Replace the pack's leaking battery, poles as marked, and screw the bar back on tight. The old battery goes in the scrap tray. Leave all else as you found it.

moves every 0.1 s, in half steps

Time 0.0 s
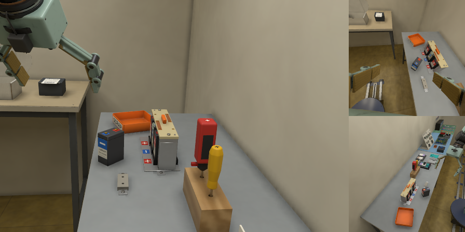C518 R431547439507579560599500488176e372376370

R500500500500500500460
R511498507500498500460
R526494517500494500460
R554490533500486502500
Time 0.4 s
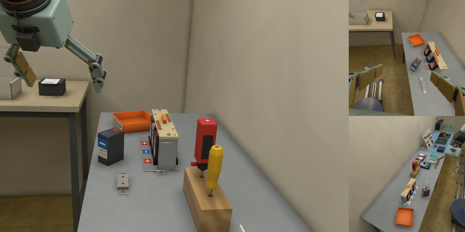C518 R435546442505580560600500491156e373377371

R581486544498480504460
R603488544494476505460
R614492536488474503460
R623498520484478502464
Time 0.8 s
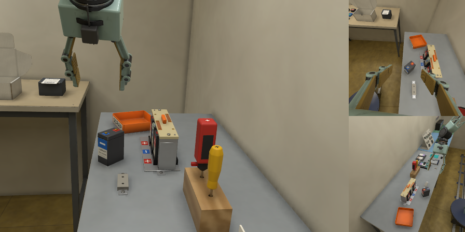C518 R456544450491584554599504510098e389383377

R627504503478482500500
R625508487474486499500
R622510477471490495500
R621508469471494491500
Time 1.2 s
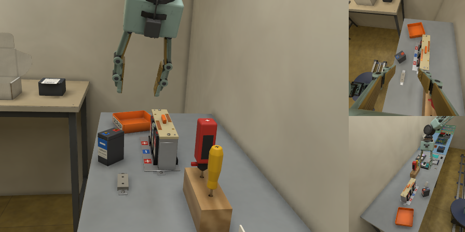C518 R482546446485592536598509519084e406393384

R621506461471496487500
R620500457468500485500
R620498455468502485500
R610494456468504485500
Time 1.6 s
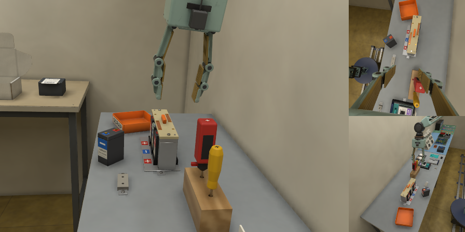C518 R508545437491598515598506519084e418402388

R600492457472504483500
R577490468478504484500
R552492479485504488500
R527496489491502491500
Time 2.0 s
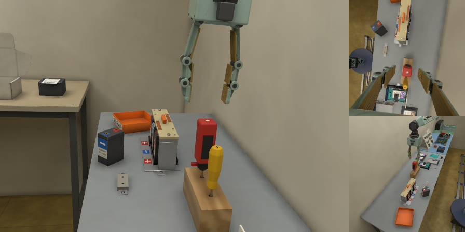C518 R523543431498600502599502515084e424408391

R510500495
R502500498498500496500
hold
R498500502
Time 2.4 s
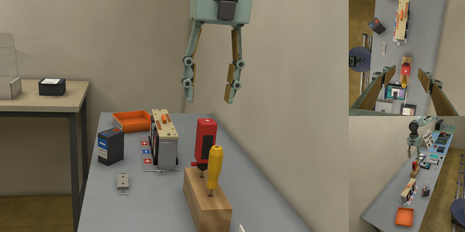C518 R523543430500600500599500515084e424408392

hold
hold
R499514490
R502534478
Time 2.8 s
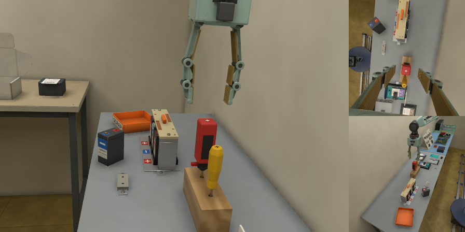C518 R523545429500600500599500515084e424408392

R504564476500498500500
R502590484
R502606496
R500612498
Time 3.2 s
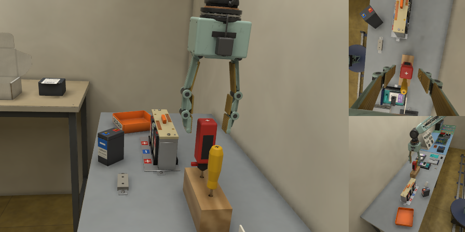C518 R524564426499600500599501516084e431413392

R500612500
R500604500
R506580501
R512554503
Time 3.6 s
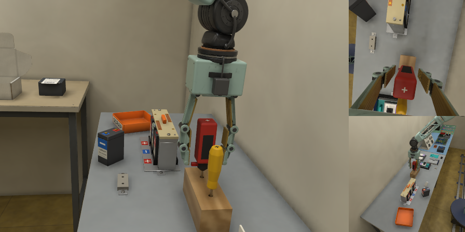C518 R524584426499600500599501516084e439423395

R521528504
R527512505
R522502504
hold
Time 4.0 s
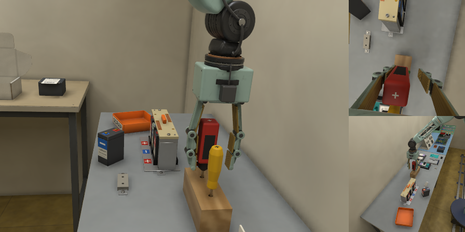C518 R529586427499600500599501516084e443427396

R494494497
R475484495
R471474495
R478468498
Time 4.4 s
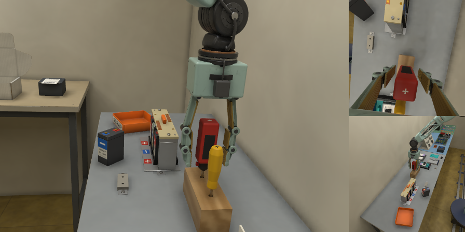C518 R525583426500600500599500516084e440423395

R488474499
R494486499
hold
R500500500500500500460
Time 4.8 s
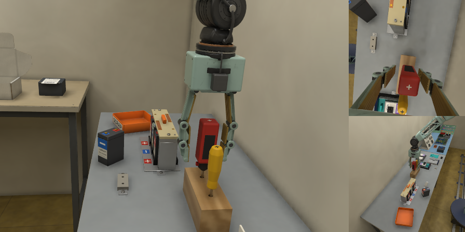C518 R524580426500600500599500516084e437421395

R500500500500500500460
R500500500500500500460
R500500500500500500460
R500500500500500500460
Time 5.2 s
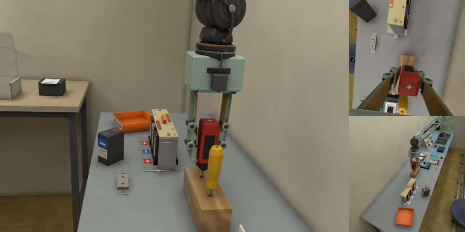C518 R524580426500600500599500516041e437421395

R500500500500500500460
R500500500500500500490
R500500500500500500490
R500500500500500500490
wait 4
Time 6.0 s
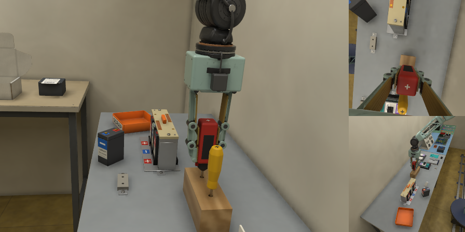C518 R524580426500600500599500516041e437421395

R500474500
R500446500
R500410500
R500392502
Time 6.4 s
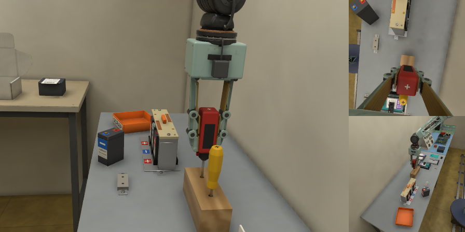C518 R524570426501600500599499516041e433416393

R496382504
R493384511
R480400536
R464420564
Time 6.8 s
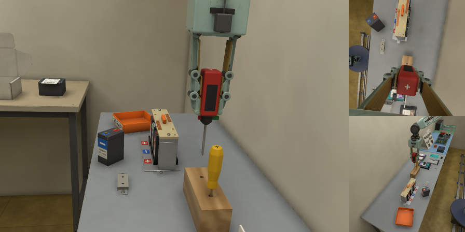C518 R522547429501600501599499516041e423407392

R451454588
R444480598
R440496605
R440500603
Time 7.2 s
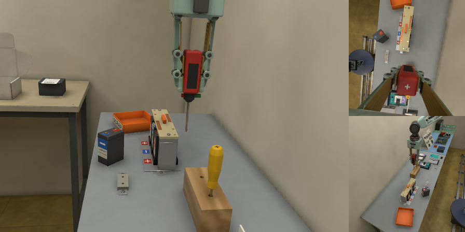C518 R511541449501600499599499516041e415404401

R445506594
R454516581
R471526551
R488532521
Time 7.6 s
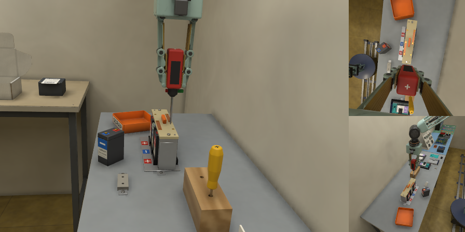C518 R501544466501600498599499516041e412405410

R498526504
hold
R500500500
hold
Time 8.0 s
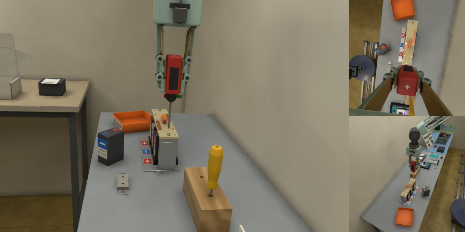C518 R501548466500600500599500516041e413406410

hold
R500500498
R500506498
R500512500
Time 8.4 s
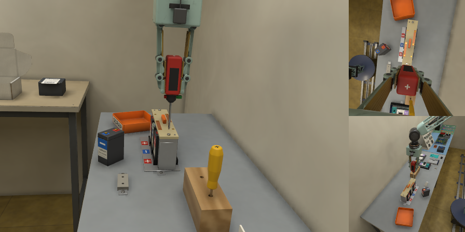C518 R501548466500600500599500516041e413406410

R500514500
R500512500
R500512500
R500512500
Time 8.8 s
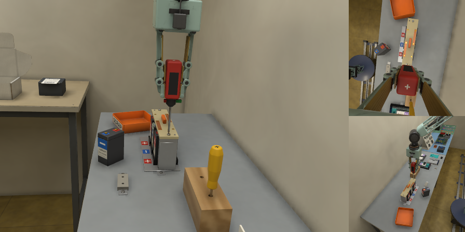C518 R501551466500600500599500516041e414408411

R500512500
R500514500
hold
R500514500500500500500
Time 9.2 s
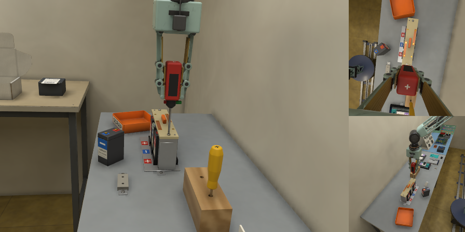C518 R501552466500600500599500516041e415408411

R500516500
hold
hold
R500514500
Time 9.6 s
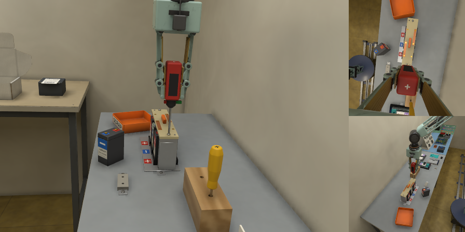C518 R501552466501600500599499516041e415408411

hold
R500516500
hold
R500516500
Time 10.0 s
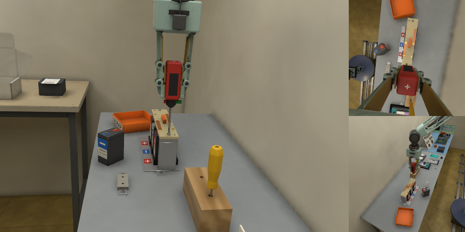C518 R501552466501600500599499516041e415408411

hold
R500516500
hold
R500516500
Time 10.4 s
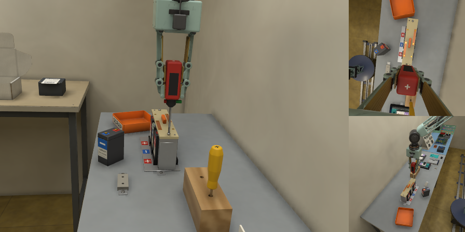C518 R501551466501600500599499516041e414408411

R500516500
R500516500
hold
R500516500
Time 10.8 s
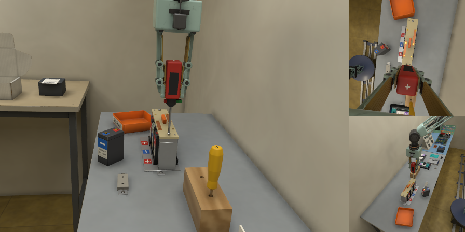C518 R501551466501600500599499516041e414408411

hold
R500516500
hold
hold
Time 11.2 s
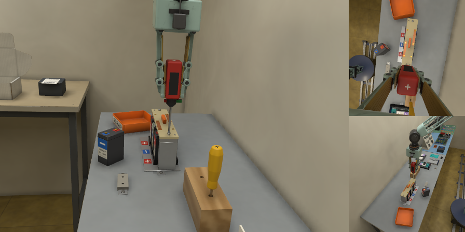C518 R501551466501600500599499516041e414407411

hold
hold
hold
R500514500
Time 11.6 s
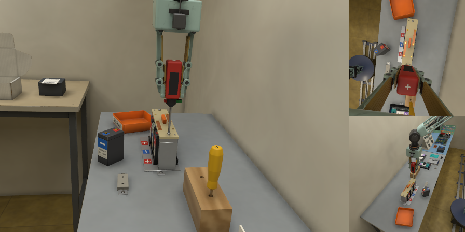C518 R501551466501600500599499516041e414407411

hold
R500516500
hold
hold
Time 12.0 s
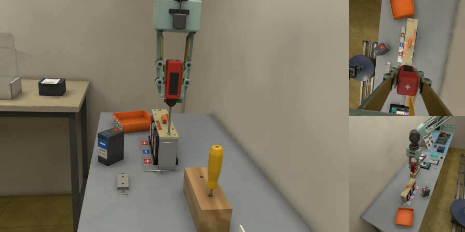C518 R501551466501600500599499516041e414408411

hold
hold
R498486500
R497460506
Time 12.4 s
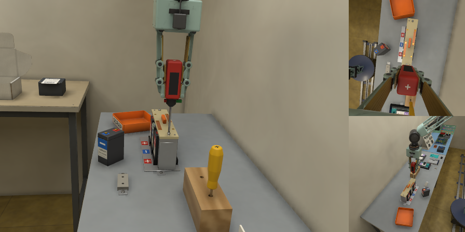C518 R501551466501600500599499516041e414407411

R492442539
R488448580
R483474612498500498500
R481490625
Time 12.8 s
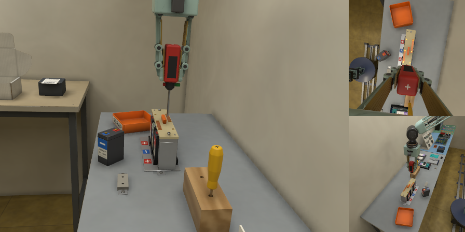C518 R498541480501600500599500516041e411408417

R479500629
R479500629
R479500629
R481502625
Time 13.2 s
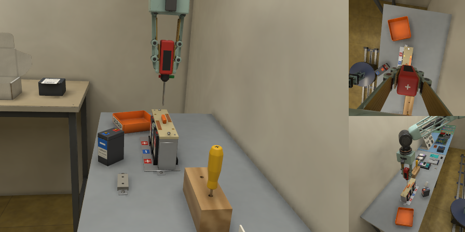C518 R494541507501600498599499516041e411418433

R483514608
R485528586
R493538549
R498538518
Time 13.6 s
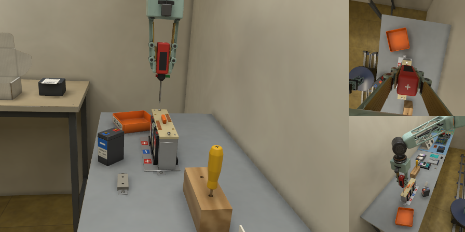C518 R491546525501600498599499516041e412427445

R502526500
R502510496
hold
hold
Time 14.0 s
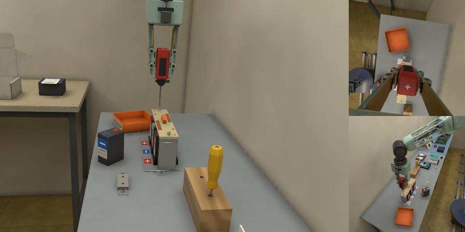C518 R491550525501600500599498516041e412428445

hold
R500502500
R500508500
R500512500
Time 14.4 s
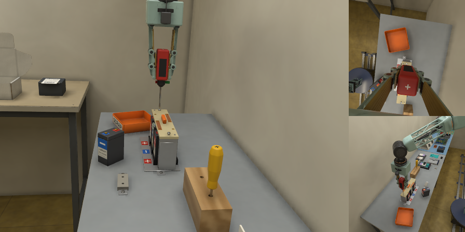C518 R491551525501600500599499516041e412428445

R500512500
R500510500
R500514500
R500516500
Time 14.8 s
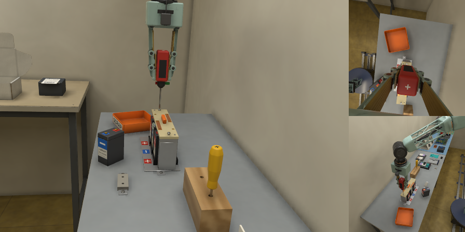C518 R491552525502600500599498516041e413428445

hold
hold
R500516500
hold
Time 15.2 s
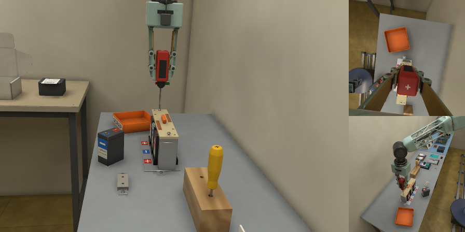C518 R491552525502600500599498516041e413429445

hold
hold
hold
hold
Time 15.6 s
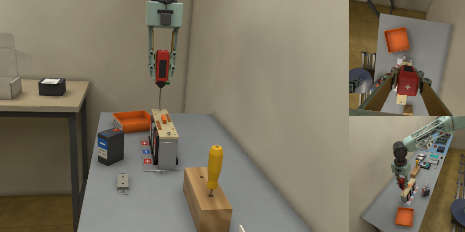C518 R491552525502600500599498516041e413429445

hold
hold
R500518500
hold
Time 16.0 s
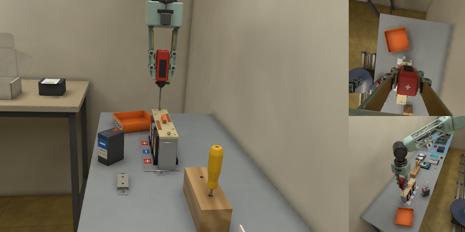C518 R491552525502600500599498516041e413428445

R500516500
hold
hold
hold
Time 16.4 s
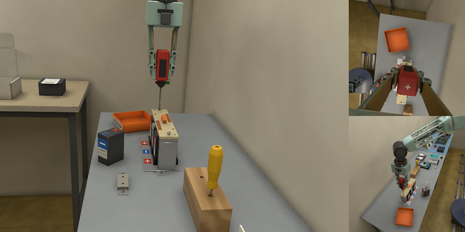C518 R491551525502600500599498516041e413428445

hold
hold
R500518500
hold
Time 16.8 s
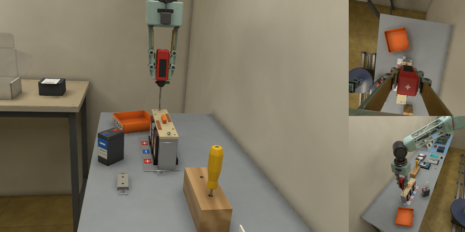C518 R491551525502600500599498516041e413428445

R500518500
hold
R500516498
hold
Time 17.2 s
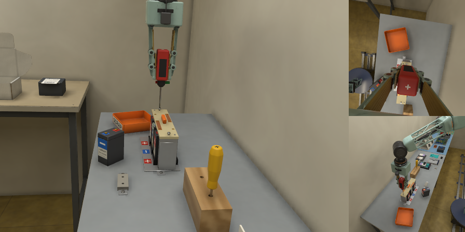C518 R491551525502600500599498516041e412428445

hold
R500518500
hold
hold
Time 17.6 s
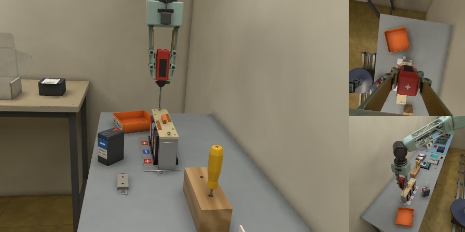C518 R491551525502600500599498516041e413428445

hold
hold
R500488498
R501462494
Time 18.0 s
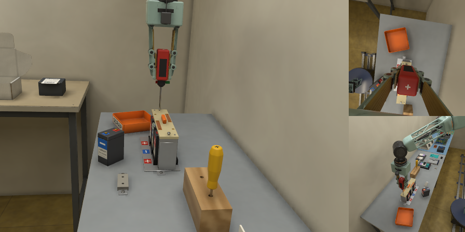C518 R491550525501600500599499516041e412428445

R512442461
R524446425
R533472394
R538488381
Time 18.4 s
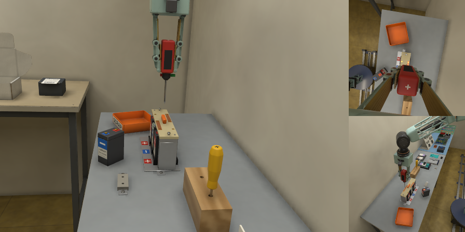C518 R496542509502600501599498516041e412420435

R540496377
R540498379
R538496379
R540498379
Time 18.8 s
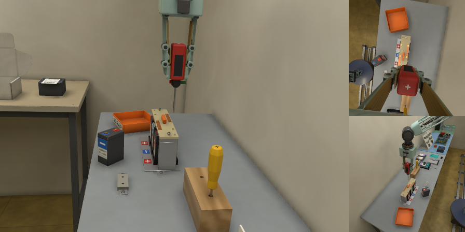C518 R505542484501600502599498516041e415412420

R540496379
R540498377
R540498379
R540498377498500498500
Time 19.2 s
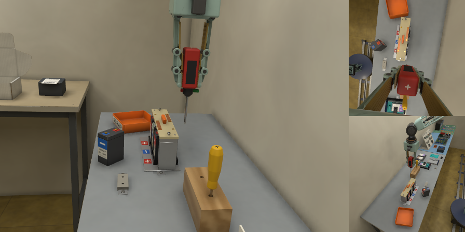C518 R513541458501600502599498516041e417408407

R538498379
R538500379
R536512386
R534532400
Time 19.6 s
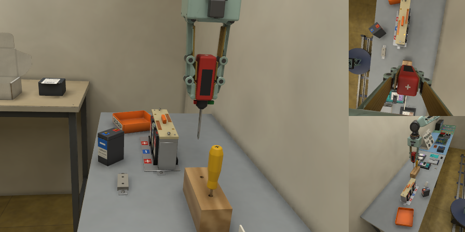C518 R521543434502600502599498516041e421406394

R525560431
R514578460
R505576485
R500558498
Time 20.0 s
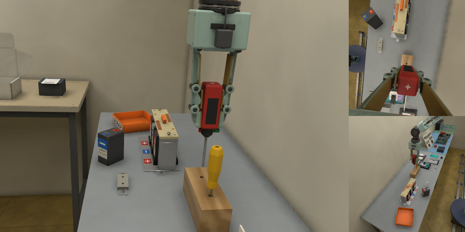C518 R523558426501600501599498516041e428410391

R498528502
R498508502
hold
hold
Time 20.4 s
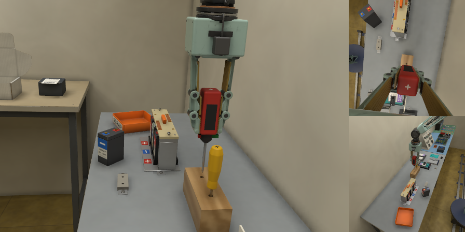C518 R523561426502600501599498516041e429411392

R500508502
R500520502
R500530502
R500532502
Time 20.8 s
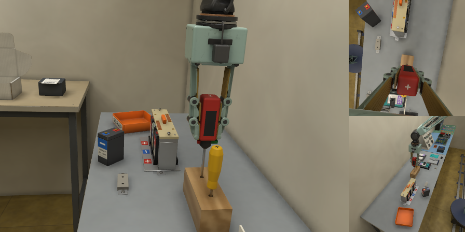C518 R523566426502600500599498516041e430413392

R500540500
R498552500
R500554500
R500546500
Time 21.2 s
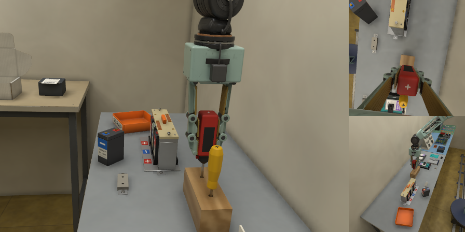C518 R523576426502600501599498516041e434417394

R498530500
R498522500500500500530
R500510500
hold
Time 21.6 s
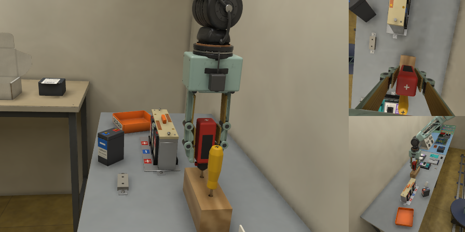C518 R523580426502600500599498516061e437420395

R500500500
hold
hold
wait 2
R500474500
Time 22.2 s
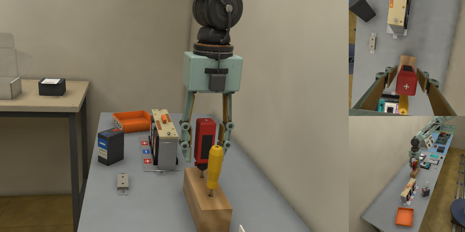C518 R523580426502600501599498516071e437420395

R500444500
R500412500
R500398500
R498386502
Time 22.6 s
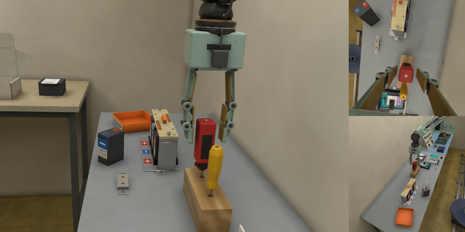C518 R523565426502600501599498516071e430413392

R493388513502500502500
R478426544510500503500
R466466580519500506472
R454500603525500507500
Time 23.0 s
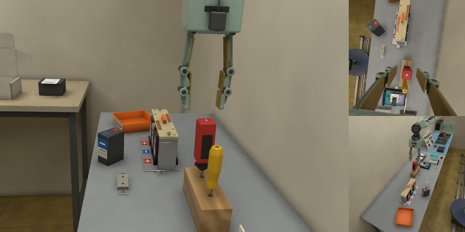C518 R519548435501600507599497516071e422406391

R453516609527500507500
R453522609529500507500
R451524612531500507500
R453524609531500507500
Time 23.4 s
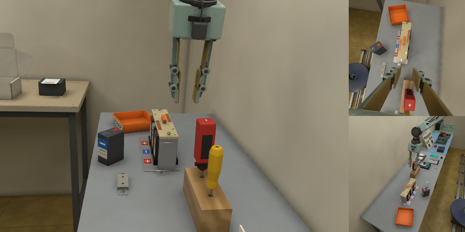C518 R510551458497597525599499515043e420406396

R451522610531500507500
R455530605531500507500
R460540597527500505500
R470558581521500504500
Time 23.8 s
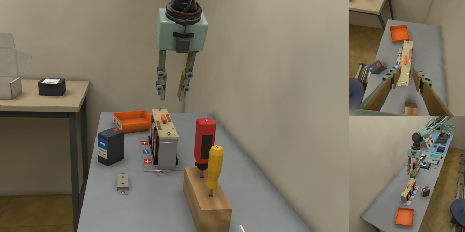C518 R500557479494591542599500515043e421409402

R479570565514500503500
R488564541
R493546525506500501500
R497526510
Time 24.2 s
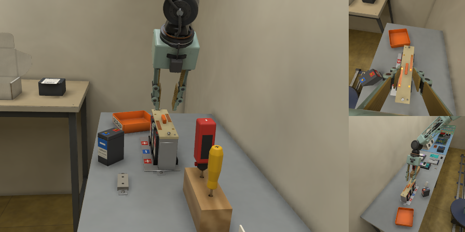C518 R497569489493588547599500516043e426415408

R500514502
R500504500
hold
hold
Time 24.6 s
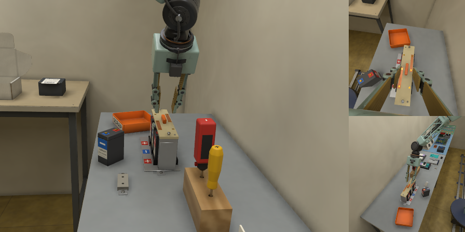C518 R497571490492588548599500516043e427416408

R499516508500500500496
R498532518
R496540522
R496532519
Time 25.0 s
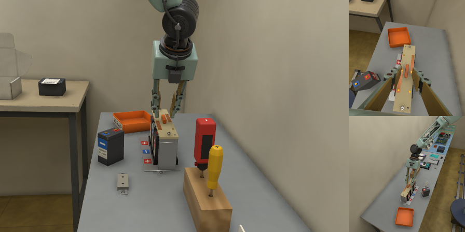C518 R496577493492588547599501516039e429420411

R497524512
R499518510
R499510506
hold
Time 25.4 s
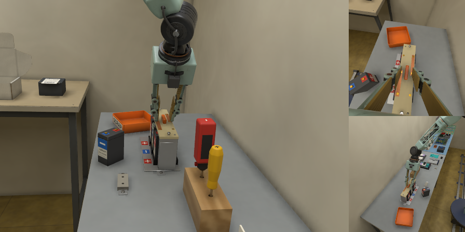C518 R496580495492588548599500516039e430422413

hold
R500500500500500500460
hold
hold
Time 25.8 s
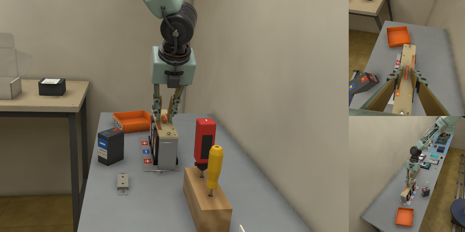C518 R496580495492588548599500516019e430422413

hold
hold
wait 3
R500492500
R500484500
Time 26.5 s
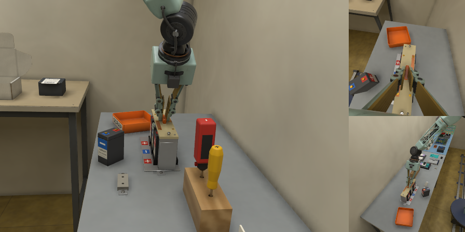C518 R496579495492588548599500516011e430422413

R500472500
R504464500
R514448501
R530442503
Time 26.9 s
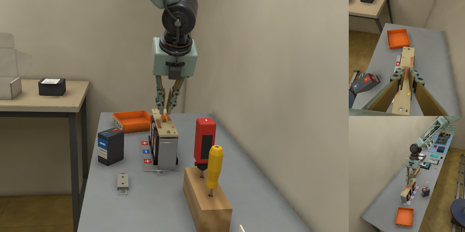C518 R497572495493588548599500515011e427418412

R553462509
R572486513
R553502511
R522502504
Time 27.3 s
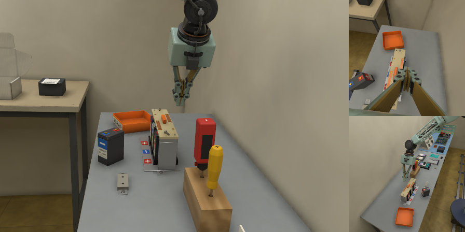C518 R509567497491588547599501516000e432423412

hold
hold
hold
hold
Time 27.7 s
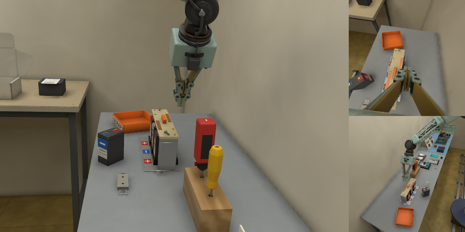C518 R509567497492588548599500516000e432423412

R490504477489484495528
R477508454477466488500
R470508439470454483500
R467510433466450481500
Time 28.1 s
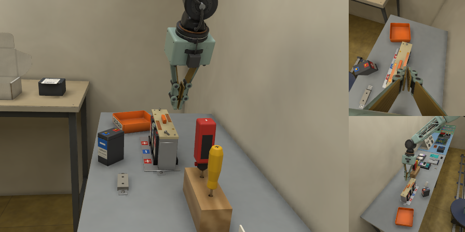C518 R505568489491593535594496535009e429421412

R467510431462448480500
R465510431462448480500
R467518437464452482500
R474526444468458485500
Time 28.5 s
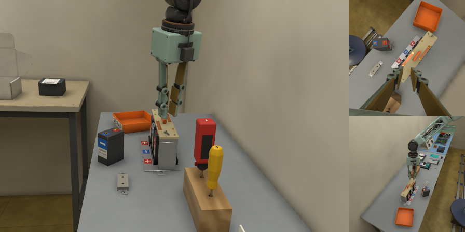C518 R498571475496599511575496567028e422416416

R484532465477472490500
R492532485
R498524496
R498512498496500500500
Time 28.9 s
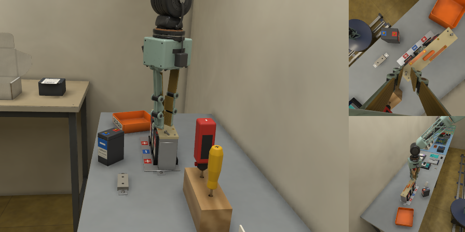C518 R496577470500600501566499575028e421417419

hold
hold
hold
R500512500500500500493
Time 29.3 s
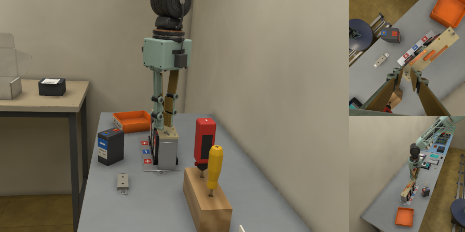C518 R496577470500600500566500575028e421417419

R502522500
R502524500
R500514500500502500500
R500506500
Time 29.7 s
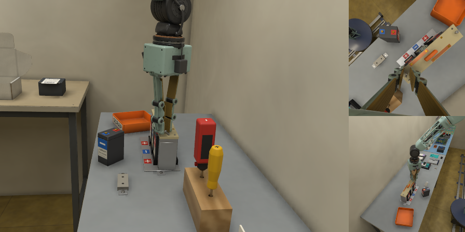C518 R496581470500600500566500575021e423419420

hold
hold
R500500500500500500479
hold
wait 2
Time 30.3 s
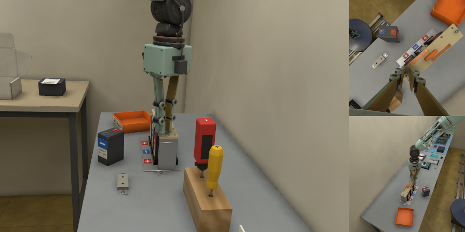C518 R496581470500600500566500575010e423419420

hold
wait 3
R498498500
R498494500
R500488500
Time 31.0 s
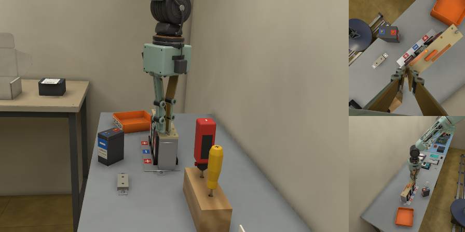C518 R496581470500600500566500575009e422419420

R500484500
R502484500504504502500
R502488498510508503500
R504490496519514504500
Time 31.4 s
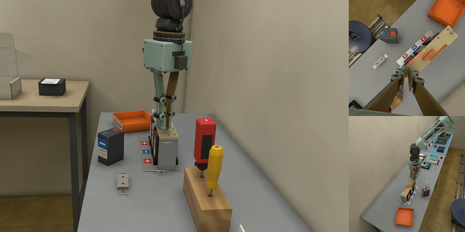C518 R496578470499600502568499573009e422417418

R505488493527520505500
R505486493533526507500
R505488491537530508500
R505490491539530508500
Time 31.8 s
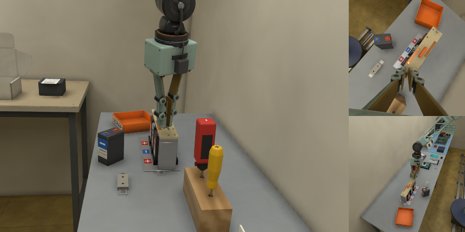C518 R497576469498597523580488558009e423413408

R505490491539530506500
R505492491537528506500
R503496492535526506500
R503500492533526507500
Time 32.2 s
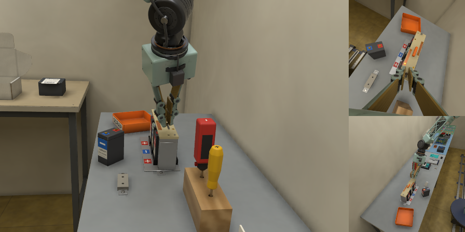C518 R498574467501589546591480537009e425410397

R503500494533526507500
R503500494535528506500
R503502492535528506500
R503504492535528506500
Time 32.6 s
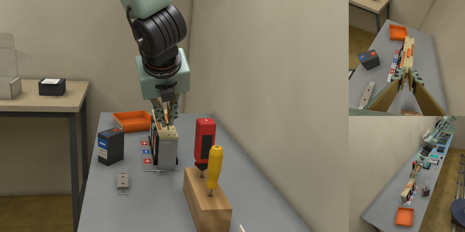C518 R498574466509576565597478513009e429412390

R503506494537528506500
R501508494539528506500
R503508492539530506500
R501508494539530506500
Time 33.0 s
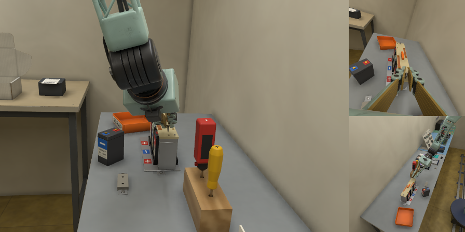C518 R499576464521558579598482487009e437418386

R502508496539530506500
R500510496537528506500
R500510496533524505500
R500508498526520503500
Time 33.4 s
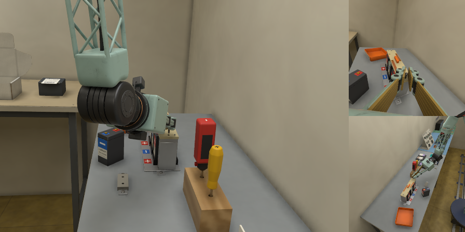C518 R499577463536539585593492464009e447428386

R498504500518512502500
R498502500510506503500
R498500500504502502500
hold
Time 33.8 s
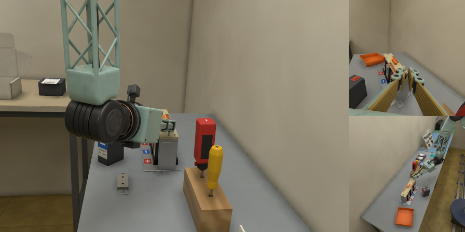C518 R499578463541532585590497457009e451433387

hold
hold
R500502502
R500504502
R500506502
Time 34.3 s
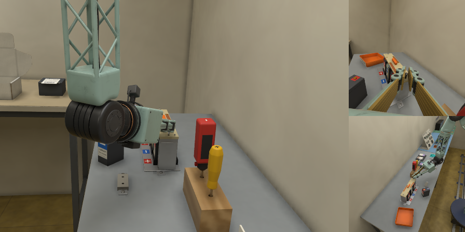C518 R499578463541533585591497458009e451433387

hold
hold
hold
R500502500
R500504500
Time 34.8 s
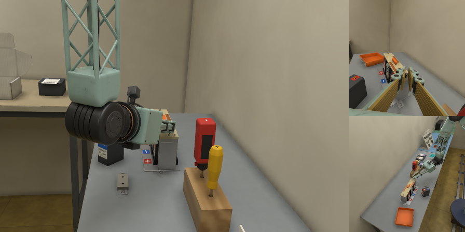C518 R499579463541533585591497458009e451434388

R498506500
R498506500
R500508500
R500508500
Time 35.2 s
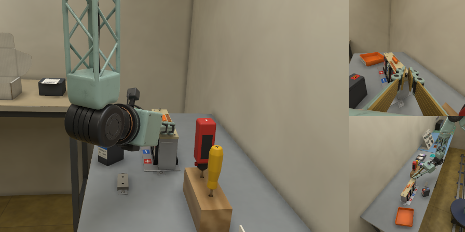C518 R499580463541532585590497458009e452435388

R500508500
hold
hold
hold
hold
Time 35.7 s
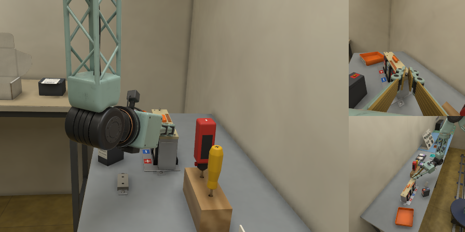C518 R499581463541532585590497458009e453436388

R502500498500500500520
hold
hold
hold
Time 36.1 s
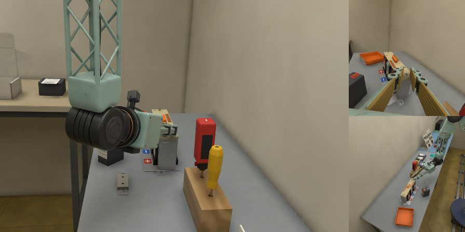C518 R499581463541532585591497458029e453436388

hold
hold
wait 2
R498472496498500500500
R495446490494498501540
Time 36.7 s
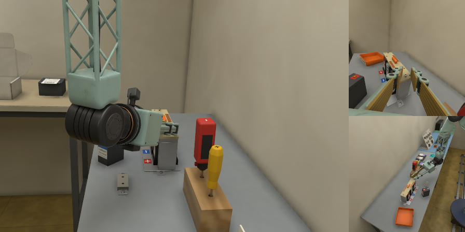C518 R499578462541533585591497458030e452435387

R495432488484492506540
R501442490475486509540
R503444492469482509540
R505448489467482509531
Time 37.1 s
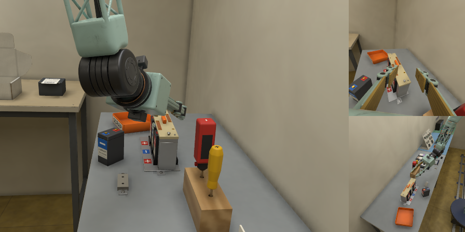C518 R499565460530549582595495468074e436415382

R507454489465484510500
R509460489465486510500
R509462487467486507500
R509468489471486507500
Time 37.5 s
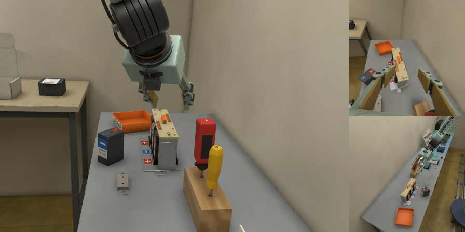C518 R500557458518568571598495480083e422403380

R509472489473488507500
R511472487473488507500
R512472481470488505500
R516474476470486505500
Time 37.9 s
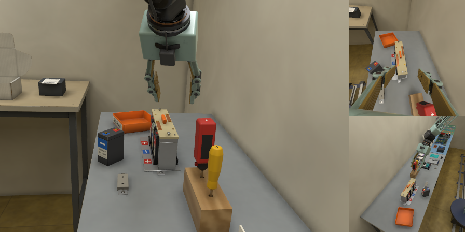C518 R503551454509581557599496489083e416399381

R517476474470486505500
R523480467468486505500
R526480461464486504500
R537480448460484502500
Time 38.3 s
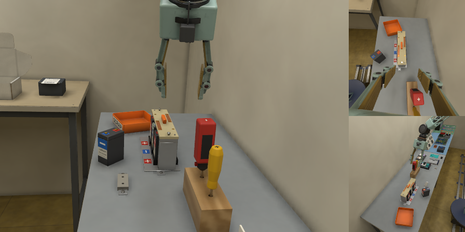C518 R509546447502593538600498501083e415399384

R553486428454482501500
R565498411450482499500
R563530413454484499500
R551566428462486498500
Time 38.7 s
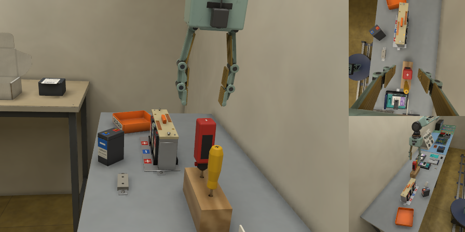C518 R522547430499600508599500513083e423405388

R528604459476492498500
R507622485488496497500
R496622498
R494606501
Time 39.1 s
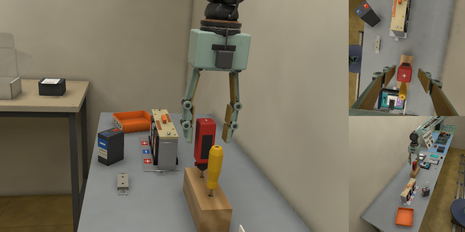C518 R524570426499600500599500516083e433416393

R492582501
R494554501500500500460
R496526500500500500460
R498508500500500498460
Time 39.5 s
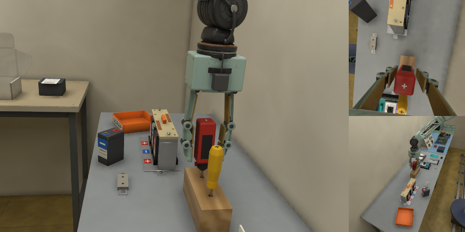C518 R524580426500600500599500516062e438421395

R498502500500500498460
R500500500500500500460
R500500500500500500460
R500500500500500500490
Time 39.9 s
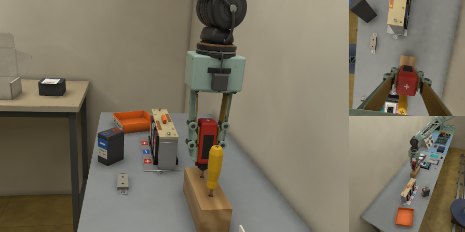C518 R523580426500600500599500516041e438421395

R500500500500500500490
R500500500500500500490
hold
hold
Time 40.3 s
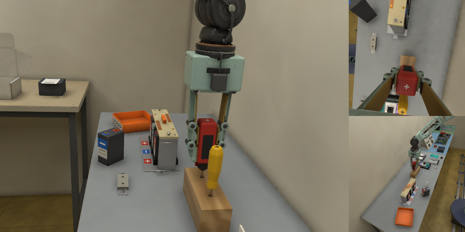C518 R523580426500600500599500516041e437421395

hold
hold
hold
R500474500
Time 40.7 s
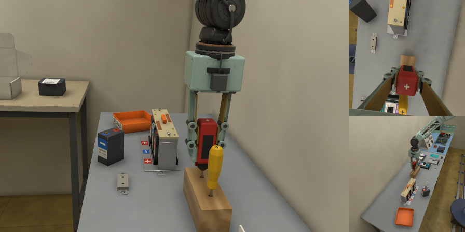C518 R523580426500600500599500516041e437421395

R502446500
R500410500
R500392500
R498380504
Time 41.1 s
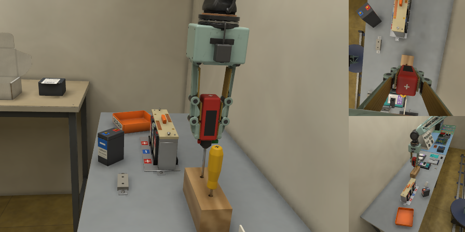C518 R523561426500600500599500516041e431414393

R491380513
R478400538
R463422566
R449456588
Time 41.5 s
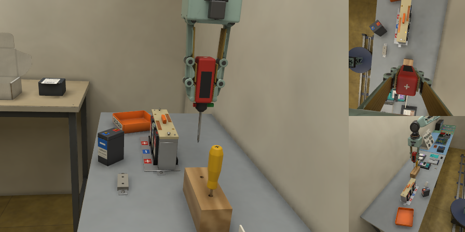C518 R518542436501600500599499516041e421406393

R442480598500500502500
R440496605
R440500603
R447510590
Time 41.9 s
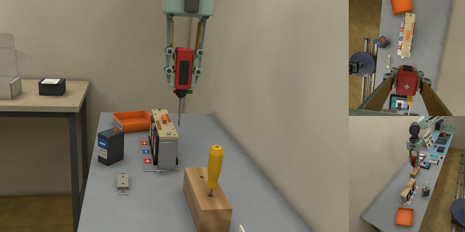C518 R506541457501600499599500516041e414404404

R455522575
R474532545504500504500
R490534519
R500524502
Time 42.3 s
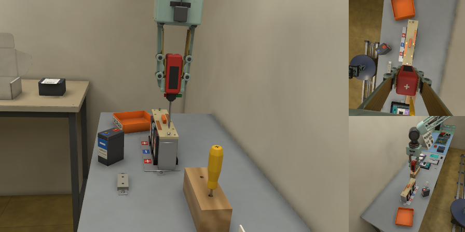C518 R501548466499600500599501516041e413406410

R502510498
hold
hold
hold
R500502500
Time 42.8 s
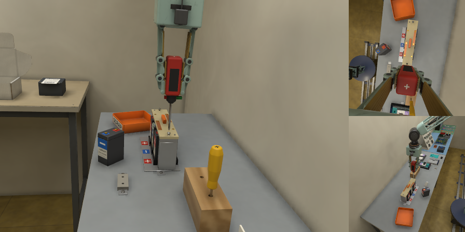C518 R501548465499600501599501516041e414407410

R500508502
R500512504
R498512502
R498512500
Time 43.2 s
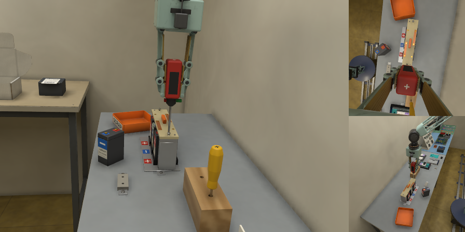C518 R501551466499600501599501516041e415408411

R500514500
R500516500
hold
hold
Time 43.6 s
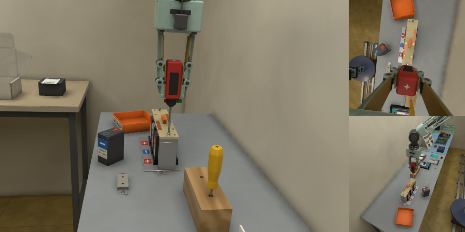C518 R501551466499600501599500515041e415408411

hold
hold
hold
hold
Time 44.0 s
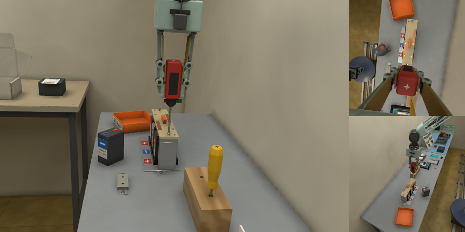C518 R501551466499600501599500514041e415408411

R500516500
hold
hold
hold
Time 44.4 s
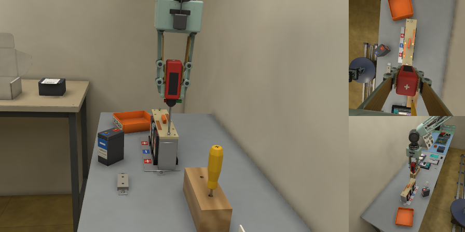C518 R501551466499600501599501512041e415408411

hold
hold
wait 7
R500510500500496500500
R500504500500502500500
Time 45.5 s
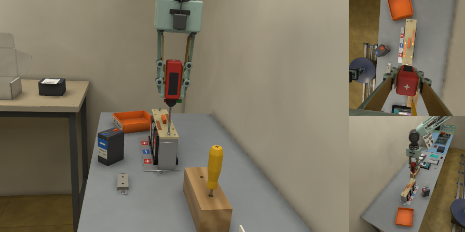C518 R501551466499600501599501512041e415408411

R500494500
R498484500
R498460504500500500500
R497438514
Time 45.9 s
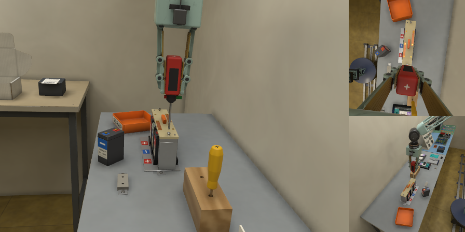C518 R501546467499600501599500511041e414407410

R491450551
R485474590500498500500
R482494614498496500500
R480496619
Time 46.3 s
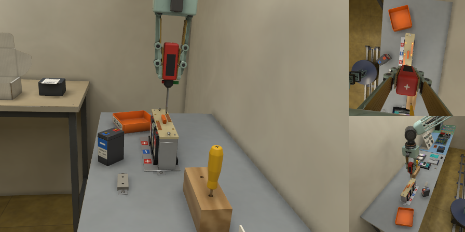C518 R498541485499600499599501513041e412409418

R482500616502498498500
R480500617504498498500
R480500619504496498500
R480502617504496500500
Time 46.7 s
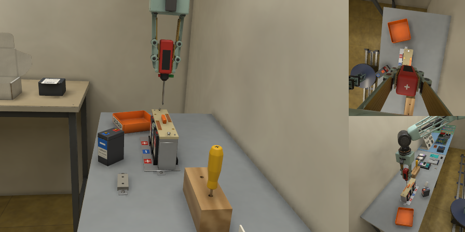C518 R494541510500600499599500515041e412418432

R483512604
R487524584504498500500
R493532549
R498532518
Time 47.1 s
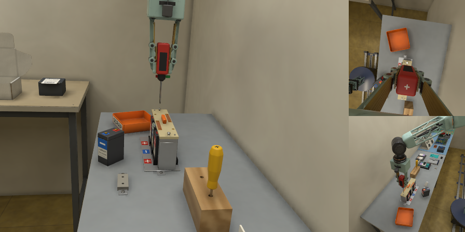C518 R491546525500600499599500516041e412427444

R500522502
R500510498
hold
hold
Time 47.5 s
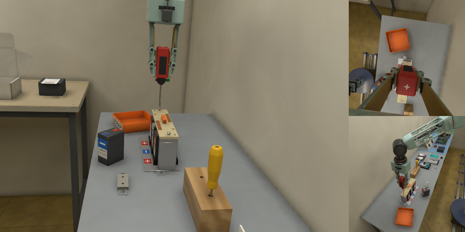C518 R491549525500600501599500516041e413427444

hold
R502500500
R500504504
R501510506
R500512504
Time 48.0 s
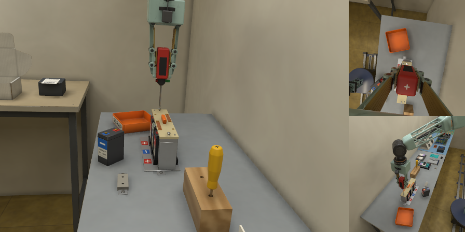C518 R491550525500600501599500516041e413428444

R500512502
R500512500
R500514500
R500516500
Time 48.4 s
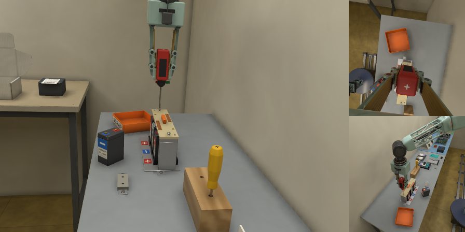C518 R491551525500600501599500516041e414429445

hold
hold
R500514500
hold
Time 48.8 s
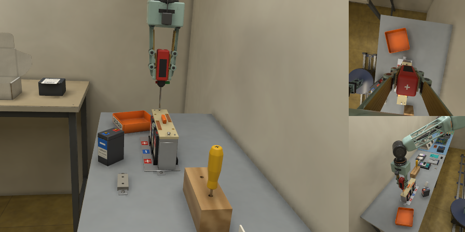C518 R491551525500600501599500515041e413429445

R500516500
hold
hold
hold
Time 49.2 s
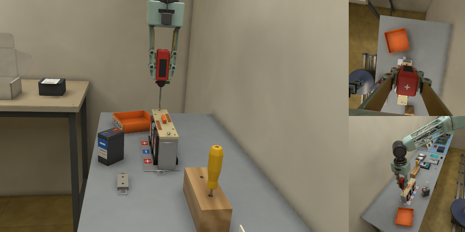C518 R491551525500600501599500513041e413429445

hold
hold
hold
hold
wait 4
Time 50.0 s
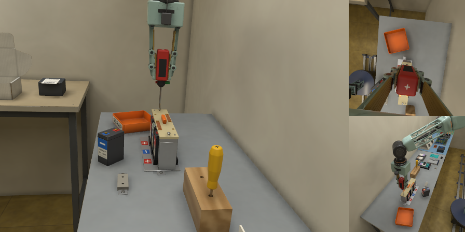C518 R491551525500600501599500512041e413429445

hold
hold
R500510500500496500500
R500502500500502500500
R500492500500502500500
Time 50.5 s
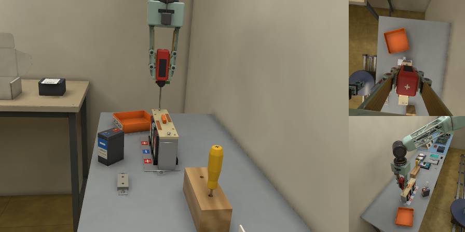C518 R491551525500600501599500511041e413429445

R500480498
R503456492
R508438479
R518452442
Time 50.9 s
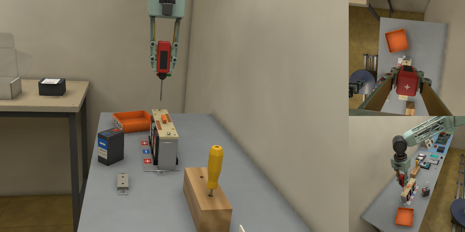C518 R492543522500600501599499511041e412426442

R531478406
R538494385500498502500
R538496381
R538498381498498500500
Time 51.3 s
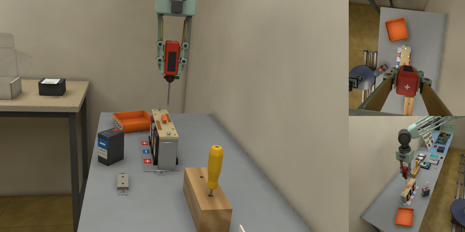C518 R500542499500600502599500512041e414417429

R538498381
R538496383
R538496383496498500500
R538496383
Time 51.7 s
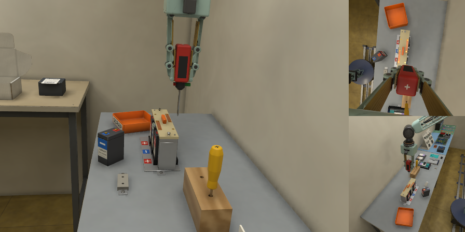C518 R508541475500600502599500514041e416411415

R538500381496498500500
R538498383
R538498383498498498500
R538496383498498498500
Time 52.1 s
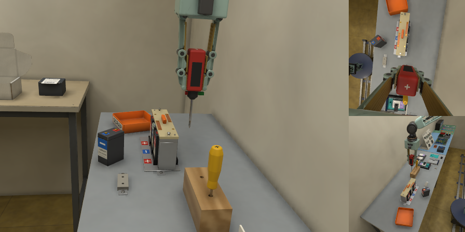C518 R516541450500600502599500515041e419408402

R538502383
R535516394496498500500
R531538408
R520564438
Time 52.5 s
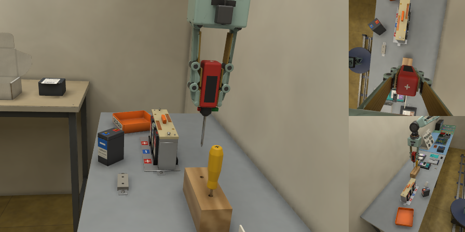C518 R523547429499600502599500516041e424407392

R511578467498500498500
R503572490
R502554500
R498526502
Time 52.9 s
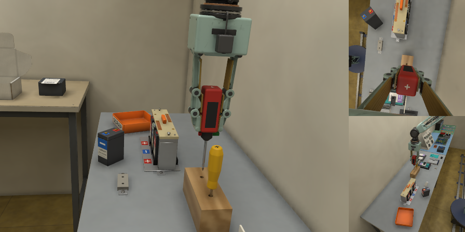C518 R524560426500600501599500516041e430412391

hold
R498496500
hold
R502502500
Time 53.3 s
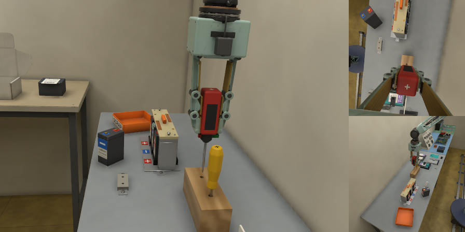C518 R524561426500600501599500516041e430412392

R500508498
R500518498
R500526500
R500530500
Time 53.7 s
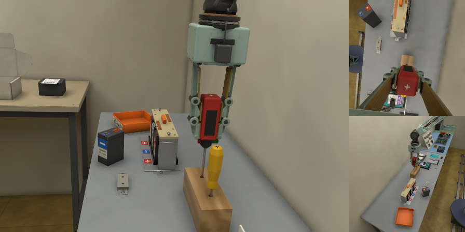C518 R524565426500600501599500516041e431414392

R500542500
R500554500
R500556500
R500546500
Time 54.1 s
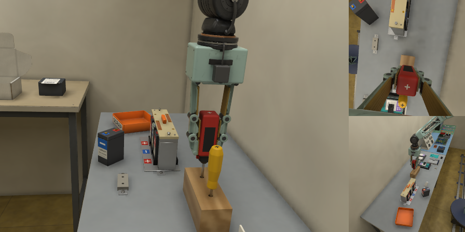C518 R524576426500600501599500516041e436418394

R498530500
R500522500500500500530
R500510500
hold
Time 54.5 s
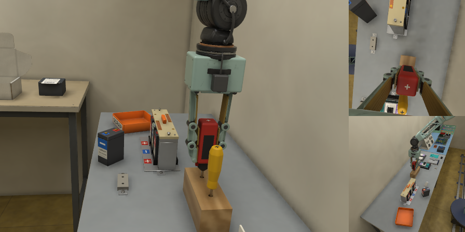C518 R524580426500600501599500516044e438421394

hold
hold
hold
hold
hold
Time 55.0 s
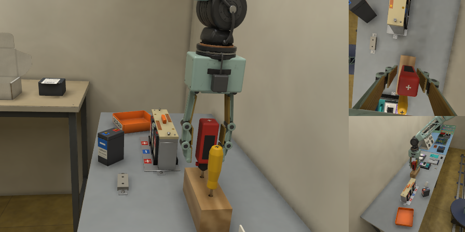C518 R524580426500600501599500516071e438421394

R500474500
R500444500
R500410500
R500396500
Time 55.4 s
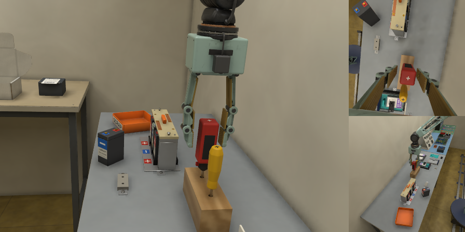C518 R524567426501600501599499516071e433416393

R498388502
R493390511502500502500
R481424546510500503500
R464464580519500504472
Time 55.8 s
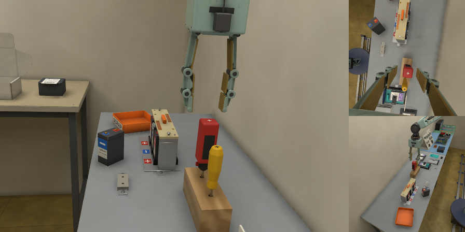C518 R521548432500600506599499516071e424407390

R455500605525500505500
R451516610527500507500
R451522610529500507500
R451522612531498507500
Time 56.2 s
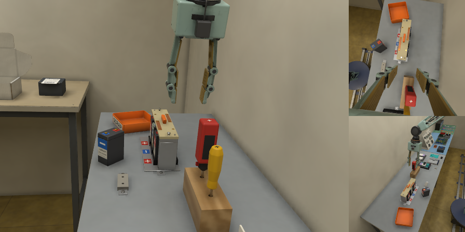C518 R511551455497597522599500516065e421407395

R451522610531500505500
R453522609531500505500
R453530607531500505500
R460540599529500505500
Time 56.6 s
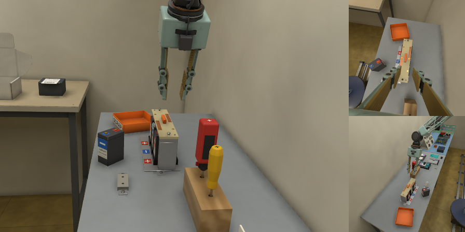C518 R501556477494592540599499516043e421408400

R468558582521500506500
R479568565514500503500
R486564544510500501500
R491546525
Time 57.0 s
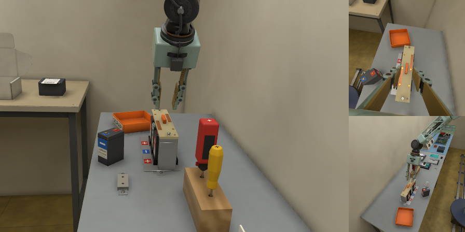C518 R497568489492588547599500516043e425414407

R499526510
R498514504
hold
hold
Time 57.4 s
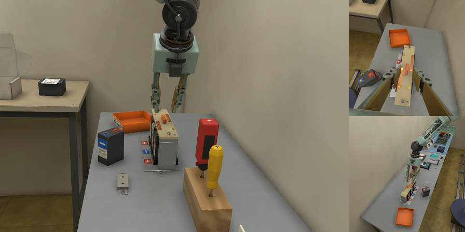C518 R497570490493587548599500516043e427416408

hold
R501516510500500500496
R500532518
R498540520
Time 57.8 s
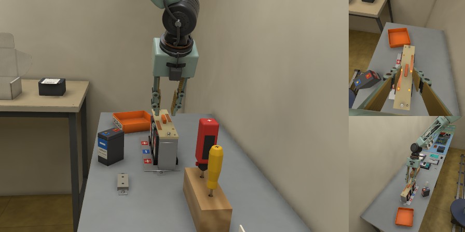C518 R497575492492588548599500516040e428418410

R496532517
R497524512500500500500
R499520510
R499510506
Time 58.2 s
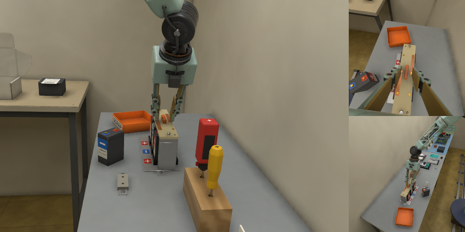C518 R496580494492588547599500516039e430422413

hold
hold
R500500500500500500460
hold
hold
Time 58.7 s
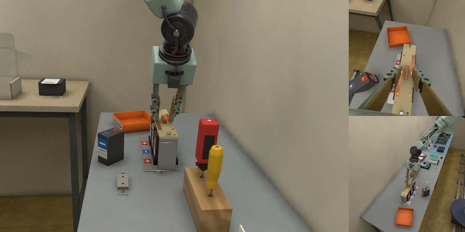C518 R496580494492588548599500516038e430422413

hold
hold
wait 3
R500498500
R500496500
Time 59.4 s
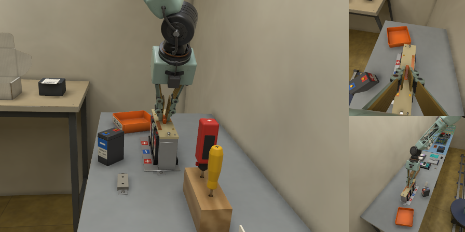C518 R496580495492588548599500516011e430422413

R500492500
R502490500
R500492500
R500492500
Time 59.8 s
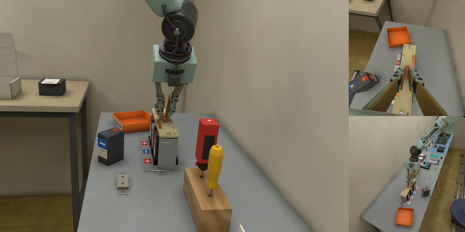C518 R496579495492588547599500516011e430422413

R500490500
hold
R500500500
hold
hold
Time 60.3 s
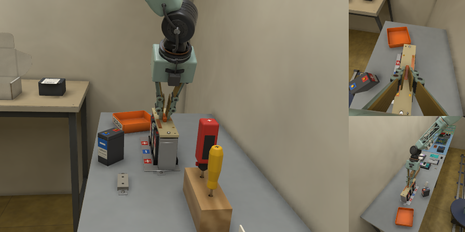C518 R496579495492588547599500516011e430422413

hold
hold
hold
R500502498
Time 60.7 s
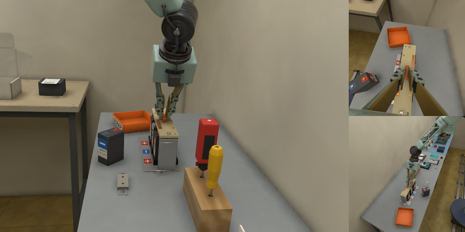C518 R496579495492588548599500516011e430422413

R500504498
R500504498
hold
hold
R500500500500500500532
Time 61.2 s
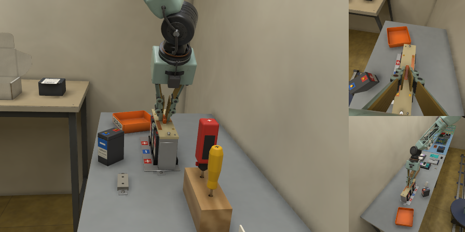C518 R496579494492588548599500516011e430422413

hold
hold
hold
hold
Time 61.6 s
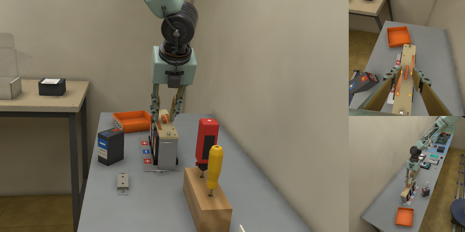C518 R496579494492588548599500516043e430422413

hold
R500496498
R501472492
R504444481498500500540
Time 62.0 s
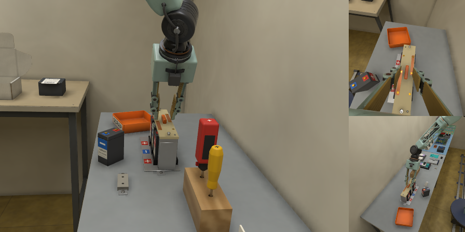C518 R497576493492587548599500516043e430421412

R508414465496500498500
R517400450490500499500
R525396435484500498500
R532404422478500498500
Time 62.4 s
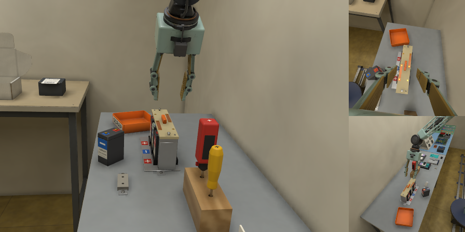C518 R500556482494591541599499516080e422410405

R537418410476500498500
R542432399474500497500
R547452391472500497500
R549468386472500497500
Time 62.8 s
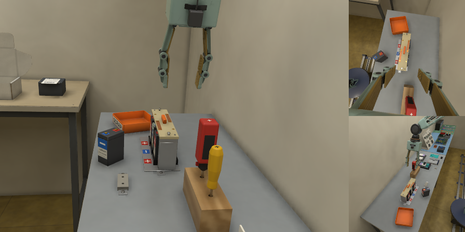C518 R509542461496597525599500516083e418404397

R550486380472500497500
R550498378472500497500
R550508378472500497500
R549522386474500497500
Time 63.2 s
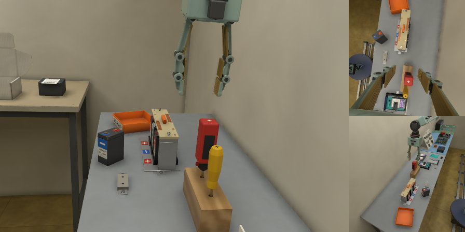C518 R519542436498600509599501515083e421405392

R537558412479500496500
R524596443485500495500
R511624475490498497500
R503630492
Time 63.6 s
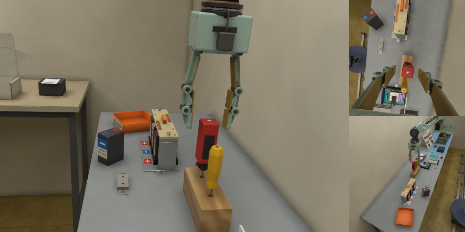C518 R524561426499600501599501516083e429412391

R500628498
R496620498
R492594499
R484564498
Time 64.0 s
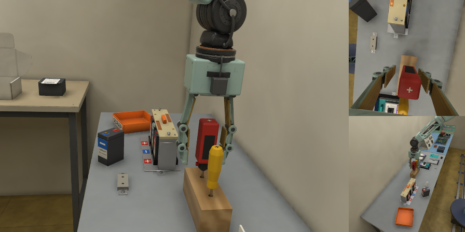C518 R523584426499600500599501516083e438422395

R476530496
R469510495
R478500496
R494498499
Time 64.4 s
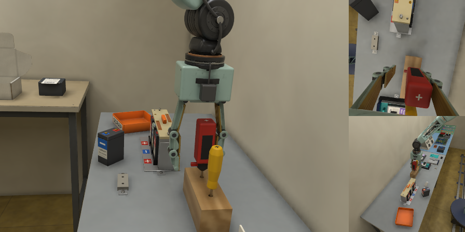C518 R518586425501600500599499516084e437420395

R514492503
R527482505
R529472505
R521470504500500500460
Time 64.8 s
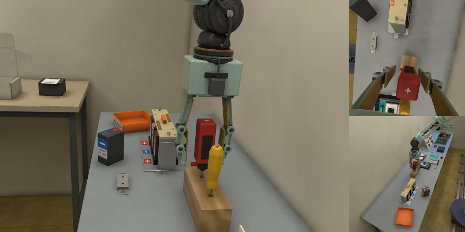C518 R523582426500600500599500516083e438421395

R510478501500502500460
R502492500500502500460
R502500500500500500460
R500500500500498500460
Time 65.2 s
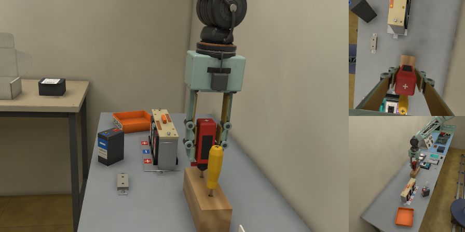C518 R523580426500600500599500516046e438421395

R500500500500500500460
R500502500500500500460
R500502500500500500490
R500502500500500500490
R500502500500500500490
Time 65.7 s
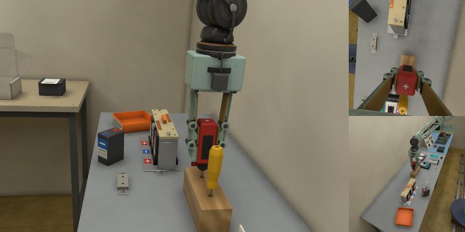C518 R523580426500600500599500516041e438421395

hold
hold
hold
hold
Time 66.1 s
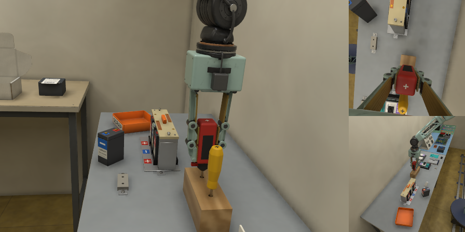C518 R523580426500600500599500516041e438421395

hold
hold
hold
hold
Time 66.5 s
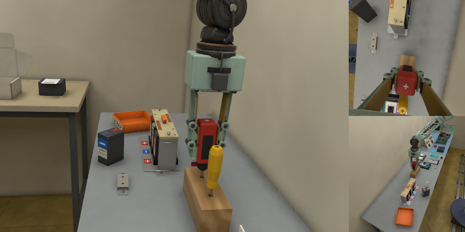C518 R523580426500600500599500516041e438421395

hold
R500476502
R500446502
R500408500
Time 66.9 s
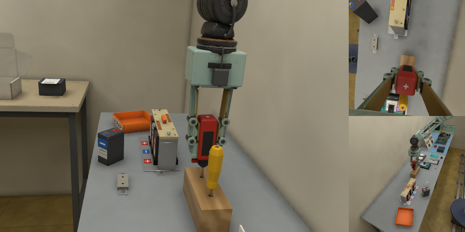C518 R523575426499600500599501516041e436419394

R500388500
R498380504
R493380513
R480398538
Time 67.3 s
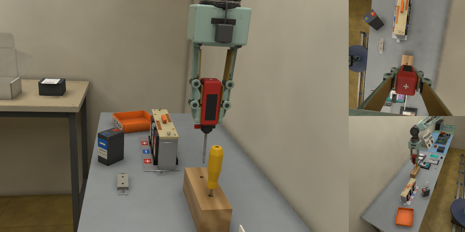C518 R523551427500600500599500516041e426409391

R464420564
R449456588
R442480600498500502500
R440496605
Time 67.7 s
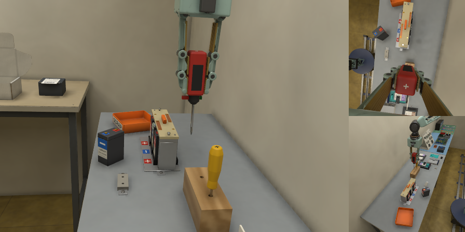C518 R513540444500600499599500516041e417405398

R442500602500500504500
R447510590
R457524575
R474534545
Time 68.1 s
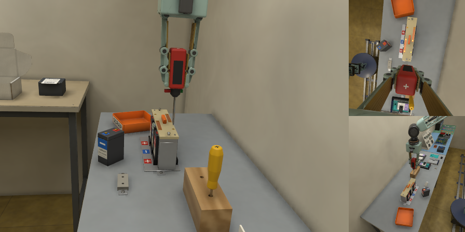C518 R502543463499600498599501516041e413406409

R490532517
R498522500
R500510498
hold
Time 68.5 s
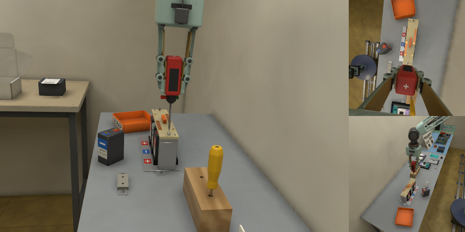C518 R501548465498600499599502516041e414407410

hold
hold
R500502502
R501508506
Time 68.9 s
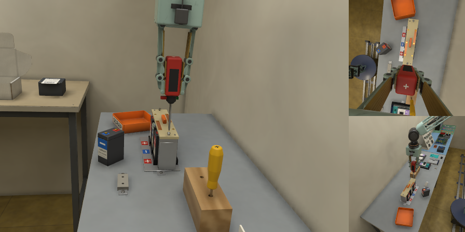C518 R501549465498600499599502516041e414407410

R501512508
R500512504
R500512500
R500512500
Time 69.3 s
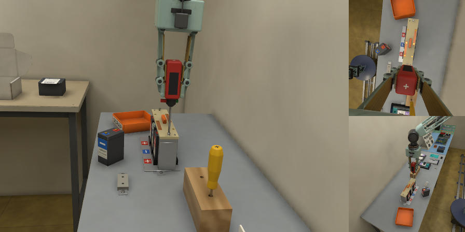C518 R501551466498600499599502516041e415409412

R500514500
R500516500
hold
R500514500
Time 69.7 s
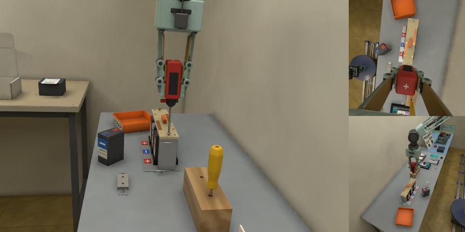C518 R501551466498600499599502516041e416409412

R500514500
hold
R500514500500500500500
R500514500
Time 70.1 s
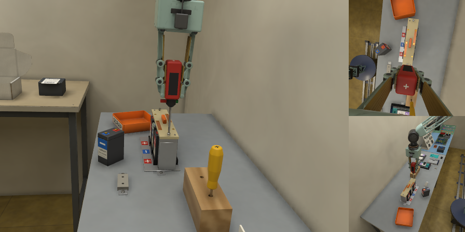C518 R501551466498600499599502516041e416409412

R500514500
hold
R500514500
R500514500
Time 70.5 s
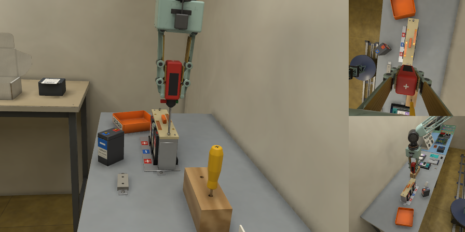C518 R501551466498600499599502516041e416409412

hold
hold
R500514500
hold
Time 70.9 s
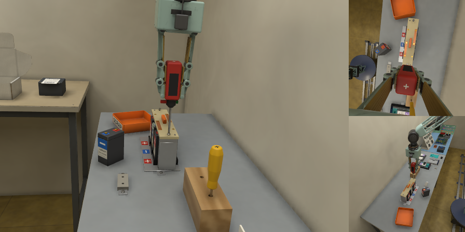C518 R501552466498600499599502516041e416409412

R500514500
hold
hold
R500514500
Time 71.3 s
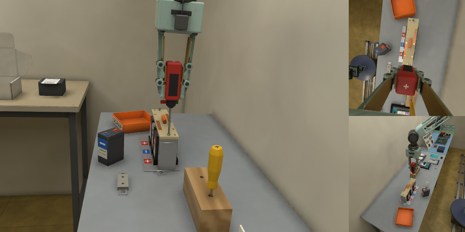C518 R501552466498600499599502516041e416409412

hold
hold
hold
hold
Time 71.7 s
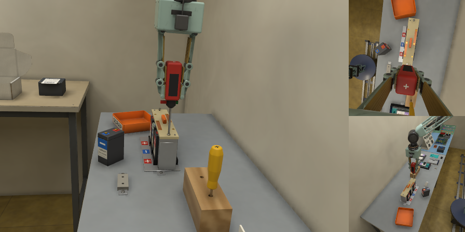C518 R501552466498600499599502517041e416409412

hold
hold
R498508500500498500500
R498500500500496500500
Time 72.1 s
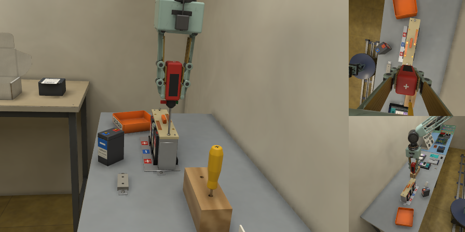C518 R501552466498600499598502520041e416409412

R500492500500498500500
R500480500
R498456502
R497440512
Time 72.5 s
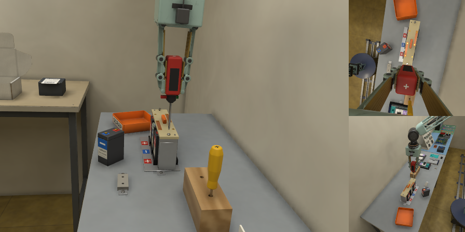C518 R501546467498600500598502520041e414408411

R493450547
R487470586498502500500
R481488612498502500500
R480496619500502500500
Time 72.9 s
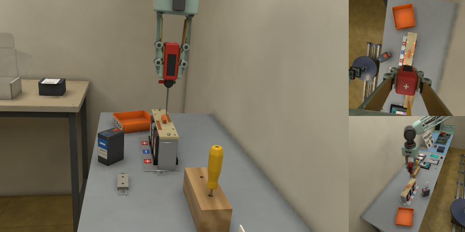C518 R498540485498600498598502519041e412410418

R482500618502502500500
R482500618504502500500
R482500618504502500500
R480502615504502500500
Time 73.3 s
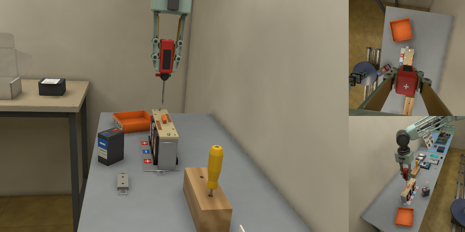C518 R494540509498600498598503517041e413419433

R483512604504502500500
R487524586504502498500
R493532551
R498534518
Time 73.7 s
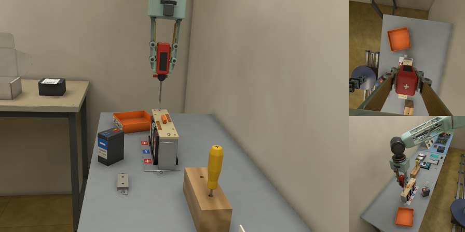C518 R491546524499600498599502516041e413429445

R500522502
R500510498
hold
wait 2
R500500502
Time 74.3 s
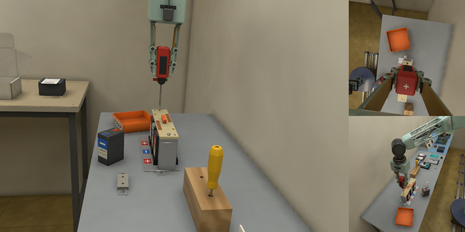C518 R492548524499600499599501516041e414429444

R499506506
R499512506
R498514502
R500514500
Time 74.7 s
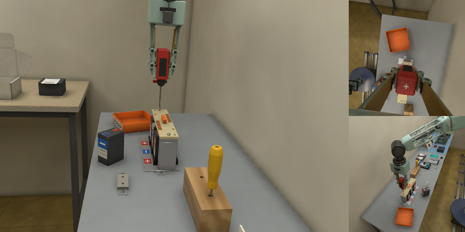C518 R491551525499600499599502516041e414430445

R500512500
R500516500
hold
hold
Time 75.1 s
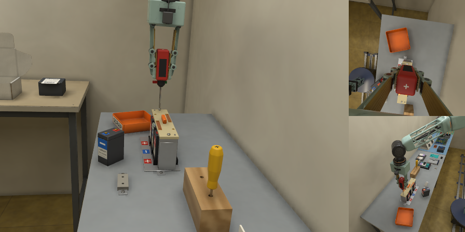C518 R491551525499600500599501516041e414430445

R500518500
hold
hold
hold
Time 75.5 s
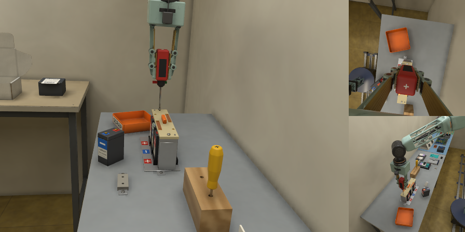C518 R491551525499600500599501516041e414430445

hold
hold
hold
R500518500
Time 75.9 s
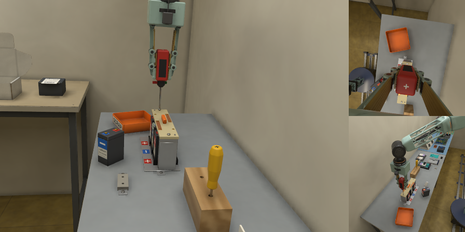C518 R491551525499600500599501516041e414430445

hold
hold
hold
hold
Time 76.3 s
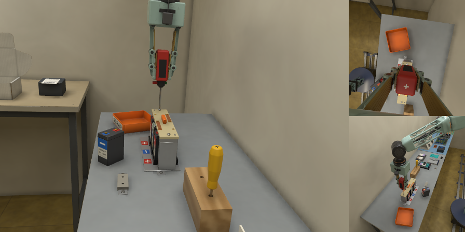C518 R491551525499600499599501516041e414430446

hold
R500516500
hold
hold
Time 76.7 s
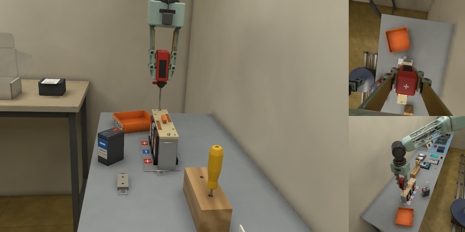C518 R491552525499600499599501516041e414430446

hold
R500486498
R503456494
R512432463
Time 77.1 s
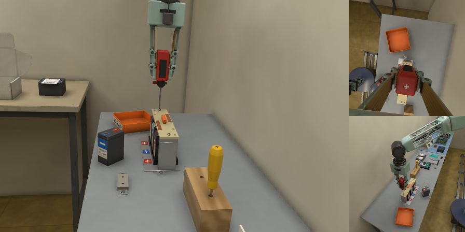C518 R491550525499600499599502516041e414429445

R523434429
R534468398
R538488381
R540496377
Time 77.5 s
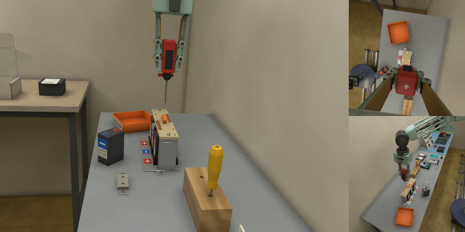C518 R498541506499600501599501516041e414419432

R540496377
R540498377
R540498377
R540498377
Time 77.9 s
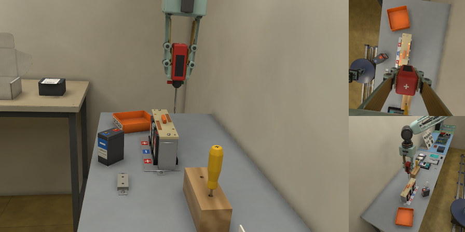C518 R506541481499600501599501516041e417413418

R540496377
R540498377
R542498377
R542498377
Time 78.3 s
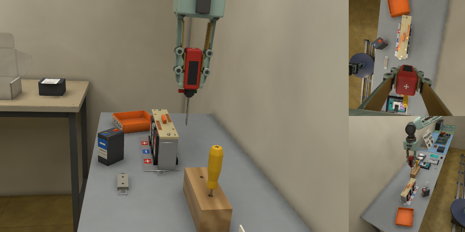C518 R514541455498600501599501516041e420409404

R540500379
R536514386
R532534398
R525562429
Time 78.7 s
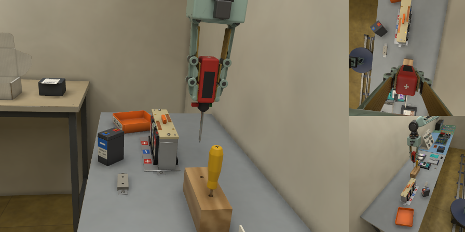C518 R522544431498600501599502516041e424408392

R514580460
R505576487
R500556498
R498528502
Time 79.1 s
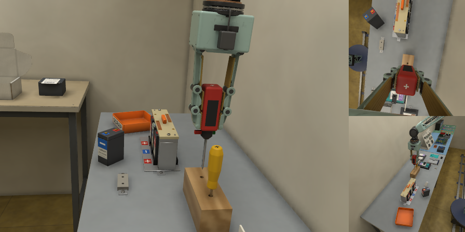C518 R524559426498600499599502516041e430413392

hold
R498496502
hold
hold
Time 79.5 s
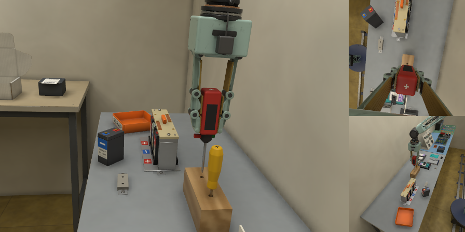C518 R524560426499600499599501516041e430413392

hold
R500510502
R502526502
R502542502
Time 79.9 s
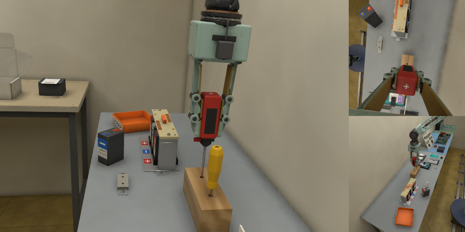C518 R524564426498600499599502516041e432414393

R500548502
R498558500
R498562500
R500552500
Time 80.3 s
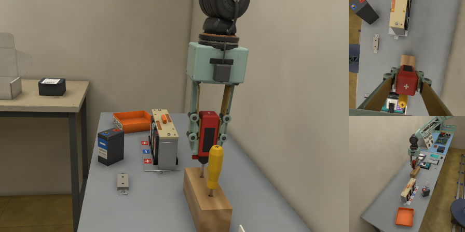C518 R524577426498600499599502516041e436419395

R500534500500500500530
R500512500
R498502500
hold
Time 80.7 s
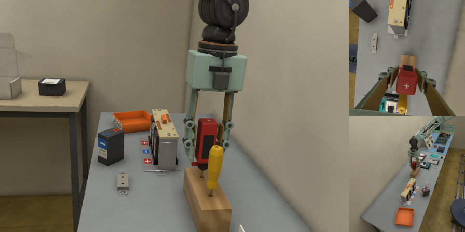C518 R524579426499600499599502516067e438421395

hold
hold
R500500500
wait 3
R500520500502500498512
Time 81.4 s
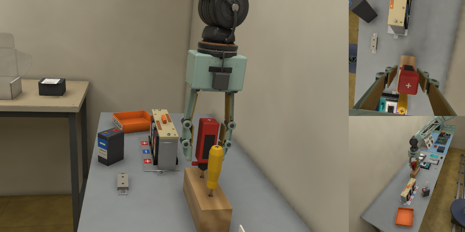C518 R524579426499600499599502516071e438421395

R500536498
R508538499
R518520502
R527506505
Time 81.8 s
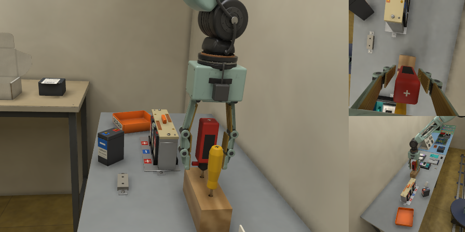C518 R525586426499600500599501516083e441425396

R526502503
R516502502
R504500500
R486490497
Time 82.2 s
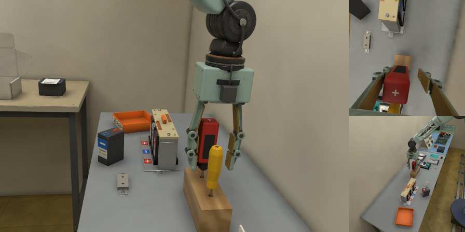C518 R529586427499600500599501516083e443427396

R474480497
R472470497
R480468498
R490478497
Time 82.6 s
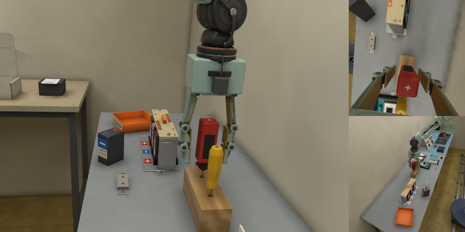C518 R524581426500600500599500516083e438421395

hold
hold
R500500500500500500460
R500500500500500500460
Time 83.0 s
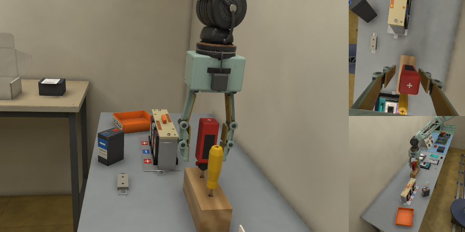C518 R523580426500600500599500516083e437421395

R500500500500500500460
R500500502500500500460
R500500500500500500460
R500500500500500500460
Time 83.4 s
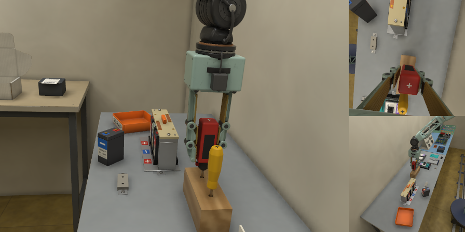C518 R523580426500600500599500516041e437421395

R500500500500500500460
R500500500500500500490
R500500500500500500490
R500500500500500500490
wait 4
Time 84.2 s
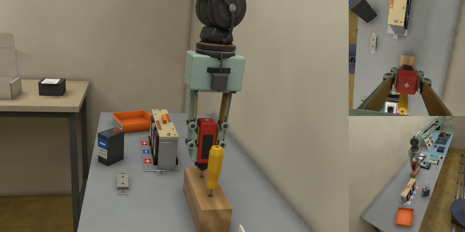C518 R523580426500600500599500516041e437421395

R500474500
R500442500
R500404500
R500386500
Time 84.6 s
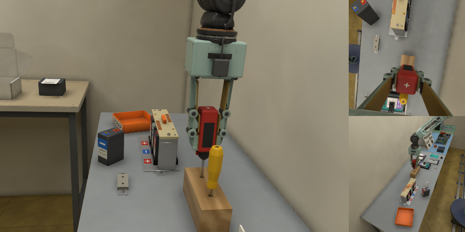C518 R523569426501600500599499516041e433416393

R497376506
R490380515
R474400545
R459428575500500502500
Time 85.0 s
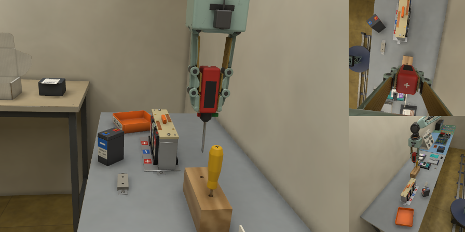C518 R521545430500600501599499516041e423407392

R448462596
R440484605500500502500
R439498609
R438502605504500504500
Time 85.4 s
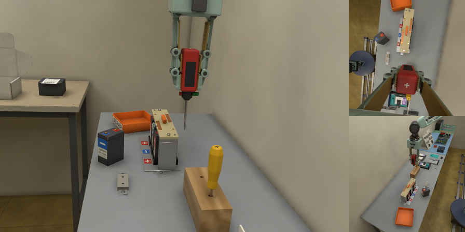C518 R509540451500600499599500516041e415404402

R449516588
R461530566
R480540536
R493538513
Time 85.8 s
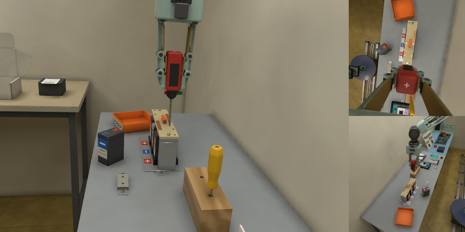C518 R501546466499600500599501516041e413406410

R502524500
R502510498
hold
hold
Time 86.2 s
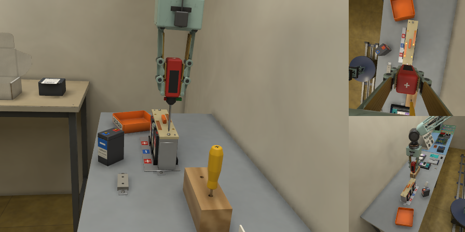C518 R501549466499600502599501516041e415407410

hold
R500500500
R500506500
R500512500
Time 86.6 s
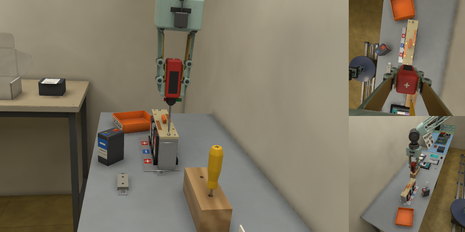C518 R501550466499600502599501516041e415407410

R500514498
R500512500
R500512500
R500514500
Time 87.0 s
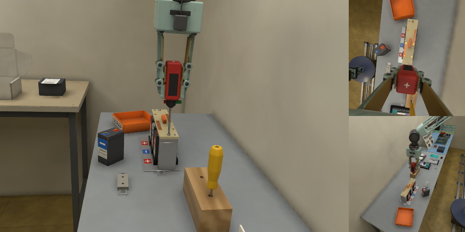C518 R501552466499600502599501515041e415408410

hold
hold
R500512500
R500512500
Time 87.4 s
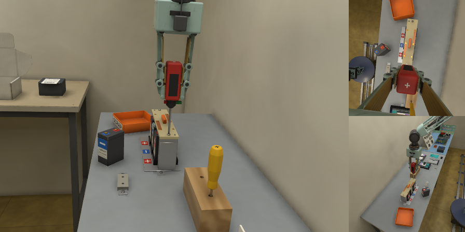C518 R501552466499600502599500515041e415408410

hold
R500514500
hold
hold
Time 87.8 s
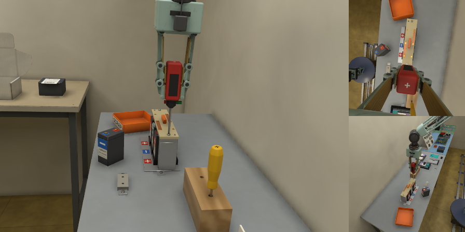C518 R501552466499600502599501514041e415408410

hold
hold
hold
hold
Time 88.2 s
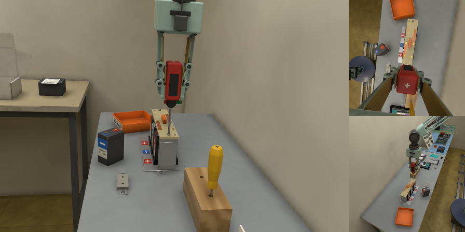C518 R501552466499600502599501516041e415408411

hold
hold
R498516500
hold
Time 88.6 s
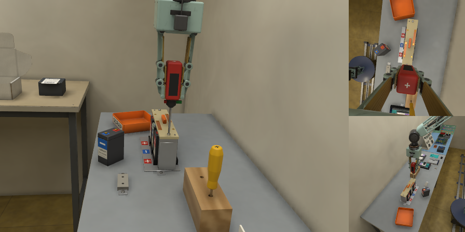C518 R501552466499600502599500516041e415408410

R498516500
hold
R500516500
hold
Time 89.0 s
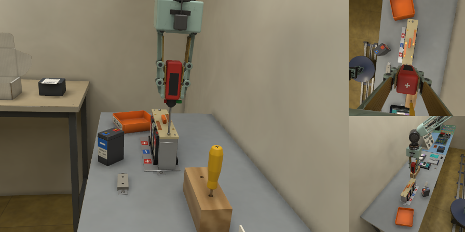C518 R501551466499600502599500516041e415408410

R500514500
hold
hold
hold
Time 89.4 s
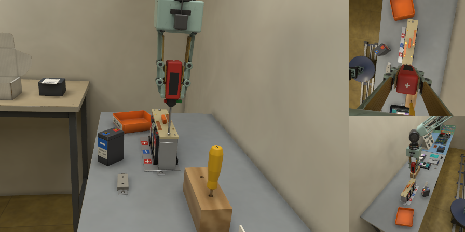C518 R501551466499600502599500516041e415408410

hold
hold
hold
hold
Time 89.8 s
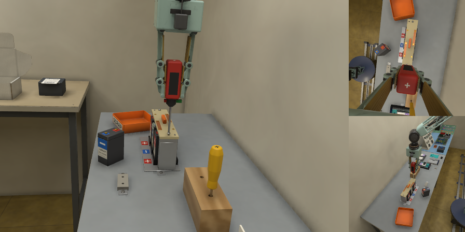C518 R501551466499600502599501516041e415408410

hold
hold
hold
R500488500
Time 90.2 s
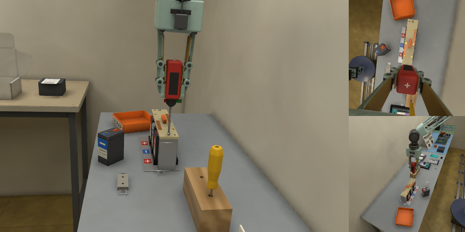C518 R501551466499600502599501516041e415408410

R499460506
R492442539
R486446580
R482472614
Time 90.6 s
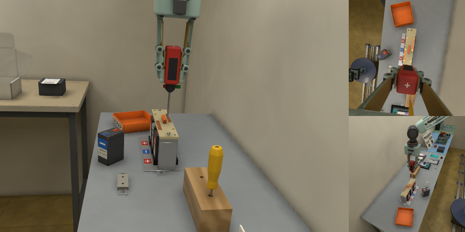C518 R499541477499600502599501516041e412407412

R481490627
R479500629502500498500
R479500629
R479498629
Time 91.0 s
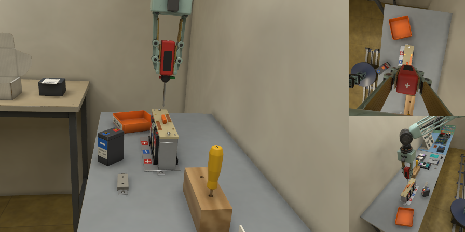C518 R495541503499600500599501515041e412415428

R479502625
R483514610
R487530586
R493538549
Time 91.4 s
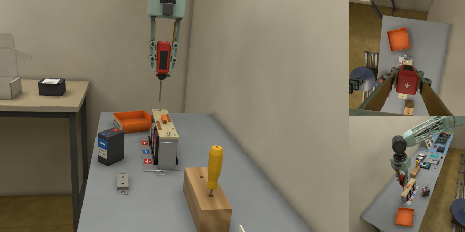C518 R491545524499600500599501515041e412426442

R498538518
R500524500
R502510496
R500500498
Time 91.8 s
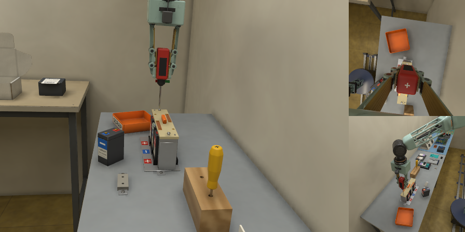C518 R491550525499600502599500515041e413428444

hold
hold
hold
hold
R502504498
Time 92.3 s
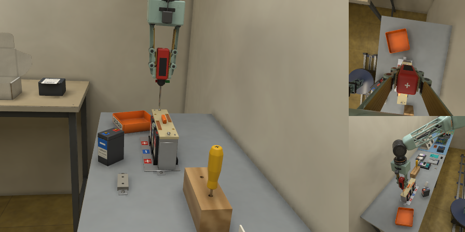C518 R491550525499600502599500516041e413428444

R502510498
R502514500
R500512500
R500512500500500498500
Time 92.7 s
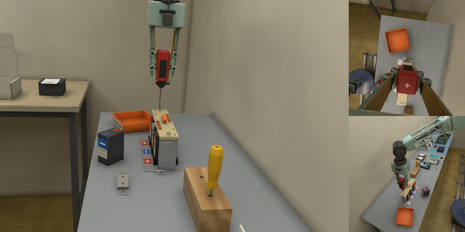C518 R492552525499600502599500516041e414429444

R500514500
R500516500
hold
hold
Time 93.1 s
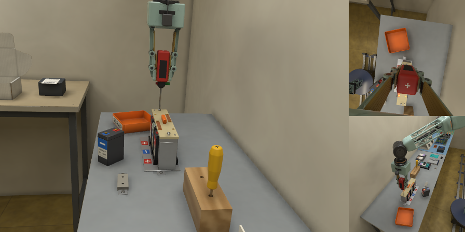C518 R492552525500600502599500515041e414428444

R500514500
hold
R500516500
hold
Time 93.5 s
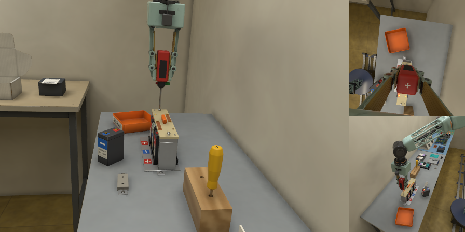C518 R492552525500600502599500515041e414429444

hold
hold
hold
hold
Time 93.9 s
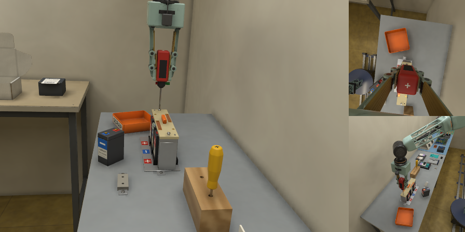C518 R491552525500600502599500515041e414428444

hold
hold
R500516500
hold
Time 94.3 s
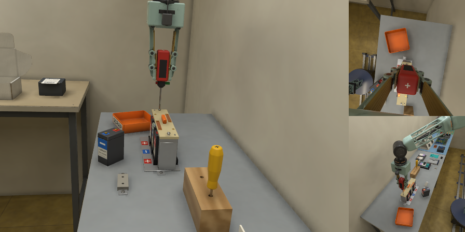C518 R491552525500600502599500515041e414428444

hold
hold
hold
hold
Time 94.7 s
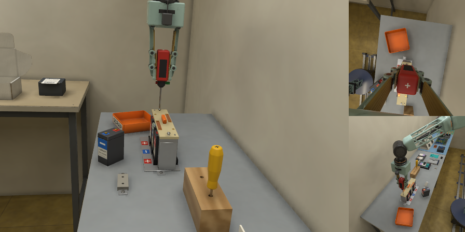C518 R491551525500600502599500515041e413428444

R500516500
hold
hold
hold
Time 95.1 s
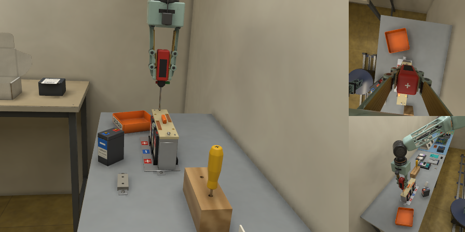C518 R491551525500600502599500515041e413428444

hold
hold
R500516500
hold
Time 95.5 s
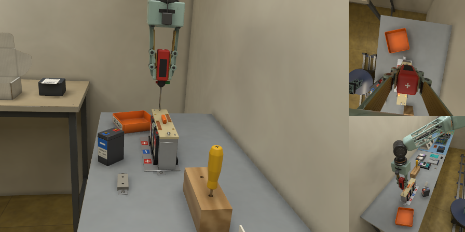C518 R492551525500600502599500515041e413428444

hold
hold
hold
R500488500
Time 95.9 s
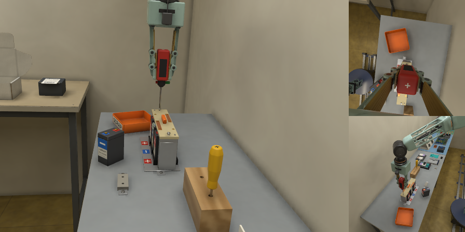C518 R492551525500600502599500515041e413428444

R503460492
R512440461
R522444425
R533472396
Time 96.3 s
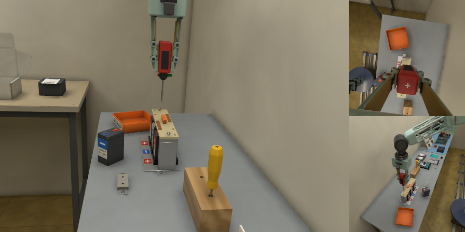C518 R494542518501600502599499516041e412422438

R538488381500500502500
R542498377
R540498377
R540496379
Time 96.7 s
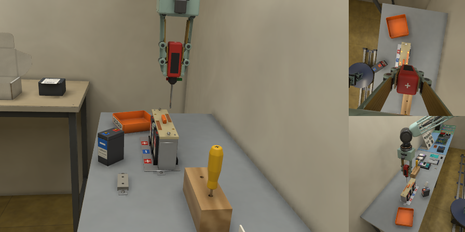C518 R502541493500600504599499516041e415414423

R540498379
R540496377
R538498377
R538498379
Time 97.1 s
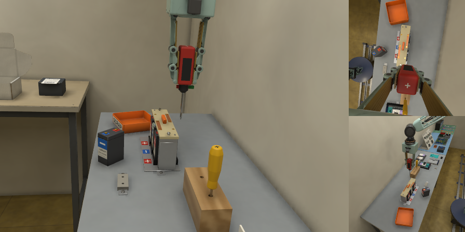C518 R510541467500600503599499516041e417409409

R540498379
R540498379
R540500381
R537514388498500498500
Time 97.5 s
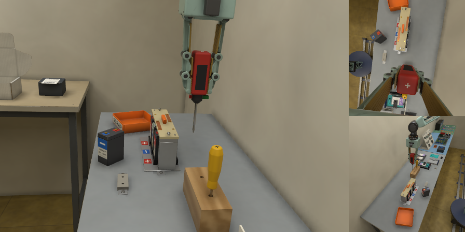C518 R519541442500600503599500516041e421406396

R532534398
R523562429
R514578460
R505576487
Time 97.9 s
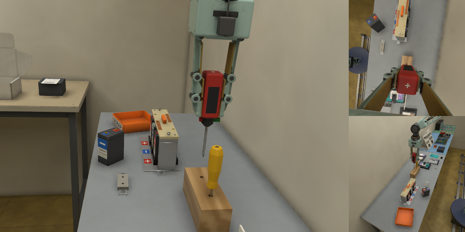C518 R524553426500600504599500516041e427409389

R500558498
R498528502
hold
hold
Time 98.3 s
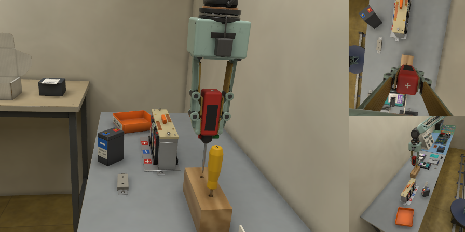C518 R524561426501600502599499516041e430412391

hold
R500512500
R498526500
R500542500
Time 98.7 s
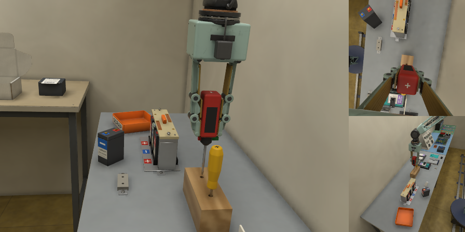C518 R524563426501600502599499516041e431413391

R500548500
R500558500
R498564500
R500550500
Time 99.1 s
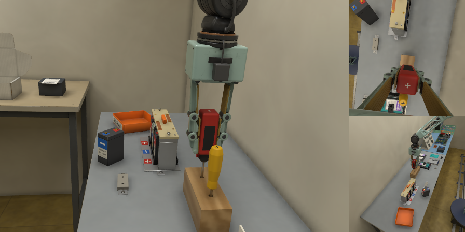C518 R524576426500600502599499516041e436418393

R500532500500500498530
hold
R498502500500500500500
R500500500
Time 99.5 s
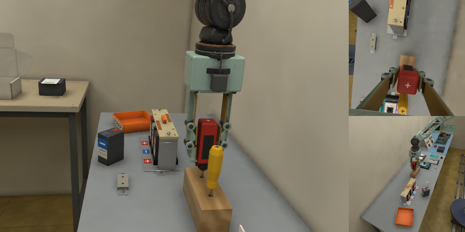C518 R523580426501600502599499516057e437420394

hold
hold
hold
hold
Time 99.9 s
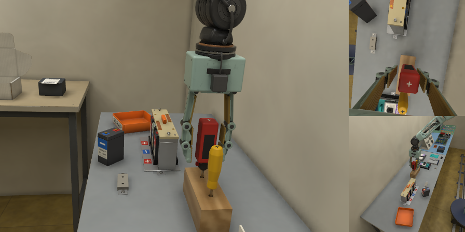C518 R524580426501600502599499516071e437420394

R500474500
R500444500
R498410500
R500398500
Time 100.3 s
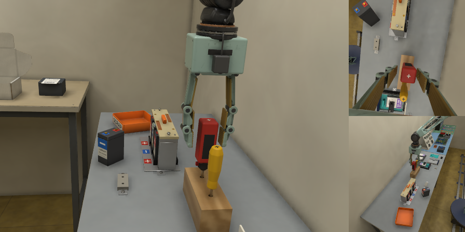C518 R524567426501600502599498516071e433415392

R500386502
R495390513502500502500
R481426546510500503500
R464466582519500506472
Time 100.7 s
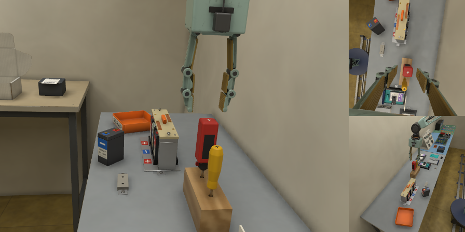C518 R521548432501600507599498516071e424407390

R455500605523500508500
R451516612527498507500
R449522612529498505500
R451522610531500505500
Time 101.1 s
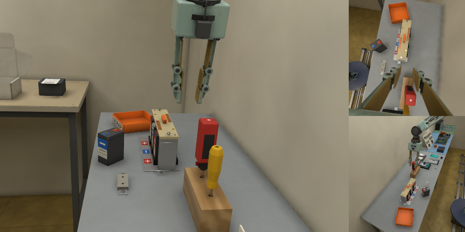C518 R511551454497597523599499516043e421406394

R451522612531500507500
R453524609531500507500
R455530607529500505500
R456538599525500505500
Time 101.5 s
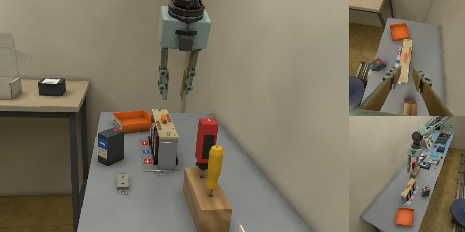C518 R501555476494591540599499516043e421408400

R466558584521500504500
R479570567514500503500
R488562541
R493546525
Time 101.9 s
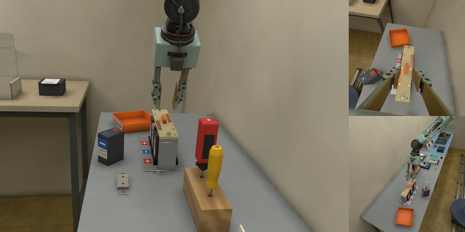C518 R497568489493588546599500516043e425414407

R497526512
R498514504
R500504502502500500500
hold
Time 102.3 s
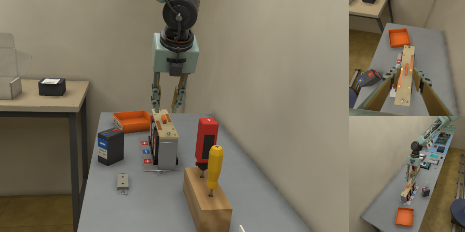C518 R497570490493588548599500516043e427416409

R500500500
hold
R500504500500500500496
R499518508
R496532517500500502500
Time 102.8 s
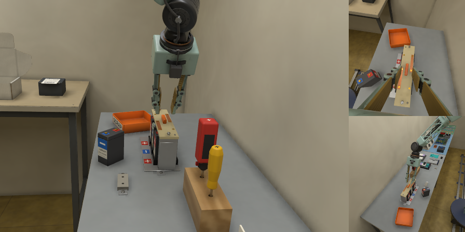C518 R497573491492588548599500516039e427417409

R496536519
R498532516
R497524512
R499520510
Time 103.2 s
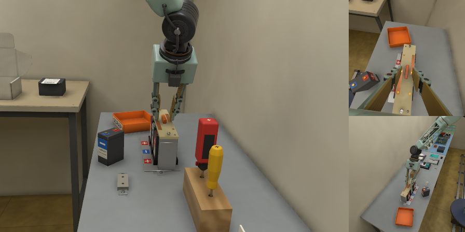C518 R496579494492588548599501516039e430421412

R499510506
hold
hold
R500500500500500500460
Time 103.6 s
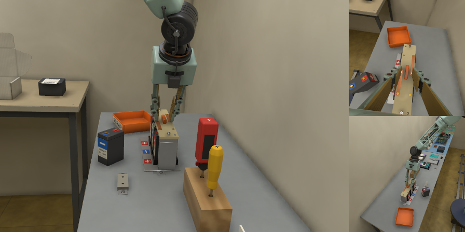C518 R496580494492588548599500516039e430422413

hold
hold
hold
hold
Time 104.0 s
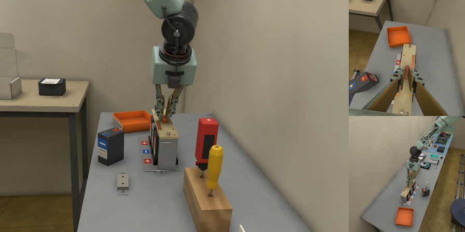C518 R496580494492588548599501516011e431422413

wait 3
R500498500
R500494500
R500492500
R500490500
R500490500
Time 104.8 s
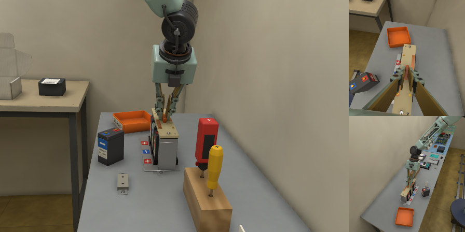C518 R496579494492588548599501516011e430422413

R500490500
R500492498
hold
hold
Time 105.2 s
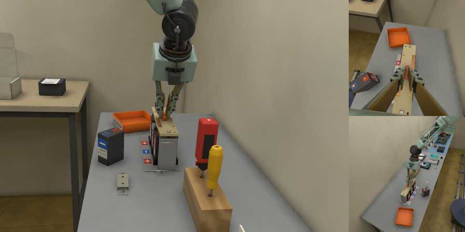C518 R496577494492588548599501516011e429421413

R500498500
hold
R500492500
R500478500
R506462501
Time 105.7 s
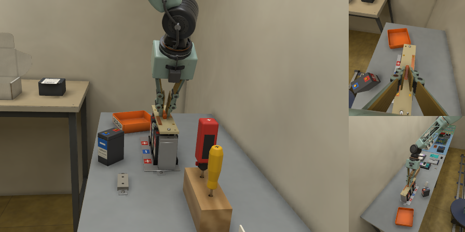C518 R496574494492588548599500516011e429420412

R518446502
R537452506500500500500
R557472508
R572494513
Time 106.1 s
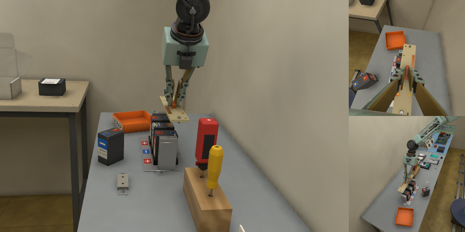C518 R505567496491588546599501517011e429419411

R578502514
R574504513
R570516513
R553536511
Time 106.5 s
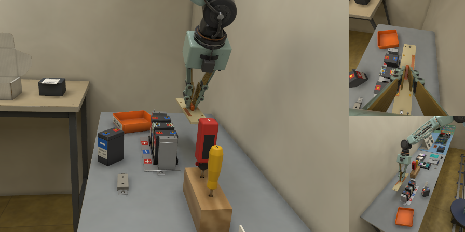C518 R520569498490588547599502517011e438430413

R533558507
R512572503
R502576500
R498576498
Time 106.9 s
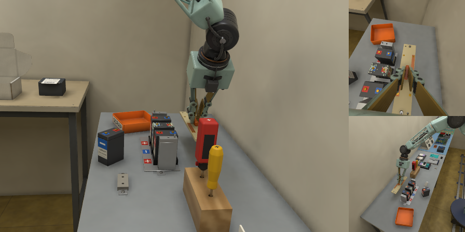C518 R523584499491587548599501516011e445439415

R498576498
R500576500
R500574500
R500562500
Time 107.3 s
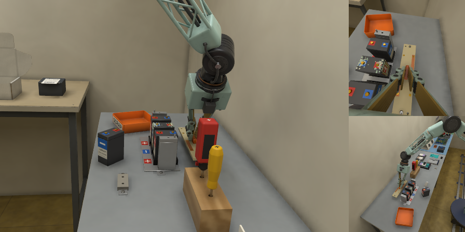C518 R523600499491587548599501516011e450448418

R500546498
R500528498
R498522498
R498516500500500498528
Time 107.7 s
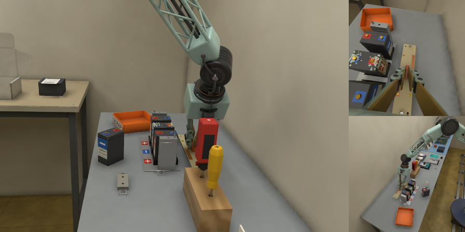C518 R523606499492587548599500516011e452452419

R500508500
R500500500500500500500
hold
hold
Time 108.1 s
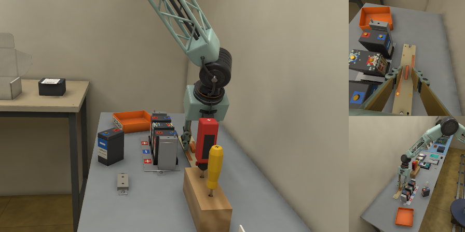C518 R523607499492587548599500516039e452453419

hold
hold
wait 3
R502470496
R501438492
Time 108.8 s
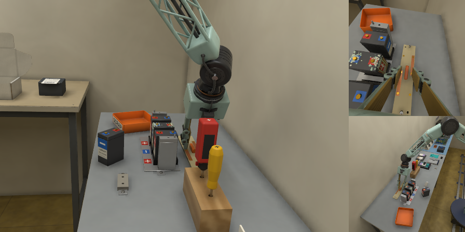C518 R523603498492587548599500516039e452452418

R503400486
R500386484498500500540
R494378479498500502540
R481384474500500502540
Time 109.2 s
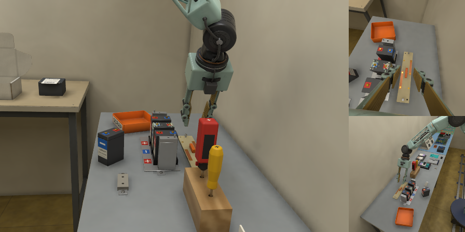C518 R522579494493588548599499515056e444437413

R446422461500500502540
R409462453500498502532
R391500455
R398528468
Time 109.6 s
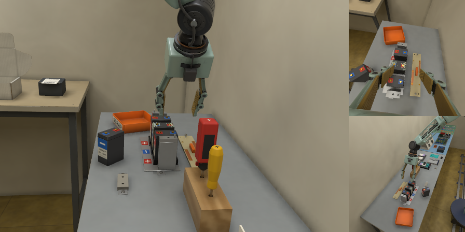C518 R505573485494587549599498515095e433421406

R428558499
R463576528
R486586542
R490576541
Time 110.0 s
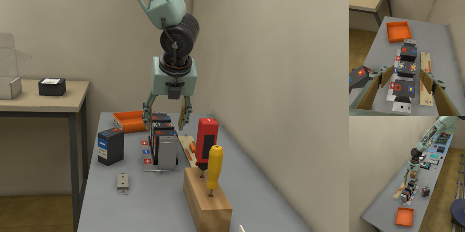C518 R497588491492587548599500516095e434425412

R493556531
R496542522500500500460
R499522512500500498460
R498508504500500498460
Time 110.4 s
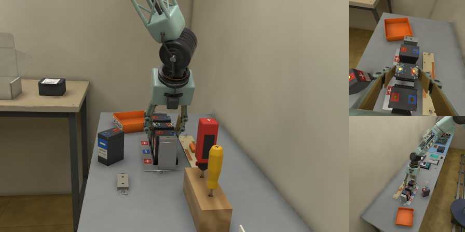C518 R496596495492588548599500517075e437431417

R498500500500502500460
R500498498500502500460
R500498500500500500490
R500498500500500500490
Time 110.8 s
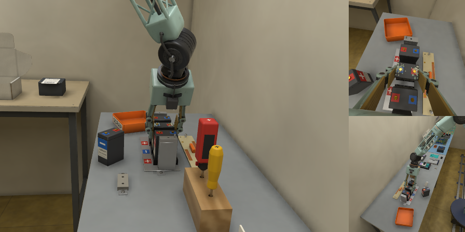C518 R496596495492588548599500516069e437431417

R500498500500500500490
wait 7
R500496498
hold
hold
R500474500
R500446500
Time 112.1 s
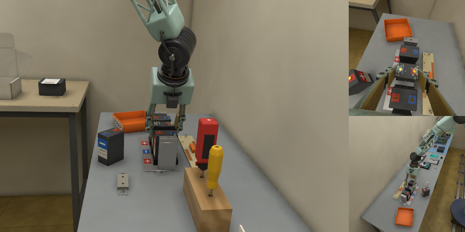C518 R496593495492588548599500516069e436430417

R500414498
R502392498
R502378498
R498372504
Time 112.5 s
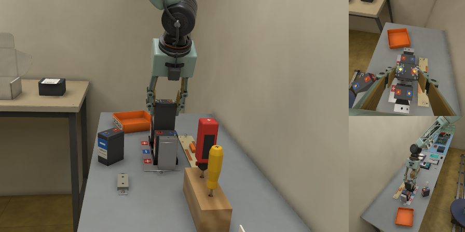C518 R496571495492588547599500516069e428419412

R489386525
R473408553
R460446583
R448478604
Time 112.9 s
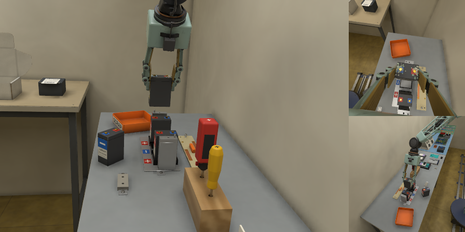C518 R490556507492588546599500516069e418411414

R443498612
R441498613
R443494610
R443494612
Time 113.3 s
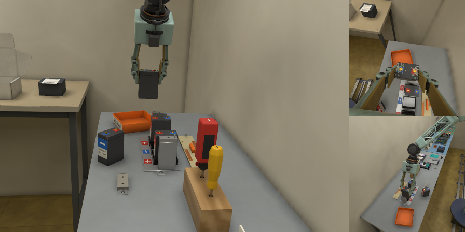C518 R478556531492588546599500516069e412414427

R443500610
R445510606
R453538591
R463564574
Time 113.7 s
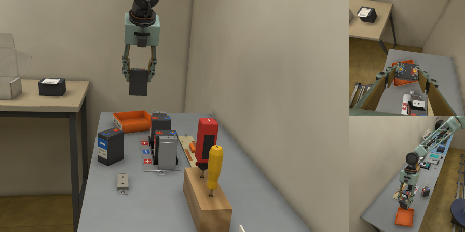C518 R467562552492589546599500516069e407419440

R478588544
R490594519
R498578502
R502556496
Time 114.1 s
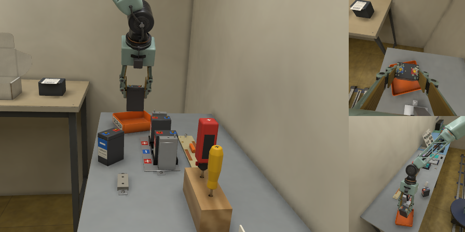C518 R465580556492587548599500516069e410429448

R503526494
hold
hold
hold
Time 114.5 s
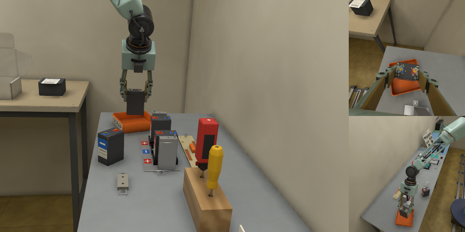C518 R465582556492588547599500516069e411431449

R500522500
R500544500
R500552500
R500538496
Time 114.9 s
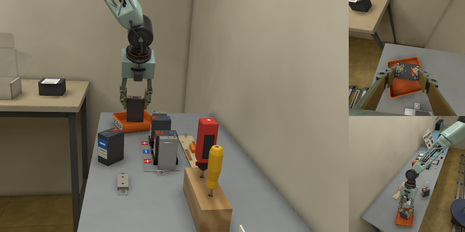C518 R465591556492588548599500516069e414436452

R500524496
R500522500500500500526
R498512500
hold
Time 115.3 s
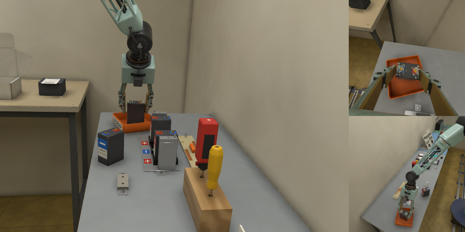C518 R465595556492587548599500516086e415438453

hold
hold
hold
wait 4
R500502500
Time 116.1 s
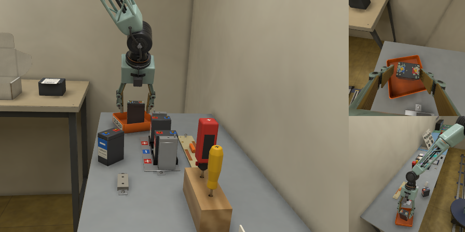C518 R465595556492588548599500516095e415438453

hold
hold
hold
R503472490
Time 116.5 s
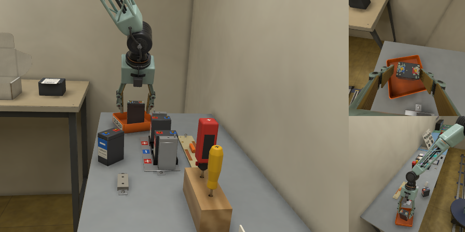C518 R465595556492588548599500516095e415439453

R504442479
R504406465
R506398457500496500504
R505414429498488500500
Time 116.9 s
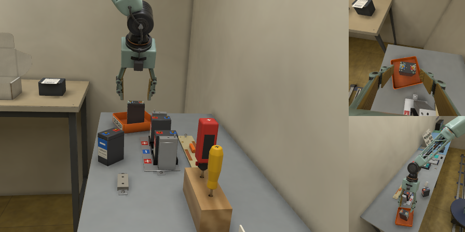C518 R466577548492587548598499517095e411427445

R502442401496478500500
R500472381496470500500
R497492372496466502500
R496502368496464502500
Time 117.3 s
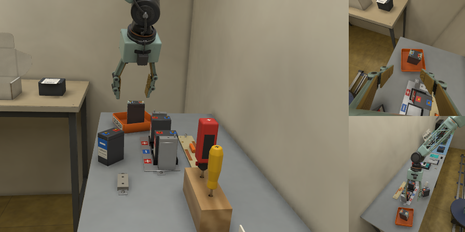C518 R466571524484588545593498537099e413417431

R496504368496462502500
R497500370494462501500
R497502370494462501500
R496502368492462501500
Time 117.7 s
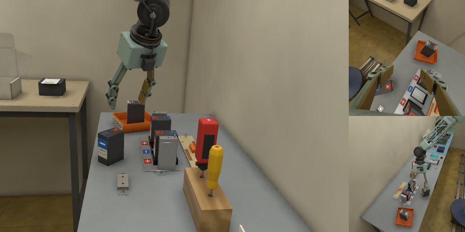C518 R465571497474588539580497559099e417413418

R496502368492464503500
R497502374494464503500
R498508386494468501500
R498522422494476501500
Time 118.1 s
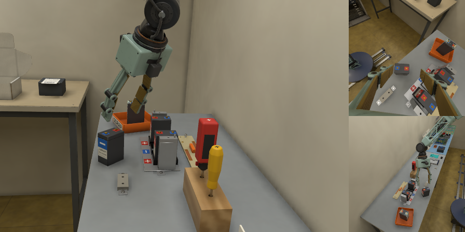C518 R464572472467589532565497576099e421411407

R498532460494486501500
R499528486
R499514494
hold
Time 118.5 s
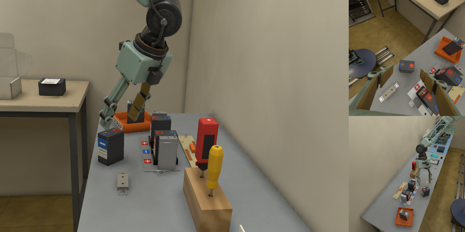C518 R464576469465589529562499578099e424413407

hold
hold
hold
R489528507498496500500
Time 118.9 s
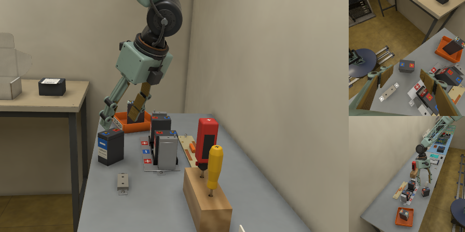C518 R464577469465590528562499578099e424413408

R478558516498494500500
R470580525
R468576523
R474560519
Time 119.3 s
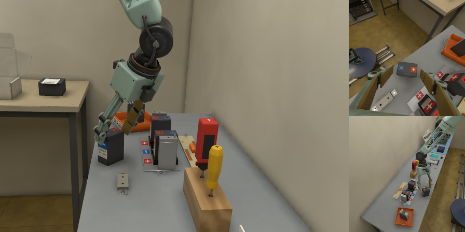C518 R458592474464590526560501580099e428420415

R481544514
R491522507
hold
hold
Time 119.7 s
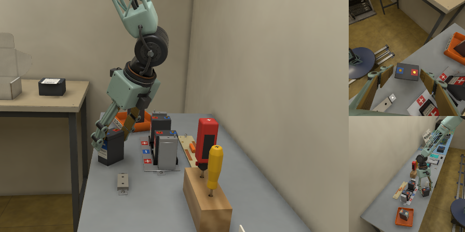C518 R456596475464590526560500580099e429423418

R500500498502500500460
R500500500500500500460
R500500500500500500460
R500500500500500500460
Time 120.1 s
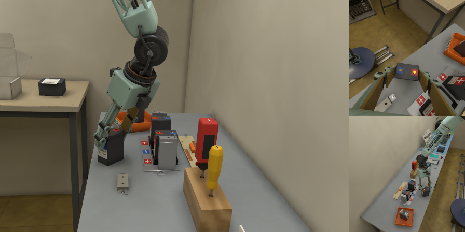C518 R456596475465590527560500580070e429423418

R500500498500500500460
R500500500500500500490
R500500500500500500490
R500500500500500500490
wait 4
R500474500
R500442500
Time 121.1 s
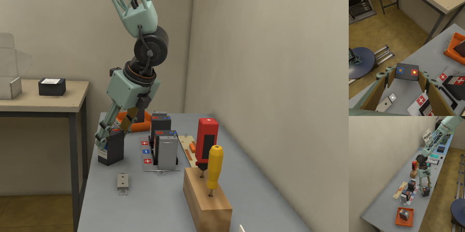C518 R456595475464590527560500580069e428422417

R500406500
R502382500
R502372500
R508374503500504502500
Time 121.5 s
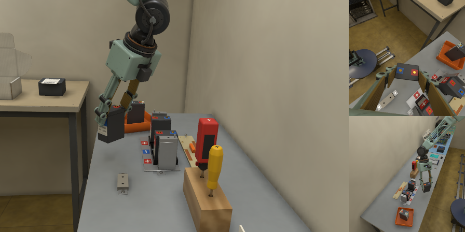C518 R456573475465590526560500580069e418410411

R538404520500520502500
R572434537502538502500
R600468552502552502500
R610488555504560500500
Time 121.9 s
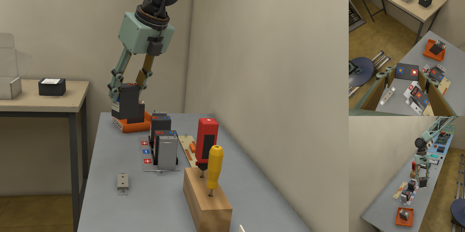C518 R469559481471590533577502564069e416407408

R615498559504562498500
R610500555502562496500
R595516548502554496500
R574540537502542496500
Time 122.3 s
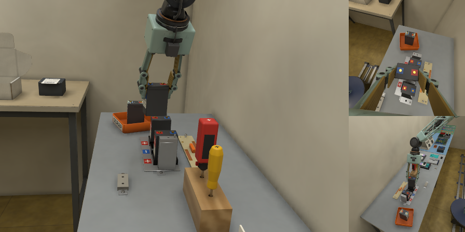C518 R491560493486590541596502527069e421412410

R544566520504526496500
R517580506
R500586498
R500584496
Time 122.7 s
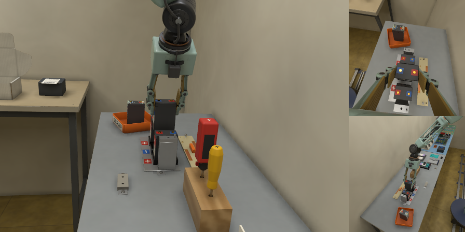C518 R496576495493589544599500516069e428420414

R500570498
R500548498
R500522498
R500508496
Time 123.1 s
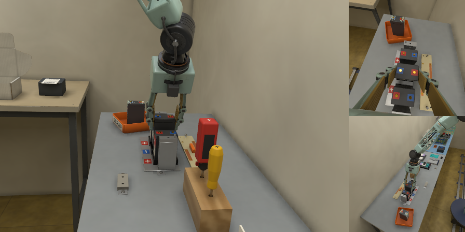C518 R496588495493590544599500516069e432426417

hold
hold
hold
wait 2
R498498500
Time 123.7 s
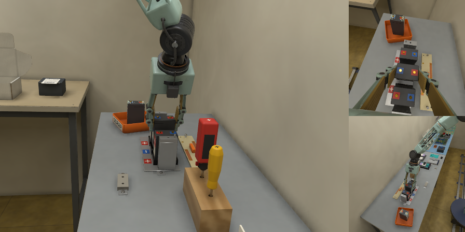C518 R496589495493590544599500516069e433427417

R498502500
R498506500
R500506500
R500506500
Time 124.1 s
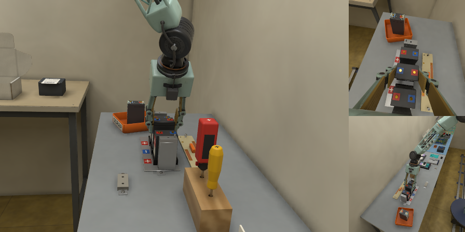C518 R496591495493590544599500516069e433428418

R500504500
R500506498
R500506498
R500506500
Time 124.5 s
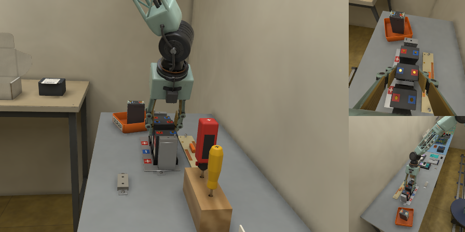C518 R496593495493590544599500516069e434429418

R500506498
R500506498
R500506498
R500504500
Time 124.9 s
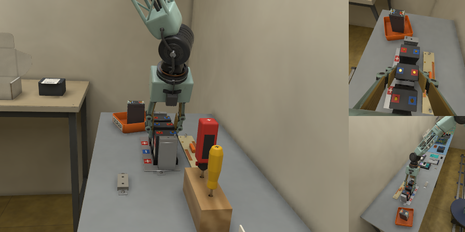C518 R496595495493590544599500516069e435430419

hold
hold
R500500500500500500526
hold
hold
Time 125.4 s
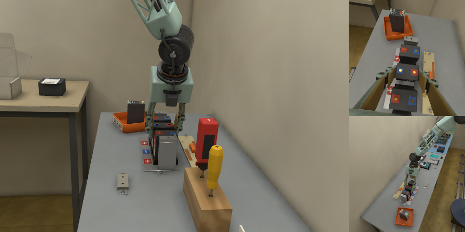C518 R496595496493590544599500516074e435430419

hold
hold
hold
R500498498
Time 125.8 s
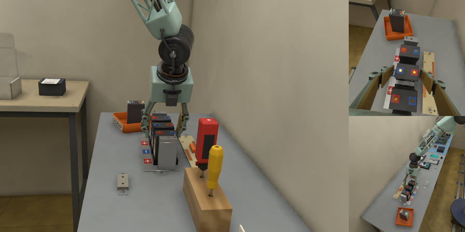C518 R496595496493590544599500516095e435430419

R501478492
R502454482
R505424471
R511412469500500502460
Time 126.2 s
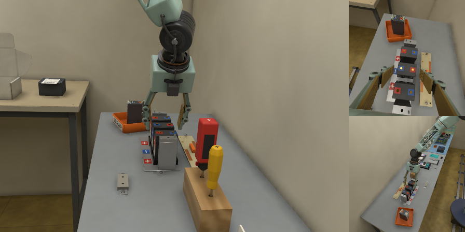C518 R497584491493589544599499516095e432425415

R538422476502500502460
R569442489504500502460
R597472502506498503500
R606494511508500503460
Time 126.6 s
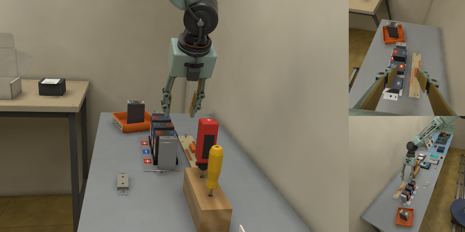C518 R512573489492588546599501517064e434424409

R594528514508500501500
R571554511
R537574508506502497500
R515582505
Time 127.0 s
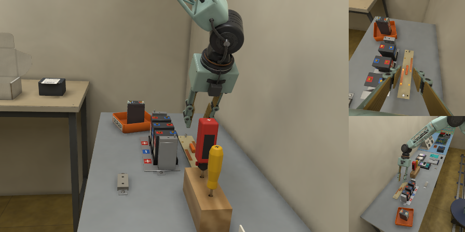C518 R524585491490587549599502517045e446438410

R502570500
R500550500
R498526498
R500512500
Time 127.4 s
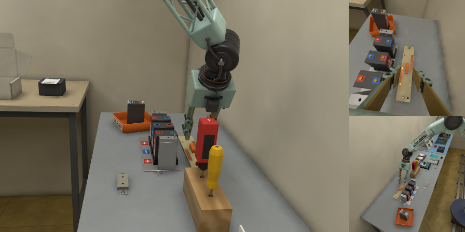C518 R524594491491586550599501516045e450444412

R500504500
hold
hold
hold
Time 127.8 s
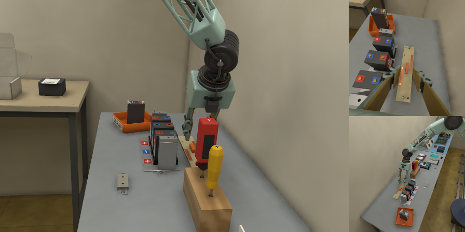C518 R524594491492586550599500516045e450444412

R499522512500500500495
R497542526
R497554532
R497548528
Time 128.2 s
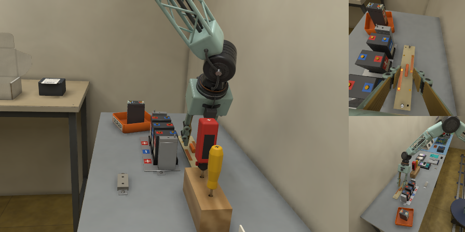C518 R523602496491587549599501516045e452449415

R496536521
R495526515
R499510506
R500504502
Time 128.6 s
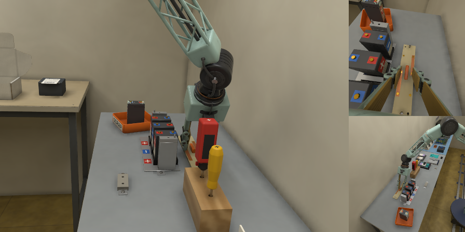C518 R523607499492586550599500516040e453453418

hold
R500500500500500498460
hold
hold
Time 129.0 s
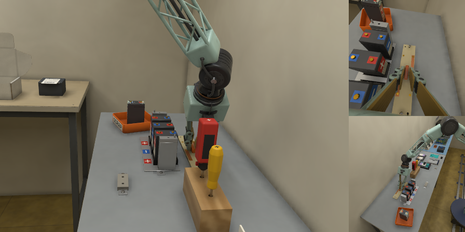C518 R523607499492587549599500516011e453453418

hold
hold
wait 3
R500488500
R500472502
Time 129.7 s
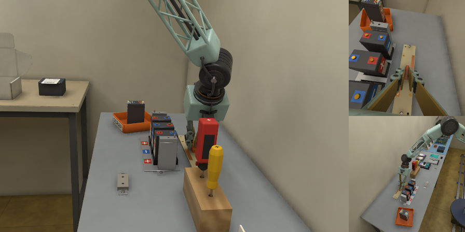C518 R523605499492586550599500516011e452452418

R500450502
R500436500
R500426500
R500420500
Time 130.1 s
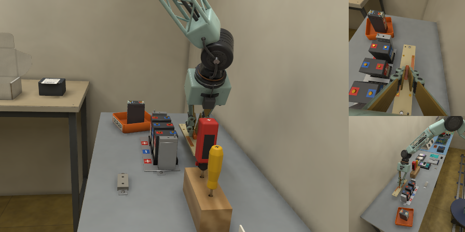C518 R523592499493587549599499516011e448445416

R500422500
R500422500
R500420500
R496422498
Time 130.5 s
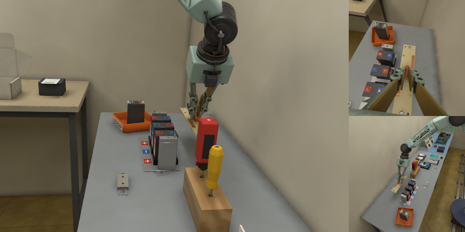C518 R523575499493587549599499516011e443436414

R479432496
R459446494
R439468490
R426486487
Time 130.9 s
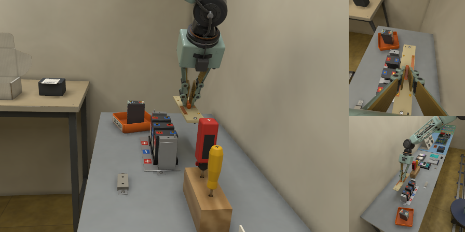C518 R513566497494586550599498515011e435425411

R422498486
R424502488498496502500
R434516489
R449532491
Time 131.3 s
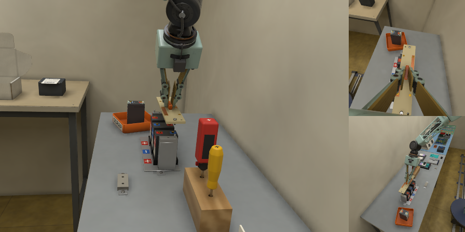C518 R499568495494586550599498516011e427417410

R471542495498498504500
R490538497
R500526500
R500512500
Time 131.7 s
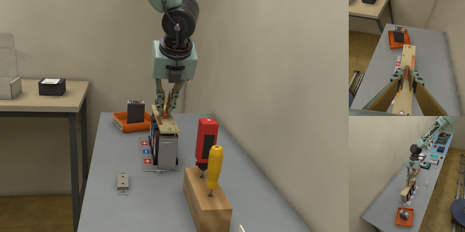C518 R496575494491587549599500517011e429420411

R500502500
hold
hold
R500500498
R500504500
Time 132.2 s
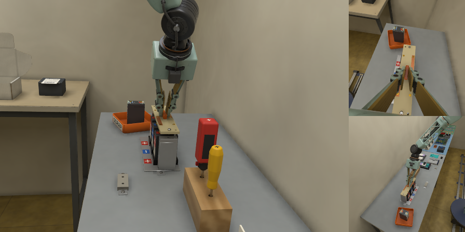C518 R496576494492587549599500517011e429420412

R500508500
R500510500
R500508498
R500510498
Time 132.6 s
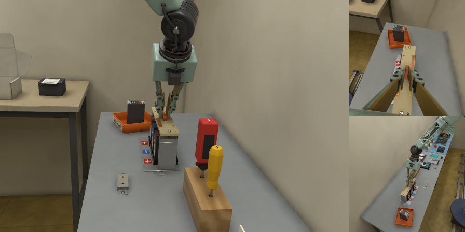C518 R496577494492587549599499517011e430421412

R500514498
R500518500
R500520500
hold
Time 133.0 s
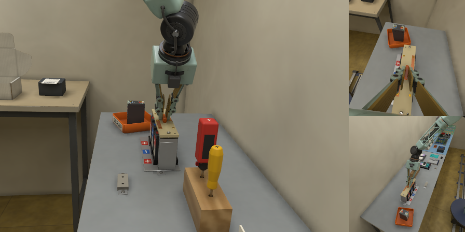C518 R496579495492587550599500516011e431422413

hold
hold
hold
R500502498500500498532
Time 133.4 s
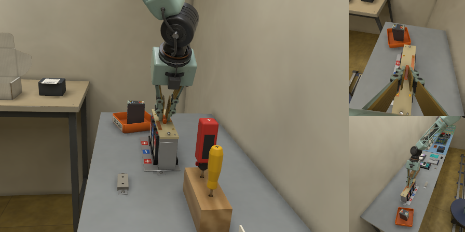C518 R496580494492586550599500516011e431422412

hold
hold
hold
R500500500
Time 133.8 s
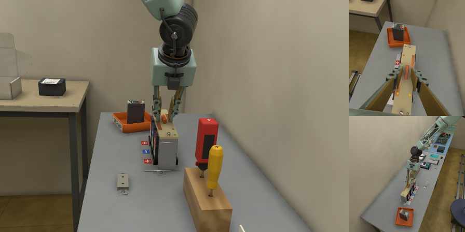C518 R496580494493586550599499516037e431422412

hold
hold
hold
R502484496
R503458488
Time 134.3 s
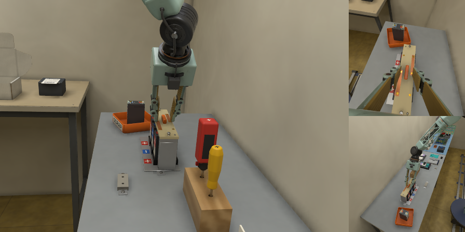C518 R497579494493587550599499516043e430421412

R505428473498500500540
R512406459492500501500
R520398442486500499500
R527398429480500498500
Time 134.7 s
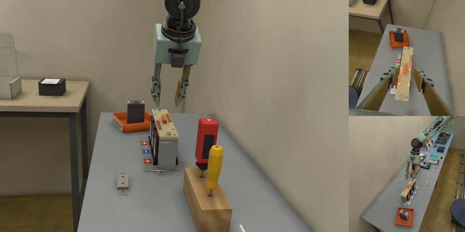C518 R499561486493589546599499516059e423412405

R534408416476500498500
R541424407474500497500
R545442395472500497500
R549458388472500497500
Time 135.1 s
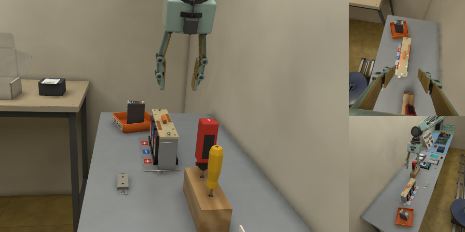C518 R506545467496595531599499516083e418405398

R550476384470500497500
R552492380470500497500
R550502380472500497500
R552512380471500495500
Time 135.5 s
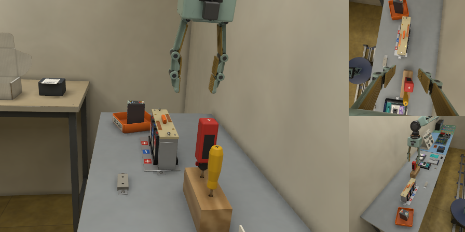C518 R517541443498599513599500516083e421405392

R544538397476500496500
R529578429481500496500
R518614462488500497500
R507628485
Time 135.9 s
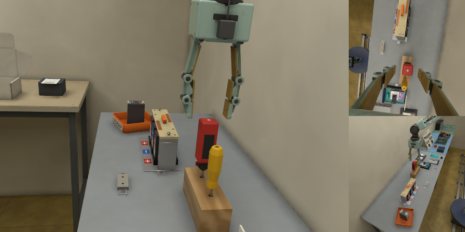C518 R523555427499600502599501516083e428411391

R504628496
R498624498
R494604499
R488578499
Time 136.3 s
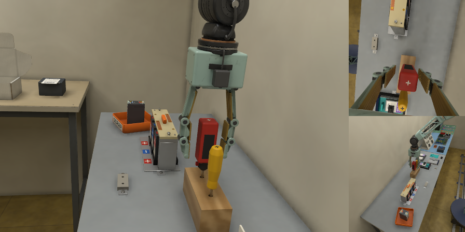C518 R523580426499600500599501516083e438421395

R480544498
R471518495
R475504495
R484500498
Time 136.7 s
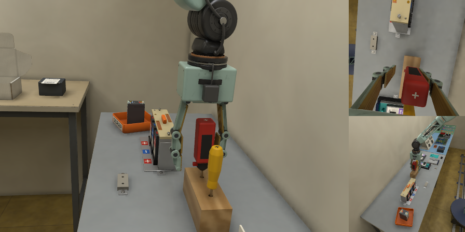C518 R519586425500600500599500516083e438421395

R504496502
R522486504
R531476505
R525470505
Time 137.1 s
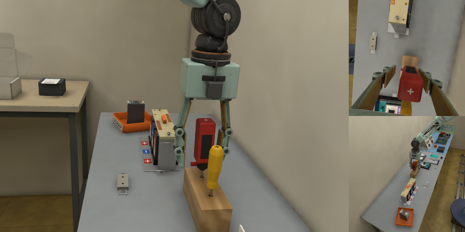C518 R522583426500600500599500516083e438421395

R514474503500500500460
R504486500500500500460
R502496500500500498460
R500500500500500498460
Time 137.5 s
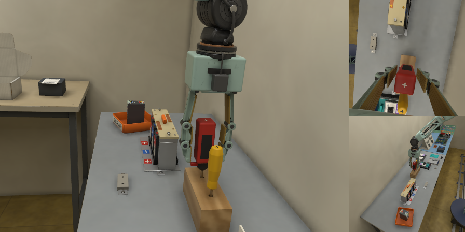C518 R524580426500600500599500516066e438421395

R500500500500500500460
R500500500500500500460
R500502500500500500460
R500502500500500500490
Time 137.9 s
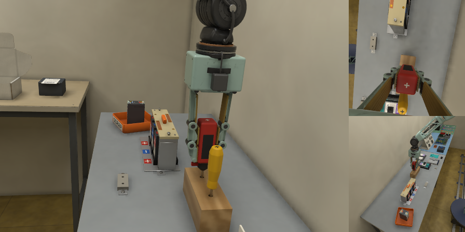C518 R523580426500600500599500516041e437421395

R500502500500500500490
R500502500500500500490
hold
hold
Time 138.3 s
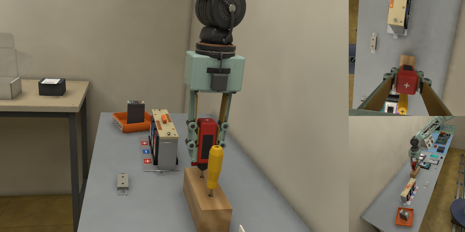C518 R523580426500600500599500516041e437421395

hold
hold
hold
R500476502
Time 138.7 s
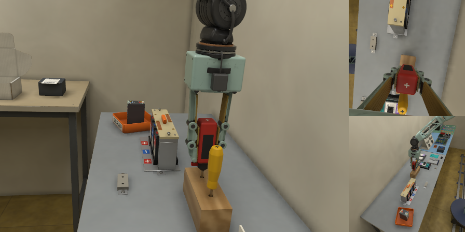C518 R524580426500600500599500516041e437421395

R500446502
R500410500
R500392502
R498380504
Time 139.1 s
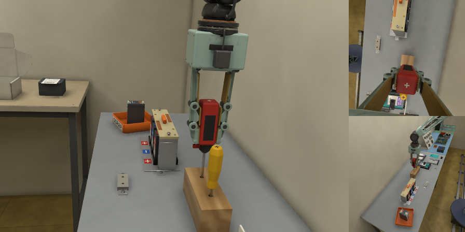C518 R523565426500600500599500516041e431414393

R493380513
R478396536
R464422562
R451452586
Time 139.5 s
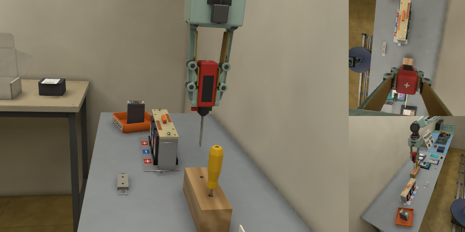C518 R520543433501600501599499516041e421406393

R442480598500500502500
R438496605
R440502601
R447510590504500504500
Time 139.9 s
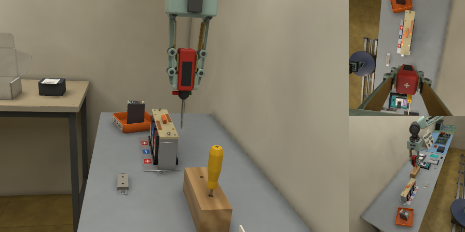C518 R507541454500600499599500516041e414404403

R457522575
R474532545
R488534517
R498524500
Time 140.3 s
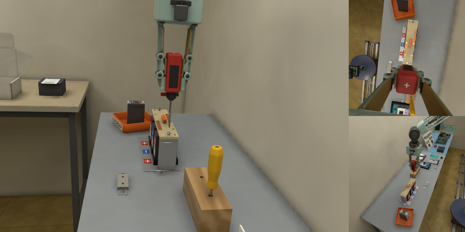C518 R501547465499600500599501516041e413406410

R502510498
hold
hold
hold
R500498500
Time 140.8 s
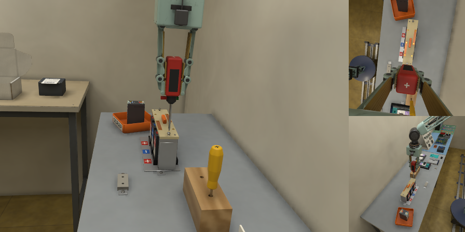C518 R501549465499600501599501516041e414407409

R500504504
R499510506
R499512506
R498512502
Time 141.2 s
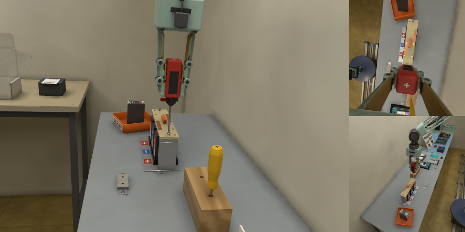C518 R501550466499600501599501516041e415407410

R500512500
R500516498
hold
R500516500
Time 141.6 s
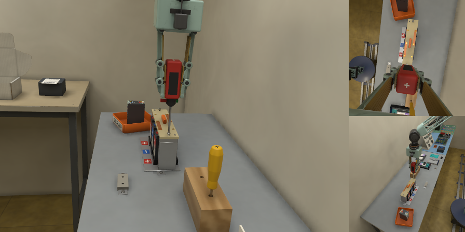C518 R501551466499600502599501516041e415407410

hold
hold
hold
R500516500
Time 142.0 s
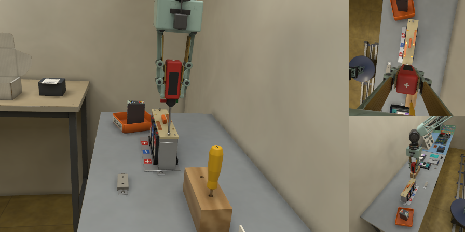C518 R501551466499600501599501516041e415408410

hold
R500516500
hold
R500516500
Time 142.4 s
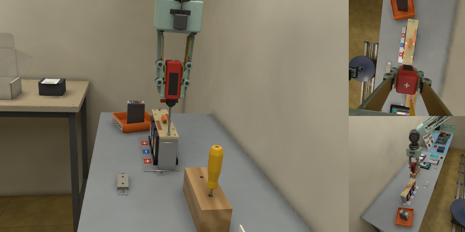C518 R501551466499600501599501516041e415408410

hold
R500516500
R500516500
hold
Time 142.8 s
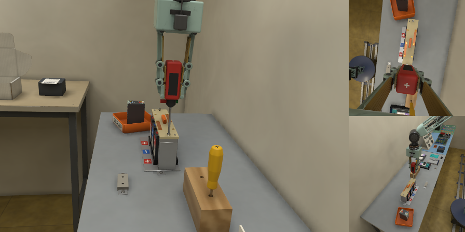C518 R501552466499600501599501516041e415408411

R500516500
hold
R500516500
hold
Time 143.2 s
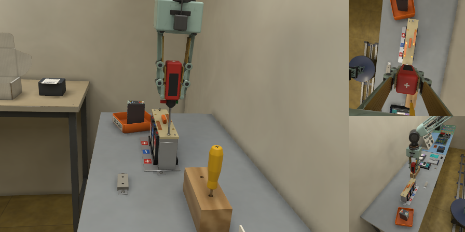C518 R501552466499600501599501516041e415408411

R500516500
R500516500
R500516500
hold
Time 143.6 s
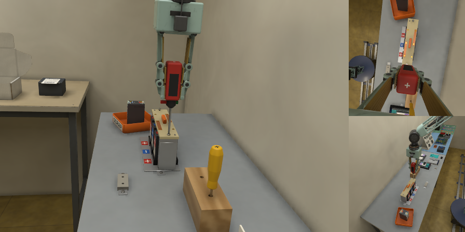C518 R501552466499600502599500516041e415408411

R500516498
hold
hold
R498516500
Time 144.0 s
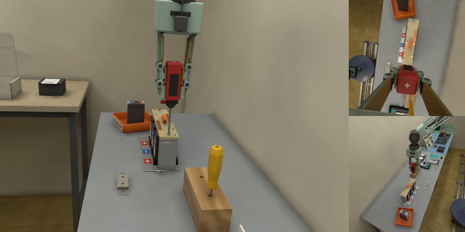C518 R501552466499600502598500517041e415408410

hold
hold
hold
hold
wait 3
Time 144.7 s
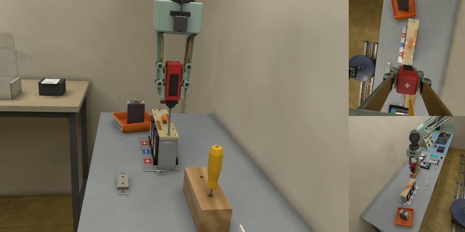C518 R501552466500600502598500517041e415408410

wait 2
R500510500500500502500
R500502500500496502500
R500494500
R498482500
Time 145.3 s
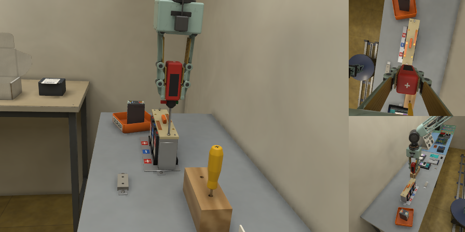C518 R501552466499600502598501519041e415408410

R498458502
R497438510500500500500
R493448547
R487468586
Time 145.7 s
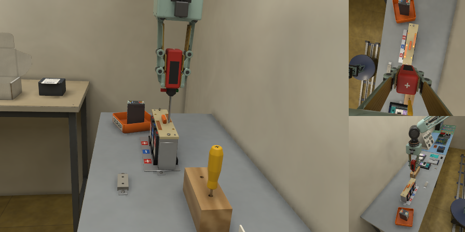C518 R500542469499600502598500519041e412406410

R481488612498502500500
R480498619
R480500619502502498500
R482500618
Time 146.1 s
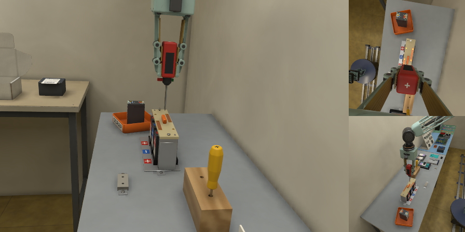C518 R496541493499600500598501518041e412413424

R480500619504502500500
R482502616504502500500
R483512604
R487522584
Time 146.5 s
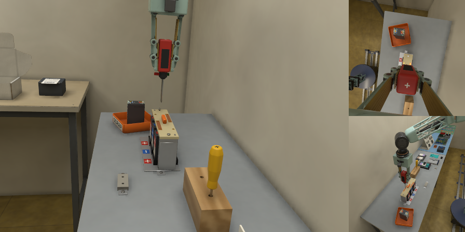C518 R493542517499600499599501517041e412423439

R491532551506502499500
R498534520
R500524502
hold
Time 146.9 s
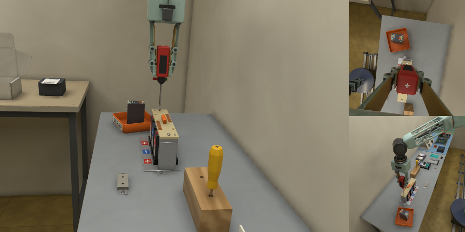C518 R491548524500600501599500516041e413427443

R500500498
hold
hold
R500500500
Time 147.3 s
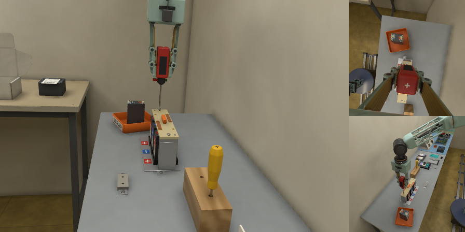C518 R491549524500600502599500516041e413426443

R500504504
R501510508
R501514506
R500514502
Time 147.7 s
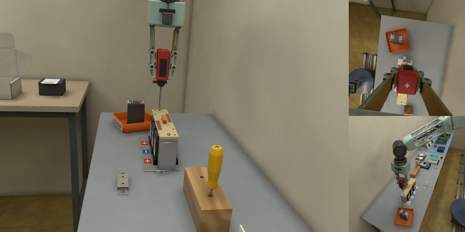C518 R491551525499600502599500516041e413428444

R500510498
R500514500
hold
R500516500
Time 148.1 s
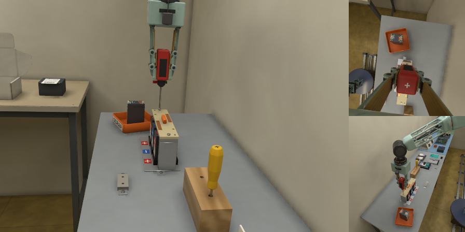C518 R491551525499600502599500516041e414428444

hold
R500516500
hold
R500518500
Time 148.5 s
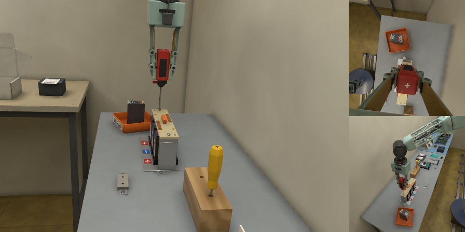C518 R491551525500600502599500516041e414428444

hold
R500516500
hold
R500516500
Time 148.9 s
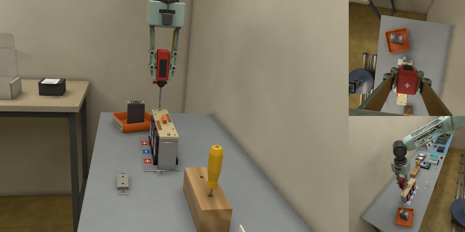C518 R491551525500600502599500516041e414428444

hold
R500516500
R500516500
R500516500
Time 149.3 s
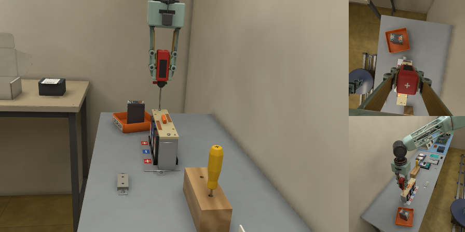C518 R491552525500600502599500516041e414428444

R500516500
R500516500
R500516500
R500516500
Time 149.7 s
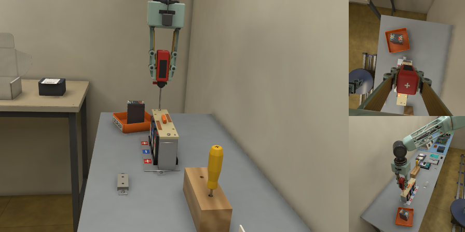C518 R491552525500600502599500516041e414428444

R500516500
R500516500
R500518500
hold
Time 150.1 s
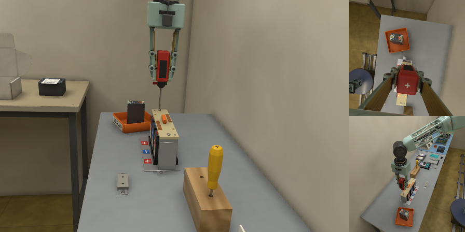C518 R492552525500600502599500516041e414429444

hold
R500516500
hold
R500518500
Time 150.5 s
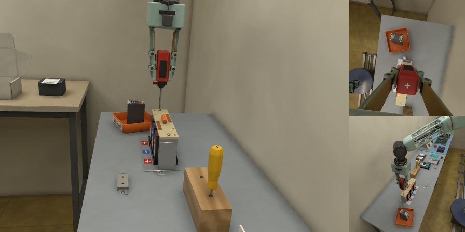C518 R492552525500600502598500518041e414428444

hold
hold
R500516500
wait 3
R500518500
hold
hold
R498512500500500500500
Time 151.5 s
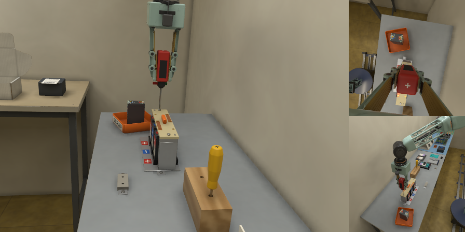C518 R492552525500600502598500517041e414429444

R498504500500496500500
R500494498
R500482498
R501454494500500500500
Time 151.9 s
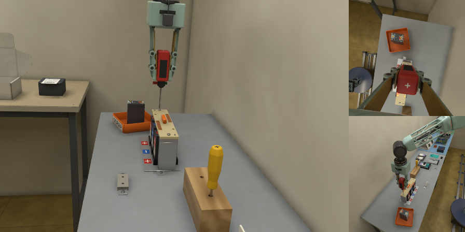C518 R492551525500600502598500519041e413428444

R504432481
R517446446
R531476408
R538490385
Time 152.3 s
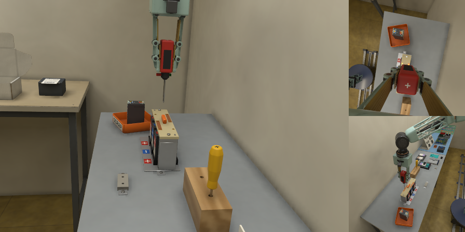C518 R496542512500600502598499519041e412421436

R540494381500502500500
R538496381
R538498381
R538498381
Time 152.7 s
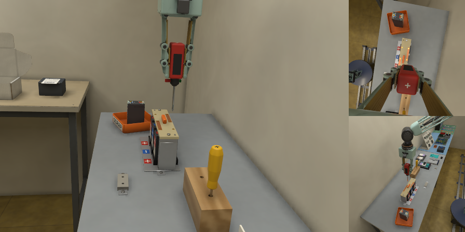C518 R504542487501600503598499518041e415413421

R538498381496502500500
R538496381
R540498381
R538498381
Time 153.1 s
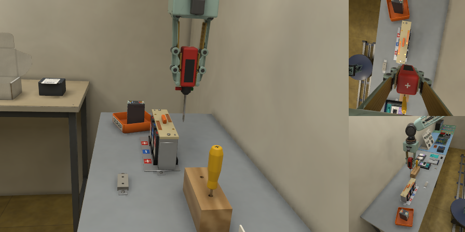C518 R512541462501600503598499518041e417409408

R538498383498502500500
R538498381
R538500383
R535516392
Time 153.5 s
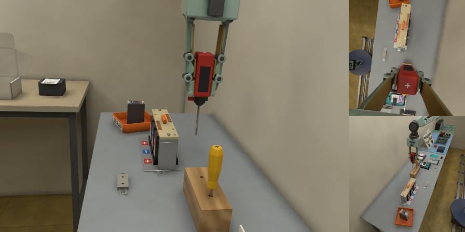C518 R520542437500600503599499517041e421406395

R531536408496502498500
R522562437
R511578467
R503574488
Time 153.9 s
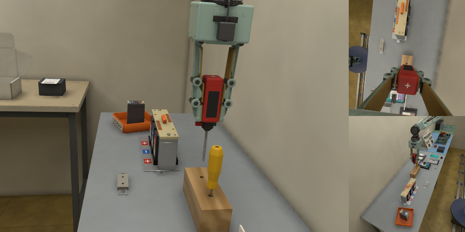C518 R524555426500600502599500516041e427409390

R502556498
R498526502
hold
hold
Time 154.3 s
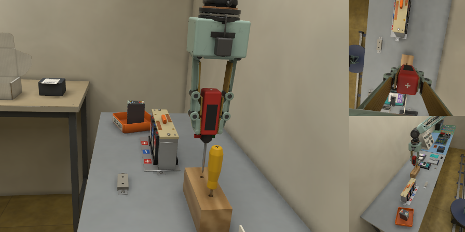C518 R524561426501600501599499516041e430412391

hold
R500510500
R500520502
R500528502
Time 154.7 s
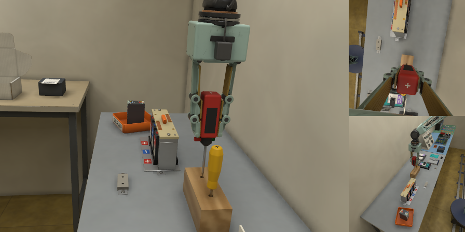C518 R524564426501600501599499516041e430413392

R498530500
R498542500
R500554500
R500554500
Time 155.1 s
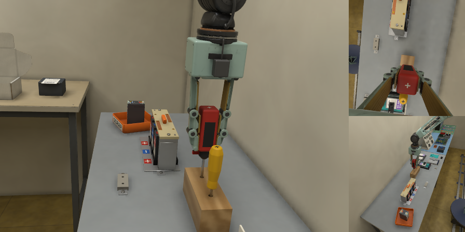C518 R524574426500600501599499516041e434417393

R500544500
R500530500
R500522500502500500530
R500510500
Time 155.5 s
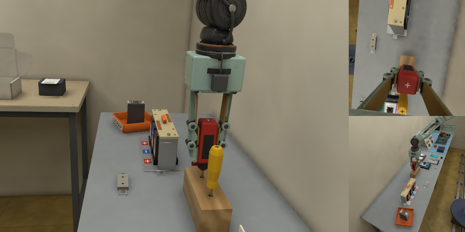C518 R524580426500600502599499516048e437420394

hold
hold
hold
hold
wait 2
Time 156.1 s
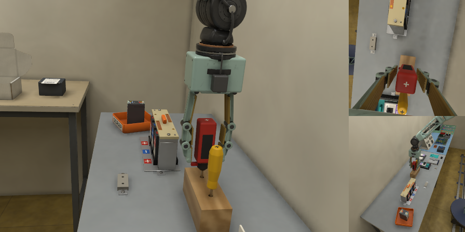C518 R524580426500600502599499516071e437420394

R500472500500500500512
R500438500
R498402500
R498386500500500500540
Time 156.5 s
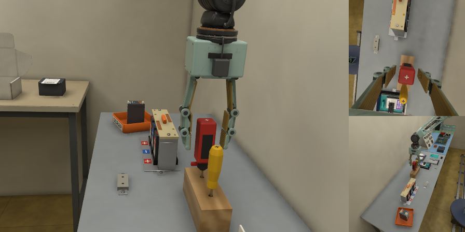C518 R523569426501600502599499516083e433415392

R492378497502500500536
R477382490504500502500
R441414478515500505500
R406452467525500507500
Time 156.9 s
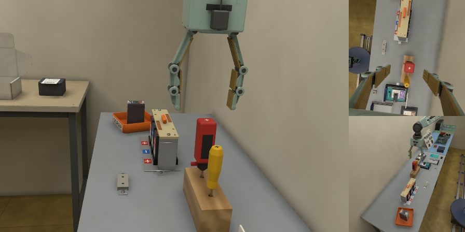C518 R518546424501600507599498516119e420403386

R387476459531500509500
R394484463531500509500
R415490471525498509500
R440492480517498508500
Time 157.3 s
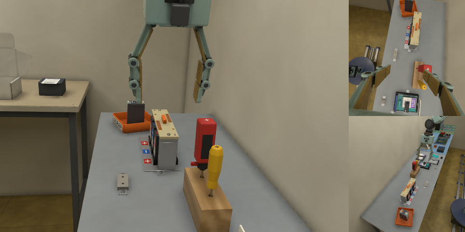C518 R497542417499596527599497516119e405391373

R469498491509500507500
hold
hold
hold
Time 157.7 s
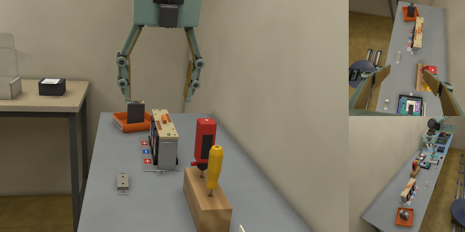C518 R493541415496595531599499515119e404390370

hold
hold
R500502498
hold
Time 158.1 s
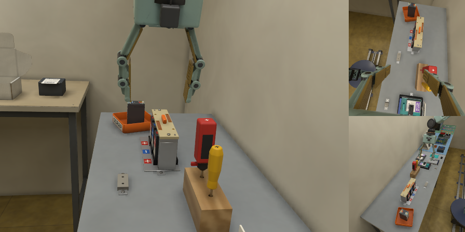C518 R493541415496595530599500516119e404390371

hold
hold
hold
hold
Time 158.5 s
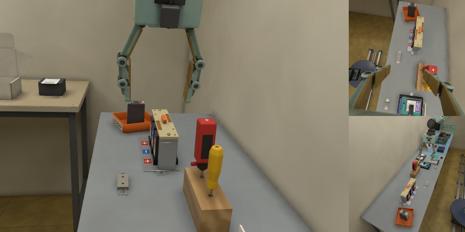C518 R493541415496595530599500516119e404390370

hold
hold
hold
hold
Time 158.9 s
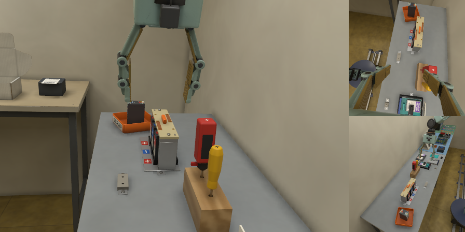C518 R493541415496595530599500516119e404390371

done
